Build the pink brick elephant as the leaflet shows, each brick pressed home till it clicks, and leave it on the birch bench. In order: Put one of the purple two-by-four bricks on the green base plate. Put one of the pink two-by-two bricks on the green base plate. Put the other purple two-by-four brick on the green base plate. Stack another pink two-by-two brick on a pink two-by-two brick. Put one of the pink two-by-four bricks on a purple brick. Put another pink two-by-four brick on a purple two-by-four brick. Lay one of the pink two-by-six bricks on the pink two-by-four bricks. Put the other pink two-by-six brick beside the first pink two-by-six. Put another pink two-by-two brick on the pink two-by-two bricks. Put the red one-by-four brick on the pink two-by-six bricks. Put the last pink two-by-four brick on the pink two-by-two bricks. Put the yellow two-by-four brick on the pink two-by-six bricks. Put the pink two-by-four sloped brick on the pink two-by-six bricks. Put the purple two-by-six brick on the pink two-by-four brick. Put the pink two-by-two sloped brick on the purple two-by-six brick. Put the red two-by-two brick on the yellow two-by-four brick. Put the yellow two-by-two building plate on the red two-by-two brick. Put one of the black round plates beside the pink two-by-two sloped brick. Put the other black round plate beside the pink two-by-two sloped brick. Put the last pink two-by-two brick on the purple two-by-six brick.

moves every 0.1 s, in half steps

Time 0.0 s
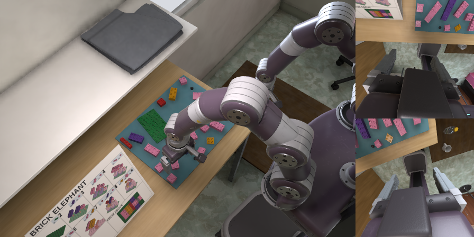C559 R572777429500600500575500567094e601658418 L498768370499600500574500567094e536654355

R503498501 L503498501
R505486506501500502500 L513488500
R512466516504500505500 L530474503
R518442529509500509500 L552458506
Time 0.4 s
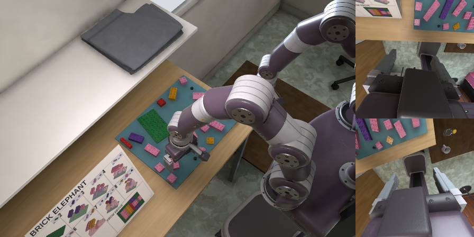C559 R573773432498600502575500567094e604656418 L501765371500600500574500567094e539652354

R523422540512500512500 L568446507
R527406547515500513500 L580434510
R530396552518500514500 L587428511
R528394553518500514500 L592424511
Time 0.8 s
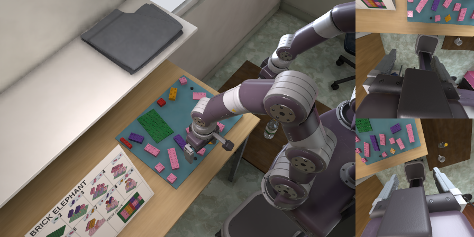C559 R578752442487598513574501567094e623645413 L518750373498600500574501567094e557643349

R526404550515500513500 L592424511
R520422541513500509500 L587426511
R515442531510500506500e529494486 L578434509e567482450
R509462518506500504500e528494484 L563448507
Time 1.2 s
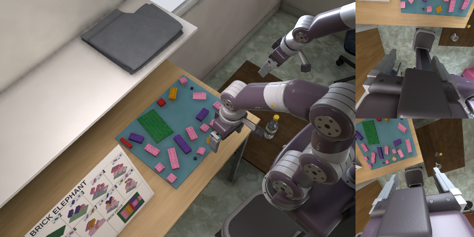C559 R582737450480596521574501567094e637639407 L536735376498600500574501567094e576638338

R503484507e515500490 L547462506
Re505502497 L529476504
L512488503498500496500
hold
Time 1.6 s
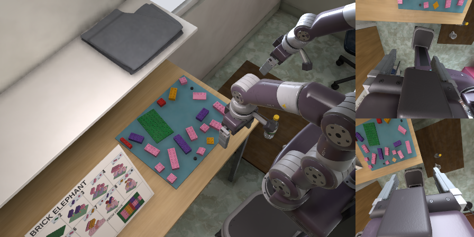C559 R583736450480596522574500567094e639639406 L542731376499600500574501567094e581638332

hold
hold
R502500499 L502502499
R502506499e500508500 L502508499e500508500
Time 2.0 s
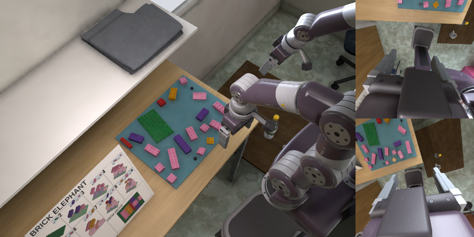C559 R582737450480596522574500567094e639640406 L541732376500600500574500567094e581638333

R502516499e502518499 L502516499e502520499
R500526500e502528499 L500524500e502528499
R500534500e502536499 L500534500e502536499
R500542500e500542500 L500542500e500542500
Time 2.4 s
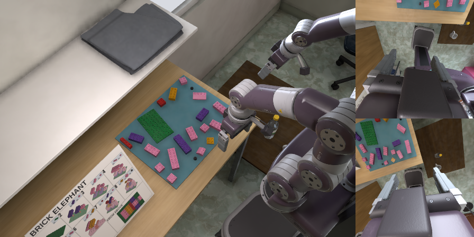C559 R583743450480596522574500567094e639645406 L541738376500600500574500567094e581644333

R500548500e496544502 L500548500e498544501
R500552500e495544503 L502552499e497542504
R502548499e496544502 L502550499e497542504
R502542499e500542500 L500542500e500542500
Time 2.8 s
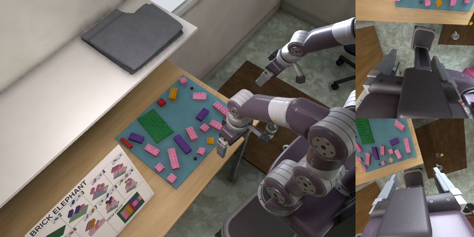C559 R582754450480596522574500567094e638655407 L541749376500600500574500567094e580653334

R500540500e502542499 L500540500e502542499
R502540499e500542500 L500540500e502542499
R502542499e500542500 L500542500e500542500
R500540500e502542499 L500540500e502542499
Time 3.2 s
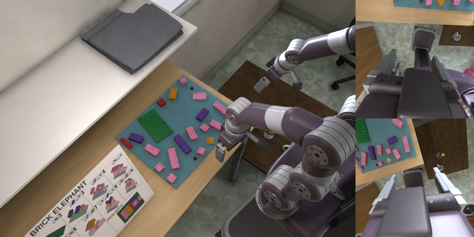C559 R583764450480596522574500567094e638664407 L541759376500600500574500567094e580663334

R500540500e502544499 L502540499e502542499
R500540500e502542499 L502540499e501542497
R502542499e500542500 L502542499e500542500
R502540499e502542499 L500540500e502542499
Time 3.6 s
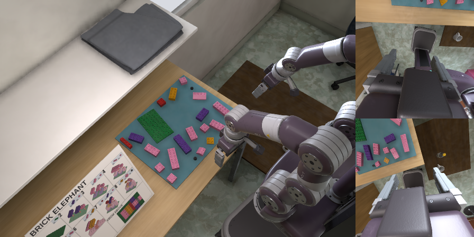C559 R583773450480596522574500567094e638673407 L541768376500600500574500567094e580672334

R500540500e500542500 L500540500e500542500
R500540500e500542500 L500540500e502542499
R500542500e500542500 L502542499e502542499
R502542499e500542500 L502542499e502542499
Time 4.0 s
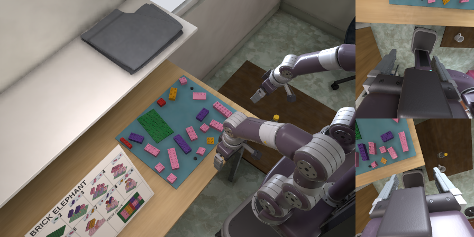C559 R582782450480596522574500567094e638682407 L541777376500600500574500567094e581681333

R502542499e500542500 L500542500e500542500
R500540500e502542499 L500540500e500542500
R500542500e500544500 L500542500e500542500
R500542500e500542500 L500542500e500542500
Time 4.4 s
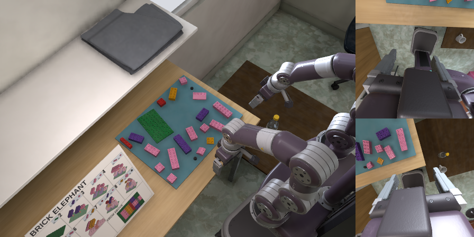C559 R582791450480596522574500567094e638692407 L541786376500600500574500567094e580690334

R500540500e502542499 L502540499e502542499
R502540499e502542499 L502540499e502542499
R502540499e502542499 L502540499e502542499
R500540500e502542499 L500540500e502542499
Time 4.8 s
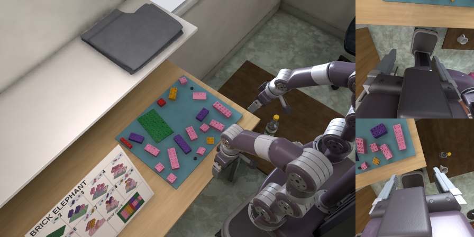C559 R582800450480596522574500567094e638701407 L542795376500600500574500567094e581699333

R500536500e504542498 L500536500e503544496
R502526499e506536495 L500526500e506540495
R502518499e505524497 L502518499e505526496
Re500512500 L502510499
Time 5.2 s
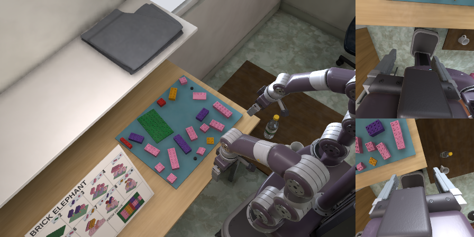C559 R583805450480596522574500567094e639708406 L542800376500600500574500567094e581707333

R500502500
R500502500
hold
hold
hold
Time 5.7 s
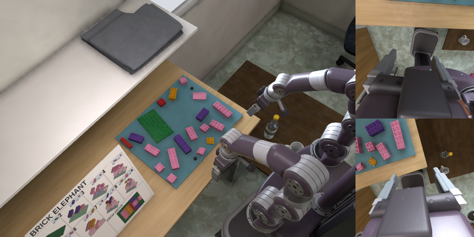C559 R582805450480596522574500567094e639709406 L541800376500600500574500567094e581707333

B503502501
B510508503
B519516507
B528523510
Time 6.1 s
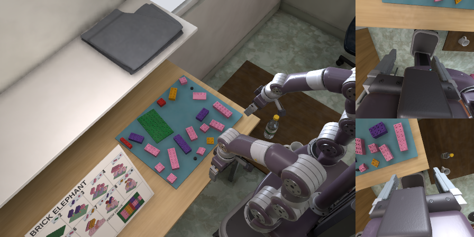C559 R577805451479595521573501568094e633709407 L537800376499600500573501568094e576707333

B535530512
B542536515
B546539517
L497500499 B549541518
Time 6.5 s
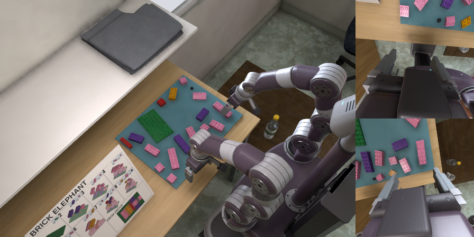C559 R550805451479596521570500571094e609709411 L513800375500600500571500571094e555707334

B549541517
B548540517
B545538516
B540534514
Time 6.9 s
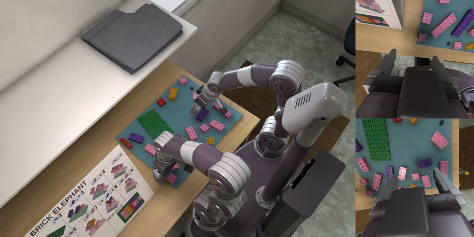C559 R518806451478596519567500574094e579709414 L485801374500600500567500574094e530707334

B534528512
B525521509
B516513505
hold
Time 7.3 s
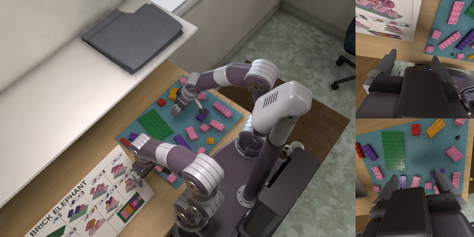C559 R501806450478596519565500576094e563709414 L470801372500600500565500576094e516707334

hold
hold
hold
hold
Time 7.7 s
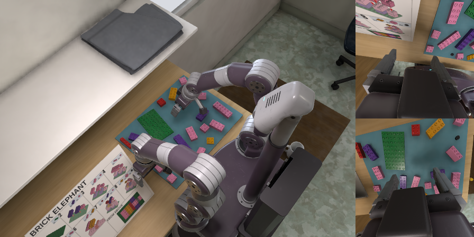C559 R502805451477596519565500576094e563709414 L471800372500600500565500576094e515707334

hold
hold
hold
R515512506497500497484
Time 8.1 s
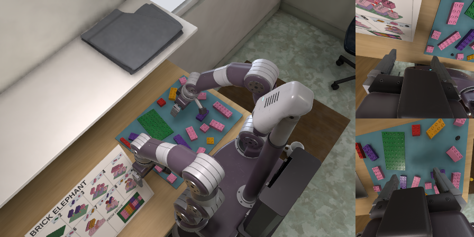C559 R501806451477596519565500576094e563709414 L470800372500600500565500576094e515707334

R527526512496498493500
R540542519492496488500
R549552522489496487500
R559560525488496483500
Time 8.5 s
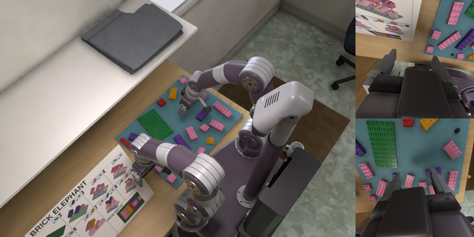C559 R509814454484598512563500578078e559710419 L470800372500600500565500576094e515707334

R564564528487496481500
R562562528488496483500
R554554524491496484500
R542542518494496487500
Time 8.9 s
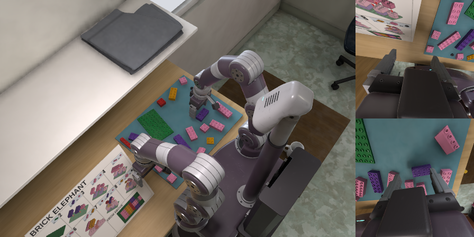C559 R522827460496600502560500580078e553714429 L470800372500600500565500576094e515707334

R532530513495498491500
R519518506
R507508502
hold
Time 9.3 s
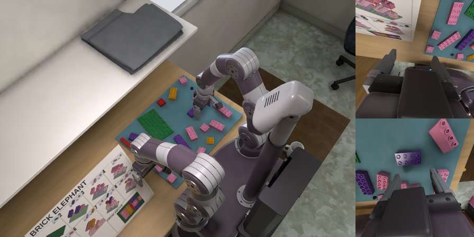C559 R526832462500600500560500580078e551716433 L470800372500600500565500576094e515707334

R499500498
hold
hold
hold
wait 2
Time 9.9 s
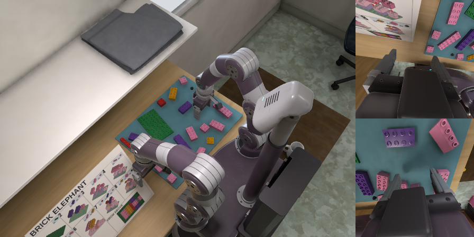C559 R526832461500600500560500580078e551716433 L470801372500600500565500576094e515707334

R480498492500498500468
R456498483501494502500
R434498473501492504500
R417498466501492504500
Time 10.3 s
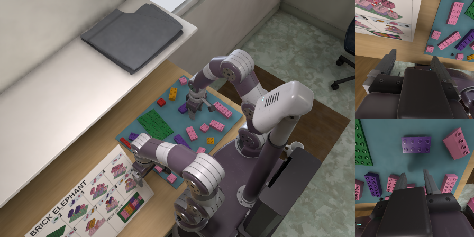C559 R515832457499600501556500583046e547717432 L470800372500600500565500576094e515707334

R402498458502490506500
R393498455501488508500
R390498454501488508500
R390498452502488506500
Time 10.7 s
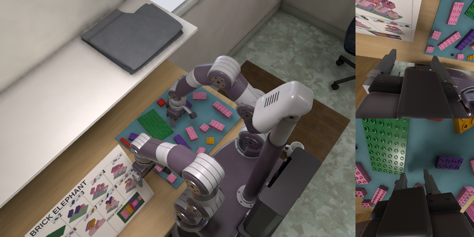C559 R493832448496600503549500587046e536720428 L470801372500600500565500576094e515707334

R390496452502488508500
R392496451501488508500
R392496451501486508500
R392496453502486508500
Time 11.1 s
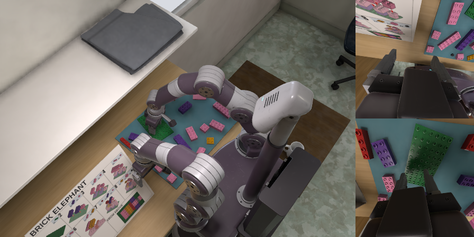C559 R469831438492600504541500591046e524726423 L470801372500600500565500576094e515707334

R402496456502488508500
R414496461502490506500
R433498469502492506500
R451498478
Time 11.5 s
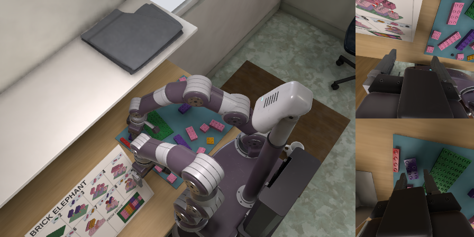C559 R452831431489599505535499594046e515733419 L470801372500600500565500576094e515707334

R475500489499498504500
R492502496499498503500
R500502500
hold
hold
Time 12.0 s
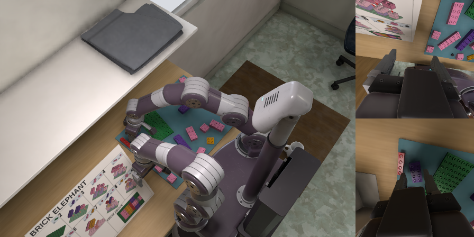C559 R450831430488599505534500594046e513735419 L470801372500600500565500576094e515707334

hold
hold
hold
R504498501
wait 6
R503504501501502502500
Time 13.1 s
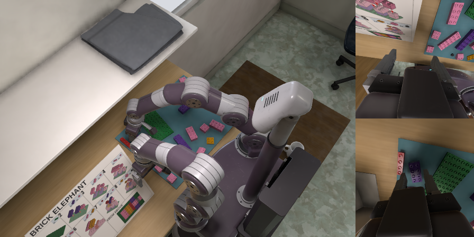C559 R450831430487599505534500594046e513735419 L470801372500600500565500576094e515707334

R503510503
R503516503
R503520501
R502522499
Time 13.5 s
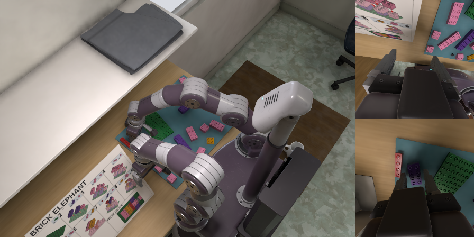C559 R450836431487599505535500594046e512736419 L470801372500600500565500576094e515707334

R502520499
R502514499
R503506501502500499473
hold
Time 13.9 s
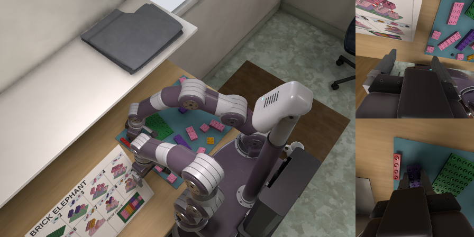C559 R450838431487599506535499594031e511738419 L470801372500600500565500576094e515707334

R502498499
hold
R502496499
R502484499
R502470499
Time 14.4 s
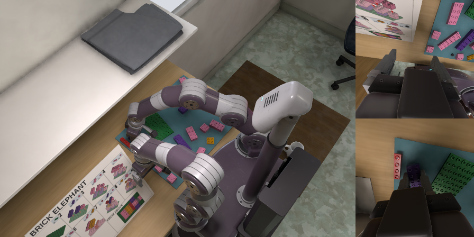C559 R450836431487599506535499594031e511737419 L470801372500600500565500576094e515707334

R504464499
R504468501500498500500
R513474513500480500500
R523480526499460498500
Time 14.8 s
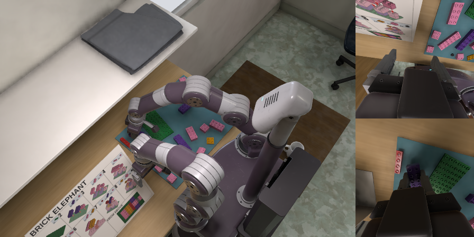C559 R452830432487599504525499597031e514734419 L470801372500600500565500576094e515707334

R536490539499444498500
R543500547499434498500
R545506548499430498500
R545508548501430497500
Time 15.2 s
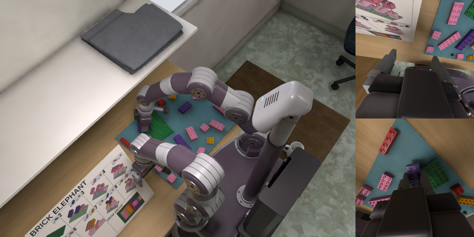C559 R461831442488599497477500597031e519731426 L470801372500600500565500576094e515707334

R542506545502436499500
R538506538501444502500
R529506531499456503500
R520504523500468500500
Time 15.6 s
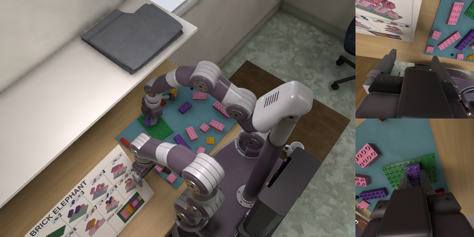C559 R468832450489599492442500582031e522731432 L470801372500600500565500576094e515707334

R512504511500484500500
R505504503
hold
hold
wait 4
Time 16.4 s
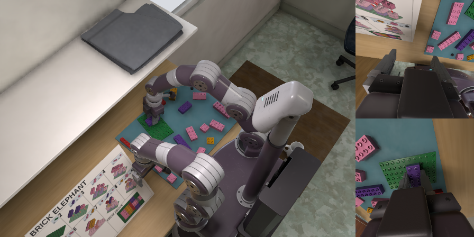C559 R468833451489599492439500579031e522731433 L470801372500600500565500576094e515707334

R501504497
R501508497500498500500
R501508497
R502504499
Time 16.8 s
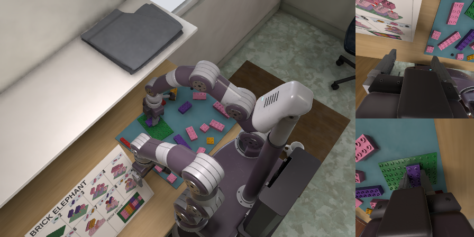C559 R468835450489599491438500579031e521732433 L470801372500600500565500576094e515707334

R502504499
R502508499
R502510499
R502510499
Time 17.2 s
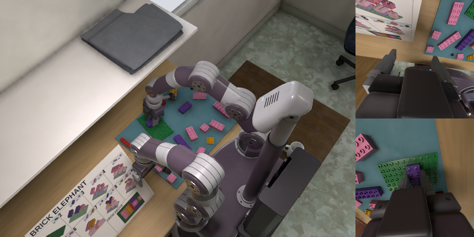C559 R468836450489599491438500579031e521733434 L470800372500600500565500576094e515707334

R502518499
R502524499
R502524499
R502518499
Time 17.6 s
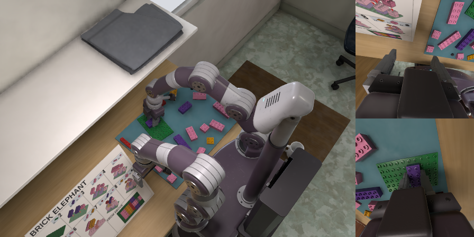C559 R468837450489599492438500579031e520733434 L470800372500600500565500576094e515707334

R502510499
R502502499
hold
hold
hold
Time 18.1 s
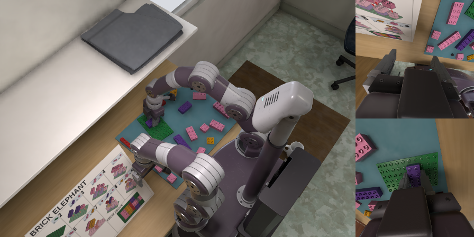C559 R468837450489599492438500579031e521733434 L470801372500600500565500576094e515708334

hold
R502486499
R502470499
R502462499
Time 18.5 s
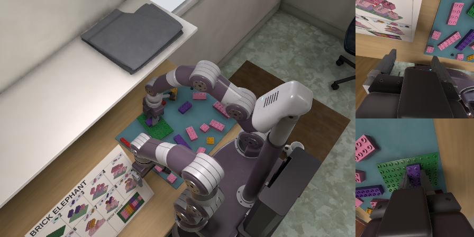C559 R468833451489599491438500579031e522732433 L470801372500600500565500576094e515707334

R504466499502504499500
R508472499501520497500
R518478498501540496500
R529484499501556496500
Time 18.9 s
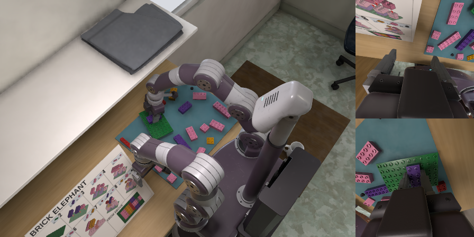C559 R471828450490599495456500590031e525728431 L470801372500600500565500576094e515707334

R538492500501566496500
R540496502501570497500
R540498500501572497500
R540500500501572497500
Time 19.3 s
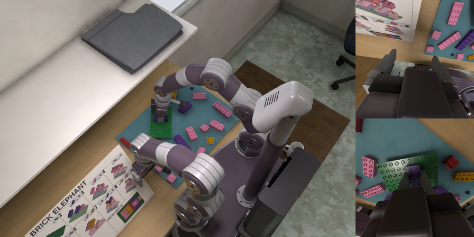C559 R479827451490599501507500600031e530724429 L470801372500600500565500576094e515707334

R542502499502570499500
R542502499501570502500
R540502500501570502500
R536502501501566502500
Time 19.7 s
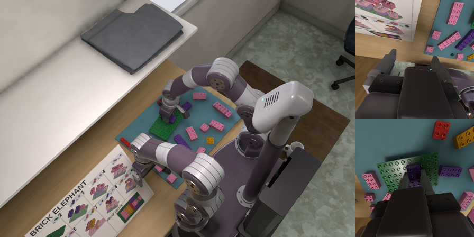C559 R488828451491599507556499583031e535721427 L470801372500600500565500576094e515707334

R532502500501556502500
R525502500501544502500
R519504500503532501500
R510514499503518501500
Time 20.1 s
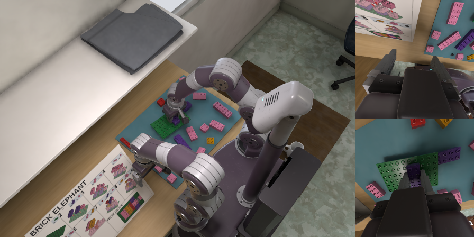C559 R492829451492599511578500563031e537720426 L470801372500600500565500576094e515707334

R504524499
R500528500
R500526500
R502524499
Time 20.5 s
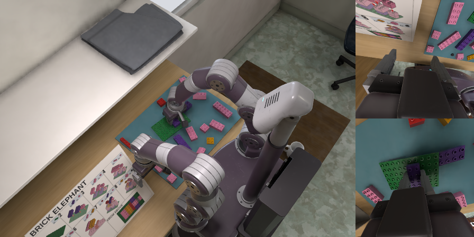C559 R492834451491599513578499562031e535722426 L470800372500600500565500576094e515707334

R502524499
R502526499
R502528499
hold
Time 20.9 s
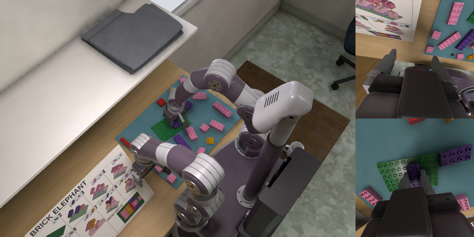C559 R492837451492599511578500562031e533723427 L470801372500600500565500576094e515708334

hold
hold
hold
R500498500
hold
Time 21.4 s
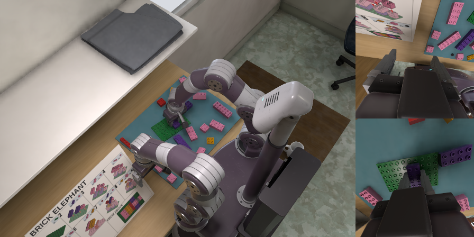C559 R492837451492599511578500562031e533723427 L470801372500600500565500576094e515707334

hold
hold
R502498499500500500510 L504506505500488500460
R502496499500500500509 L504516513500476500460
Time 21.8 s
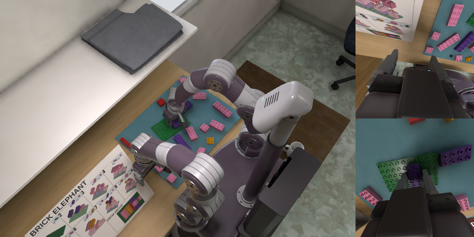C559 R492837451492599511578500562041e533723427 L470802373500600500560500580070e515707334

R502480499 L506526519500464500460
R506460500 L507532523500454500500
R526448502497500499500 L511536526501446502500
R550444505495500497500 L512540530501440502500
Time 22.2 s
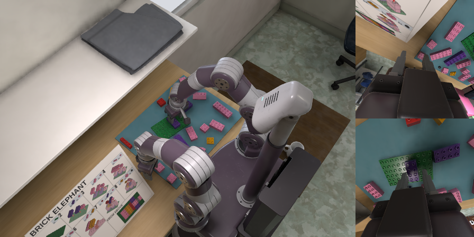C559 R496828451492599510578500562040e539719426 L472809378500600499528501596045e510708339

R578442508494500496500 L512540532503438501500
R598442510494500496500 L511540532502438499500
R609442511494500494500 L512542532502438499500
R613442510494500494500 L511542532503438501500
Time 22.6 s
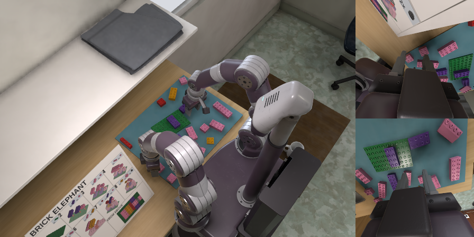C559 R516816453494600506578501563040e557711421 L474819385501600499482501598045e503709348

R610444508493500492500e575472459 L510542530501438502500e488508521
R608444509495500491500e565478454 L510542530501440502500e474514549
R598450510496500493500e552490454 L509538529502444499500e472510551
R587458509496500493500 L507534527502450499500e480510542
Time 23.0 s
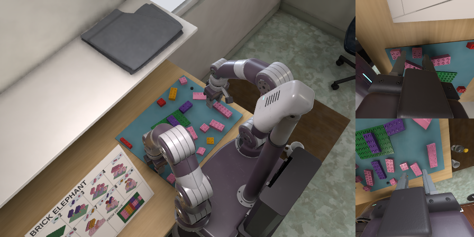C559 R538805455497600502578501563040e572707410 L476827392501600499443501582045e498712358

R567466506496500493500 L504526520503462501500
R549474503 L504518513503472501500
R528486501 L502512508502484499500
L501508502
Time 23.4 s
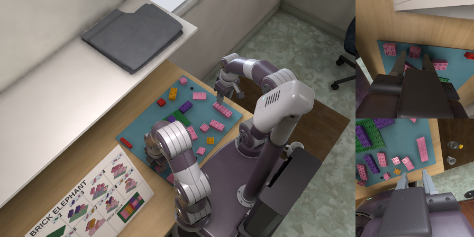C559 R547800456499600500578501563040e575707404 L477831394501600500429500570045e495715363

R503498501499500496500
hold
hold
hold
hold
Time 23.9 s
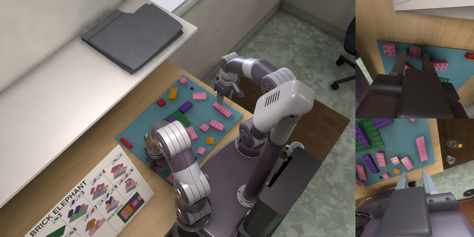C559 R547800456500600500578500563040e575707405 L477832394501600501429500571045e495715363

R499500498
hold
R497500499
hold
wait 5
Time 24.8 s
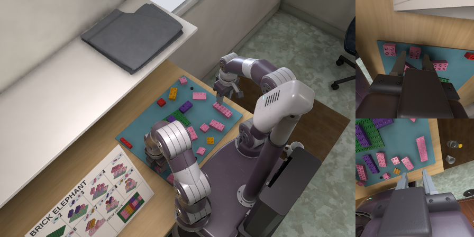C559 R546801456500600500578500563040e575707405 L477832394501600501429500571045e495715363

R480510496500500500469
R456522493
R432534493e466494549
R415544490
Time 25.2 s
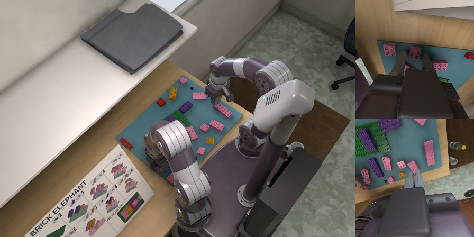C559 R536806455501600500578499563007e571706411 L477831394500600501429500571045e495715363

R399554487
R388558486
R384558487
R384560487
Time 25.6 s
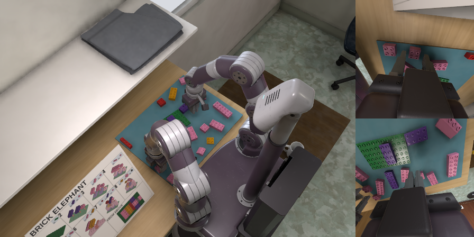C559 R512819453502600500578499563007e553710424 L477832394500600501429500571045e495714364

R393556489501502504500
R408548488
R429536489
R449526493
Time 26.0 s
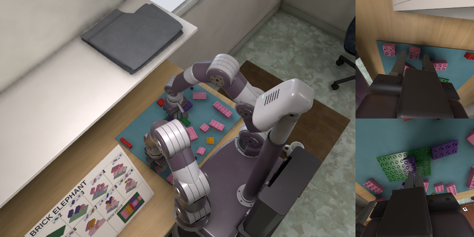C559 R494828451501600500578499562007e536719429 L476832394501600501429500571045e495714364

R473516496
R491508499
hold
hold
hold
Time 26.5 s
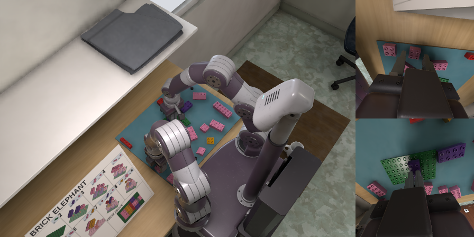C559 R492830451500600500578500562007e532721429 L476832394501600501429500571045e495714364

hold
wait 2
R505506496
R508512498
R504512499
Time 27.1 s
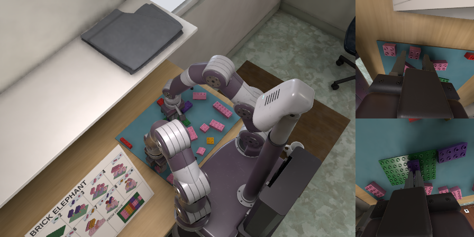C559 R492832450500600500578500562007e532721430 L476832394501600501429500571045e495714364

R502510499
R502510499
R502510499
R502514499
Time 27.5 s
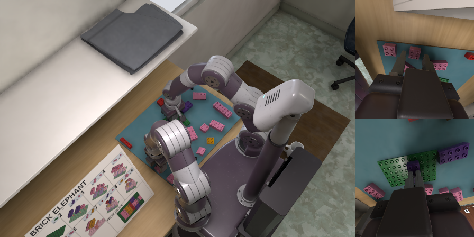C559 R492833450500600501578500562007e531722430 L477831394501600501429500571045e495714364

R502520499
hold
hold
R501508497
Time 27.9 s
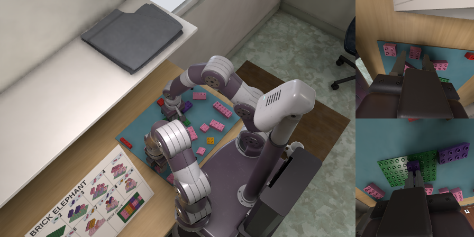C559 R492833450500600500578500562007e531722430 L477832394500600501429500571045e495714364

R501496497
R501494497
hold
hold
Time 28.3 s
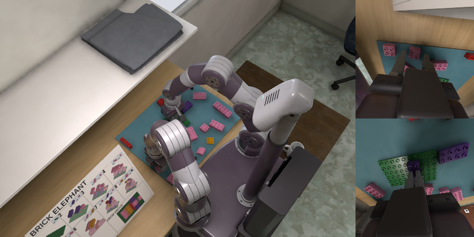C559 R492833450500600500578500562007e531722430 L476832394501600500429500571045e495715364

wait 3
R502496499 L502496499
R506490500 L502494499
R526472502 L502498499
R552452504 L502502499
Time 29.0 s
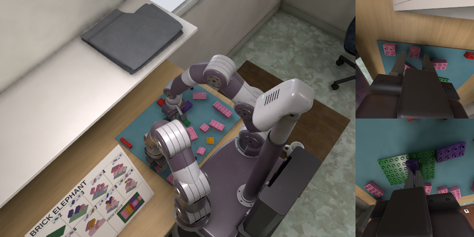C559 R494830451500600500578500562007e534720429 L476831394501600500429500571045e495714363

R580442507
R598440510
R604440510
R609440511
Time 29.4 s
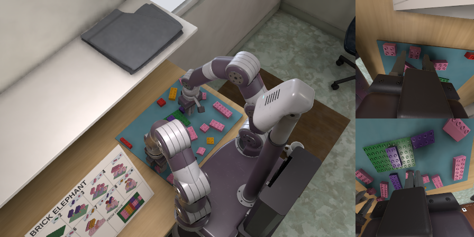C559 R513818453499600500578501562007e553711424 L477831394501600500429500571045e495714364

R609442511
R606444510e573474453 Le502500499
R598448510
R587456509
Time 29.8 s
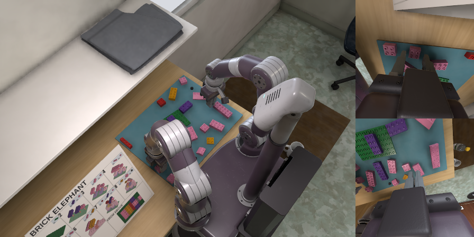C559 R535806455498600500578501562007e569705413 L477831395501600501429500571045e495714364

R570466507
R550474505
R528486501
R511494501
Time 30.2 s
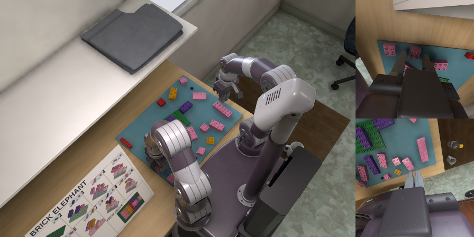C559 R546801456499600500578501562007e574705406 L477831394501600501429500571045e495714364

hold
hold
L500506500501500502500
L503512501499500503500
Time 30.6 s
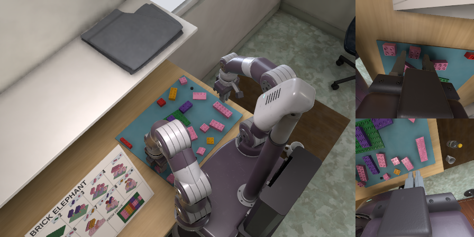C559 R546800456500600500578500562007e574705406 L477832395500600501429499571045e495715364

L502518499
L502520499
L500522500
L500520500
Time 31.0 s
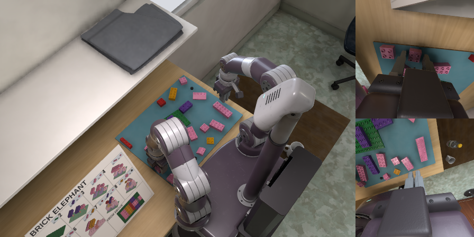C559 R546800456500600500578500562007e574705406 L477836395500600500429500571045e493717368

L499514498
L501506497
L500502500
L500500500
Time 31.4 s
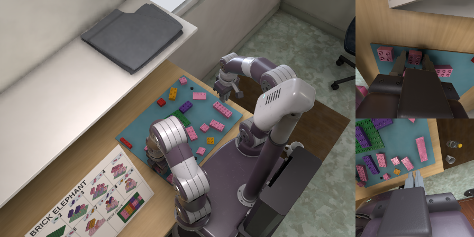C559 R546800456500600500578500562007e574705406 L477839395499600500429500571045e492718369

hold
L501498497500500500473
hold
hold
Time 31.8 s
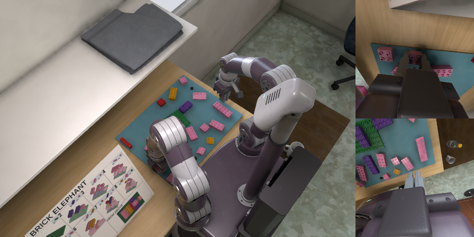C559 R546800456500600500578500562007e574705406 L477839395499600500429500571031e492718369

L500500500
L500498500
L500484500
L500470500
L499466498
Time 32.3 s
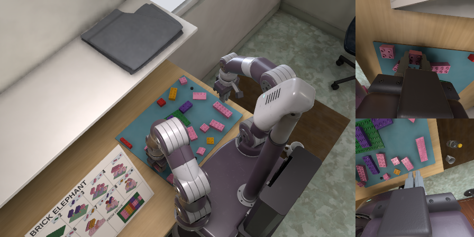C559 R546801456500600500578500562007e574705406 L477835395499600500429499571031e494717367

L503468501
L511472526500502500500
L520476555500504500500
R500500500 L528484579500504500500
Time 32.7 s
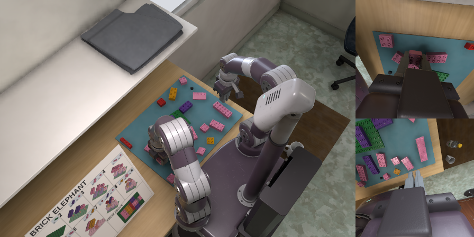C559 R546800456500600500578500562007e574705406 L480829403499600500430499572031e497714366

L535494596502504499500
L540500603501506497500
L540500603501506497500
L539500605502504499500
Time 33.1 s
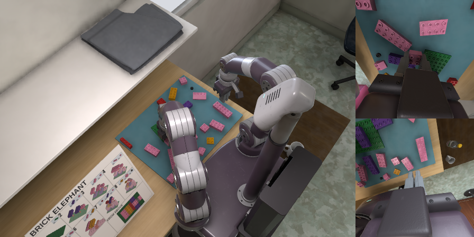C559 R546801456500600500578499562007e574705406 L488829424499600499433500574031e500719378

L538500603504504499500
L540502603504506499500
L537502601
L535504594502504499500
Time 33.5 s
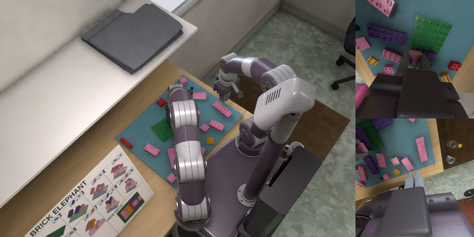C559 R546801456500600500578500562007e574705406 L496829446499600499435500576031e503727391

L530510581502504499500
L524518560502504499500
L514522537
L506516517
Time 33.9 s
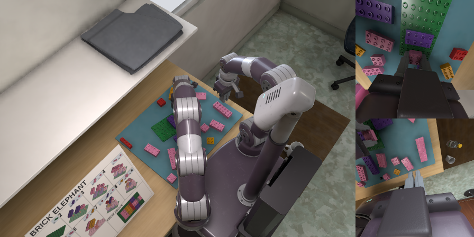C559 R546801456500600500578500562007e574705406 L500833458499600499437500578031e506736400

L501508504
L499504498
hold
hold
hold
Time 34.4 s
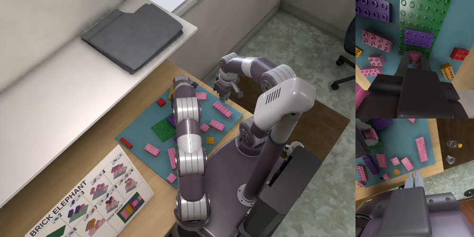C559 R546801456500600500578500562007e574705406 L500833458499600500437500578031e506737401

hold
hold
L499496496
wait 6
L501504497
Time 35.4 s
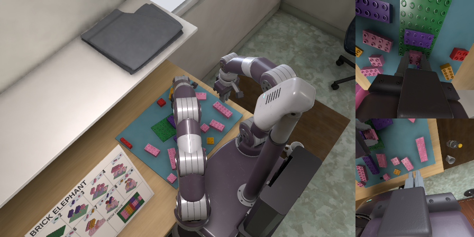C559 R546801456500600500578500562007e574705406 L500833458499600500437500578031e505737401

L504508499
L502508499
L499506498
L499506498
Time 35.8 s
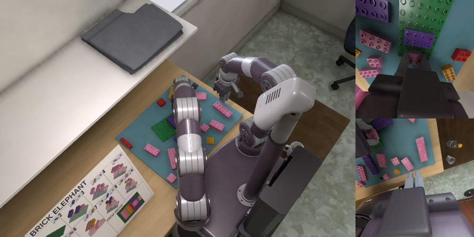C559 R546801456500600500578500562007e574705406 L501835458499600500437500578031e506738402

L501506497
L501508497502502499500
L499510496
L499514496
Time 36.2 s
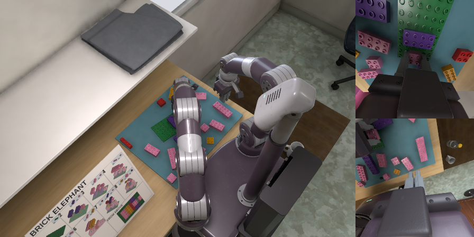C559 R546801456500600500578500562007e574705406 L501836458500600501438499578031e506739402

L499518496
hold
hold
L499508496
L499502496
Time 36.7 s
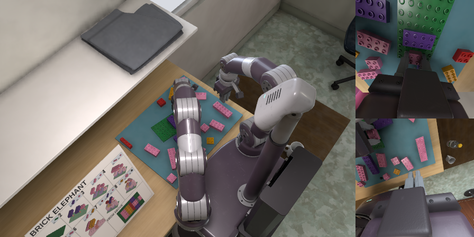C559 R547801456500600500578500562007e574705406 L501837458500600501438499578031e505739402

hold
hold
hold
L499498498
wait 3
L499498498500500500510
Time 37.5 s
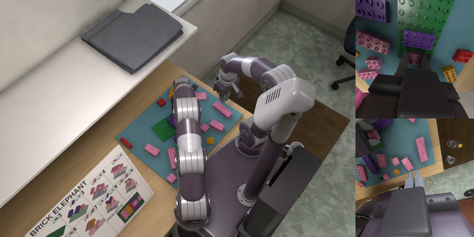C559 R546801456500600500578500562007e574705406 L501837458500600501438499578031e506739402

L499498498500500500509
hold
hold
L501490496
L501472496
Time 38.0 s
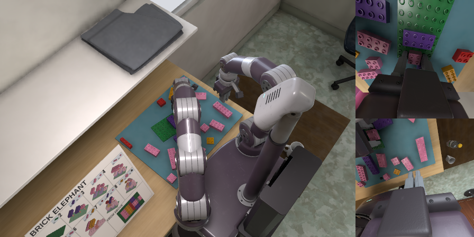C559 R546801456500600500578500562007e574705406 L501836458500600500438499578040e505739402

L498456488
L490456463500504500500
L479460435500508500500
L473468410497512499500
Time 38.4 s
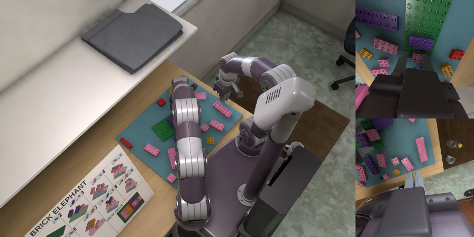C559 R546801456500600500578500562007e574705406 L498828451500600501440499580040e505730394

R496502499500504500539 L468472397497514499500
R483510506500516500500 L466476389498514501500
R470520510500532500500 L463476388498514501500
R456530514500546500500 L463478388498514501500
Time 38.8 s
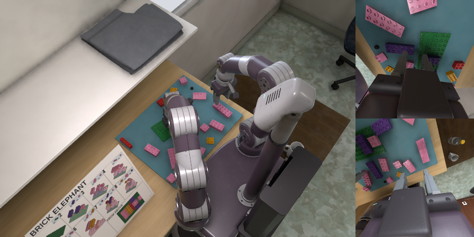C559 R543803457500600500585500552046e572705410 L491822429500600501449499586040e502718378

R445538520500556500500 L464478390498514501500
R438542522502564499500 L466478389496514501500
R434546524503570501500 L466478389496514501500
R430548525503572501500 L466478389498514501500
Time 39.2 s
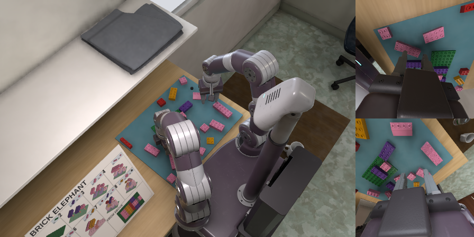C559 R530812462501600500600499508046e561707423 L484818405499600501458499591040e502711360

R432548524501570502500 L468478395498514501500
R433548526501570504500e468518530 L471480404498512501500e514476441
R435546525503570503500 L475484418497510499500e513478456
R438544524503564501500 L480488433
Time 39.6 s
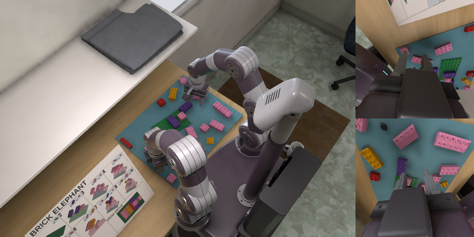C559 R516823468501600500590499457046e548715434 L478814385500600502466498594040e505706345

R447536519501554502500 L487492454496504501500
R461526515501542502500 L494496477
R474518511501528502500
R489512506
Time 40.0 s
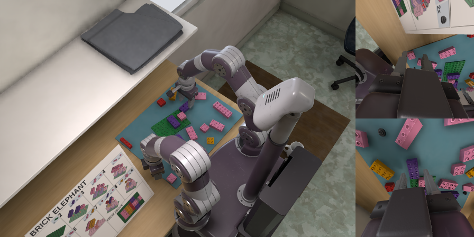C559 R507829472501600499572499431046e540721440 L476813379500600501468499595040e507706342

R498506501501504502500e489492510 Le499502503
hold
hold
hold
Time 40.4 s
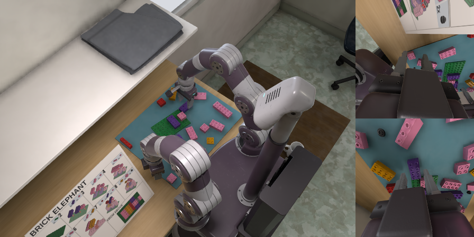C559 R507830472501600500571499430046e539720441 L476813379500600500468500595040e507706342

hold
hold
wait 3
R500512500502500499500 L511510501503488497506
R500524500 L522524503504476494500
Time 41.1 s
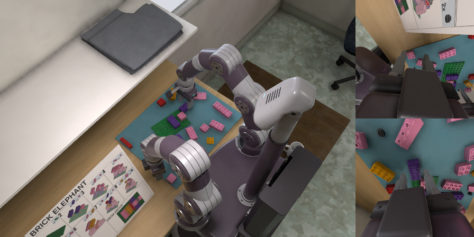C559 R507832472501600500571500430046e538720441 L477815379501600502462499593046e507706343

R501526497502500499500 L533538506506466494500
R502524499 L541546510506456494500
R502522499 L545548509508452491500
R502520499 L545546509507454489500
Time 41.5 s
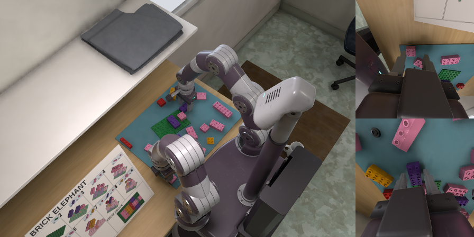C559 R507837472501600501571500430046e536723443 L486825382506600507435498576046e504708348

R501514497 L535538505505462490500
R499506498501500502473e500504500 L526526502504472492500e488508523
L515516501503486497500
R502498499 L506508500504496499500
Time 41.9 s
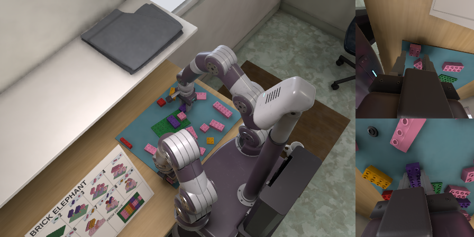C559 R506839472500600501571500430031e535725444 L490831383508599510423500564046e501710353

hold
R502496499
R501482497
R501468497
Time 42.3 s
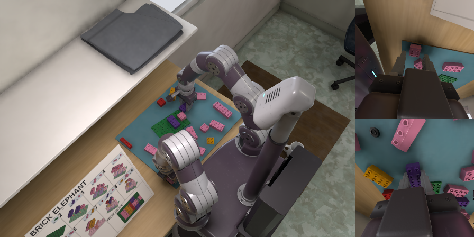C559 R507837472500600501571501430031e536724443 L490831383509599511423500564046e501710353

R501460497
R499458496500498500500
R489464487499482498500
R479474473499462498500
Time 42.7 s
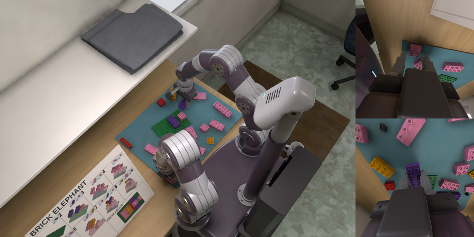C559 R505829470501600501578500437031e539720440 L490831383509599511423500564046e501710353

R468486460500446500500
R460494450498438501500
R457498447498434501500
R455502447498434501500
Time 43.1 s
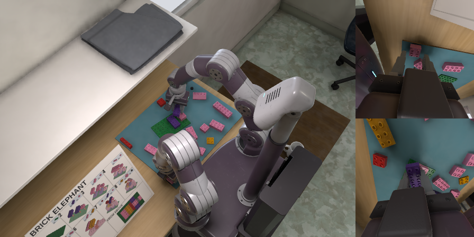C559 R496828460501600501598500478031e536719434 L490831383509599511423500564046e501710353

R455502447498434501500
R457502445498434501500
R457504445498434501500
R457506447498436501500
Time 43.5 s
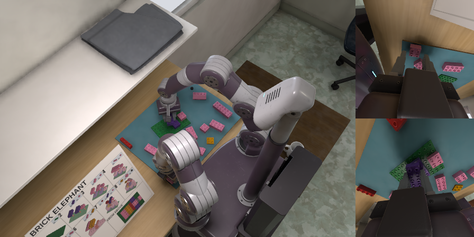C559 R487829448501600501596499527031e530721429 L490831383509599511423499564046e501710353

R461508452498440501500
R465512459499448503500
R476516472499458503500
R486518483501470502500
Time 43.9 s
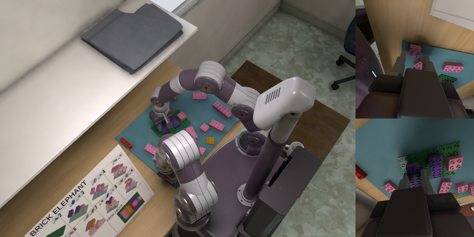C559 R480832441500600500580500559031e525723426 L490831382509599511423499564046e501710353

R493512492500484500500
R499508498
hold
R502500499
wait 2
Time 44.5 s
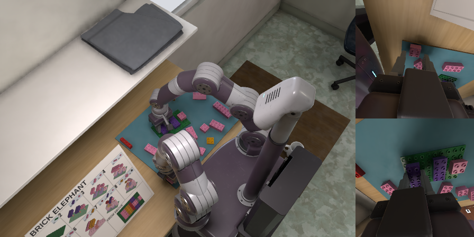C559 R480834440501600500578499563031e523725426 L490831383509599511423500564046e501710353

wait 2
R504498499 L503500501
hold
L504498501
hold
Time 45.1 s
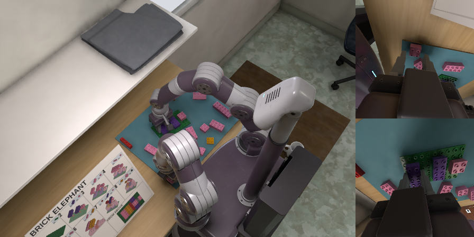C559 R480834440501600500578499563031e523725426 L490831383509599511423500564046e501710353

hold
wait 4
R503502501
R503508501501502502500
R503508501
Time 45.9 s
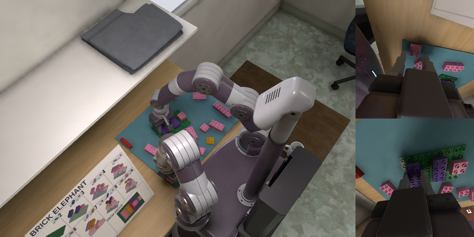C559 R480835441500600501578500562031e523725426 L490831383509599511423500564046e501710353

R502506499
R502506499
R502508499
R502510499
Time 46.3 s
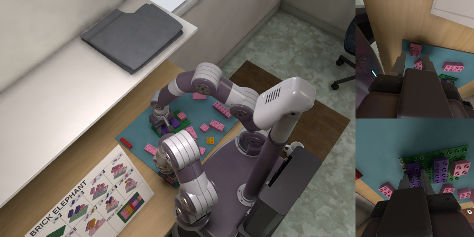C559 R480837441500600501578500562031e522726426 L490831383509599511423500564046e501710353

R502512499
R502518499
R502524499
R502522499
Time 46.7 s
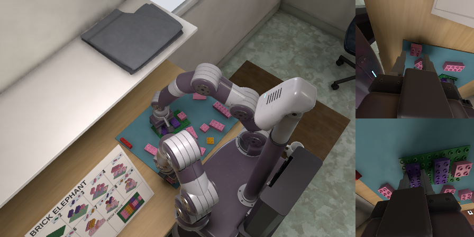C559 R480837441499600501578500562031e522727426 L491831383509599511423499564046e501710353

R502518499
R502510499
R502502499
hold
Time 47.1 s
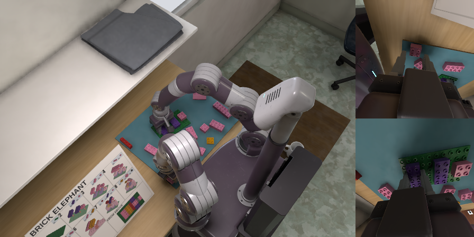C559 R480837441499600501578500562031e522727426 L490831383509599511423500564046e501710353

R502500499
hold
hold
R502500499500500500510 L501506502
R502498499500500500509 L501512502498500501500
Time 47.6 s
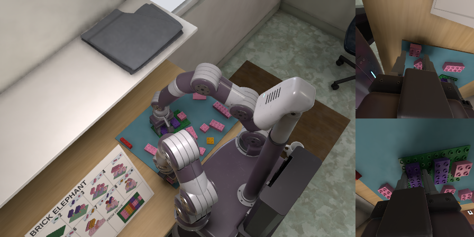C559 R480838441499600501578500562040e522727426 L490832383509599511423500564046e501711353

R502478499 L500518500
R506456500 L502520499
R527446504 L502522499
R554446512499498498500 L504520499
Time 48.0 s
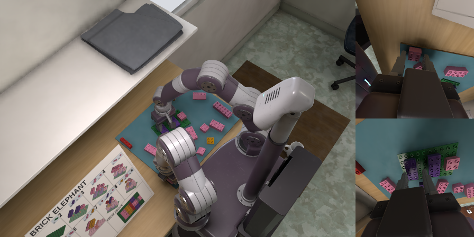C559 R484829441499600501578500562040e527722425 L490837383509599510423500564046e498714357

R580450518 L502512499
R600450522 L502506499501500502473
R609452523499500498500
R609452523
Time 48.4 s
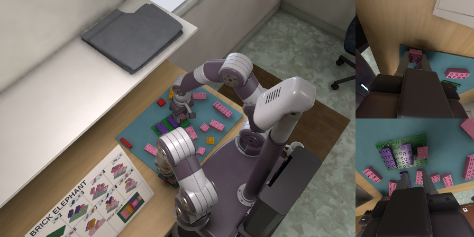C559 R505818446499600500578501563040e544712424 L490838383508599510423500564031e498715358

R609452523
R609452525 L499496498
R609454525 L499484498
R609454525 L502470499
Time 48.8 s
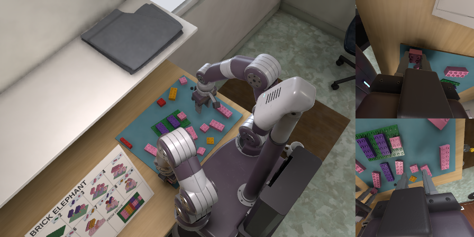C559 R527809451499600500578501563040e564706417 L490836383508599511423499564031e498714357

R602458523 L502468499
R589462521 L501470504
R568470516e520488472 L504472530499502498500e506490494
R550478511 L508476563499506498500
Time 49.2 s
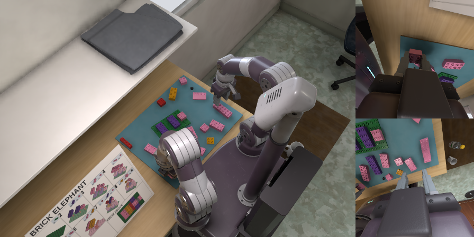C559 R544801455499600500578501563040e573704408 L491829387508599510424500565031e501710354

R528490508 L513484592500508500500
L516492613502510499500
L517496623502510499500
L518498625504508499500
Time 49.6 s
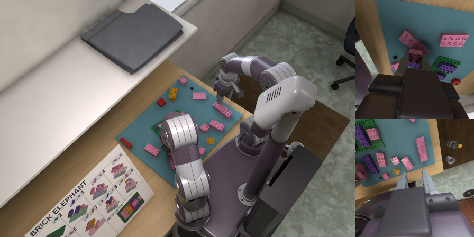C559 R546801456500600500578500563040e574703407 L494828411508599509429500570031e501712367

L519498622503508497500
L521498622503508497500
L519498622504510499500
L519498622504510499500
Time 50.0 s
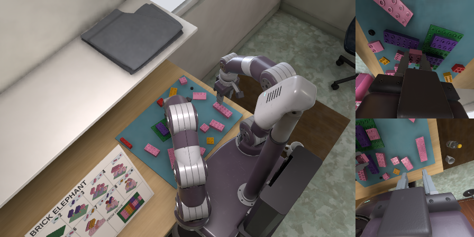C559 R547801456500600500578499563040e574703407 L498827437510599508433500575031e501719383

L517498610504508499500
L515500598504506499500
L512500576504506499500
L509500554
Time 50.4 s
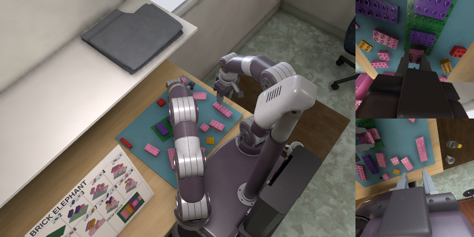C559 R547801456500600500578500563040e574703407 L501827457511599509437500578031e503729395

L504502526502502499500
L501504508
hold
hold
hold
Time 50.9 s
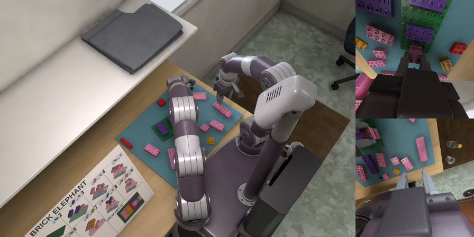C559 R547801456500600500578500563040e574703407 L501828459511599509437500578031e503731398

L499498498
hold
R499498496 L497498497
hold
hold
hold
R499498498
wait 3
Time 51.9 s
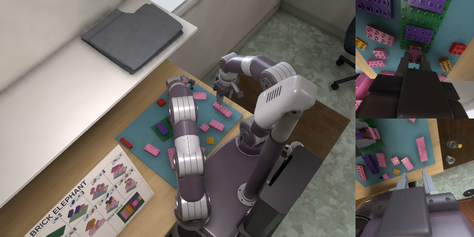C559 R546801456500600500578500563040e574703407 L501828459511599509437500578031e502731398

L501502497
L501506497
L499508498
L499506498
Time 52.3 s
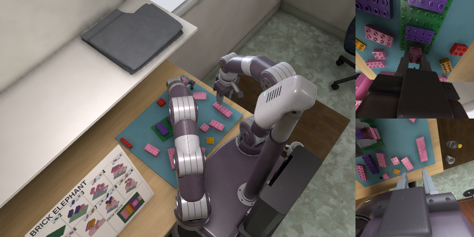C559 R546801456500600500578500563040e574703407 L501830459511599509437500578031e502732398

L499504498
L501506497
L501508497
L499510498
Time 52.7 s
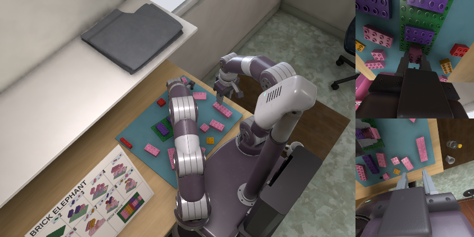C559 R546800456500600500578500563040e574703407 L501830459511599509437500578031e502732399

L499516496498500501500
L499520496
L501520496500502500500
hold
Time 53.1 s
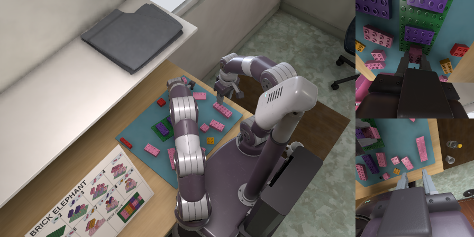C559 R547800456500600500578500563040e574703407 L501830459510599509438499578031e502733399

L499514496
L499510496
hold
hold
L499502496
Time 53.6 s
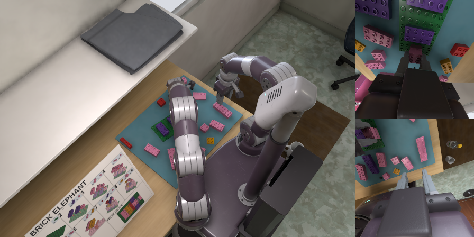C559 R546801456500600500578500563040e574703407 L501830459511599509438500578031e502733399

L499498496
L499496498
L499496498500498500500
L501500497
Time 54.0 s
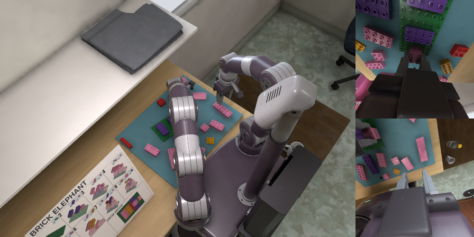C559 R546800456500600500578500563040e574703407 L501830459511599508437500578031e502732399

L501504496
L499506496
L499510496
L499516496
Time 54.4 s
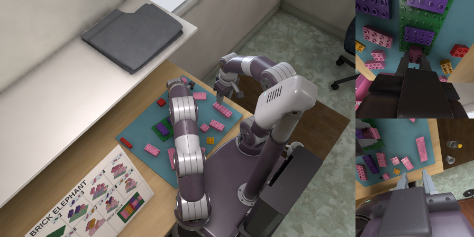C559 R546800456500600500578500563040e574703407 L501831459511599509437500578031e502733399

L499520496
hold
hold
L499508496
L499504496
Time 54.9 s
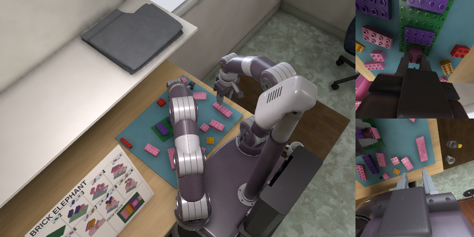C559 R546801456500600500578500563040e574703407 L501831459511599509437500578031e502733399

hold
hold
L499498498500500500500
hold
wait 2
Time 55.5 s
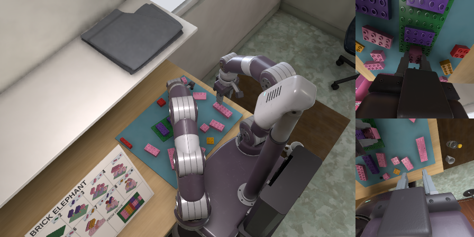C559 R546801456500600500578500563040e574703407 L501831459511599509437500578031e502733399

L499498498500500500510
L499498498500500500509
hold
hold
hold
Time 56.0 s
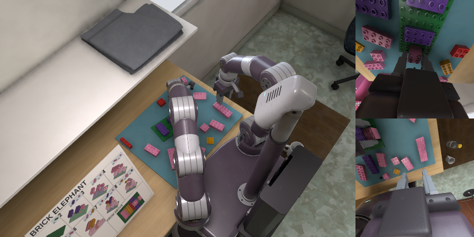C559 R546801456500600500578500563040e574703407 L501831459511599509437500578040e502733399

L501482496
L500462494
L487460479498496501500
L469470457497490503500
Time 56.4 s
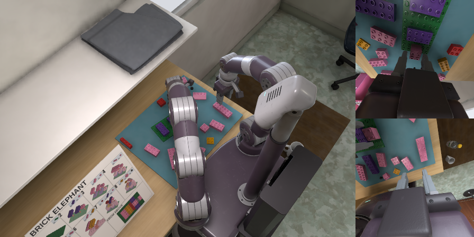C559 R546801456500600500578500563040e574703407 L499825456510599508436500576040e502729396

L452486436495486504500
L441498422495484504538
L436504414493484504500
L435506412494484506500
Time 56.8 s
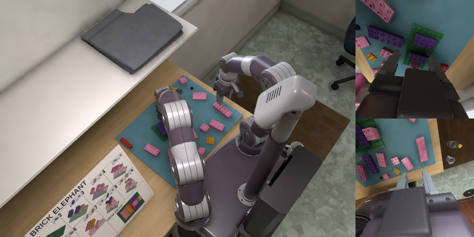C559 R546801456500600500578500563040e574703407 L486825440506600506427501568078e498723387

L435508412492482507500
L435508412492482507500
L440510419494484506500
L447512427494486506500
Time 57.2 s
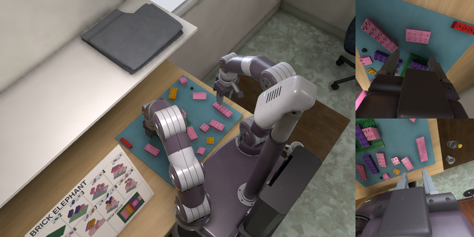C559 R546801456500600500578500563040e574703407 L473827422502600502419500559078e492719379

L459516444496488506500
L473520463497490503500
L485516480
L495510491
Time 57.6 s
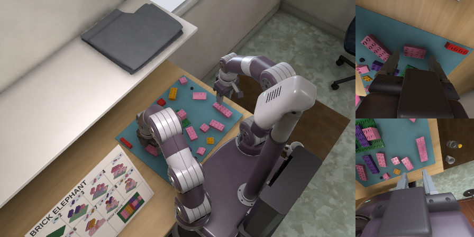C559 R546800456500600500578500563040e574703407 L468831415500600501416500554078e489719377

L499504496499500503500
hold
hold
hold
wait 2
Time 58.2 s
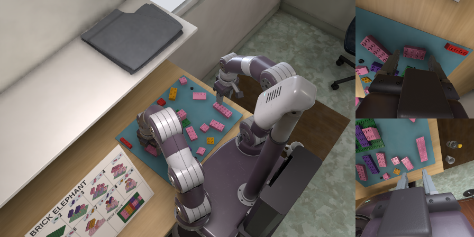C559 R546801456500600500578500563040e574703407 L468831415499600500416499554078e489719377

R499506496498488501538 L502506499
R498514492498472501500 L504514501
R497522490499458503500 L503520501
R496526489499450503500 L502520499
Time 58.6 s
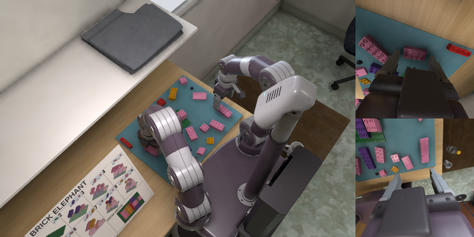C559 R546804455500600499565501576078e573703408 L468834415499600500416499554078e488721379

R496530489497442503500 L499520498
R496534487497434505500 L499520498
R495536485498432507500e487500525 L501516497
R495534485498432507500e486502528 L502508499501500497473
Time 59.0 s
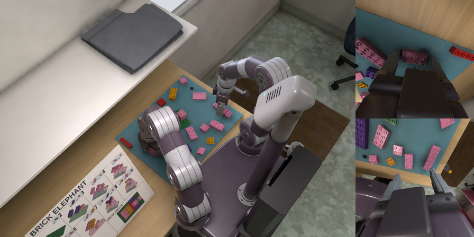C559 R545811452498600496523505597078e570704413 L468838415499600500416499554078e487723381

R496534487498432507500e486504528
R497536484498432507500e486508528 L499498498500500500500
R495534485500432506500e486508528
R495534485501432508500e484510528 L501496497
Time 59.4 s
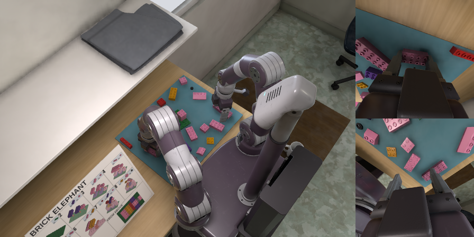C559 R543819450496600492472506596078e566705419 L468839415500600500416500554063e487723382

R495534485501432508500e482510529 L501484497
R496534487501432508500 L502470499
R498532486501438508500 L500466500
R498526488501446508500 L503468501
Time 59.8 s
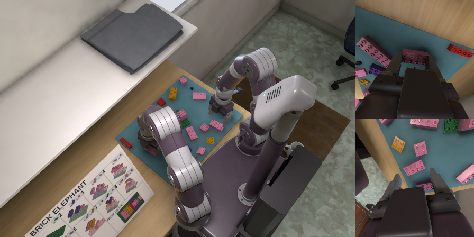C559 R542827447495599490430504571078e562708426 L468834415500600500416500554063e488721379

R497520490501458508500 L509470520500508500500
R498514492500470506500 L517474541500518500500
R501510496501486502500 L527484563500524500500
R499506498501496502500 L533490575500528500500
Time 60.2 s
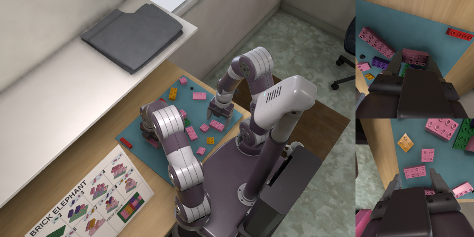C559 R542830445493599488415501553078e560710429 L472828424500600500423500563063e491720381

R500502500 L533494575502526499500
R502500499500500500500 L528496567502524499500
L522498549502520499500
L516500537502514499500
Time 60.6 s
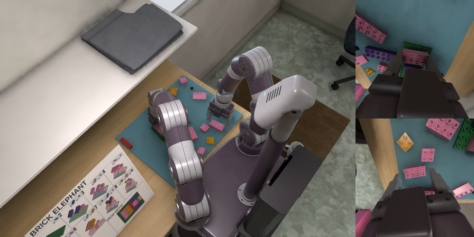C559 R542831446493599488415501553078e560710429 L478828438499600500435500576063e494725389

L509502520
L504502505502502499500
L501502497
hold
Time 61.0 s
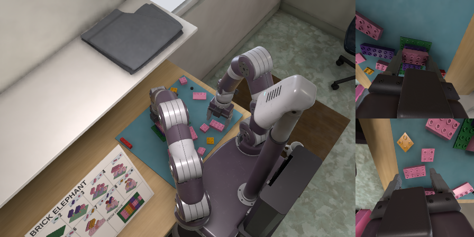C559 R542831446493599488415501553078e560710429 L479828441500600500437500578063e495726390

hold
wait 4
L499502498
L499508498498500501500
L501508497
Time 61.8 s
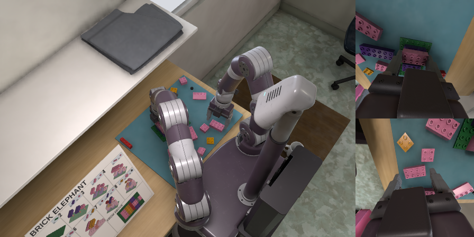C559 R542831446493599488415501553078e560710429 L479830441500600500437500578063e494727391

R499498498 L501506497
L501504496
L499506496
L499510498
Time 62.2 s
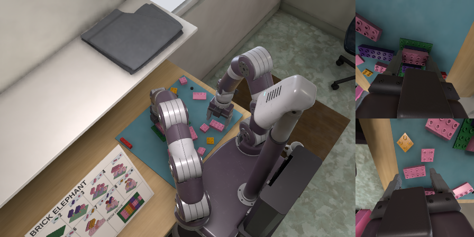C559 R542831446493599488415501553078e560710429 L479831441500600500437500578063e494728392

L501512497
L501518497
L501524497
hold
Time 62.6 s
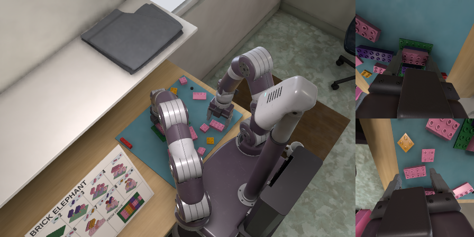C559 R542831445493599488415500553078e560710429 L479832441499600500437500578063e494728392

hold
L501510497
L501504497
L501502497
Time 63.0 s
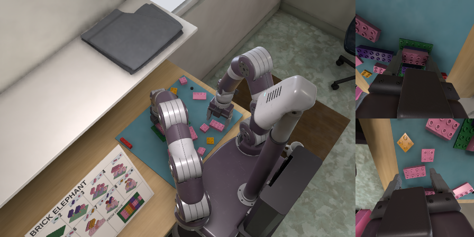C559 R542831446493599488415501553078e560710429 L479832441499600500437500578063e494728392

hold
hold
L499498498500500500500
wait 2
L501498497
L501498497500500500510
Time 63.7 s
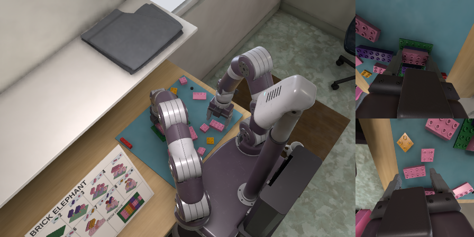C559 R542831446493599488415501553078e560710429 L479832441499600500437500578063e494728392

R501504497
R501510497
R501516497 L501484497
R501520497 L501464497
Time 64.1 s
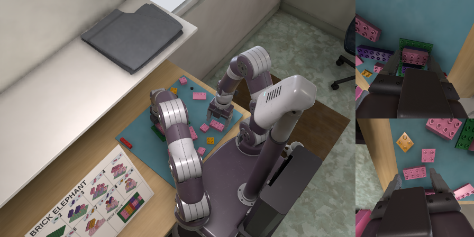C559 R542833446493599488415501553078e559712431 L479831441499600500437500578073e494727392

R501520496 L503460491500514500500
R499520498 L506472481500534500500
R499516498 L511484469500552500500
R501510497500500500473 L514490460499562498473
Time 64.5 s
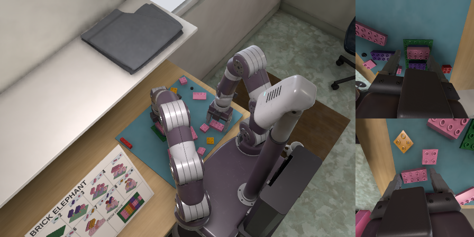C559 R542838445493599488415501553078e557715435 L480825438499600500456499590073e496723387

L516494453499566498500
L516498453500566500500
L516500453500566500500
L516502453497568499500
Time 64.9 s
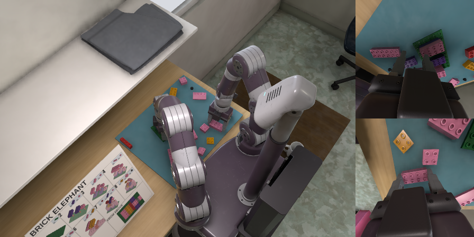C559 R542838445493599487415501553063e557715435 L483825428499600501505499600046e498718380

R499488498 L516502453497568499500
R499472498 L516504453500568500500
R499464498 L516502453500568500500
R501466497 L518502452500568500500
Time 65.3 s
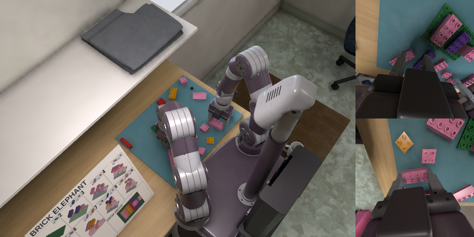C559 R542834445493599488415500553063e559712431 L487825418499600501553500585046e500715375

R489462499500504500500 L517504455500568500500
R473452500500510500500 L515506455498566501500
R444456502500514500500 L514510458498562501500
R415470504498516501500 L512512465499558498500
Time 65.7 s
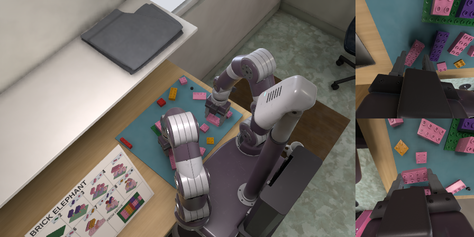C559 R536825446493599489419500558063e561708425 L490827409499600501587501549046e502713370

R397486506498518501500 L508514474497546499500
R391496508499518503500 L503516484498534501500
R392500510501518504500 L502514493500520500500
R394502509501518504500 L501508496
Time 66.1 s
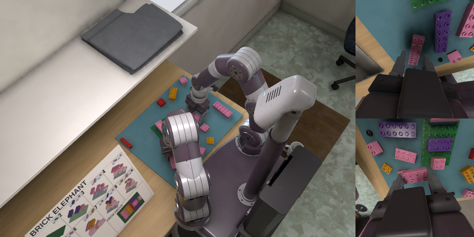C559 R514823448492599490427501568063e550710428 L491831405499600500597501524046e502714370

R399504508499518503500 L501504497
R411508504499516503500 L502500499500500500500
R432514503499512503500
R454520502499510504500
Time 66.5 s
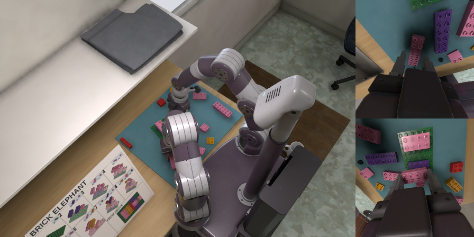C559 R495825450491599491435501576063e538715431 L491831405499600500597501524046e502714371

R477518501
R491512499501502502500
hold
L499500498
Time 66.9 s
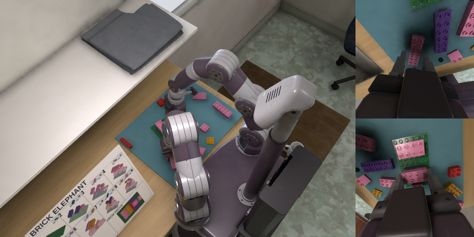C559 R492828450489599491437500578063e535717432 L491831405499600500597501524046e502714371

hold
hold
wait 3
L504498499
hold
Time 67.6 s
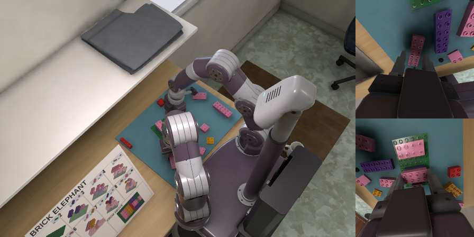C559 R492828450489599491437500578063e535717432 L491831405499600500597500524046e502714371

hold
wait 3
R502504499
R504508499500502500500
R504510499
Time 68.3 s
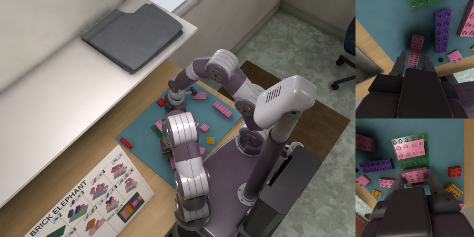C559 R492829450489599491437500578063e535718433 L492831405499600500597500524046e502714371

R502508499
R500508500
R501508497
R501510497
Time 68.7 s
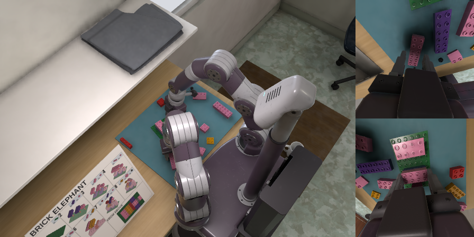C559 R492831450489599491438500578063e533719434 L492831405499600500597500524046e502714371

R501512497
R501520497
R501526497
hold
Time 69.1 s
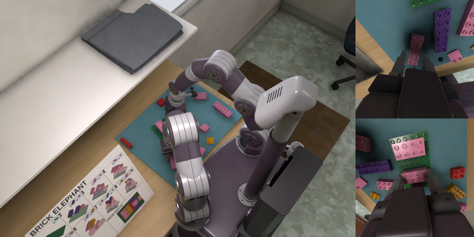C559 R492832450489599491438500578063e533720434 L492831405499600500597501524046e502714371

hold
R501512497
R501504497
R501502497
hold
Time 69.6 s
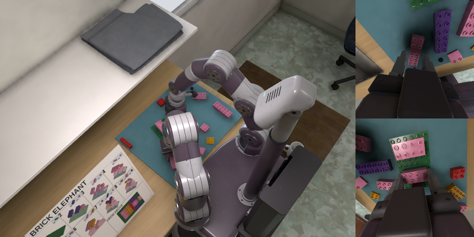C559 R492832450489599491438500578063e533720434 L492831405499600500597501524046e502714371

hold
R501498497500500500500
hold
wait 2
R502498499500500500510 L502506499
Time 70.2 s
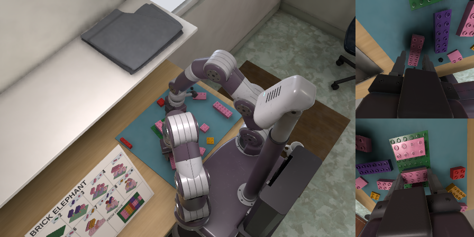C559 R492832450489599491438500578063e533719434 L492831405499600500597500524046e502714371

R502494499 L500512500
R502478499 L500518500502500499500
R504460499499502498500 L502520499
R523452507503508495500 L503522497
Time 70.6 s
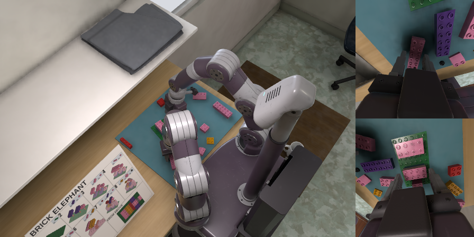C559 R493826451490599491439501579073e536717432 L492836406500600501597500524046e501716374

R548452518504514492500 L501522497
R571456530505520490500 L502514499
R586460537506522487500 L502506499500500500473
R586464539507522489500
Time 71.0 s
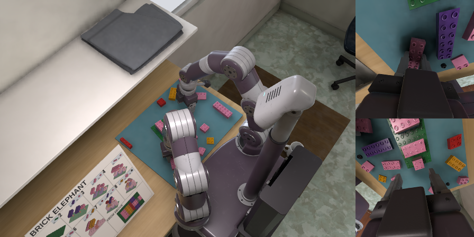C559 R508817457495600496451501587073e546711429 L492838406500600501597500524031e500718376

R578470533507520489500
R561476524505516490500
R545482517504510492500 L499496498
R524492509503506495500 L499484498
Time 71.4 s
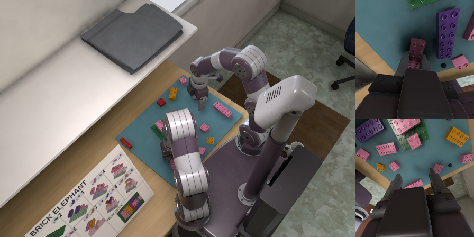C559 R520813462499600500460500592073e554708427 L492838405500600501597500524031e500718376

R509498503 L500470500
R502498499 L500466500
R499498498500500500500 L500466500500504500500
L499460511500518500500
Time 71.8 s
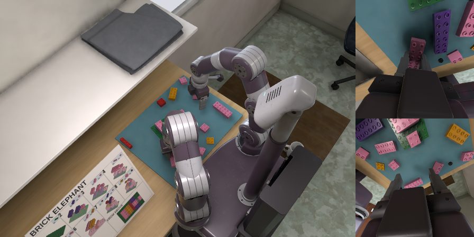C559 R520813463500600500461500592073e555708427 L491831406500600501598500521031e501714371

L496454527500536500500
R502498499 L490460552498550501500
L484474575500558500500
L482488586500560500500
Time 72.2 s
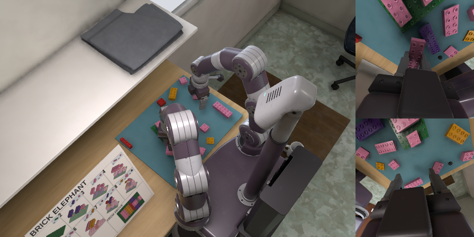C559 R520813463500600500461500592073e555708427 L489823419500600500599500483031e501714373

L481496590502560499500
L480498588502562499500
L482498588503562501500
L484498581503556501500
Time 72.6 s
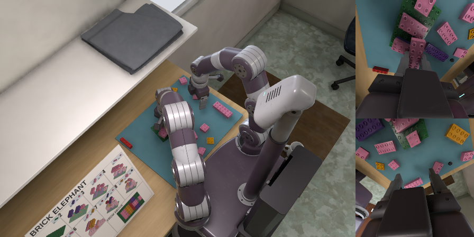C559 R520813463500600500461500592073e555708427 L485823438500600499581499441031e499721385

L485500570502548499500
L489500556502538499500
L492500540504528501500
L496502520503514501500
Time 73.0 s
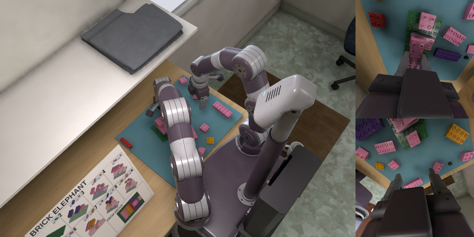C559 R520813463500600500461500592073e555707427 L483823449500600500563500423031e497727392

L497502505
L499502498
L501500497502500499500
hold
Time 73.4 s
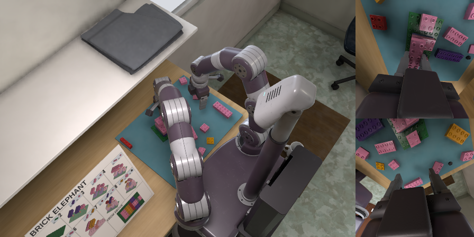C559 R520813463500600500461500592073e555707427 L482824449500600501563500422031e497728393

hold
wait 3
L499502496
L499506496
L499506496
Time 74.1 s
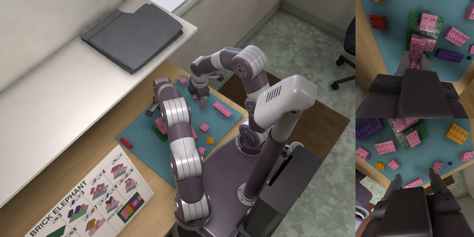C559 R520813463500600500461500592073e555708427 L482825449500600501563500422031e497728393

L499504496
L501506497
L501508497
L501510497
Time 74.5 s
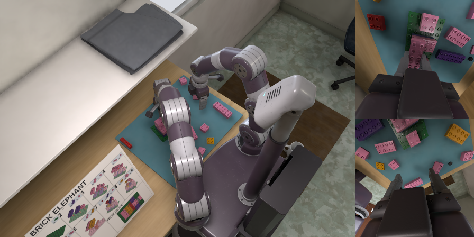C559 R520813463500600500461500592073e555707427 L482826449500600501563500422031e496729394

L499510498
L499518498
L501524497
L501524497
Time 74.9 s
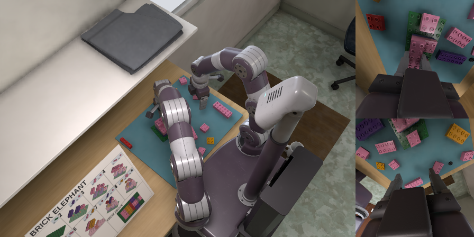C559 R520813462500600500461500592073e555707427 L482827449500600501563501422031e496729394

hold
L501510497
L499502498
hold
L501500497
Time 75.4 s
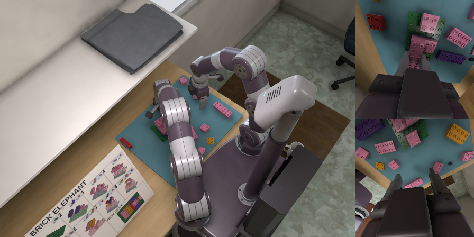C559 R520813463500600500461500592073e555708427 L482827449500600501563501422031e496729394

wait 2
L501500497500498500500
R508504499500496500522 L501500497500498500510
R523512501500492500500 L501500496500500500509
R539522504500486500500 L499488498
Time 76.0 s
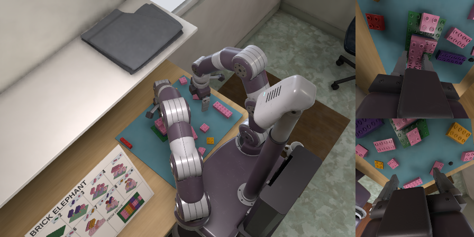C559 R522814463500600499458501591094e555708428 L482827449500600501563501422040e496729394

R554530505500480500500 L499466498
R566536508502476499500 L500456481501492497500
R575542509502472499500 L500464449503476495500
R576542509502472499500 L497480419502462493500
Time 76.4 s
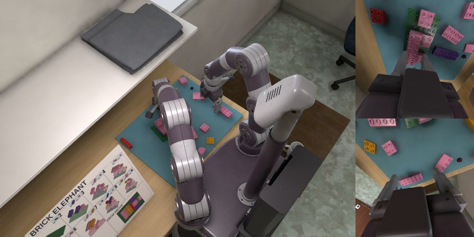C559 R536822465500600499443500582094e558709431 L482820444502600502569500428040e497723388

R572538508501474497500 L497494394501454489500
R559532506501480497500 L497502381500450487500
R544524505502484499500 L496506377500448487500
R528518503502490499500 L495506382498450488500
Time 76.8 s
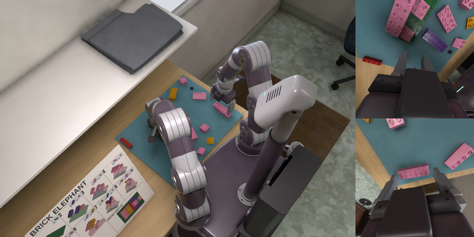C559 R548830467499600499430500572094e561711437 L481820421509599506590494457040e496714372

R513510500 L496504392498456488500
R504504499 L496506409497464490500
L497508432496472493500
R502500499 L499508458496482495500
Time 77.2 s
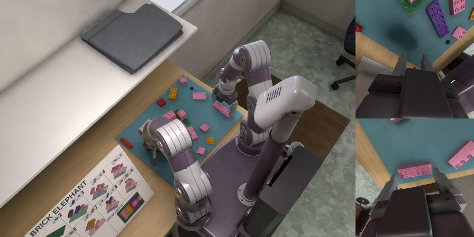C559 R550831467500600499429500571094e561712438 L481822402514599508598487483040e496711361

L500504479
hold
hold
L502500499
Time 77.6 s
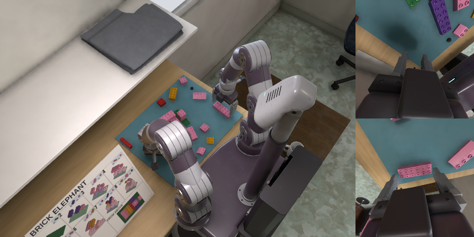C559 R550831467500600500429500571094e561712438 L480822400515599508598486486040e495711360

R499498498
hold
hold
hold
R499506498500498500500
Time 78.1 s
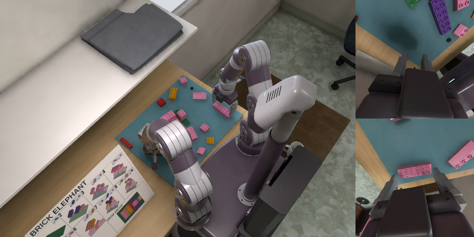C559 R550831467500600500429500571094e561712438 L481823400515599508598486486040e495711360

R499514498
R499516498
R499514498
R499510498
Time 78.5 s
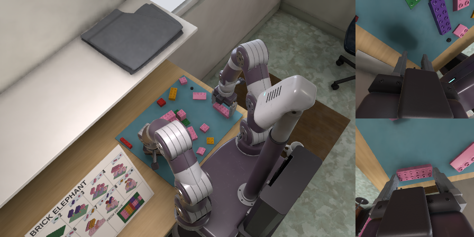C559 R549835467500600499429500570094e560714441 L481823400515599508598486486040e495711360

R501504497
hold
R501500497500500500482
hold
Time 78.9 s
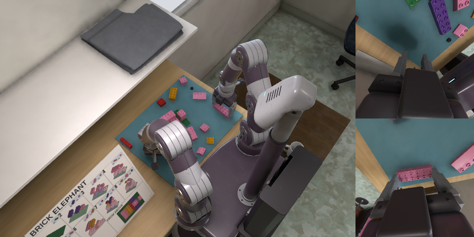C559 R550836467500600499429501570089e559714442 L481823400515599508598486486040e495711360

hold
R500498500
hold
R499494498
R499484498500498500500
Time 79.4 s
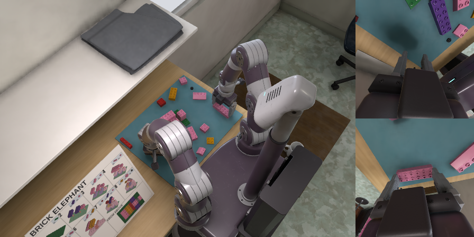C559 R549835467500600499429501570089e559714442 L481823400515599508598486486040e495711360

R496456495500482500500
R487430492500462500500
R458420480500446500500
R429426469498438501500
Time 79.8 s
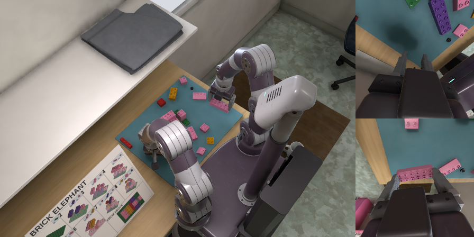C559 R543821465501600500411501546089e562708430 L481823400515599508598486486040e495711360

R405452460498434501500
R390478454498432501500
R385492451499432503500
R385496451497434503500
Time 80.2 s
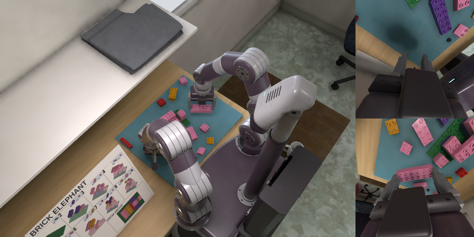C559 R521816456502600501400502498089e556707425 L481823400515599508598486486040e495711360

R387496451497434503500
R387496451497434503500
R397498454497440503500
R409498458499446503500
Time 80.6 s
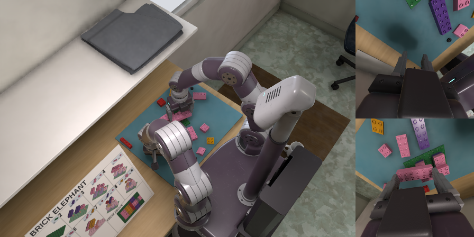C559 R498816446502600500411502453089e544710424 L480823400515599508598486486040e495711360

R428496467499456504500
R448496477499470504500
R473500488499484503500
R492504496
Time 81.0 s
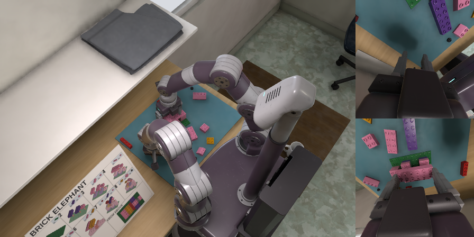C559 R489816442501600500422501437089e537713423 L480823400515599508598486486040e495711360

R499502498
hold
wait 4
R503500501
hold
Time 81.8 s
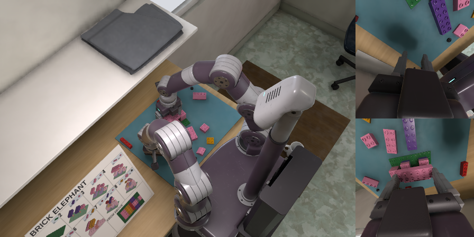C559 R489816442500600500422500437089e537713423 L480823400515599508598486486040e495711360

hold
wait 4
R503506495
R504514492500498500500
R504520494
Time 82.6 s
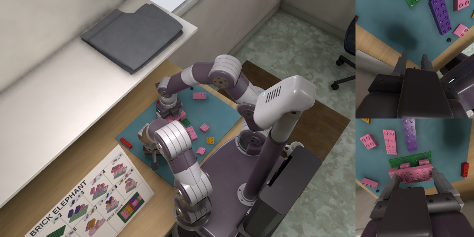C559 R489818442501600500422501437089e536714423 L481823400515599508598486486040e495711360

R504522499
R501520502
R497516503
R499510503
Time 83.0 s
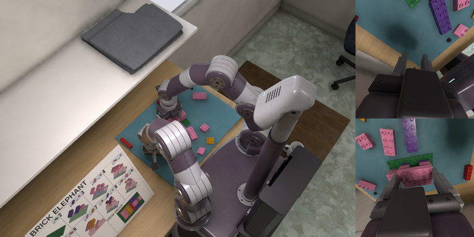C559 R489822442501600500423501437089e533716425 L480823400515599508598486486040e495711360

R500508500
R502508499501500502500
R502510499
R502516499
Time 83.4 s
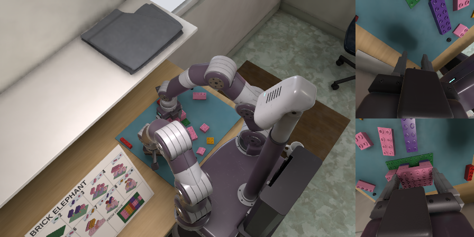C559 R488824442500600501423500437089e533716425 L481822399515599508598486486040e495711360

R502524499
hold
hold
R502508499
R502500499
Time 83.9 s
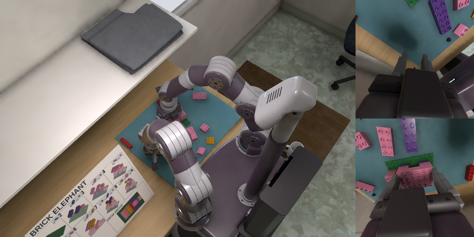C559 R488825442500600501422500437089e532717425 L481823399515599508598486486040e495711361

R501498497
hold
hold
R504498499499500498510
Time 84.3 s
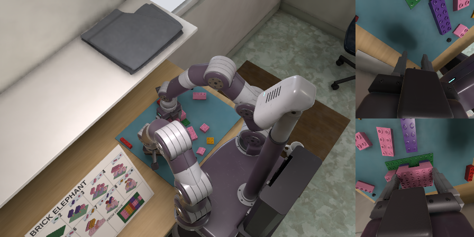C559 R488825442500600500422500437089e532717425 L480823400515599508598486486040e495711360

hold
R502498499500500500500
hold
hold
R502490499
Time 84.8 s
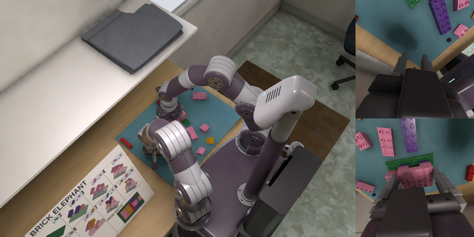C559 R489825442500600500422500437094e532717425 L480823400515599508598486486040e495711360

R504482499500502500500
R518478498500518500500
R537480498500538500500
R557486500500552500500
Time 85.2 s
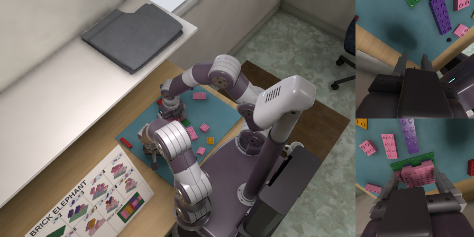C559 R492821442500600500414500448094e537714424 L480823400515599508598486486040e495711360

R568494501500558500460
R572500502499562498460
R573502499499564498473
R573504499499564498500
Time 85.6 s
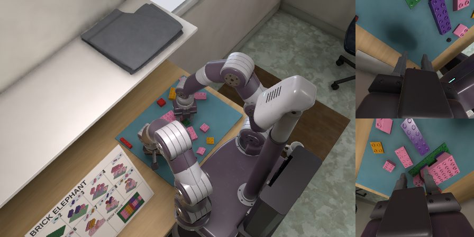C559 R507820442500600500400500491046e547710422 L481823400515599508598486486040e495711360

R573506499499564498500
R571510500499564498500
R568516501499562498500
R559528500501558497500
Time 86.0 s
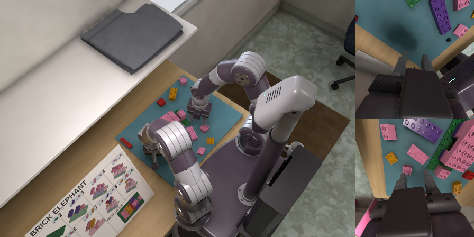C559 R522823442499600499407500538046e554708421 L481823400515599508598486486040e495711360

R544536500501552497500
R525534500499540498500
R512528498499528498500
R504518499502516499500
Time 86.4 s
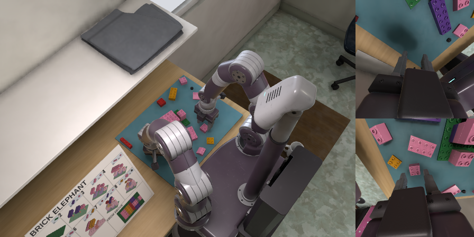C559 R528830442500600499424501565046e552710425 L481823400515599508598486486040e495711360

R502510499
hold
hold
hold
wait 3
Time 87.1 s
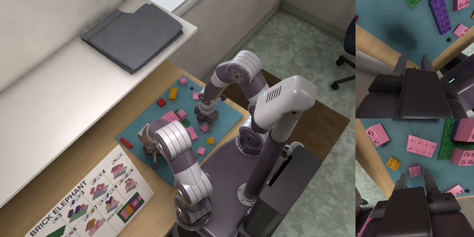C559 R528831443500600500425500566046e551711425 L481823400515599508598486486040e495711360

R500506500 L484502507499488503490
R500512500498500501500 L464504520497476505500
R500518500 L447508532496464506500
R500522500 L437512539496454508500
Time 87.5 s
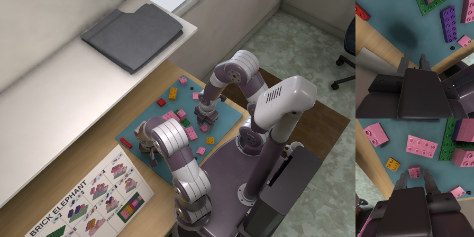C559 R528834443500600499425501566046e549712427 L474824403511599508599488502030e492712364

R499522498 L427514547497446509500
R499520498 L417514550497442511500
R501514497 L412514552500440513500
R502506499500500500473 L414514551502440514500
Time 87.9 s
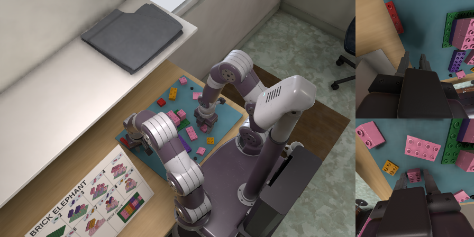C559 R528838443500600499425501566046e545715430 L456827414501600508591495542030e484718372

R502502499 L421512547504444511500
L430510542504452511500
L445508533503462510500
R501496497 L461506523504472507500
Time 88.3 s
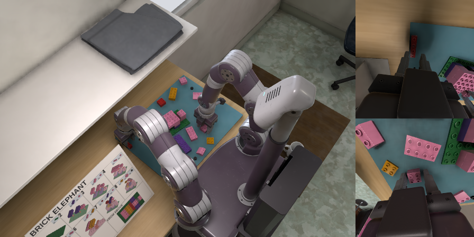C559 R528839443500600499425501566046e545715430 L441830423492599508570500572030e478725379

R501482497 L478504511504486505500
R501468497 L493504504
R501466497 L502502499
R500466500
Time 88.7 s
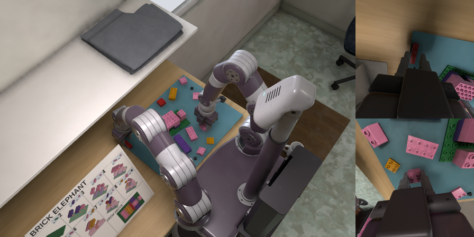C559 R528834442500600499425501566031e549712427 L439831425489599509565500576030e477726380

R491448505500504500500
R477430512500508500500
R444436529500512500500
R416458546500514500500
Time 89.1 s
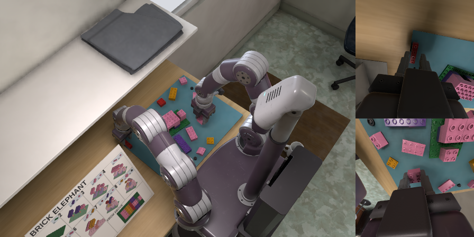C559 R522821446500600499429500570031e555708422 L439831425489599509565500576030e477726380

R406484554502514499500
R413504549502512499500
R436516536503510501500
R457522522503508503500
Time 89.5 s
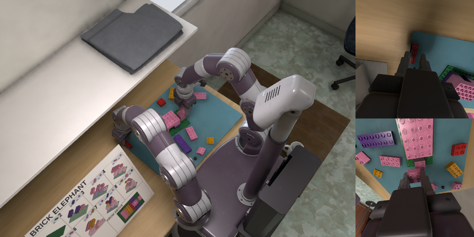C559 R504821456502600500435501576031e543713430 L438831425489599509565500576030e477726380

R480518511
R495510504
R500504500
hold
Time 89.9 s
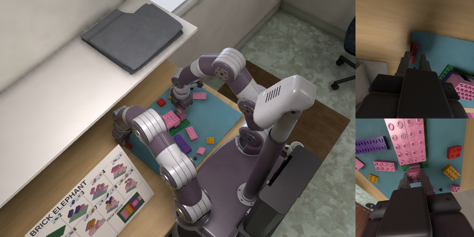C559 R502824458500600501437500578031e540715431 L439831425489599509565500576030e477726380

hold
hold
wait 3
R500504500497500499500
R500508500
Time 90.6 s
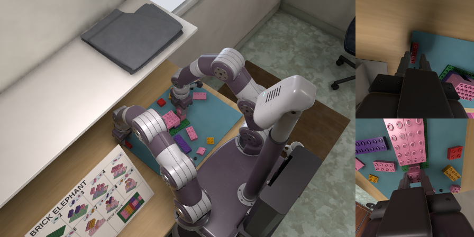C559 R501825458501600500437501577031e539715432 L439831425489599509565500576030e477726380

R500508500498502501500
R502508499
R502508499
R501508497
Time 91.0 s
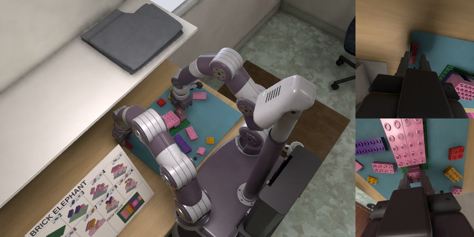C559 R501827458500600499437501578031e538716433 L439831425489599509565500576030e477726380

R501508497
R501510497
R501516497
R501520497
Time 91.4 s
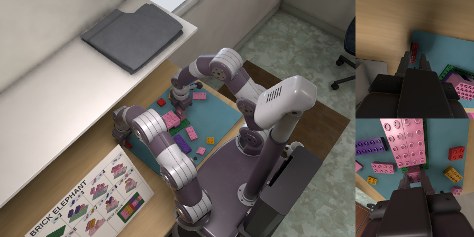C559 R501827458501600499437501578031e538717433 L439831425489599510565500576030e477726380

hold
R502516499
R502506499
R502502499 L500498500
R502500499
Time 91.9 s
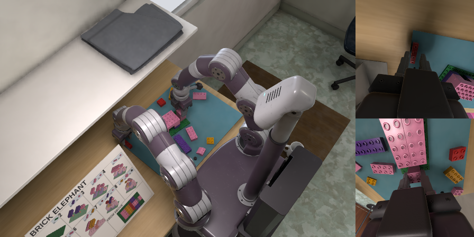C559 R501828458500600499437501578031e537717433 L439831425489599509565500576030e477726380

hold
hold
R501500497500500500510 L499504498
R501496497500500500509 L497512499
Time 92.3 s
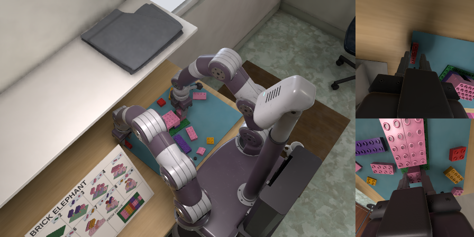C559 R501828458500600499437501578041e537717433 L438831425489599509565500576030e477726380

R502478499 L499518498
R507458502500502500500 L501520497
R532452513502514499500 L503520497
R559456527502528499500 L502520499
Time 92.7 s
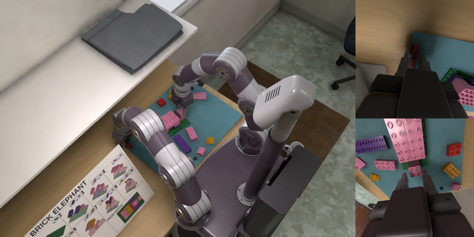C559 R504821459500600500441500581040e542713431 L438836425489599509565500576030e475729382

R590466542500540500500 L502514499
R607474551500546500500 L502506499501498502477
R607478549499546498500
R595482545501540497500 L502500499502500499500
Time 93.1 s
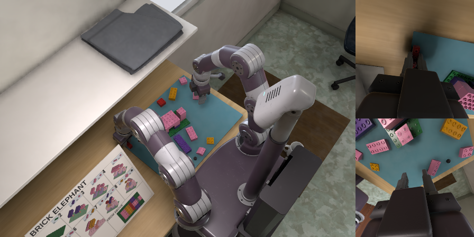C559 R524815469499600499468500595040e555709431 L438838425488599509565500576015e475730383

R572486535501530497500 L499500498
R552490525501522497500
R529494512501514497500 L499494498
R511498503 L502484499
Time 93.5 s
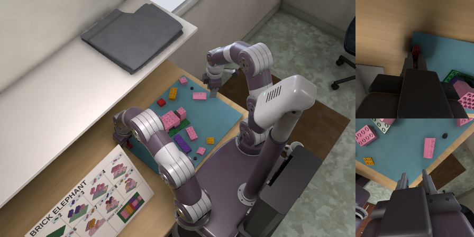C559 R536813475499600500485500599040e560708431 L438838425489599510565499576015e474730382

L506456500500504500500
L517430507500506500500
L550430524498508501500
L584442540498510501500
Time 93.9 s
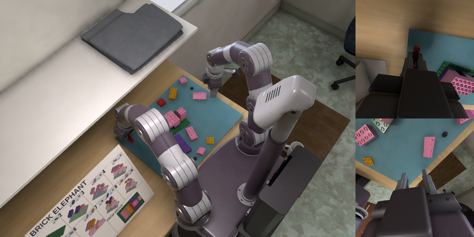C559 R536813474500600500486500599040e560708431 L443826427489599510568500574015e481723379

L603456546499510498500
L609462551499510498500
L610476553499510498500
L612488554501510497500
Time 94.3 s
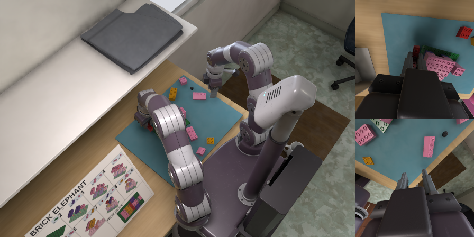C559 R536813475500600500486500599040e560708431 L465818438489599510573501569015e493719381

L607494549501510497500
L594496543501508497500
L576498532502506499500
L554498523502504499500
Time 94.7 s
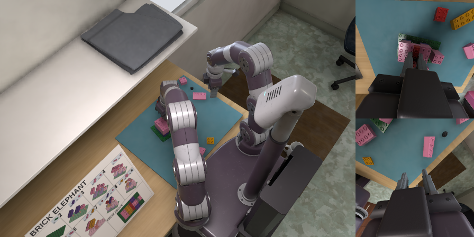C559 R536813475500600500486500599040e560708431 L485818448490599511577501564015e502721386

L529502512
L509504503
hold
hold
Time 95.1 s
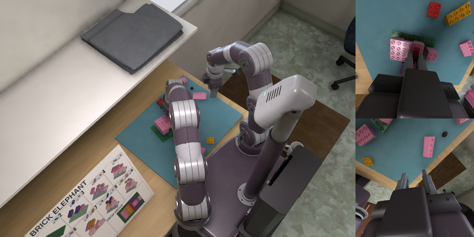C559 R536813475500600500486500599040e560708431 L489818450491599512577500564015e503722387

hold
hold
hold
R499498496
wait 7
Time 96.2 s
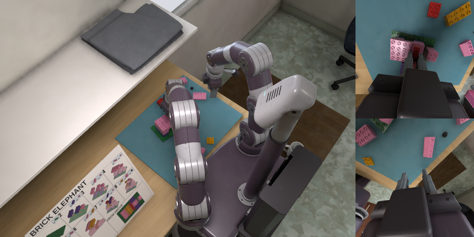C559 R536813475500600500486500599040e560708431 L489818450491599512577500564015e503722387

L499504498499502498500
L499508498
L499506498
L501504497
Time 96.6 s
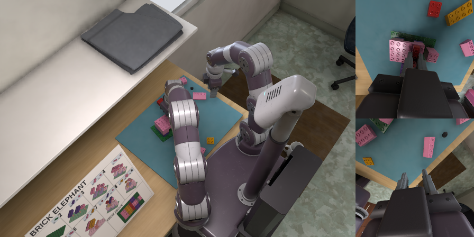C559 R536813475500600500486500599040e560708431 L489820450492599511578500563015e503722388

L501504497
L501506497
L499508498
L499510498
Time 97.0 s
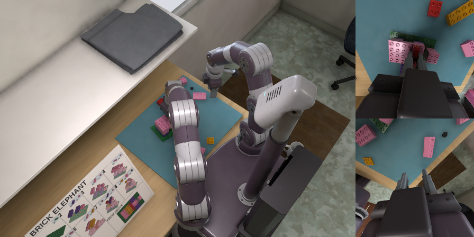C559 R536813474500600500486500599040e560708431 L489821450491599511578499563015e503723389

L499514496
R499498498 L499516496
L499512496
hold
L499506496
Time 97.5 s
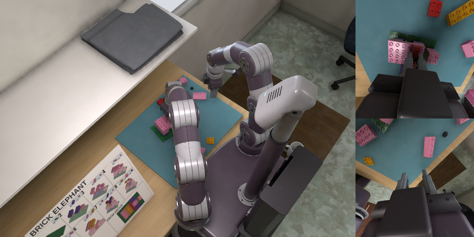C559 R536813474500600500486500599040e560708431 L489822450491599512578499563015e503723389

L499502496
hold
hold
L499498498500500500500
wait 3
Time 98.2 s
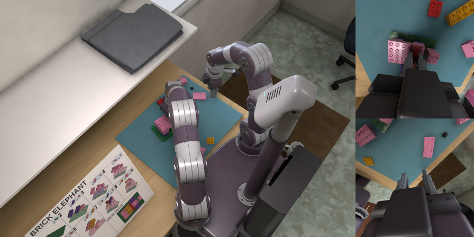C559 R536813475500600500486500599040e560708431 L489822450491599512578499563015e503723389

L501498497500500500510
hold
R501498496500500500506
R494500487500510500500 L499482496
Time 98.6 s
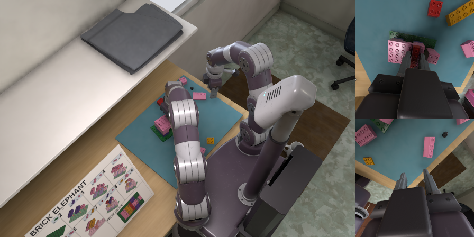C559 R536813474500600500487500599046e560708431 L489821450491599511578499563025e503723389

R488502475500522500500 L500462494
R481504460500534500500 L496454474497500499500
R473504448500546500500 L491456446
R466506440500554500500 L486464418497500497500
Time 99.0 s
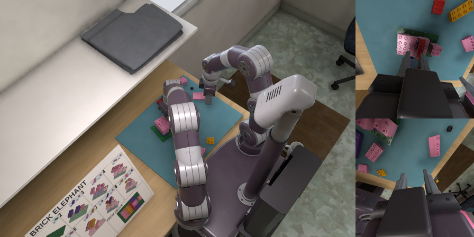C559 R531815466501600500515500599046e559707427 L487813443492599511578499563025e503718382

R462508435500560500500 L482472399494498496500
R461510431498564501500 L480476387492498496500
R461508431499564503500 L480478387493500498500
R460508429499564503500 L479478385495500497500
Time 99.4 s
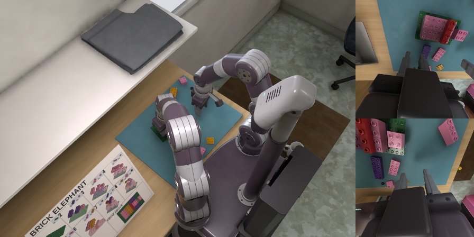C559 R522817452501600501558499581046e557707423 L483808420495600507578500563025e503709365

R461508431499564503500 L481478382492500496500
R464510436498558501500 L481476382492500496500
R468508441498552501500e489504493 L479476383492500496500e519474424
R474506454499542503500 L482480392492500496500
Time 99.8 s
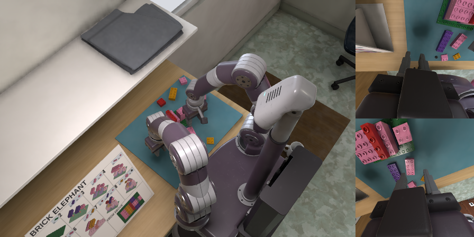C559 R515819439501600501586499551046e554708419 L479803395498600504578499563025e506704347

R481504466499532503500 L485482404492500496500
R489504480498518501500 L487486422
R496504493 L489490440495498497500
R499504498499502503500 L493496466
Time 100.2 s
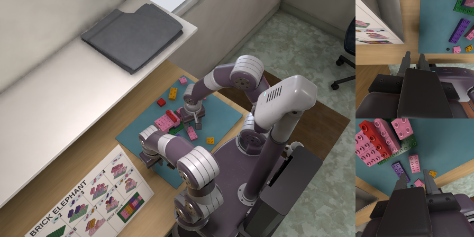C559 R513820435501600500591499541046e552708418 L476800380500600502577498564025e512703337

R500502500 L498498488
hold
hold
hold
hold
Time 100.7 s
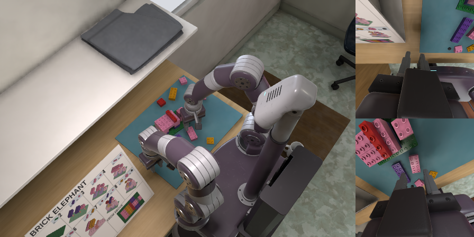C559 R513820435500600500592500540046e552708418 L476800379500600501577499564025e512703336

hold
R501500502 L498500501
hold
hold
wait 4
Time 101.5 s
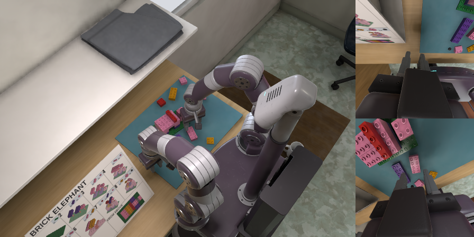C559 R513820435500600500592500540046e552708418 L476801379500600501577499564025e512703337

R503550501
R503594501501500497500
R501582502
R500544500
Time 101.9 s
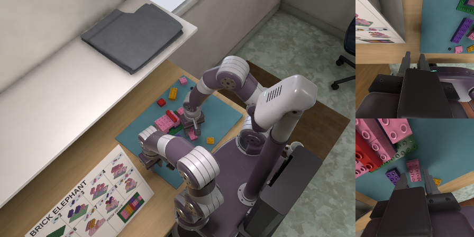C559 R513834436501600500592499540046e541715423 L475801380500600501577499564025e512703336

R502524499
R504520499
R502514499501500502500
R500506500501500502473
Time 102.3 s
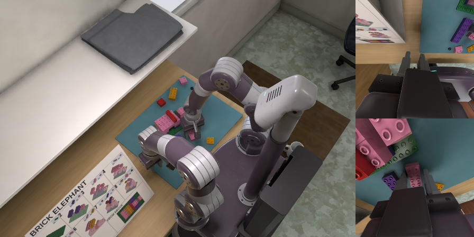C559 R513839436501600500592499540046e538718425 L476801379500600501577499564025e512703337

R500502500
hold
hold
R502498499
R502484499
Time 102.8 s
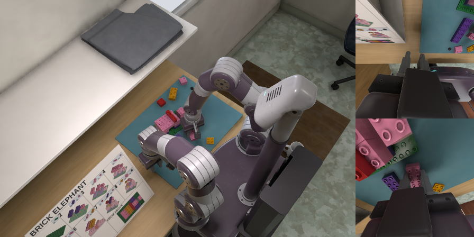C559 R513839436500600500591500540031e538718425 L476801379500600501577499564025e512703337

R500468500
R500450500
R502438499
R502434499
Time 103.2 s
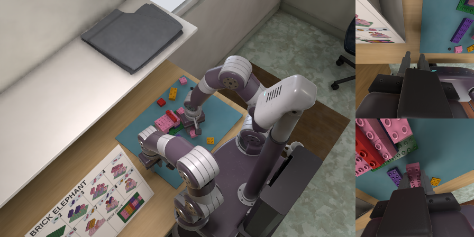C559 R513829436500600501591500540031e545712421 L476801379500600501577499564025e512703337

R500436500499504498500
R497446503499520498500
R490460509499540498500
R482470523500558500500 L500498500
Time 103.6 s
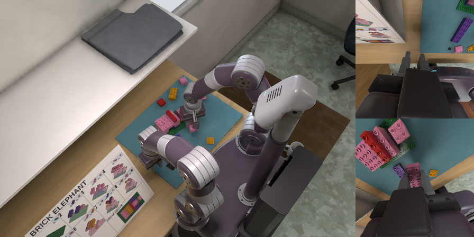C559 R512818437500600501596499526031e553708418 L476801379500600501577499564025e512703337

R475478533500568500500
R471486539500572500500
R469492542500572500500
R469496542500570500500
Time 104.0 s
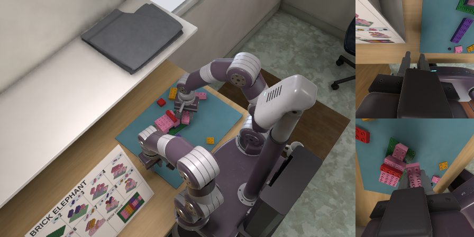C559 R506814445501600500597499474031e549709422 L476800379500600501577499564025e512703336

R469496540501570502500
R470496537503564501500
R475498533502556499500
R481498525500544500500
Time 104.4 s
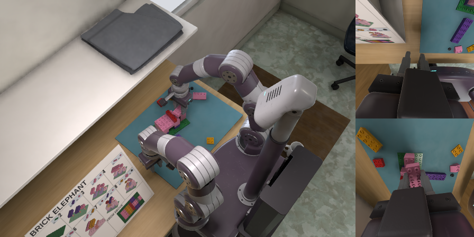C559 R500814453501600500574499433031e544711426 L476800379500600501577499564025e512703336

R487498519501532502500
R495502510503518501500
R499504503
hold
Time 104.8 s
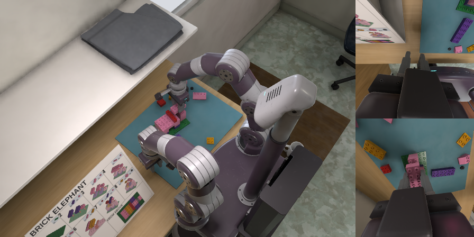C559 R498814455501600500563500422031e542712428 L476800379500600501577499564025e512703336

hold
hold
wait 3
R504508501
R507516502
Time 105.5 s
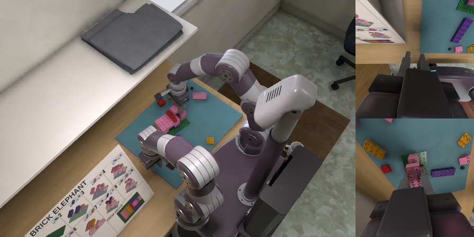C559 R498815456501600500563500422031e542712428 L476800379500600501577499564025e512703337

R506522500
R502524499
R499520498
R497514497
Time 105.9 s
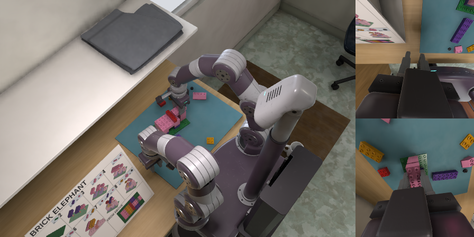C559 R499820456501600500563500422031e540714430 L476800380500600501577499564025e512703336

R499510496
R499510498
R502510499
R502510499
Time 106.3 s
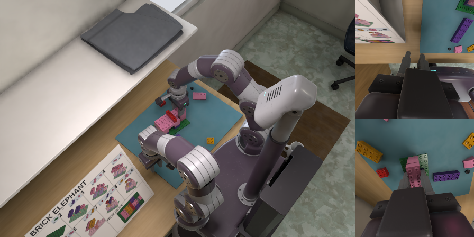C559 R498822455501600500563500422031e539715430 L476800379500600501577499564025e512702337

R502516499
R502522499
hold
hold
R502510499
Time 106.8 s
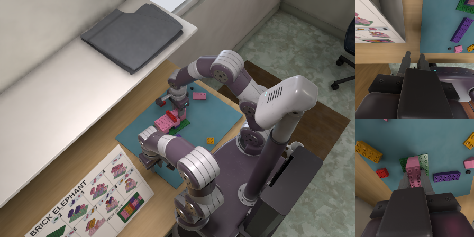C559 R498823455500600500563500422031e538716431 L476800379500600501577499564025e512702337

R502504499
R502502499
hold
hold
R502498499
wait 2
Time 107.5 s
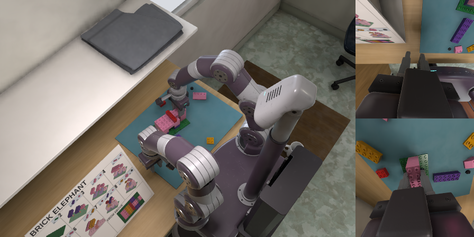C559 R498823455501600500563500422031e538715430 L475800379500600501577499564025e512703336

hold
R500498500500500500510
R500498500500500500509
hold
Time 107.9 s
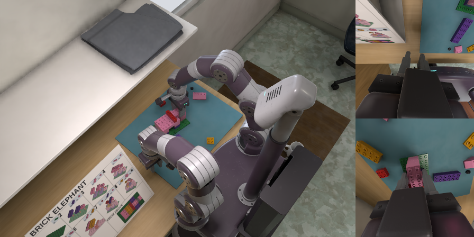C559 R498823456501600500563500422040e538715430 L476800379500600501577499564025e512703336

hold
R502494499
R501482497
R501472497
R502472499
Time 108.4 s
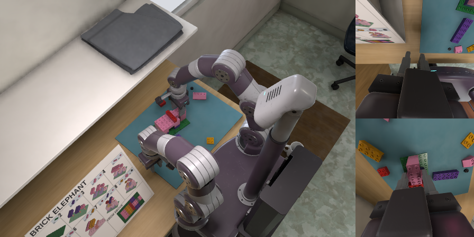C559 R498820455501600500563500422040e540714429 L476800380500600501577499564025e512703337

R501474508499506503500
R494476533501522510500
R486482561502538518500
R484494585502550525500
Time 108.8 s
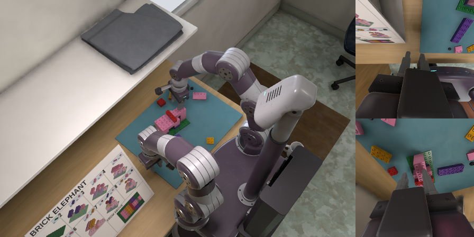C559 R497815462493600501550504414040e543713431 L476800379500600501577499564025e512703336

R481506597498558526538
R480518601495560525500
R480528595495556518500
R486538578493550511500
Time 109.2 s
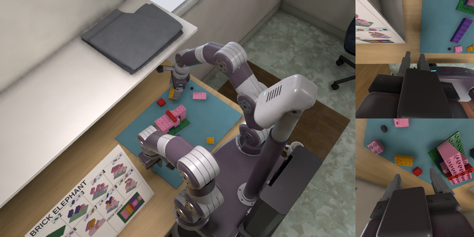C559 R492818483478598504509506401078e541718442 L476800380500600501577499564025e512703336

R489542556493542504500
R493542532494532502500
R497536511497522503500
R501522502
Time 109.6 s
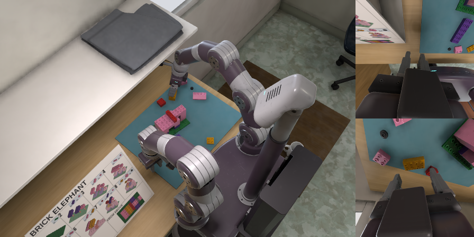C559 R490827491477597504484501401078e537725450 L475800380500600501577499564025e512703336

hold
R501502497
hold
hold
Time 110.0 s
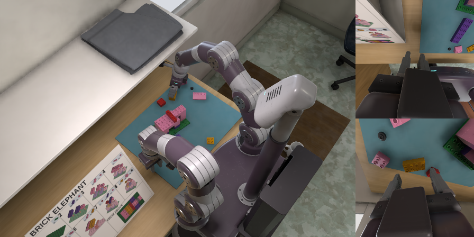C559 R491829491476597505483501401078e537726450 L476800380500600501577499564025e512703336

hold
hold
hold
R501496497
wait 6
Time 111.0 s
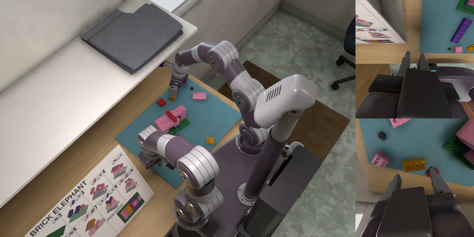C559 R491828491476597505484501401078e537725450 L476800380500600501577499564025e512703337

R504514499499502498500
R504530499
R501532497
R501524497
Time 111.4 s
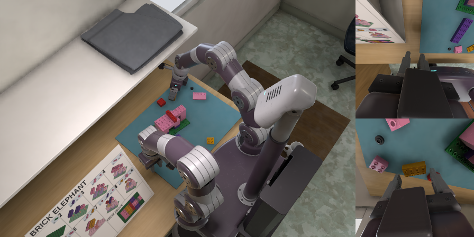C559 R491833491477597504483500401078e536728452 L475800380500600501577499564025e512703336

R501522497
R502520499
R502514499
R502506499500500500473
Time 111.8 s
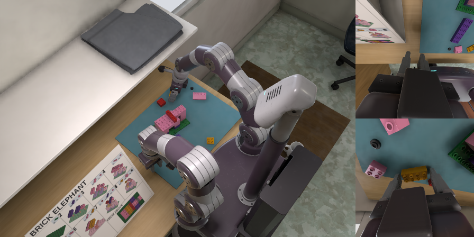C559 R491838491477597504483500402078e534731453 L476800380500600501577499564025e512703336

hold
hold
hold
R499494498
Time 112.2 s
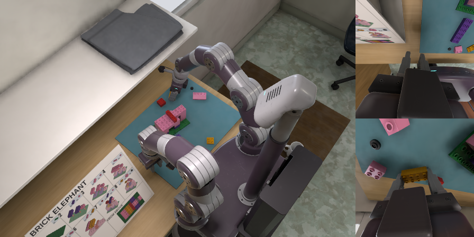C559 R491838491478597504483500402063e534731453 L476800380500600501577499564025e512703337

R499482498
R501468497
R501458497
R503450497500498500500
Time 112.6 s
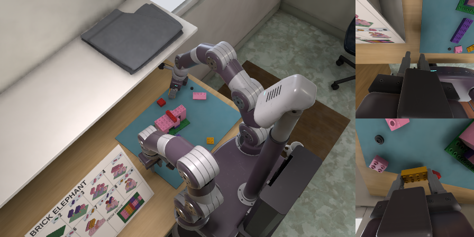C559 R491831491477597505483501401063e536727451 L476800380500600501577499564025e512703336

R510438486500488500500
R520430472499478498500
R539434445499470496500
R554446419499464498500
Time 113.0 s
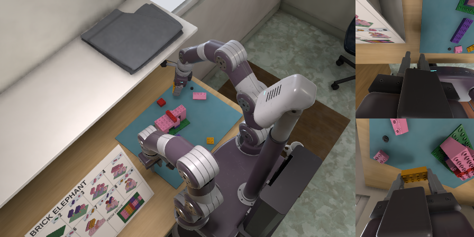C559 R497818483478597501500501400063e543718444 L476801380500600501577499564025e512703336

R559460403499460498500
R558474393499460496500
R545488386497460497500
R525496384496460499500
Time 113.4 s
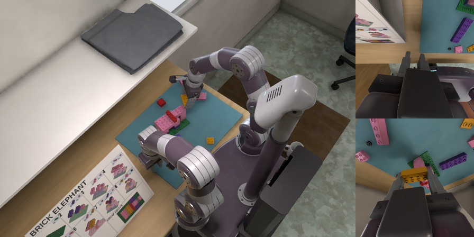C559 R507813460479598495529502404063e553710429 L476800379500600501577499564025e512703337

R486498393496460499500
R446498412496462499500
R419498444496464501500
R412498474497468503500
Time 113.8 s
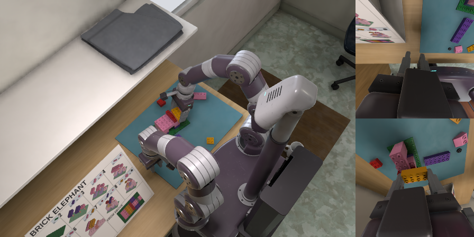C559 R495813445482598489554500416063e550709424 L476800379500600501577500564025e512703336

R424500493497474505500
R446500501497482505500
R471502501
R489504499
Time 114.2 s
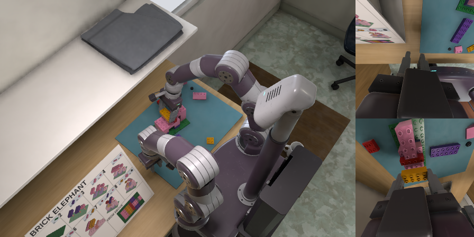C559 R485813445482597485562500422063e542713427 L475800380500600501577499564025e512703336

hold
R502500499500498500500
hold
hold
hold
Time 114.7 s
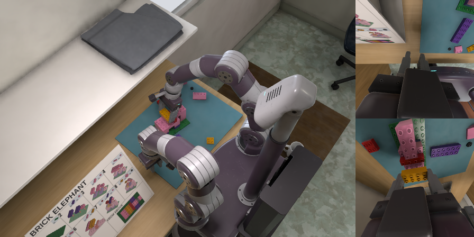C559 R485814445482597485563500422063e541713427 L476800379500600501577499564025e512703337

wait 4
R499506498
R497516499
R498524501
R500526500
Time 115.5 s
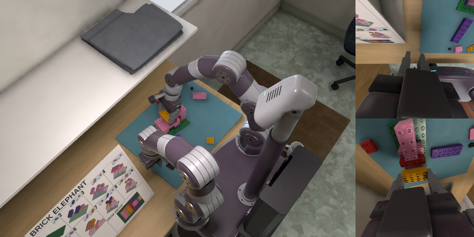C559 R485817445482597485563500422063e539714428 L476800379500600501577499564025e512703336

R504522501
R507516502
R505510503
R503508501
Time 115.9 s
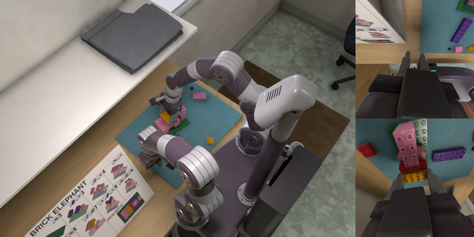C559 R485821445482597485563500422063e538716429 L476800379500600501577499564025e512703336

R502510499
R502512499
R502516499
R502524499
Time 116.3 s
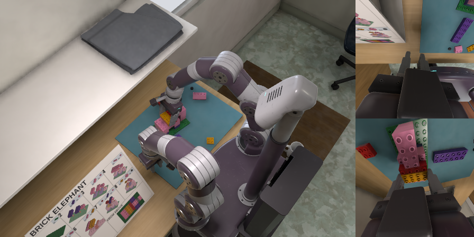C559 R486822445481597485563501422063e538716430 L476800379500600501577499564025e512702337

R502524499501500497500
R502518499
R502510499
R502502499
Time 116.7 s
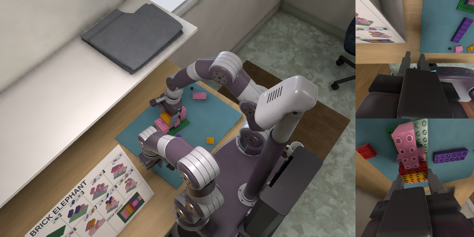C559 R485822445481597486563501422063e537717430 L476801379500600501577499564025e512703337

R502500499
hold
hold
R502500499500500500510
hold
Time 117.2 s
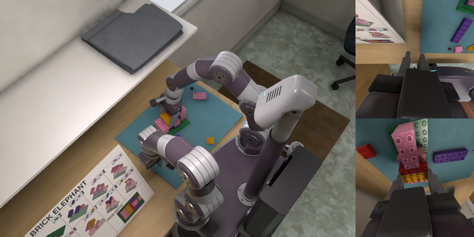C559 R485822445481597486563501422065e537716430 L476800379500600501577499564025e512703336

hold
hold
R499486498
R499464498
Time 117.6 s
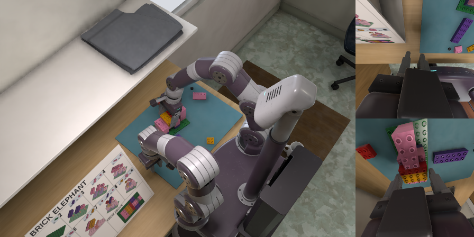C559 R485822445481597486563501422073e538716429 L475800380500600501577499564025e512703336

R514456512500494500500
R537464536503480497500
R558480561505468496500
R574494579507458496500
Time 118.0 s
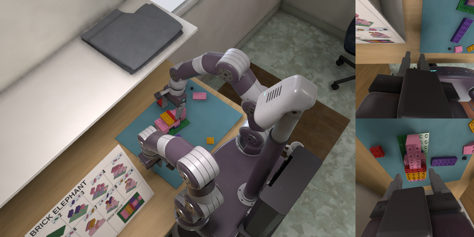C559 R492814452484598485572501431073e543713430 L476800379500600501577499564025e512703337

R584502590507454496505
R585504594509452495500
R588508595509452495500
R587514594507452496500
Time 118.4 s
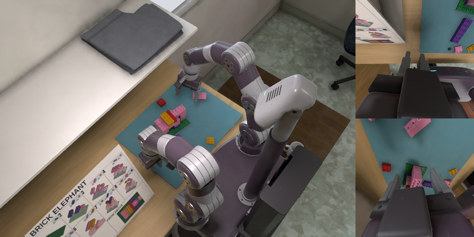C559 R510815472491599486592502460078e548714439 L476800380500600501577499564025e512703336

R577528582504454494500
R560552562504458494500
R539564542503466497500
R519558519503474497500
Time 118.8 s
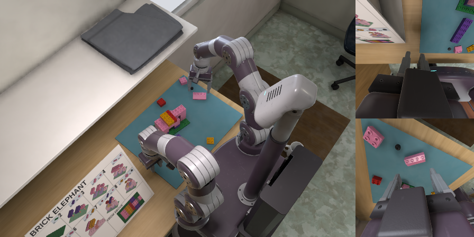C559 R522825486498599485599501489078e549721450 L476800380500600501577499564025e512703336

R508542506503484497500
R503524501
R502508499502498499500
hold
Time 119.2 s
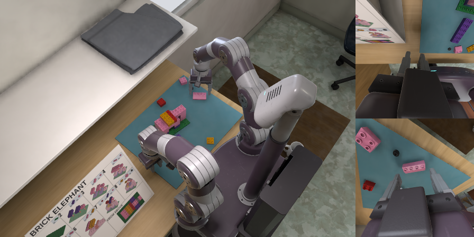C559 R523831487500599486600499497078e547724453 L476800380500600501577499564025e512703336

hold
hold
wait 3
R499506498
R499514498
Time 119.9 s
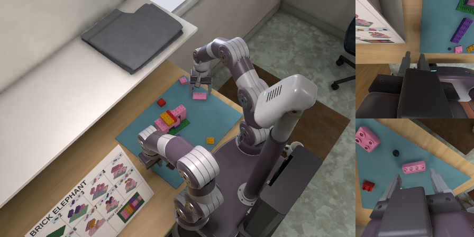C559 R523832487500599487600499497078e547724453 L476800380500600501577499564025e512703337

R499518498
R501520497
R501522497
R502520499
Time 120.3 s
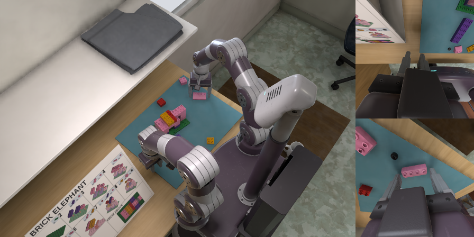C559 R523837486500599486600499497078e546727455 L476800380500600501577499564025e512703336

R502514499
R500506500500500500473
R499502498
hold
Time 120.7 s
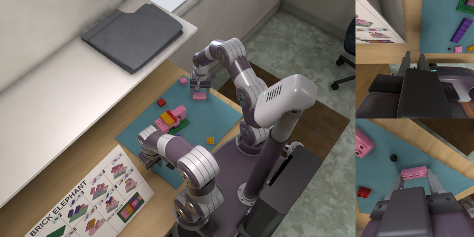C559 R523838487500599486600499497063e545728456 L476800380500600501577499564025e512703336

hold
R502496499
R502484499
R499466498500502500500
R498440494502512499500
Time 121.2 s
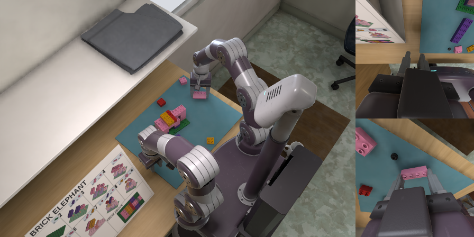C559 R523835487500599487600499496063e546726455 L476800380500600501577499564025e512703337

R492420490502522499500
R476408472500532500500
R457408453500536500500
R439436429500538500500
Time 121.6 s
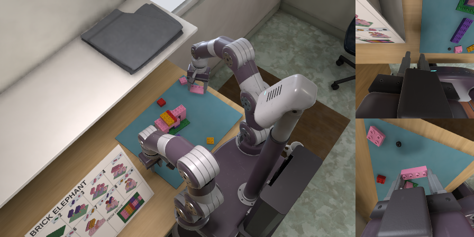C559 R518817481498599489597500475063e549716444 L476800380500600501577500564025e512703337

R423470413498538501500
R415490408499538503500
R413498406497540503500
R415500406497540503500
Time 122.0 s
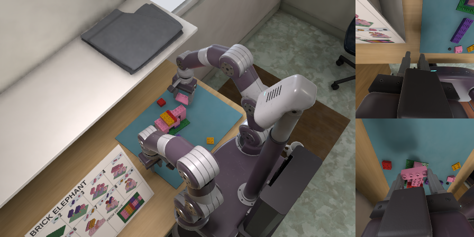C559 R501813463495599491586500448063e545713433 L476800380500600501577500564025e512703337

R415500408497540503500
R422498414497536503500
R431498424497532503500
R445500440497524503500
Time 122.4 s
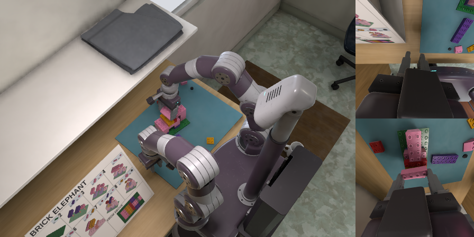C559 R484813445491599492569500428063e538714426 L475800379500600501577500564025e512703337

R461500458499518503500
R480502477499510503500
R492504490
hold
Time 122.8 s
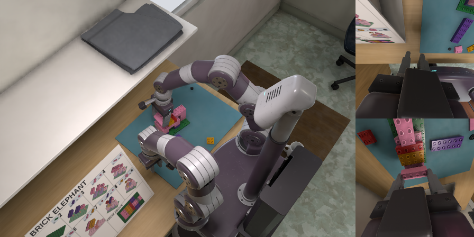C559 R479814440489599492563500422063e536715424 L475800379500600501577499564025e512703337

hold
hold
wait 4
R502506499
R500516500500498500500
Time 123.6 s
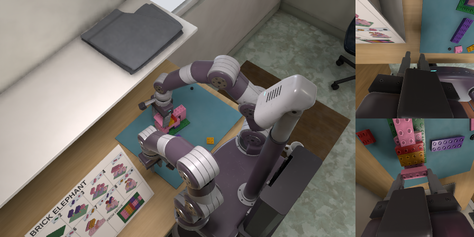C559 R479815440490599492563500422063e535715424 L476800379500600501577499564025e512703336

R500522500
R500524500
R504520501
R505514503
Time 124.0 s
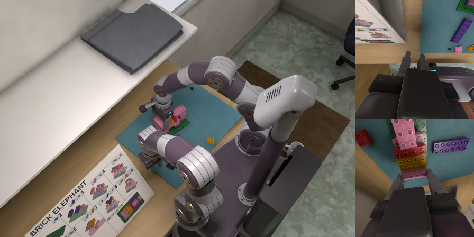C559 R479820440490599492564500423063e533717425 L475800379500600501577499564025e512703336

R505510503
R503510501
R502510499
R502512499
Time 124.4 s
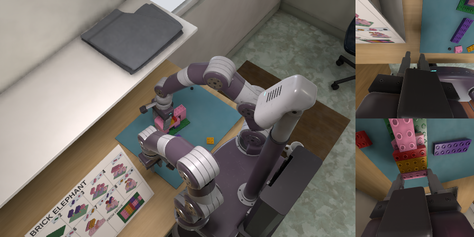C559 R479822440489599492563500423063e532718426 L476800379500600501577499564025e512702337

R502518499
R502524499
R502524499
hold
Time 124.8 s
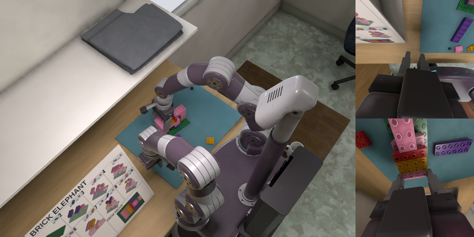C559 R479822440489599492563501423063e531718426 L476800379500600501577499564025e512702337

R502512499
R502504499
R502502499
hold
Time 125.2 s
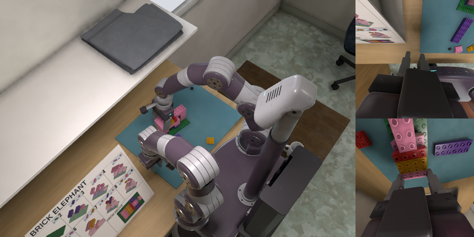C559 R479822440489599492563501423063e532718426 L476800379500600501577499564025e512703336

hold
R502504499
R501508497
R501518497
R502526499
R502528499
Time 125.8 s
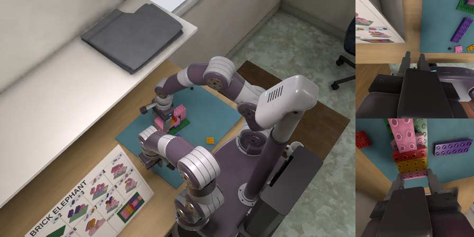C559 R479822440489599492563501423063e531718426 L476800379500600501577499564025e512702337

R502526499
R502514499
R501504497
R501502497
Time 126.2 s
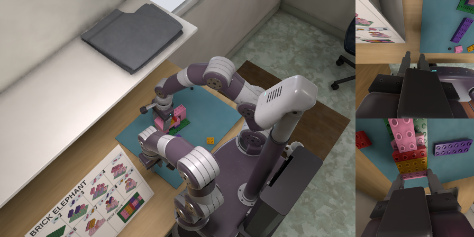C559 R479823440489599492563501423063e532718426 L476801379500600501577499564025e512703337

hold
hold
hold
R500498500500500500500
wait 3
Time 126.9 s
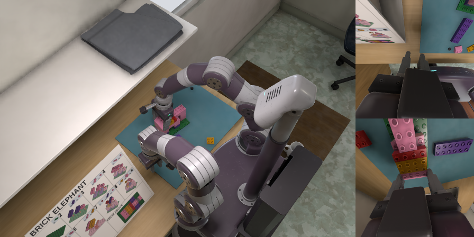C559 R479823440489599492563501423063e532718426 L475800379500600501577499564025e512703336

R502498499500500500510
hold
hold
hold
hold
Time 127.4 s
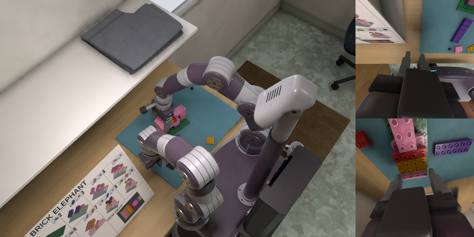C559 R479822440489599492563501423073e532718426 L475800379500600501577499564025e512703336

R502482499
R504464499
R512462492502484499500
R522472482506464498500
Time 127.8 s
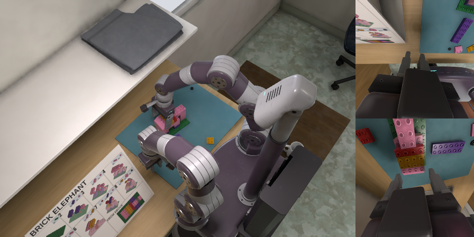C559 R480816439490599492570501428073e535716425 L475800379500600501577499564025e512703337

R536484474508448499500
R544492467508438499473
R550496465508434499500
R551500464508432499500
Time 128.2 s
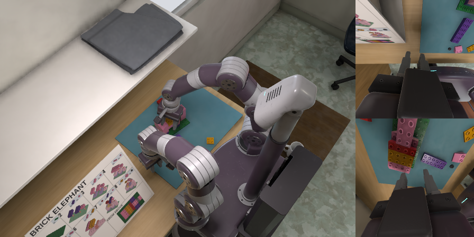C559 R490815432493600495594505467046e542712420 L476800379500600501577499564025e512703337

R549506463508432498500
R547512464507430496500
R544522467507430496500
R539534472505432496500
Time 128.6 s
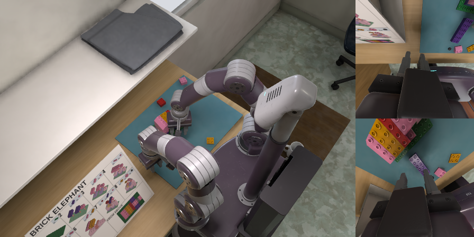C559 R499819425497600498598503519046e546710416 L476800379500600501577499564025e512703337

R529540480505438496500
R519544487504444494500
R508536493503456495500
R503526497501468497500
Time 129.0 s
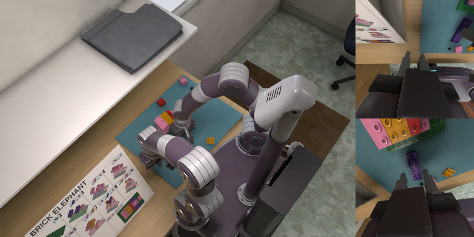C559 R503827423501600500584499554046e542713415 L475800379500600501577499564025e512703336

R502518499500482500500
R502510499
R500504500
R500500500500500500500
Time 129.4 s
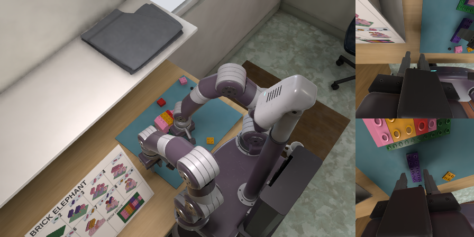C559 R503829422500600500581499559046e540714415 L476800379500600501577499564025e512703336

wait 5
R501500502
hold
hold
R502500499
hold
hold
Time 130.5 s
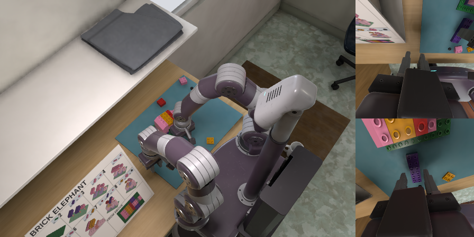C559 R503829423501600500581499559046e540714416 L476800379500600501577499564025e512703337

hold
R501514502
R501530502501500502500
R503532501
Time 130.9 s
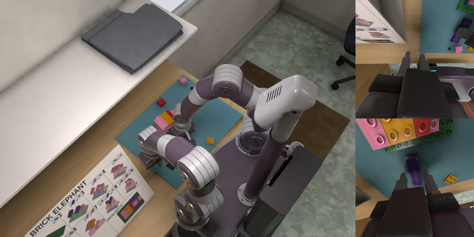C559 R503834423500600500581500559046e538716416 L476800379500600501577499564025e512703336

R502526499
R502522499
R502520499
R502514499
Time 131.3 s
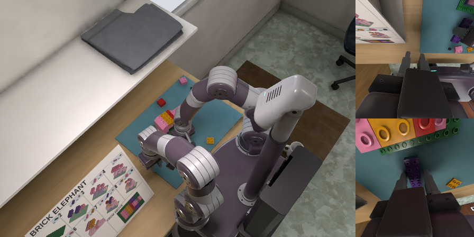C559 R503839423500600500581500559046e534719417 L476800379500600501577499564025e512703336

R500506500
hold
hold
R502500499500500500473
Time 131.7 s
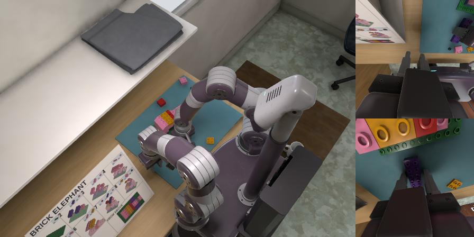C559 R503839423500600500581500559045e533720417 L476800379500600501577499564025e512703337

hold
R500498500
hold
R500496500
R502484499
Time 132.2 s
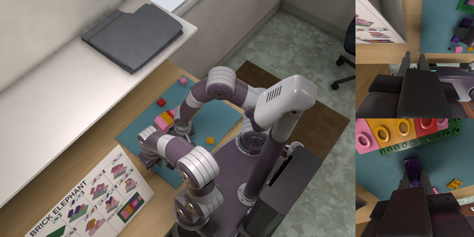C559 R503839423500600500581500559031e533719417 L476800379500600501577499564025e512703337

R502468499
R502456499
R503450501
R499444504
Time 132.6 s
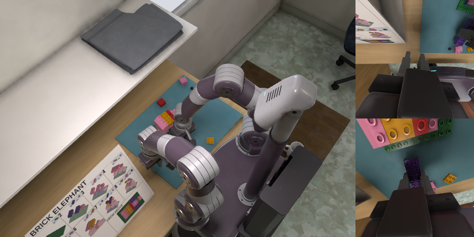C559 R503830423499600501581500559031e540715416 L476800379500600501577499564025e512703337

R497436511500498500500
R492432534500496500500
R487436557499496498500
R481458578
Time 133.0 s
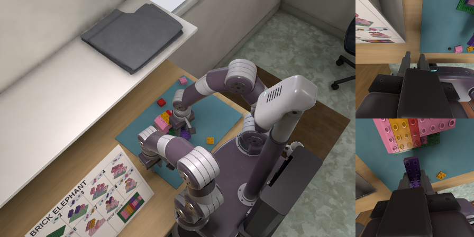C559 R501817430499600500579501561031e548710417 L476800379500600501577499564025e512703337

R479480589501496497500
R478492587
R481498576502496499500
R486500559
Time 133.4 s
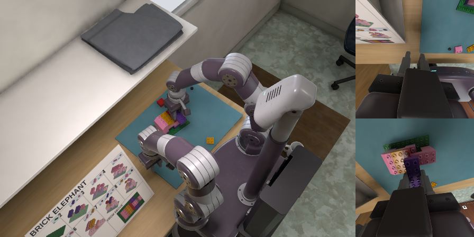C559 R497814447501600499578500563031e543712424 L475800380500600501577499564025e512703336

R490500545
R495502525
R500504506
R500502500
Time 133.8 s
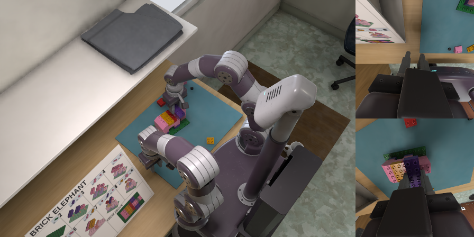C559 R495814453501600500578500563031e541713427 L475800380500600501577499564025e512703336

hold
hold
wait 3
R502504499
R502508499
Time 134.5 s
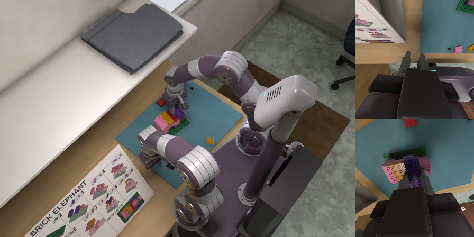C559 R495815453501600500578500563031e541713427 L476800379500600501577499564025e512703337

R502508499501500502500
R502506499
R502506499
R502508499
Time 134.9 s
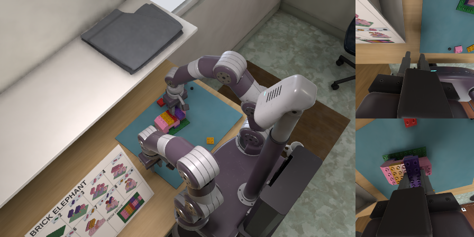C559 R495817453500600500578500563031e540714428 L476800379500600501577499564025e512703337

R500510500
R500510500
R502512499
R502516499
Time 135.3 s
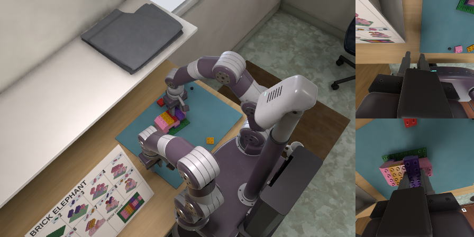C559 R495818453500600500578500563031e539714428 L476800379500600501577499564025e512702337

R502514499
R502512499
R502508499
R502502499
hold
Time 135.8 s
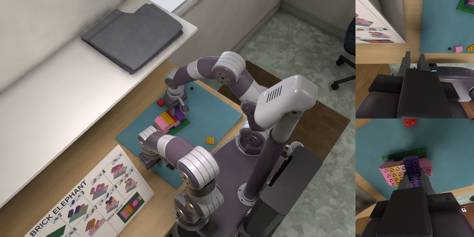C559 R495818453500600501578500563031e539715428 L476801379500600501577499564025e512703337

hold
hold
R502498499500500500500
hold
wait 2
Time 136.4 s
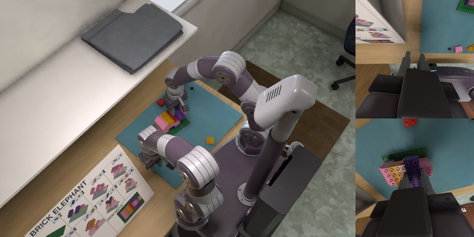C559 R495818453500600501578500563031e540714428 L475800379500600501577499564025e512703336

R500498500500500500510
R500498500500500500509
hold
hold
R502494499
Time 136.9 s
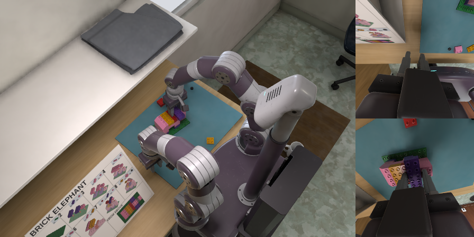C559 R495818453500600501578500563040e539714428 L476800379500600501577499564025e512703337

R501480497
R501468497
R501464497
R508466491500496500500
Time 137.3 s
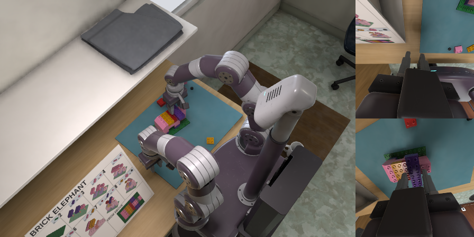C559 R495813453500600501578500563040e542712426 L476800379500600501577499564025e512703337

R526472469499490498500
R544482441499486498500
R561492421500482500500
R570502410496480495505
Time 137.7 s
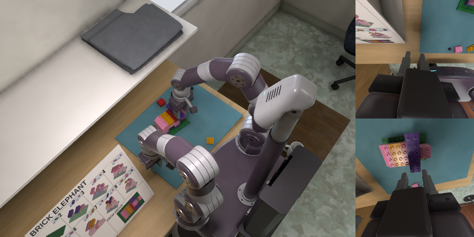C559 R503809442500600501571499570040e552708419 L475800379500600501577499564025e512703337

R573512407487478481500
R569522408479478469500
R566534411472478461500
R562546419470480459500
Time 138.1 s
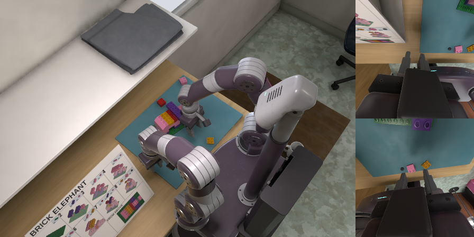C559 R518814423520598491558496581045e552708415 L476800379500600501577499564025e512703337

R548560436471482461500
R533564458475486468500
R517560480479490475500
R506546494484494484500
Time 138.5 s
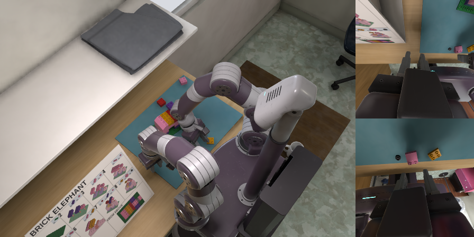C559 R525826413544587478548498588045e534717418 L475800379500600501577499564025e512703336

R504526499
R502510499
hold
hold
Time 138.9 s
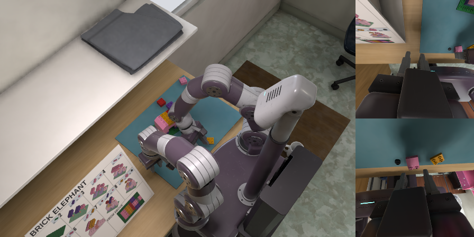C559 R525830413547585475547500588045e530720420 L476800379500600501577499564025e512703337

hold
hold
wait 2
R500506500
R501512502
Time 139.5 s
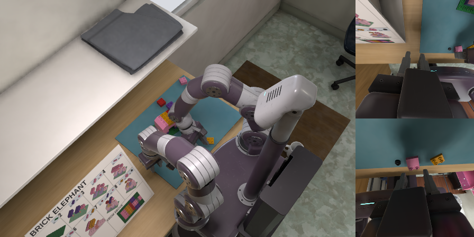C559 R525831413547585475547500588045e530721420 L476800379500600501577499564025e512703337

R501518502
R503520501502498499500
R502522499
R502522499
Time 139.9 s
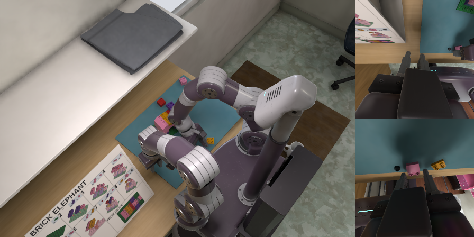C559 R525835413547585476547499588045e526724420 L476800379500600501577499564025e512703336

R500514500
R500506500501500502474
Re487496506
R502500499
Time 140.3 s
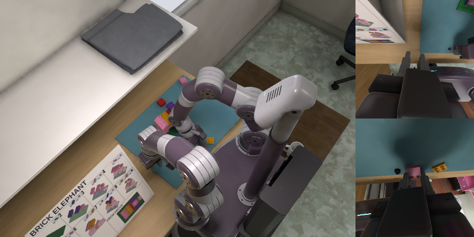C559 R525837413547585476547499588031e525725421 L476800379500600501577499564025e512703336

hold
R502498499
R502484499
R500470500500504500500
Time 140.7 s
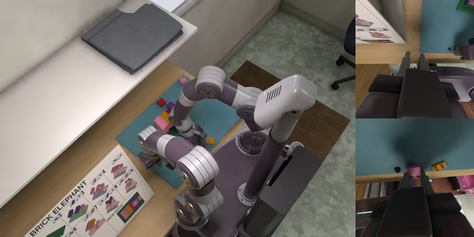C559 R525835413546585476547499588031e525724421 L475801379500600501577499564025e512703337

R501462502503518503500
R502460508508534506500
R502458518509550510500
R503458528509558510500
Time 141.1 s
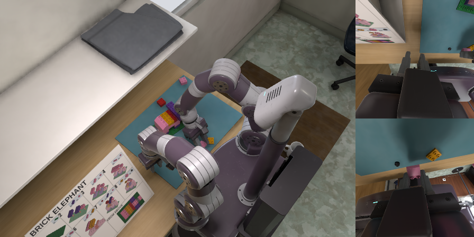C559 R525826416533589469571498571031e536716422 L476800379500600501577499564025e512703337

R502464539507562508500
R503474547504564507500
R503486554501566504500
R503492556498564501500
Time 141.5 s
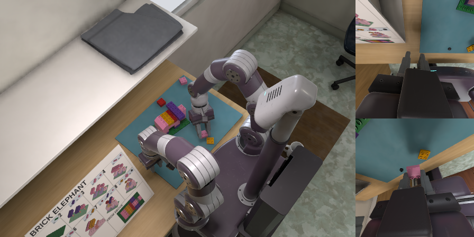C559 R526822426512591460595501530031e548711426 L476800379500600501577499564025e512703337

R503496556494564500500
R503498554490564501500
R502498550489558499500
R502498544489548499500
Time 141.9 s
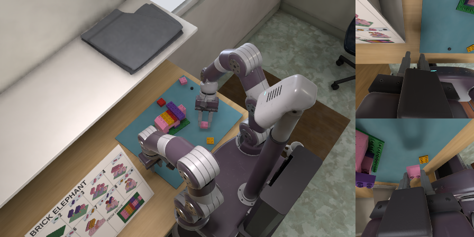C559 R526821437491587452599502485031e553712435 L476800380500600501577499564025e512703336

R501500535489538499500
R502500525491526499500
R500502513496514499500
R501504504
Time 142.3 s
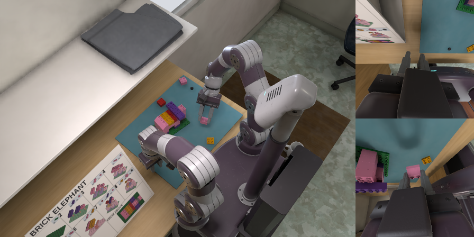C559 R526821442483585449595500469031e554714440 L476800380500600501577499564025e512703336

hold
R499500498
R499500498
hold
hold
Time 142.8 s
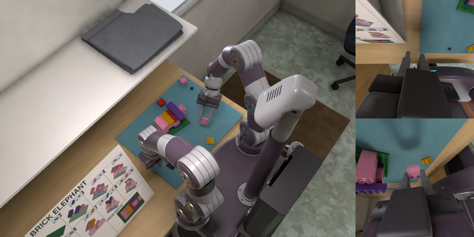C559 R526822442483585449595500469031e554714440 L476800380500600501577499564025e512703337

hold
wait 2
R502526499499500498500
R501552497
R502564499
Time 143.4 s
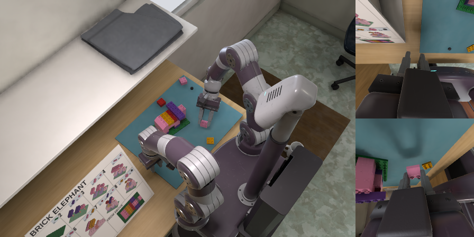C559 R527829442484584448595499469031e552718444 L476800379500600501577499564025e512703336

R500560500
R502542499
R502520499
R502506499
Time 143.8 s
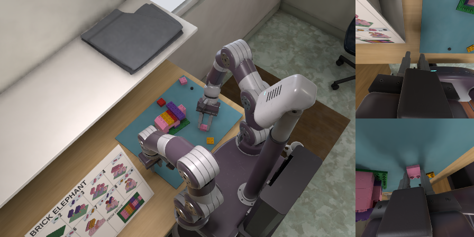C559 R527837442484584449595499469031e548724450 L476800380500600501577499564025e512703336

R499502498502500499500
R499500498
hold
hold
R501500497500500500510
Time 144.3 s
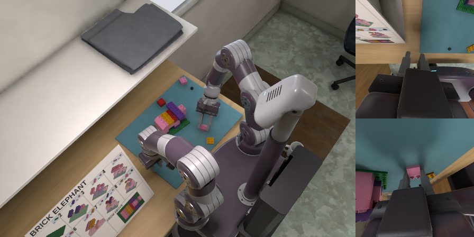C559 R527837442484585450595499469031e548724450 L476800380500600501577499564025e512703337

R501500497500500500509
hold
hold
R500490500
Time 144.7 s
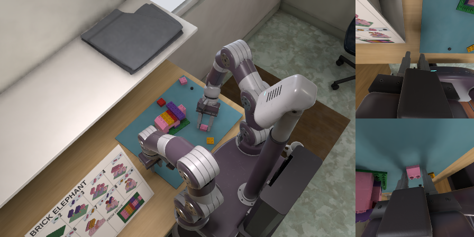C559 R527837441484585450595499469040e548724450 L476800380500600501577499564025e512703336

R500476500
R502454499
R500434500
R499438498506500498500
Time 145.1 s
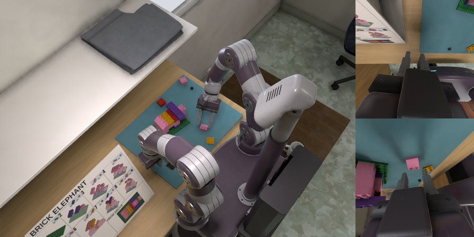C559 R527828442484585450595499469040e552718444 L476800380500600501577499564025e512703337

R499460498517500494500
R503478501527500491506
R504490507530500488500
R504496511528500489500
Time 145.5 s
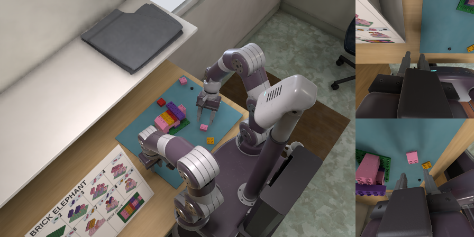C559 R527823442489593465595499469046e555711433 L476800379500600501577499564025e512703337

R504500511523500493500
R502502508515500495500
R501504502
R500504500
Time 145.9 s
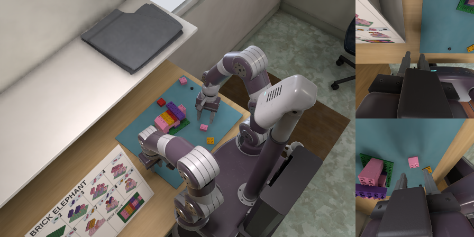C559 R527823444493597477595499468046e556709429 L476800379500600501577499564025e512703337

hold
hold
hold
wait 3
R502534499501498502500
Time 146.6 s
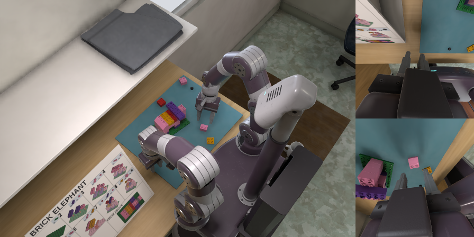C559 R527824444493597477595499469046e555710429 L476800379500600501577499564025e512703337

R502564499
R500558500
R500536500503500501500
R499524498
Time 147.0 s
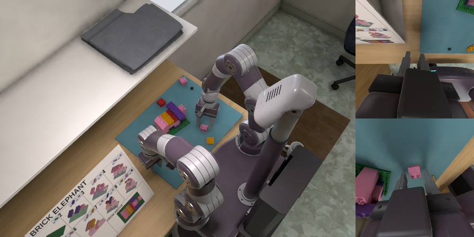C559 R527835444493597477595500469046e550715436 L476800380500600501577499564025e512703336

R501520497
R502514499
R501508502500500500473
hold
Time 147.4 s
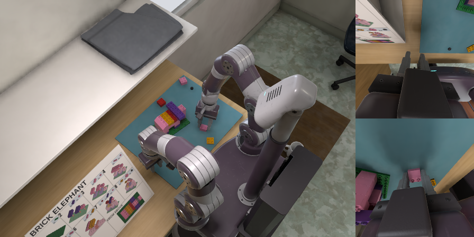C559 R528838444493597477595500470031e548718438 L476800380500600501577499564025e512703336

hold
hold
R499496498
R499482498
R500464500
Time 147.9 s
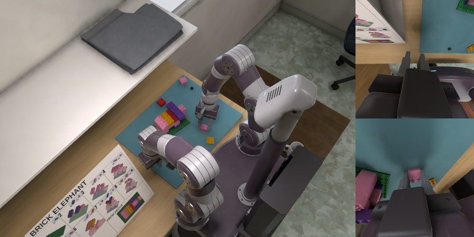C559 R527837444493597477595500469031e549717437 L476800380500600501577499564025e512703337

R500438500
R499418498500502500500
R494410502500516500500
R484414507499530498500
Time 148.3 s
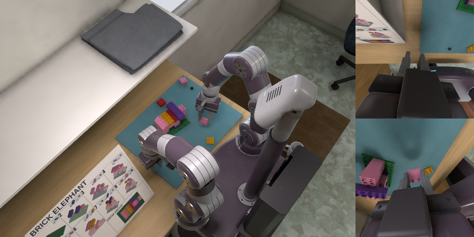C559 R527821444491597479594501465031e557708427 L476800379500600501577499564025e512703337

R453426524499542498500
R421440542499548498500
R409466551498548501500
R410486548499544503500
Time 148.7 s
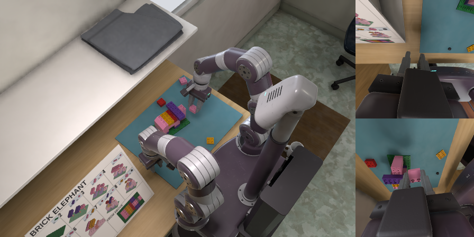C559 R513809452486597482577499436031e556706426 L476800379500600501577499564025e512703336

R428496538499534504500
R448498527501524504500
R473502513501514504500
R491504505501506502500
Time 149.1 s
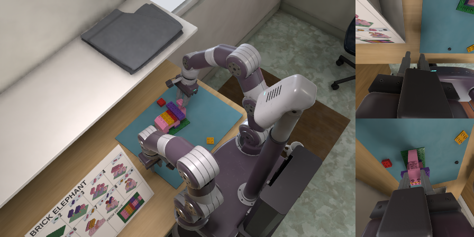C559 R502808458482597485564500423031e551709430 L476800380500600501577499564025e512703336

hold
hold
hold
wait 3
R502508499
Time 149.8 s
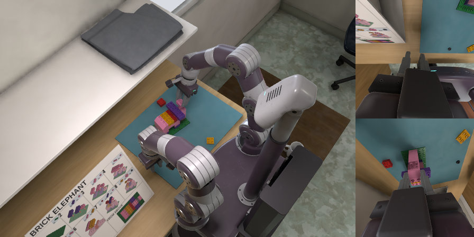C559 R501809458481597485563500423031e550709430 L476800379500600501577499564025e512703336

R504516501
R504522501
R502524499
R499520496
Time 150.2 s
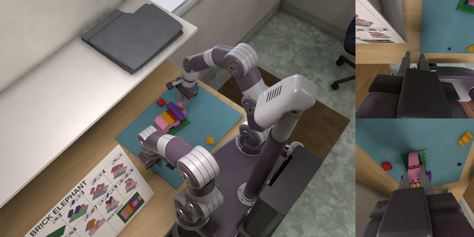C559 R502814459482597485563500423031e549710432 L476800380500600501577499564025e512703336

R496514495
R499510496
R499508498
R500510500
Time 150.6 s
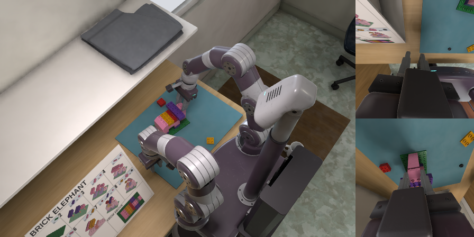C559 R501816458482597485563500423031e547711433 L476800380500600501577499564025e512703337

R500510500
R502512499
R502516499
R502512499
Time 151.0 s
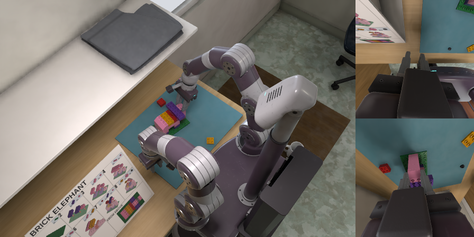C559 R501817458481597485563501423031e547712434 L476800379500600501577499564025e512702337

hold
R500506500
R500502500
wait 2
R500500500
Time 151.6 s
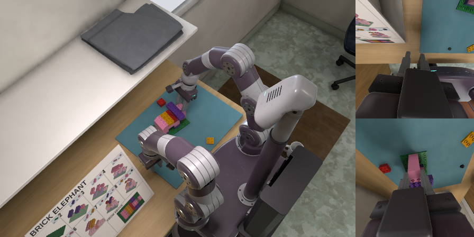C559 R501817458481597485563500423031e547712434 L476800379500600501577499564025e512703336

hold
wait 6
R500498500500500500510 L501500502500500500521
R500498500500500500509 L500508513502496499500
R500496500 L498516526504490499500
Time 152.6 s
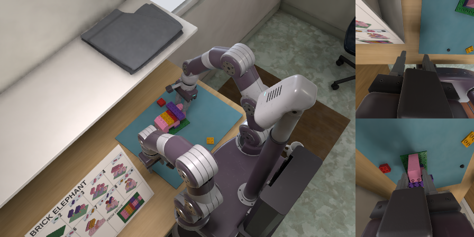C559 R501817458481597485563500423040e547712434 L475802381501600501576499565046e511703337

R502478499 L496522539506486498500
R506460498 L495528548510482497500
R525462494505488496500 L493534557511478496500
R549474490512476492500 L491538562513476496500
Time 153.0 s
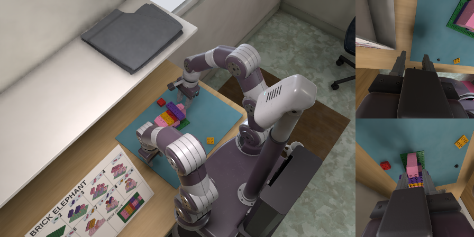C559 R505811458484598487568501427040e550709430 L474809393503600507566493575046e504704346

R574488488515466489500 L486538568515474493500
R588498486518460486500 L485538570515472493500
R585504485517460486500 L483540571514470491500
R575508486515464487500 L482538569513468489500
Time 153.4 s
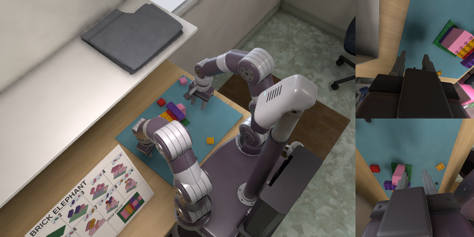C559 R522811455494600496585503448040e559705423 L470817408506598517548482586046e495708359

R560512489511472488500 L481534569513466489500
R542514493507480489500 L479532572511466488500
R522510495 L482530573506466487500
R508504498501496497500 L482526575504466486500
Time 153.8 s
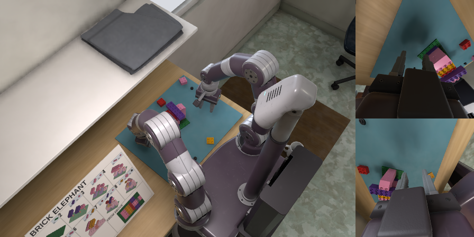C559 R529813454500600500591500459040e562705420 L466824423510597524523474594046e487715371

L485522576503466484500
L487520576501466483500
L489518577500466481500
L489514577500466481500
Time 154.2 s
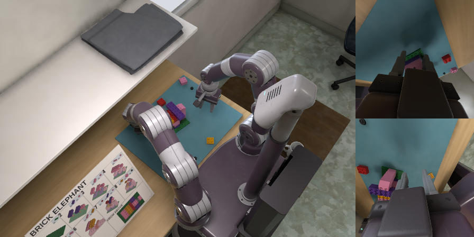C559 R529813454500600500591500459040e562705420 L463829440517595526495474596046e481724382

L492514578498468482500
L494512578498468480500
L507506573497466478500
L520498569497466478500
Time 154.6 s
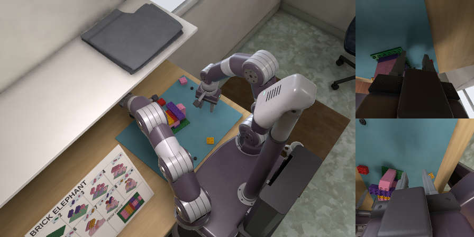C559 R529813454500600500591500459040e562705420 L463832456525593528469481593046e477734392

L532492567497468478500
L536490564499468477500
L537488562500470479500
L538486559498472480500
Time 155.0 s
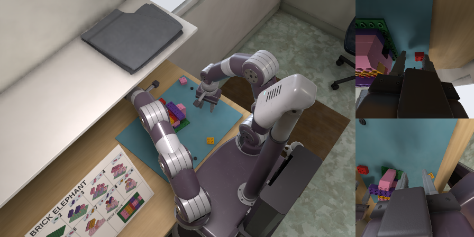C559 R529813454500600500591500459040e562705420 L471830470533589532446490584046e478741399

L536486553498476480500
L532488546498480482500
L524488536499484485500
L519490527501488489500
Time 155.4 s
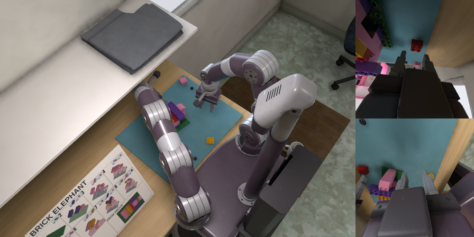C559 R529813454500600500591500459040e562705420 L477828479539585535435499576046e480746403

L511496515
L504502505501498497500
hold
hold
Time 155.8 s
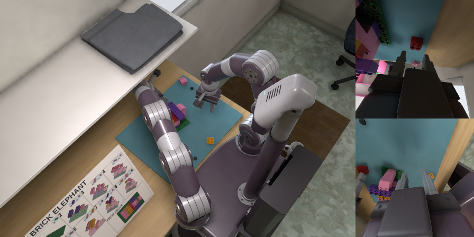C559 R529813454500600500591500459040e562705420 L478828481540585536433500574046e480748404

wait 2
L501498497
L503498495
R499498496
hold
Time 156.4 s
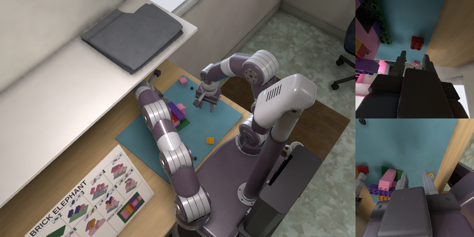C559 R529813454500600500591500459040e562705420 L478828480540584536433500574046e480748404

hold
R501498497
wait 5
R503506482496494499506 L499506498
R507514462489488499500 L499516498499500503500
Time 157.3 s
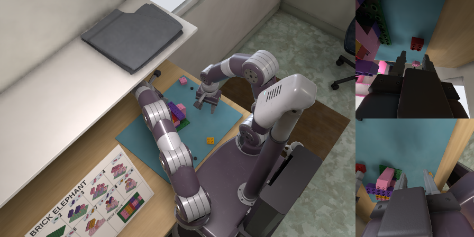C559 R529814451500600498592499462046e562705420 L478830480540585536433500574046e480748404

R510522446484482501500 L499520498
R512530433480476502500 L499520498
R513536422477472506500 L499522498
R513542418473470507500 L499520498
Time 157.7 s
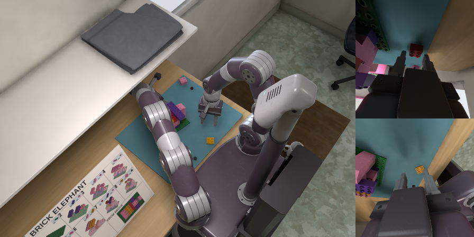C559 R532821437500599483598497480046e560706421 L478835480539585535433500575046e480751405

R512546427475472506500 L501512497
R510546440477476507500 L501506497502500499473
R508542460481480506500
R503534478487486506500
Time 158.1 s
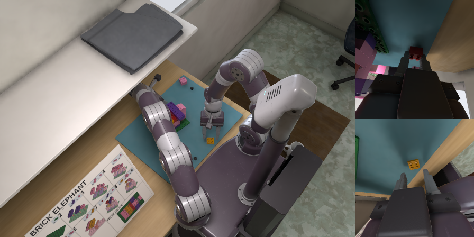C559 R534831426500595468600499497046e553711427 L478836480539585536433499575030e480752405

R503522489
R501510496 L499496498
R499502498500500500500 L499480498
L499464496
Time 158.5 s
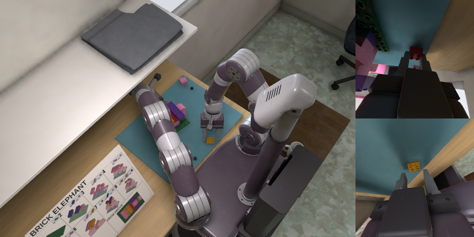C559 R534833426500594466600500499046e550714430 L477834480539585536433499574030e480751405

R501498497 L492460490509498503500
L486460482520498508500
L483456466524496509500
L481450454523494507500
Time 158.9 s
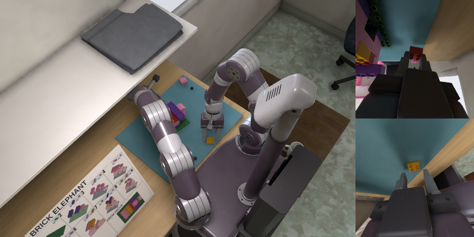C559 R534833426500594466600500499046e551714430 L474825475534580549432485571030e480740398

L486446439516490505500
L494444430508488499500
L505446425500490494500
L514452426492492490500
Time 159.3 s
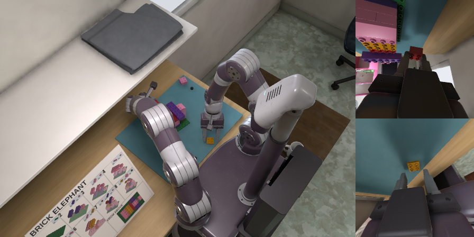C559 R534833425500594466600500499046e550714430 L474813461530577556426482564030e483725385

L528470436487502492500
L540486447481512494500
L543496459478518497500
L540500468480520498500
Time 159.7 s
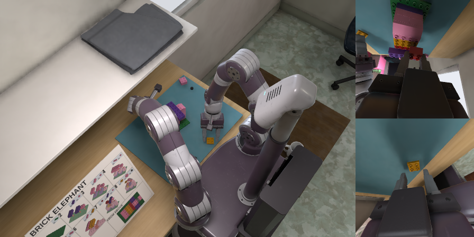C559 R534833425500594466600500499046e550714430 L481811450536583543431493572030e486719379

L535502472484518497500
L527500479486512496500
L517502486
L506504494497504499500
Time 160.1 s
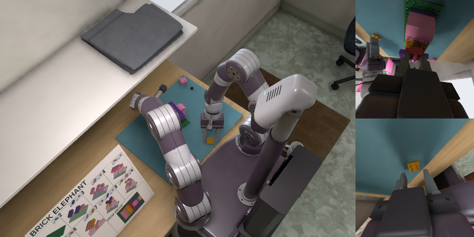C559 R534833425500594466600500499046e550714430 L486811447541585534436500577030e488719380

hold
hold
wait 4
L502504499501498502500
L501508502
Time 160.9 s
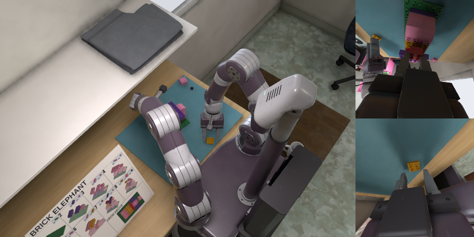C559 R534833425500594466600500499046e550714430 L486812447541585534436500577030e488719380

L503508501
L502506499
L501506497
L499508498
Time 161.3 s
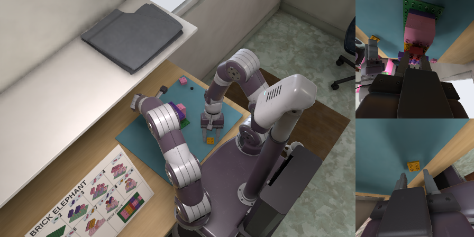C559 R534833425500594466600500499046e550714430 L486814447540585534436500577030e487720381

L499508498
L501512497
L501516497
L501522497
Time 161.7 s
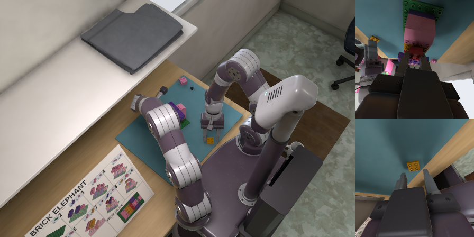C559 R534833425500594466600500499046e550714430 L486814447540585535436499577030e487720382

hold
hold
L500508500
L500502500
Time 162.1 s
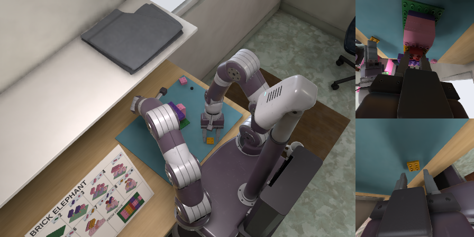C559 R534833425500594467600500499046e550714430 L486816447541584535436499577030e487721382

hold
hold
hold
L500498500500500500500
hold
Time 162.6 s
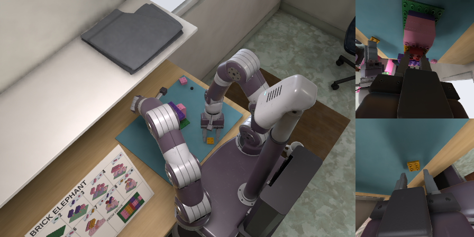C559 R534833425500594466600500499046e550714430 L486816447541584535436499577030e487721382

hold
L501498497
L501498497500500500510
R501502497
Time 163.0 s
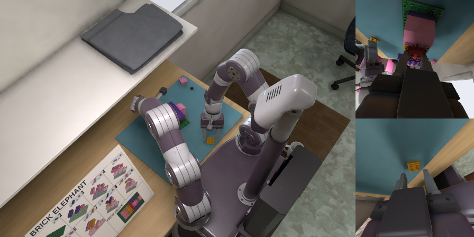C559 R534833425500594466600500499046e550714430 L486815447541584535436499577040e487721382

R501504497
R502510499 L501486497
R502514499 L501466497499500503500
R501518497 L497458478496502508500
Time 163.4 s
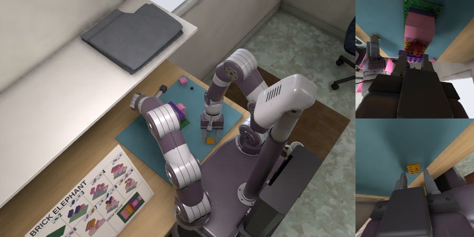C559 R534836425500594466600500499046e549715431 L486811447540585534436499577040e488719380

R501518497500500500500 L489460447494508515500
R501514497 L481468416490512522500
R499506498 L475476392487516525500
R499502498 L472482381484520528500
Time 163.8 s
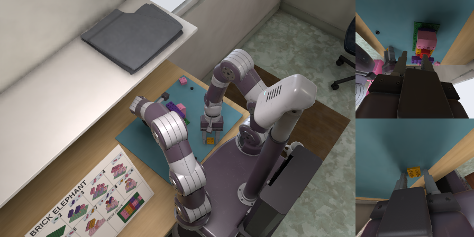C559 R534839425500594466600500499046e547718433 L481805428528593525444495583040e493711368

R499500498500500500473 L471486379484522528500
L471486379481522527500
L469486380480522528500
L471486385481520527500
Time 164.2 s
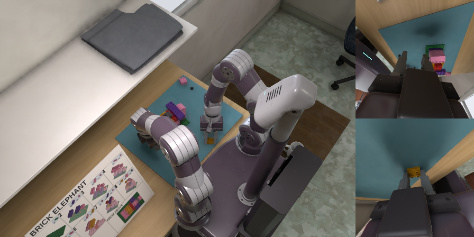C559 R534839425500594466600499499031e547718433 L475802403511599511459495591040e500705353

R502498499 L475486397482518523500
R502496499 L479490416485514518500
R502490499 L484494438487510513500
R498466501502508499500 L490496461490506508500
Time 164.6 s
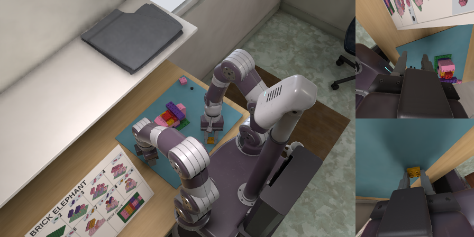C559 R534837425500594466600499498031e547717433 L471800387501600502468498595040e506703343

R496438501502520499500 Le501490497
R490412503502530499500 L501498496
R481396506502536499500
R458404514502536499500
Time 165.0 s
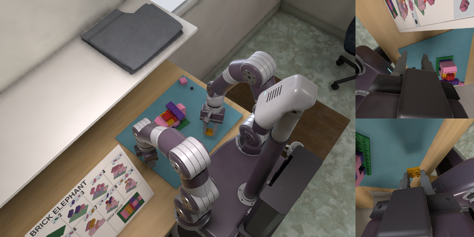C559 R530818427492595470597500475031e561707420 L470800386500600500468500595040e506702343

R433420522502538499500
R411450531500540500500
R397480538498540501500
R389494540499540503500
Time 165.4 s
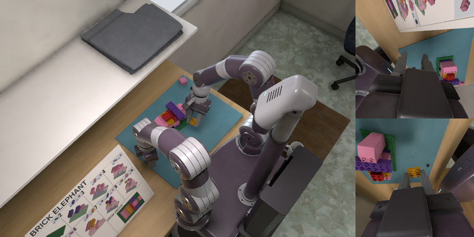C559 R511810434485595474586499449031e559705419 L470800386500600500468500595040e506702343

R387498541499540504500
R397498538497538505500
R408498534497536505500
R427498528499528504500
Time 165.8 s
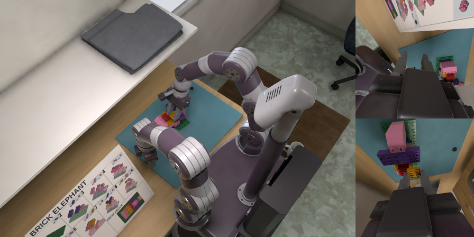C559 R490809442477595477569499428031e547708426 L470800386500600500468500595040e506702343

R444500520499520504500
R466502511499514504500
R487502504
R498502501
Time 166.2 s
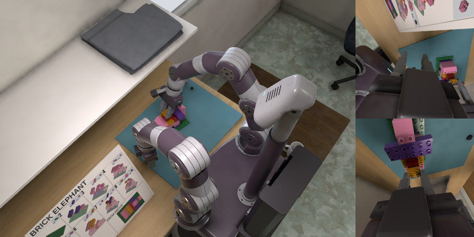C559 R484810444474594479563500423031e543710428 L470800386500600500468500595040e506702343

hold
hold
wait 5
R502504499
R502508499
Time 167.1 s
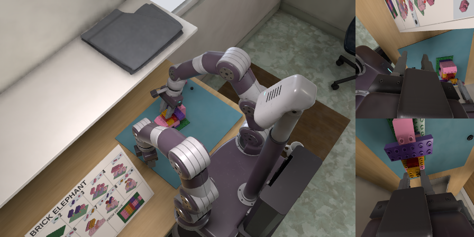C559 R484811444474594479563500423031e543711428 L470800386500600500468500595040e506702343

R502506499
R502504499
R502506499
R502508499
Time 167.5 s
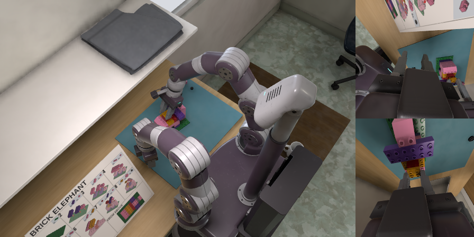C559 R484812444474594479563500423031e542711429 L470800386500600500468500595040e506702343

R502508499
R502508499
R502512499
R502516499
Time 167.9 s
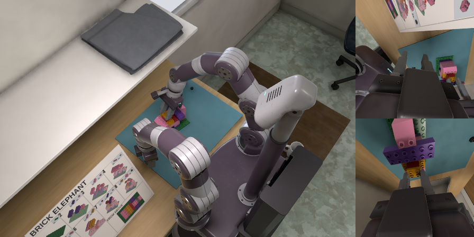C559 R484813444473594479564501423031e541712430 L470800386500600500468500595040e506702343

R500514500499500498500
hold
R502506499
R502502499
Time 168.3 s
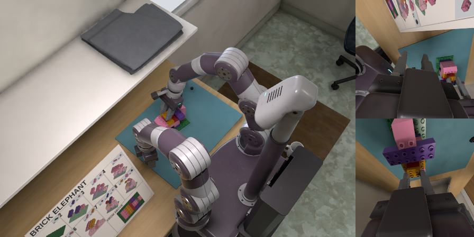C559 R484814444474594479564501423031e541712430 L471800386500600500468500595040e506702343

R502500499
hold
hold
R502500499502500499510
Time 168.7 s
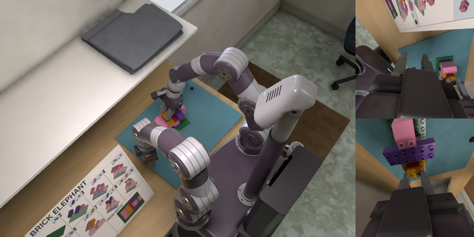C559 R484814444474594479564500423031e541712430 L470800386500600500468500595040e506702343

R502500499502500499509
hold
hold
R501490497
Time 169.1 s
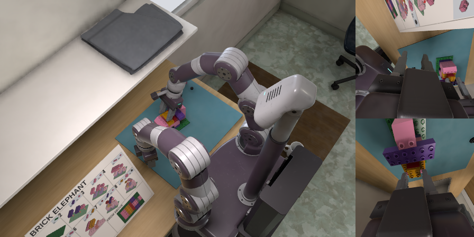C559 R484814444474594479564500423040e541712429 L470800386500600500468500595040e506702343

R499476498
R516470505499502498500
R544474517500506494500
R567482533503512491500
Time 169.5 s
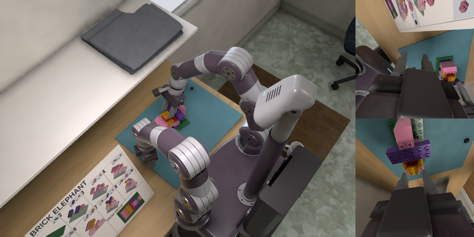C559 R488809446476595480562499422040e545709428 L470800386500600500468500595040e506702343

R583494547503516489500
R585504561504518486484
R581508575506518485500
R570508586508518485500
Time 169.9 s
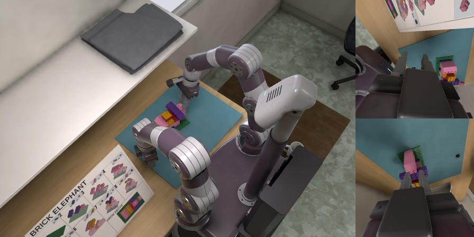C559 R505809458481597485552497414024e552708430 L470800386500600500468500595040e506702343

R559508597507518483500
R544514601510520484500
R532528603510520484500
R521536605508520487500
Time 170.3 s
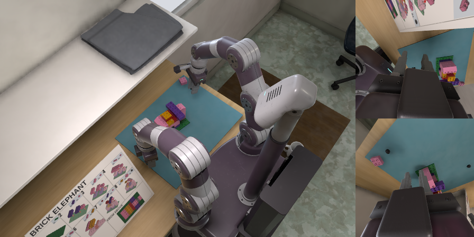C559 R515812479490599491539496408024e551712440 L470800386500600500468500595040e506702343

R512534608508520487500
R508542594511518488500
R503560566510516491500
R500564538508514493500
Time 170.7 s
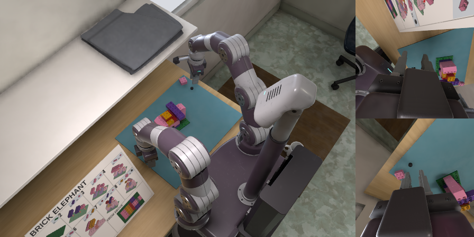C559 R516822498498600497526497403024e545722454 L470800386500600500468500595040e506702343

R499556517508512493500
R499538504
R499520498504502499500
R501508497
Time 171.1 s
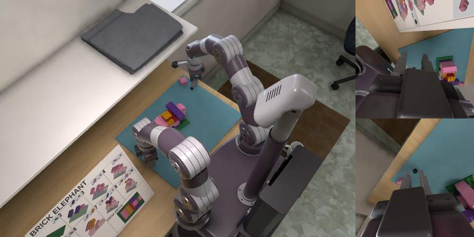C559 R516831501501600500521500402024e542727458 L470800386500600500468500595040e506702343

hold
hold
R500498500
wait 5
R501504497
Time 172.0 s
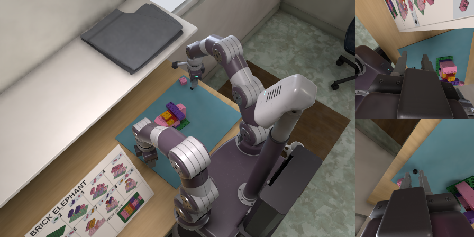C559 R516832501501600500521500402024e542727458 L470800386500600500468500595040e506702343

R501510497
R501516497
R502520499
R502522499
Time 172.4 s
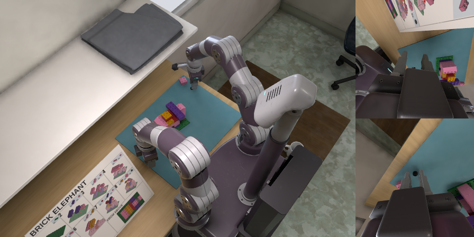C559 R516835501501600500521500402024e541729459 L470800386500600500468500595040e506702343

R501520497
R501514497
R501506497
hold
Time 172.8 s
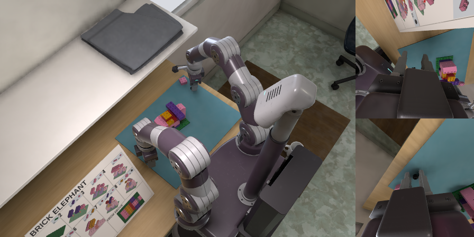C559 R516839501501600500521500402024e541731460 L470800386500600500468500595040e506702343

R501498497502502499476
hold
R500498500500500500500
hold
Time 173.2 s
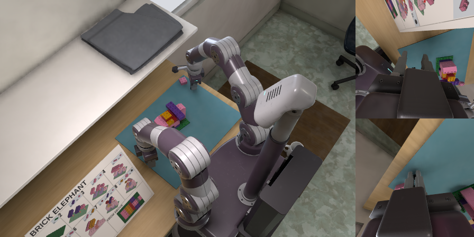C559 R516839501501600501520501402008e540731460 L470800386500600500468500595040e506702343

R501494497
R501482497
R501468497
R501466497
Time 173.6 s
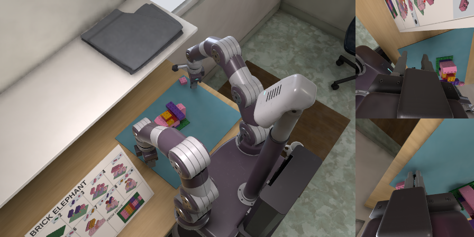C559 R516836501501600501520501402008e541729459 L470800386500600500468500595040e506702343

R501464497500498500500
R502446493500492500500
R504426480500484500500
R508426447498478501500
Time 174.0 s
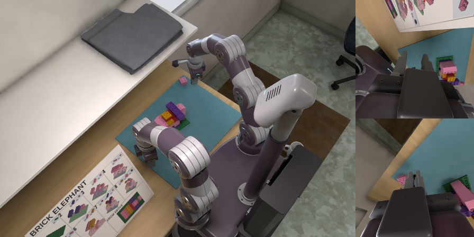C559 R517825499500600501526501403008e544722454 L470800386500600500468500595040e506702343

R512438414497476499500
R511448391497474499500
R504454383497472499500
R489462382497472499500
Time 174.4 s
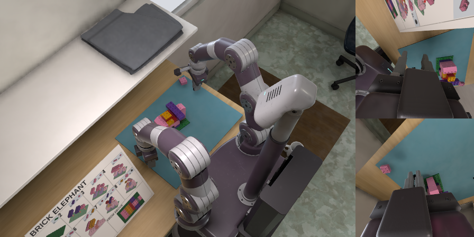C559 R518813479500600502544501410008e551710436 L470800386500600500468500595040e506702343

R472470387496474499500
R451482409496476501500
R438492432496478501500
R440498457496484501500
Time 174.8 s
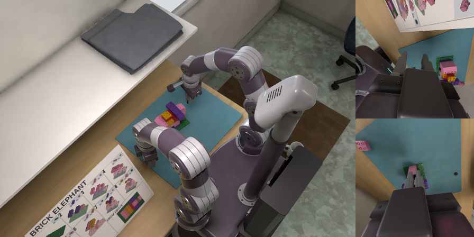C559 R509809459501600501559501419008e551707426 L470800386500600500468500595040e506702343

R450500476498488501500
R472504490
R491506497
hold
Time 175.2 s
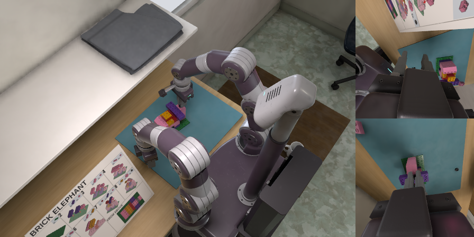C559 R502809456501600500563500423008e547709426 L470800386500600500468500595040e506702343

hold
hold
hold
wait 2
R500504500498498501500
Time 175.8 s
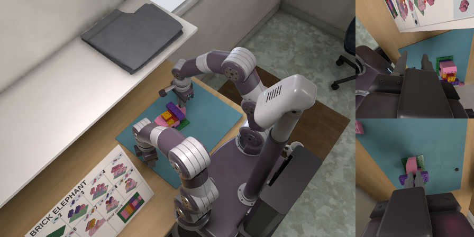C559 R502810456500600500563500423008e547709426 L470800386500600500468500595040e506702343

R500508500
R501508502
R502506499
R502506499
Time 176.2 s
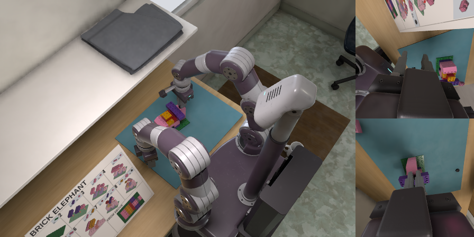C559 R502812457500600499564499423008e546709427 L470800386500600500468500595040e506702343

R502508499
R502508499
R501508497
R501508497
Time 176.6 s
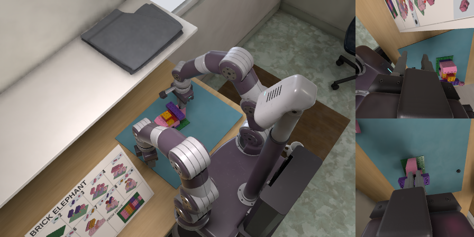C559 R502813457500600500564500423008e545710428 L470800386500600500468500595040e506702343

R502508499
R502508499
hold
R500504500500500500500
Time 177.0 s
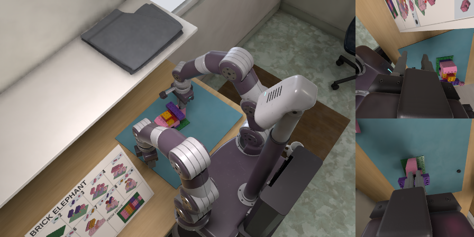C559 R502813457500600500564500423008e545710428 L470800386500600500468500595040e506702343

R500500500
hold
hold
hold
R502498499500500500510 L500502473500512500500
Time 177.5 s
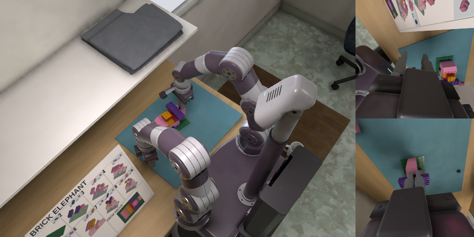C559 R502813457500600500564500423008e545710428 L470800386500600500468500595040e506702343

R502496499500500500509 L497504446501526497500
R501486497 L498502423501538496500
R502474493500498500500 L501502405498546494500
R509472470496486499500 L500504397496552495500
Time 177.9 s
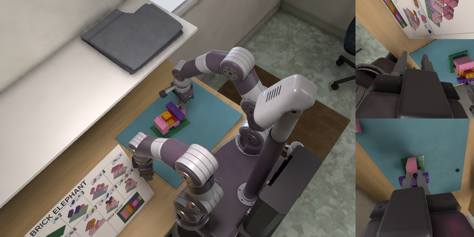C559 R502811456500600499564500423017e546709427 L470801371503600500494500600040e512702337

R517478442491470499500 L500504403497550497500
R523490417489460499500 L501502420497540497500
R528502398487454498513 L502500441497530499500
R532508391483450499500 L500500466497518499500
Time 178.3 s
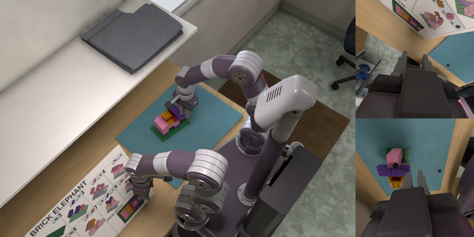C559 R507809440502600493582494444017e552706420 L470802354505600499524500597040e518703335

R532508393482450502500
R530510393480450504500
R531514395479450507500
R528536405479452507500
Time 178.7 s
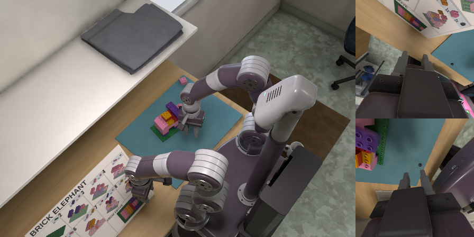C559 R513811417504598482597492479030e557705414 L469802352505600498527501596040e518703335

R524560419479452507500
R514574445480458509500
R509578470482462508500
R505566488488472508500
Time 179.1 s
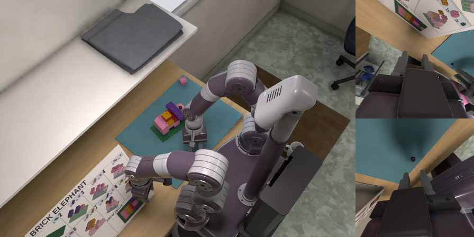C559 R517826404507595471599496511030e545711415 L469802352505600498527501596040e518703335

R503550497492480507500
R502530499495490504500
R502514499
hold
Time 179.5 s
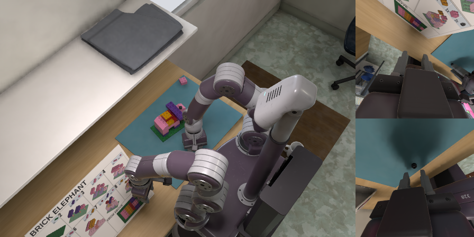C559 R517833404508594467598499521030e539715417 L469802352505600498527501596040e518703335

hold
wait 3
R501500502 L501500502
hold
hold
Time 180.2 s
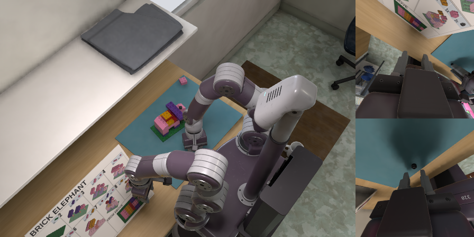C559 R517834404507594467598499520030e539716417 L469802353505600498527501596040e518703335

R503498501
hold
hold
R500500500
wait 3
R500502500
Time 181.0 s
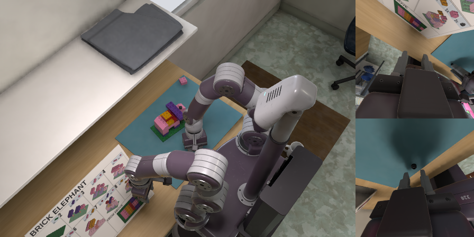C559 R517833404507594467598499520030e539716417 L469802353505600498527501596040e518703335

R502506499
R502512499
R500516500
R500518500
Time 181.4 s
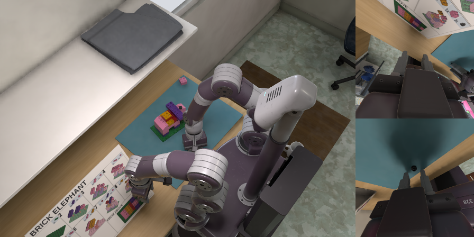C559 R517836404507594467598499520030e537717418 L469802353505600498527501596040e518703335

R501518502
R503514501
hold
R500500500
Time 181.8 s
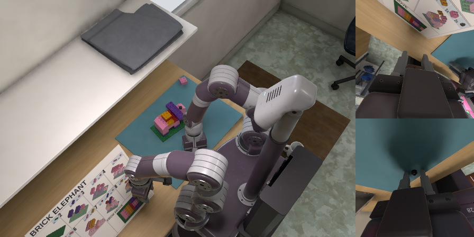C559 R517839404507594467598499520030e535719418 L469802353505600498527501596040e518703335

R500500500501500502476
hold
hold
hold
R502498499
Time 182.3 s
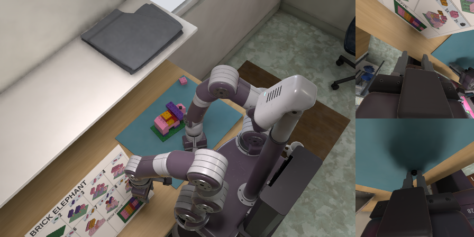C559 R517839404507594468598500520015e535719418 L469802353505600498527501596040e518703335

R502494499
R500486500500498500500
R495466504500486500500
R488448508500472500500
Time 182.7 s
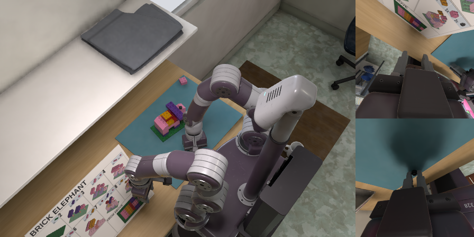C559 R516835404508594468597500524015e537717417 L469802353505600498527501596040e518703335

R468440519500460500500
R449444531501454497500
R443458539501456497500
R443474539499460498500
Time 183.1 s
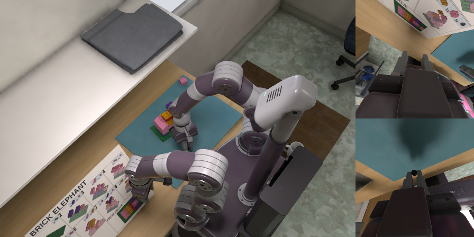C559 R507824410517594472585500553015e537714418 L469802352505600498527501596040e518703335

R453484530500468500500
R465488522500478500500
R483496512500488500500
R495502504
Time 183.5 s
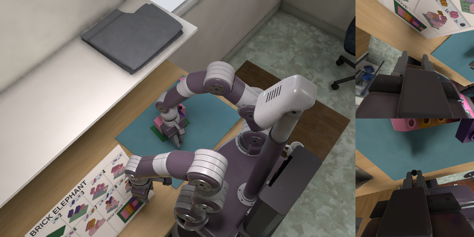C559 R500822415523594475575499567015e531716419 L469802353505600498527501596040e518703335

hold
hold
hold
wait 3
R501530502
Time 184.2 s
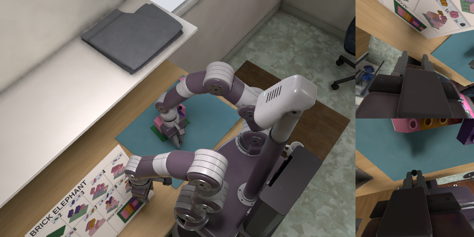C559 R500822415523594475574500567015e531717419 L469802353505600498527501596040e518703335

R501560502
R500572500
R500568500
R502546499
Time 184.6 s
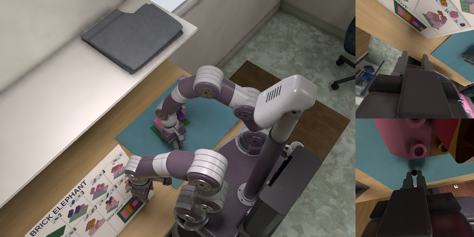C559 R499836415524594475574499567015e523724421 L469802353505600498527501596040e518703335

R503520501
R503506501
R502502499
hold
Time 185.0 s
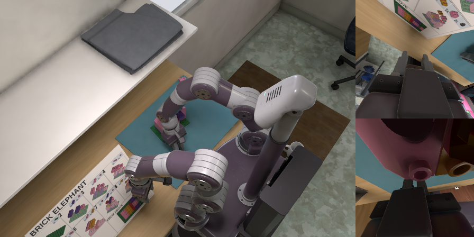C559 R500839415523594475574500567015e521726421 L469802353505600498527501596040e518703335

hold
R502502499500500500510
R502502499500500500509
hold
hold
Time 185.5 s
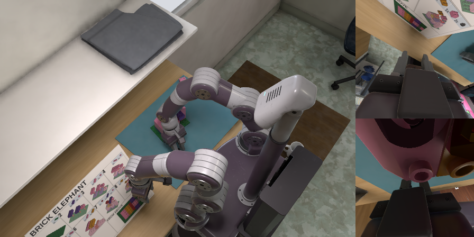C559 R500839415523594475574500567024e521726421 L469802353505600498527501596040e518703335

R500496500
R500484500
R500468500
R503456501
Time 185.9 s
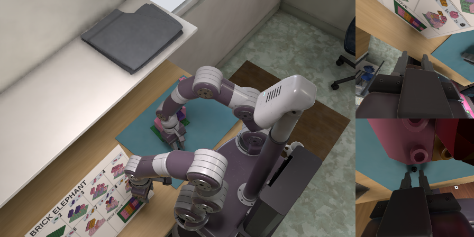C559 R499835415523594475574500567024e523724421 L469802353505600498527501596040e518703335

R503448501
R502446499
R502448499503500501500
R499460503514500512500
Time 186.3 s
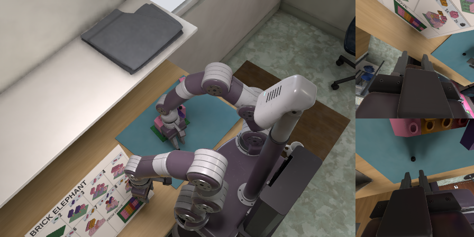C559 R499824415521595478575500567024e530718419 L469802353505600498527501596040e518703335

R497474505529500524500
R493486511538500532500
R490494514538500534500
R488498514533500529500
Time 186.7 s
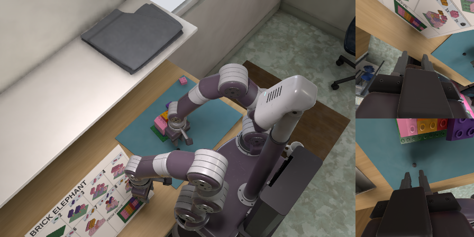C559 R497822418498600503575499566024e541711413 L469802352505600498527501596040e518703335

R489500512524500522500
R494502506512500511500
R498504501
hold
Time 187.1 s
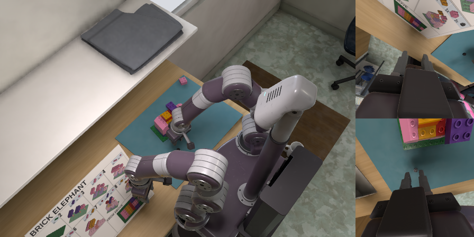C559 R496823419491599511575499566024e544711411 L469802353505600498527501596040e518703335

hold
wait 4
R503540501
R503576503501498502500
R501568502
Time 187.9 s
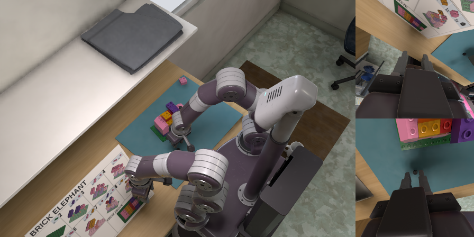C559 R496831419491599511574499567024e538715411 L469802352505600498527501596040e518703335

R500540500
R502524499
R504520501
R503514501
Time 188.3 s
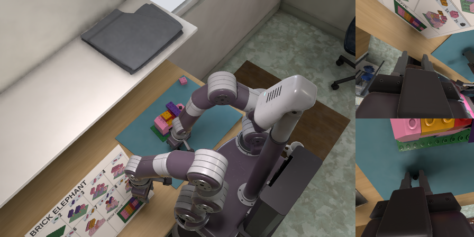C559 R496838419490599511574500567024e533719411 L469802352505600498527501596040e518703335

R500508500
hold
R500500500498500501476
hold
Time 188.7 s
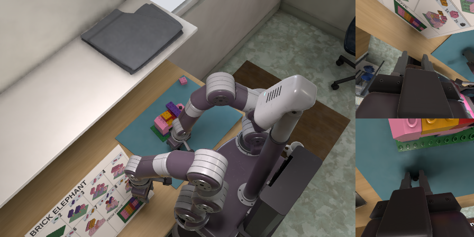C559 R496839419490599511574500567015e532720411 L469802352505600498527501596040e518703335

R503498501500500500500
hold
R502496499
R500484500
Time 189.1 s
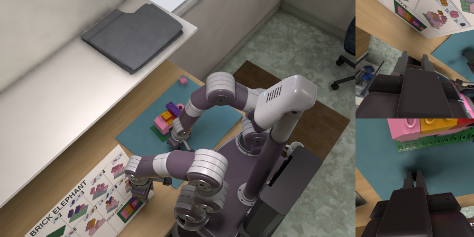C559 R496838419490599511574500567008e533719411 L469802353505600498527501596040e518703335

R503470501
R502456499
R500448500
R500446500
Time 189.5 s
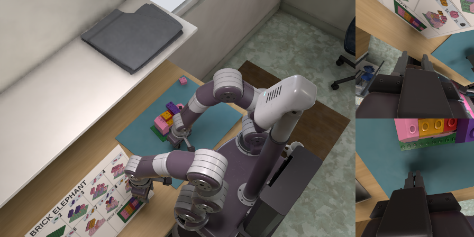C559 R496830419490599511574500567008e539714411 L469802353505600498527501596040e518703335

R501444502
R501432508
R500424521499502498500
R501428554
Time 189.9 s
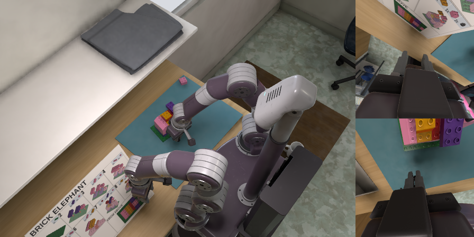C559 R496816421490599511574500567008e549708411 L469802352505600498527501596040e518703335

R499442589501504497500
R501466611502504499500
R501488620502504499500
R500498616
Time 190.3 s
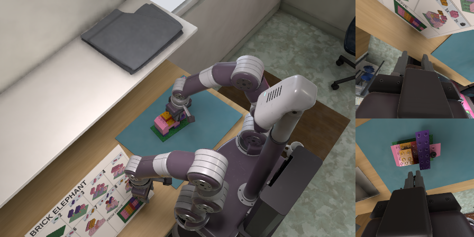C559 R496808442491599509576501565008e551707418 L469802353505600498527501596040e518703335

R501500605502502499500
R501502582
R502504558
R502506531
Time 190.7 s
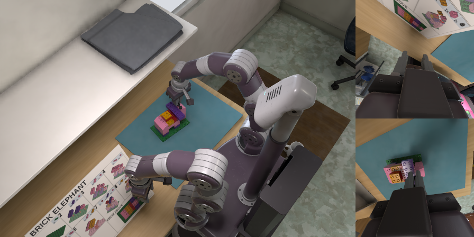C559 R496808460491599509577501564008e548709425 L469802353505600498527501596040e518703335

R499506511
R501504502
hold
hold
hold
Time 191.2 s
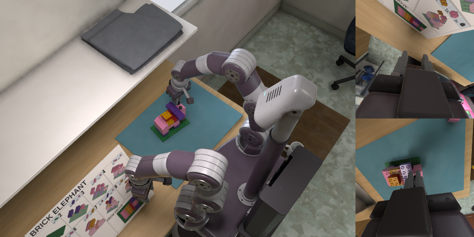C559 R496809461491599510576500564008e547709426 L469802353505600498527501596040e518703335

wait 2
R501504497501502502500
R499508498
R499508498
R499506498
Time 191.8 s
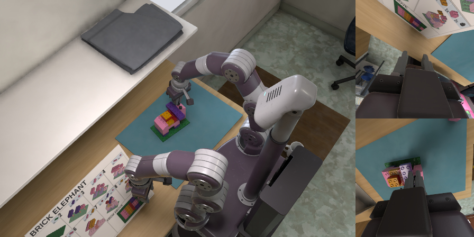C559 R496811461491599511577501564008e546710426 L469802353505600498527501596040e518703335

R502506499
R502504499
hold
R501500497
hold
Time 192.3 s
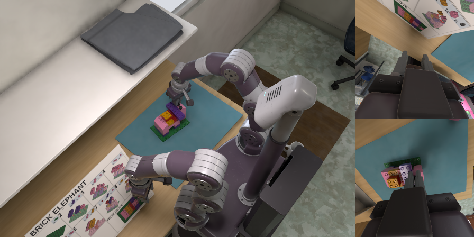C559 R496812461491599511577501564008e546710426 L469802353505600498527501596040e518703335

R502502499
R502506499
R502508499
R502510499
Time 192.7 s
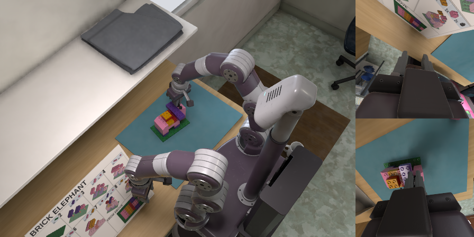C559 R496813460490599511577501564008e546710426 L469802353505600498527501596040e518703335

R502510499
hold
hold
R502504499
R502500499
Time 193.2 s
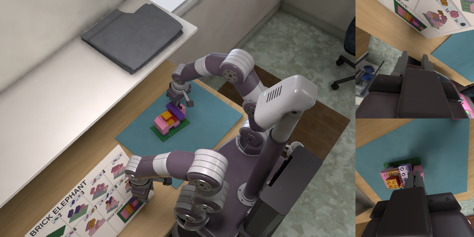C559 R496813460490599511577501564008e545710427 L469802353505600498527501596040e518703335

hold
hold
R502500499500500500510
hold
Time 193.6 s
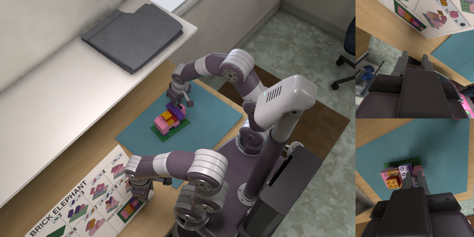C559 R496813460491599511577501564018e545710427 L469802353505600498527501596040e518703335

hold
hold
R500496500
R500484500
R504474501500504500500
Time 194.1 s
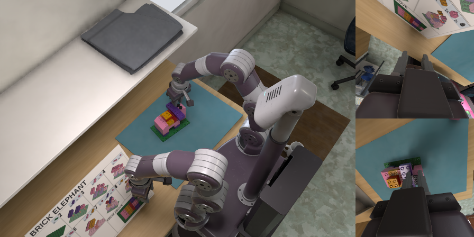C559 R496811461490599511577501564018e546710426 L469802353505600498527501596040e518703335

R520472508496518506500
R536478520490534509500
R543488536487548513500
R544498551483558514528
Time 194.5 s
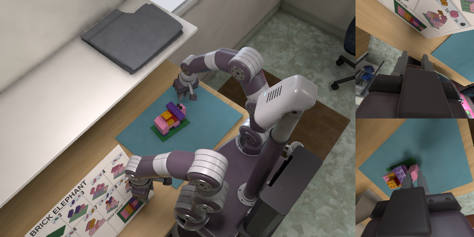C559 R504808466485599506591511539018e552708426 L469802353505600498527501596040e518703335

R536506564481560513500
R525510572480562511500
R513518573478562509500
R503528573478564509500
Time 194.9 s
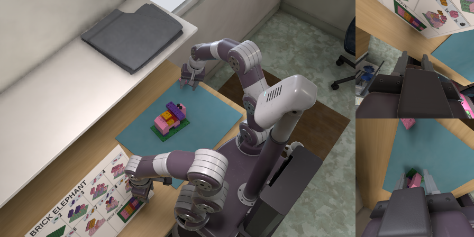C559 R508811481478598498597522492046e552711436 L469802353505600498527501596040e518703335

R496532571478562509500
R492530572477564507500
R490520573475562508500
R484514573473562507500
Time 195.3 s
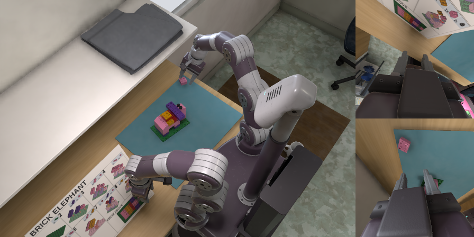C559 R506816497471595492581520445046e549719451 L469802353505600498527501596040e518703335

R481516571473558507500
R481526565472556505500
R486542547474550504500
R490550526478542503500
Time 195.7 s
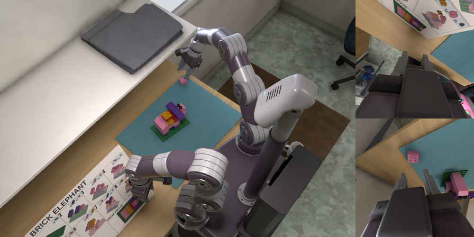C559 R503823509464592485552507415046e547730464 L469802353505600498527501596040e518703335

R495546510482534504500
R499536503486524502500
R499522498494512500500
R499510498
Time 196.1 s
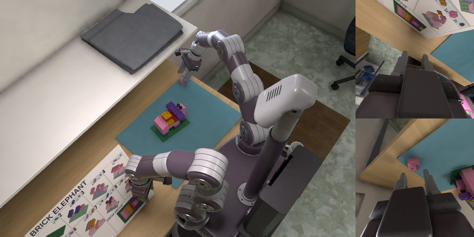C559 R502830510461590483539500408046e547736469 L469802353505600497527501596040e518703335

R499502498500500500500
hold
hold
R501498497
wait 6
R501496496
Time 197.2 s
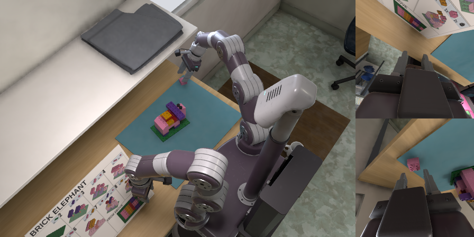C559 R502830510461590483539500408046e547737469 L469802353505600497527501596040e518703335

hold
hold
hold
R501506497
R501512496
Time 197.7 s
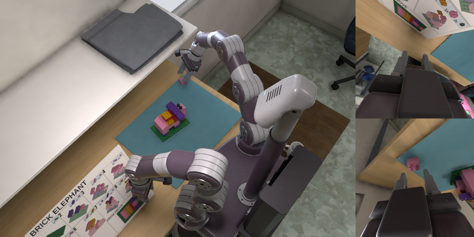C559 R502831510461590483539500408046e547737469 L469802353505600497527501596040e518703335

R501518496
R501520497
R501522497
R501520497
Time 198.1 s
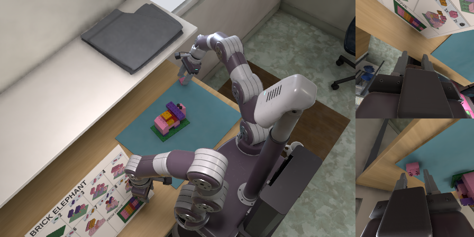C559 R502835509461590483539500408046e546739470 L469802353505600497527501596040e518703335

R502514499
R500506500501500502473
hold
hold
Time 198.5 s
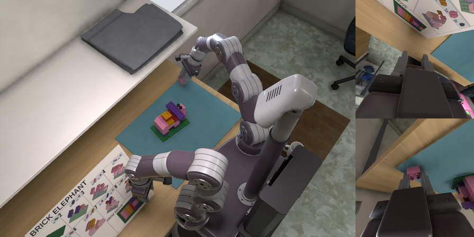C559 R502837509460590483539500408031e546741471 L469802353505600497527501596040e518703335

hold
R501496497
R501492497
R501482497
R501454496502496499500
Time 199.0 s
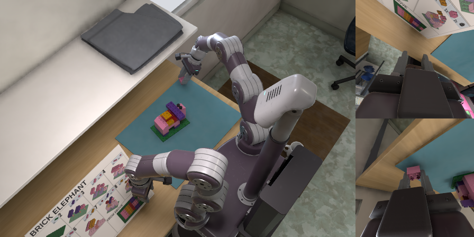C559 R502835509460590483539500408031e546739471 L469802353505600497527501596040e518703335

R499426492503494501500
R498406473503492501500
R495406451504490501500
R490432423502488499500
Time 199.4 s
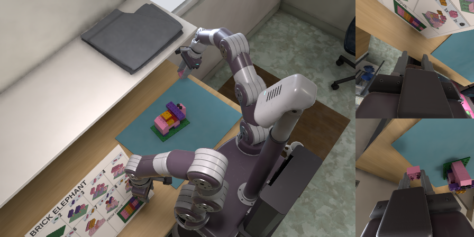C559 R501817502460590484545504411031e548727462 L469802353505600497527501596040e518703335

R485464402500488500500
R484462392497486499500
R485448389497484499500
R483456384496484499500
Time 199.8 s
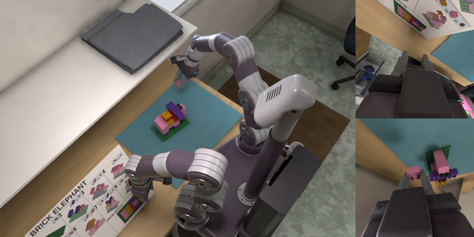C559 R498808480462591481553504415031e549716447 L469802353505600497527501596040e518703335

R482478380494484500500
R484492385494484500500
R486498397496486499500
R490502419496490499500
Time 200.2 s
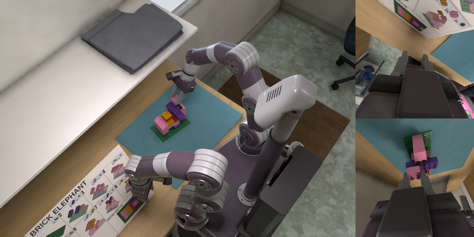C559 R494807457465590475561502421031e550711434 L469802353505600497527501596040e518703335

R494504443496494499500
R496504470497496499500
R498506488
hold
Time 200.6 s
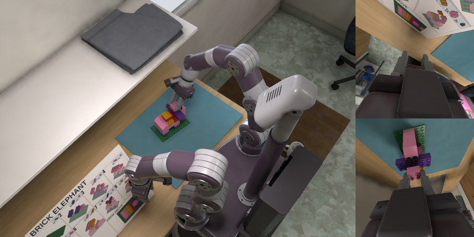C559 R494808452466590473563500423031e550710432 L469802353505600498527501596040e518703335

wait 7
R502500499
hold
hold
hold
R500504500
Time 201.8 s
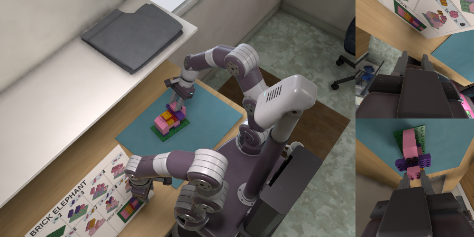C559 R494808452466590473563500423031e550710432 L469802353505600498527501596040e518703335

R500508500
R500510500
R502508499
R501506497
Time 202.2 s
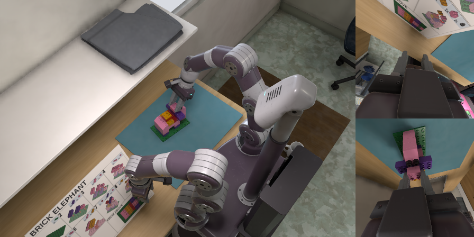C559 R494810452466590473563500423031e549711433 L469802353505600498527501596040e518703335

hold
R502500499
R503500501
hold
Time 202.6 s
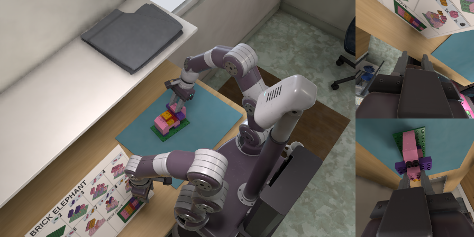C559 R494811452466590473563500423031e549711433 L469802353505600498527501596040e518703335

R501502502
R500506500
R500510500500500500500
R500514500
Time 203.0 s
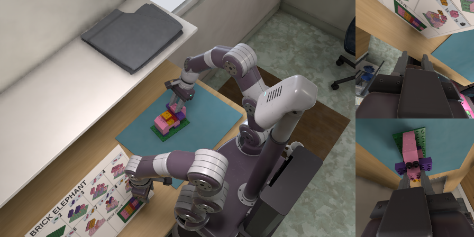C559 R494812452466590472563500423031e548712434 L470802352505600498527501596040e518703335

R500516500
R502514499
hold
R500508500
R500502500
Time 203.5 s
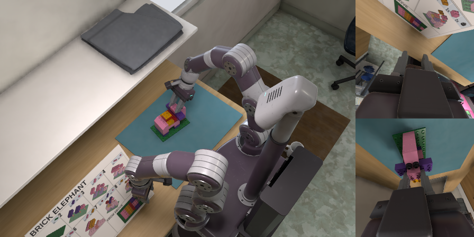C559 R494812452466590472563500423031e548712434 L469802352505600498527501596040e518703335

hold
hold
hold
R500500500
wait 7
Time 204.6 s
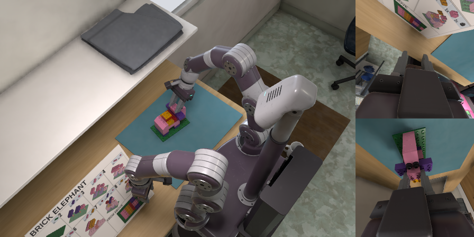C559 R494812452466590472563500423031e548712434 L469802353505600498527501596040e518703335

R500498500500500500510 L500500500500500500520
R500498500500500500509
hold
R502500499
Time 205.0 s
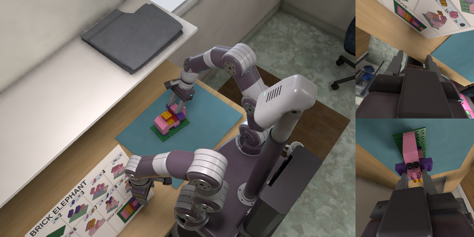C559 R494812452466590472563500423040e548712434 L469802353505600498527501596060e518703335

R502494499
R502476499
R508460499
R532464507504500494500
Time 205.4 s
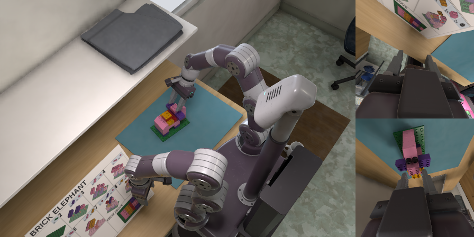C559 R495807452467590473563500423040e550710432 L469802353505600497527501596060e518703335

R560476516507500489500
R583488523510500486500
R599500527513500483500
R605506527513500483500
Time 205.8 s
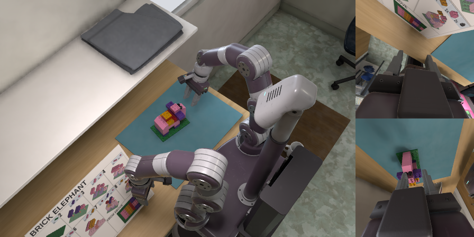C559 R513805457476595480563500422040e558706427 L469802353505600498527501596060e518703335

R606506529513498483521
R606508529515498480500 L500498500
R606508529515500480500
R606508529515500480500
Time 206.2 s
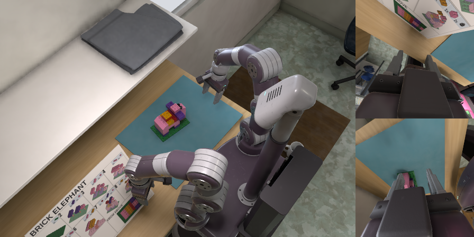C559 R536806463486599490563501423061e565705423 L469802353505600498527501596060e518703335

R606510529515500480500
R597514527513500481500
R583520523511500484500
R558526517508500487500
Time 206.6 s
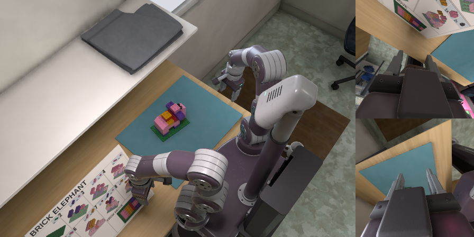C559 R555810469497600498563501423061e569705421 L469802353505600498527501596060e518703335

R534528508507500489500
R514518504
hold
hold
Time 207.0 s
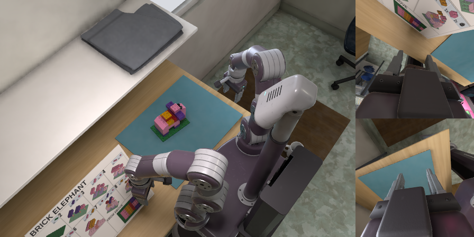C559 R557813469500600501563500423061e568705423 L469802353505600498527501596060e518703335

hold
hold
hold
hold
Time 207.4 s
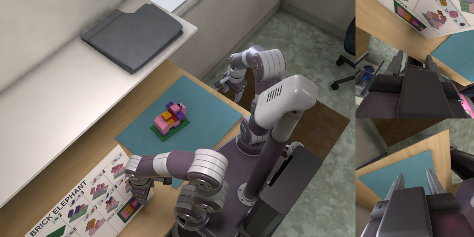C559 R557813469500600501563500423061e568705423 L469802353505600498527501596060e518703335

hold
hold
hold
hold
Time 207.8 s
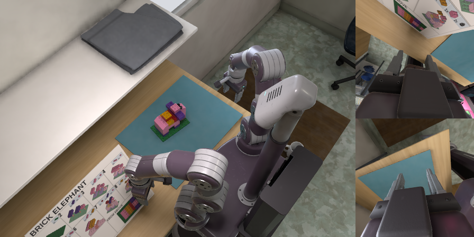C559 R557813469500600501563500423061e568705423 L469802353505600498527501596060e518703335

done
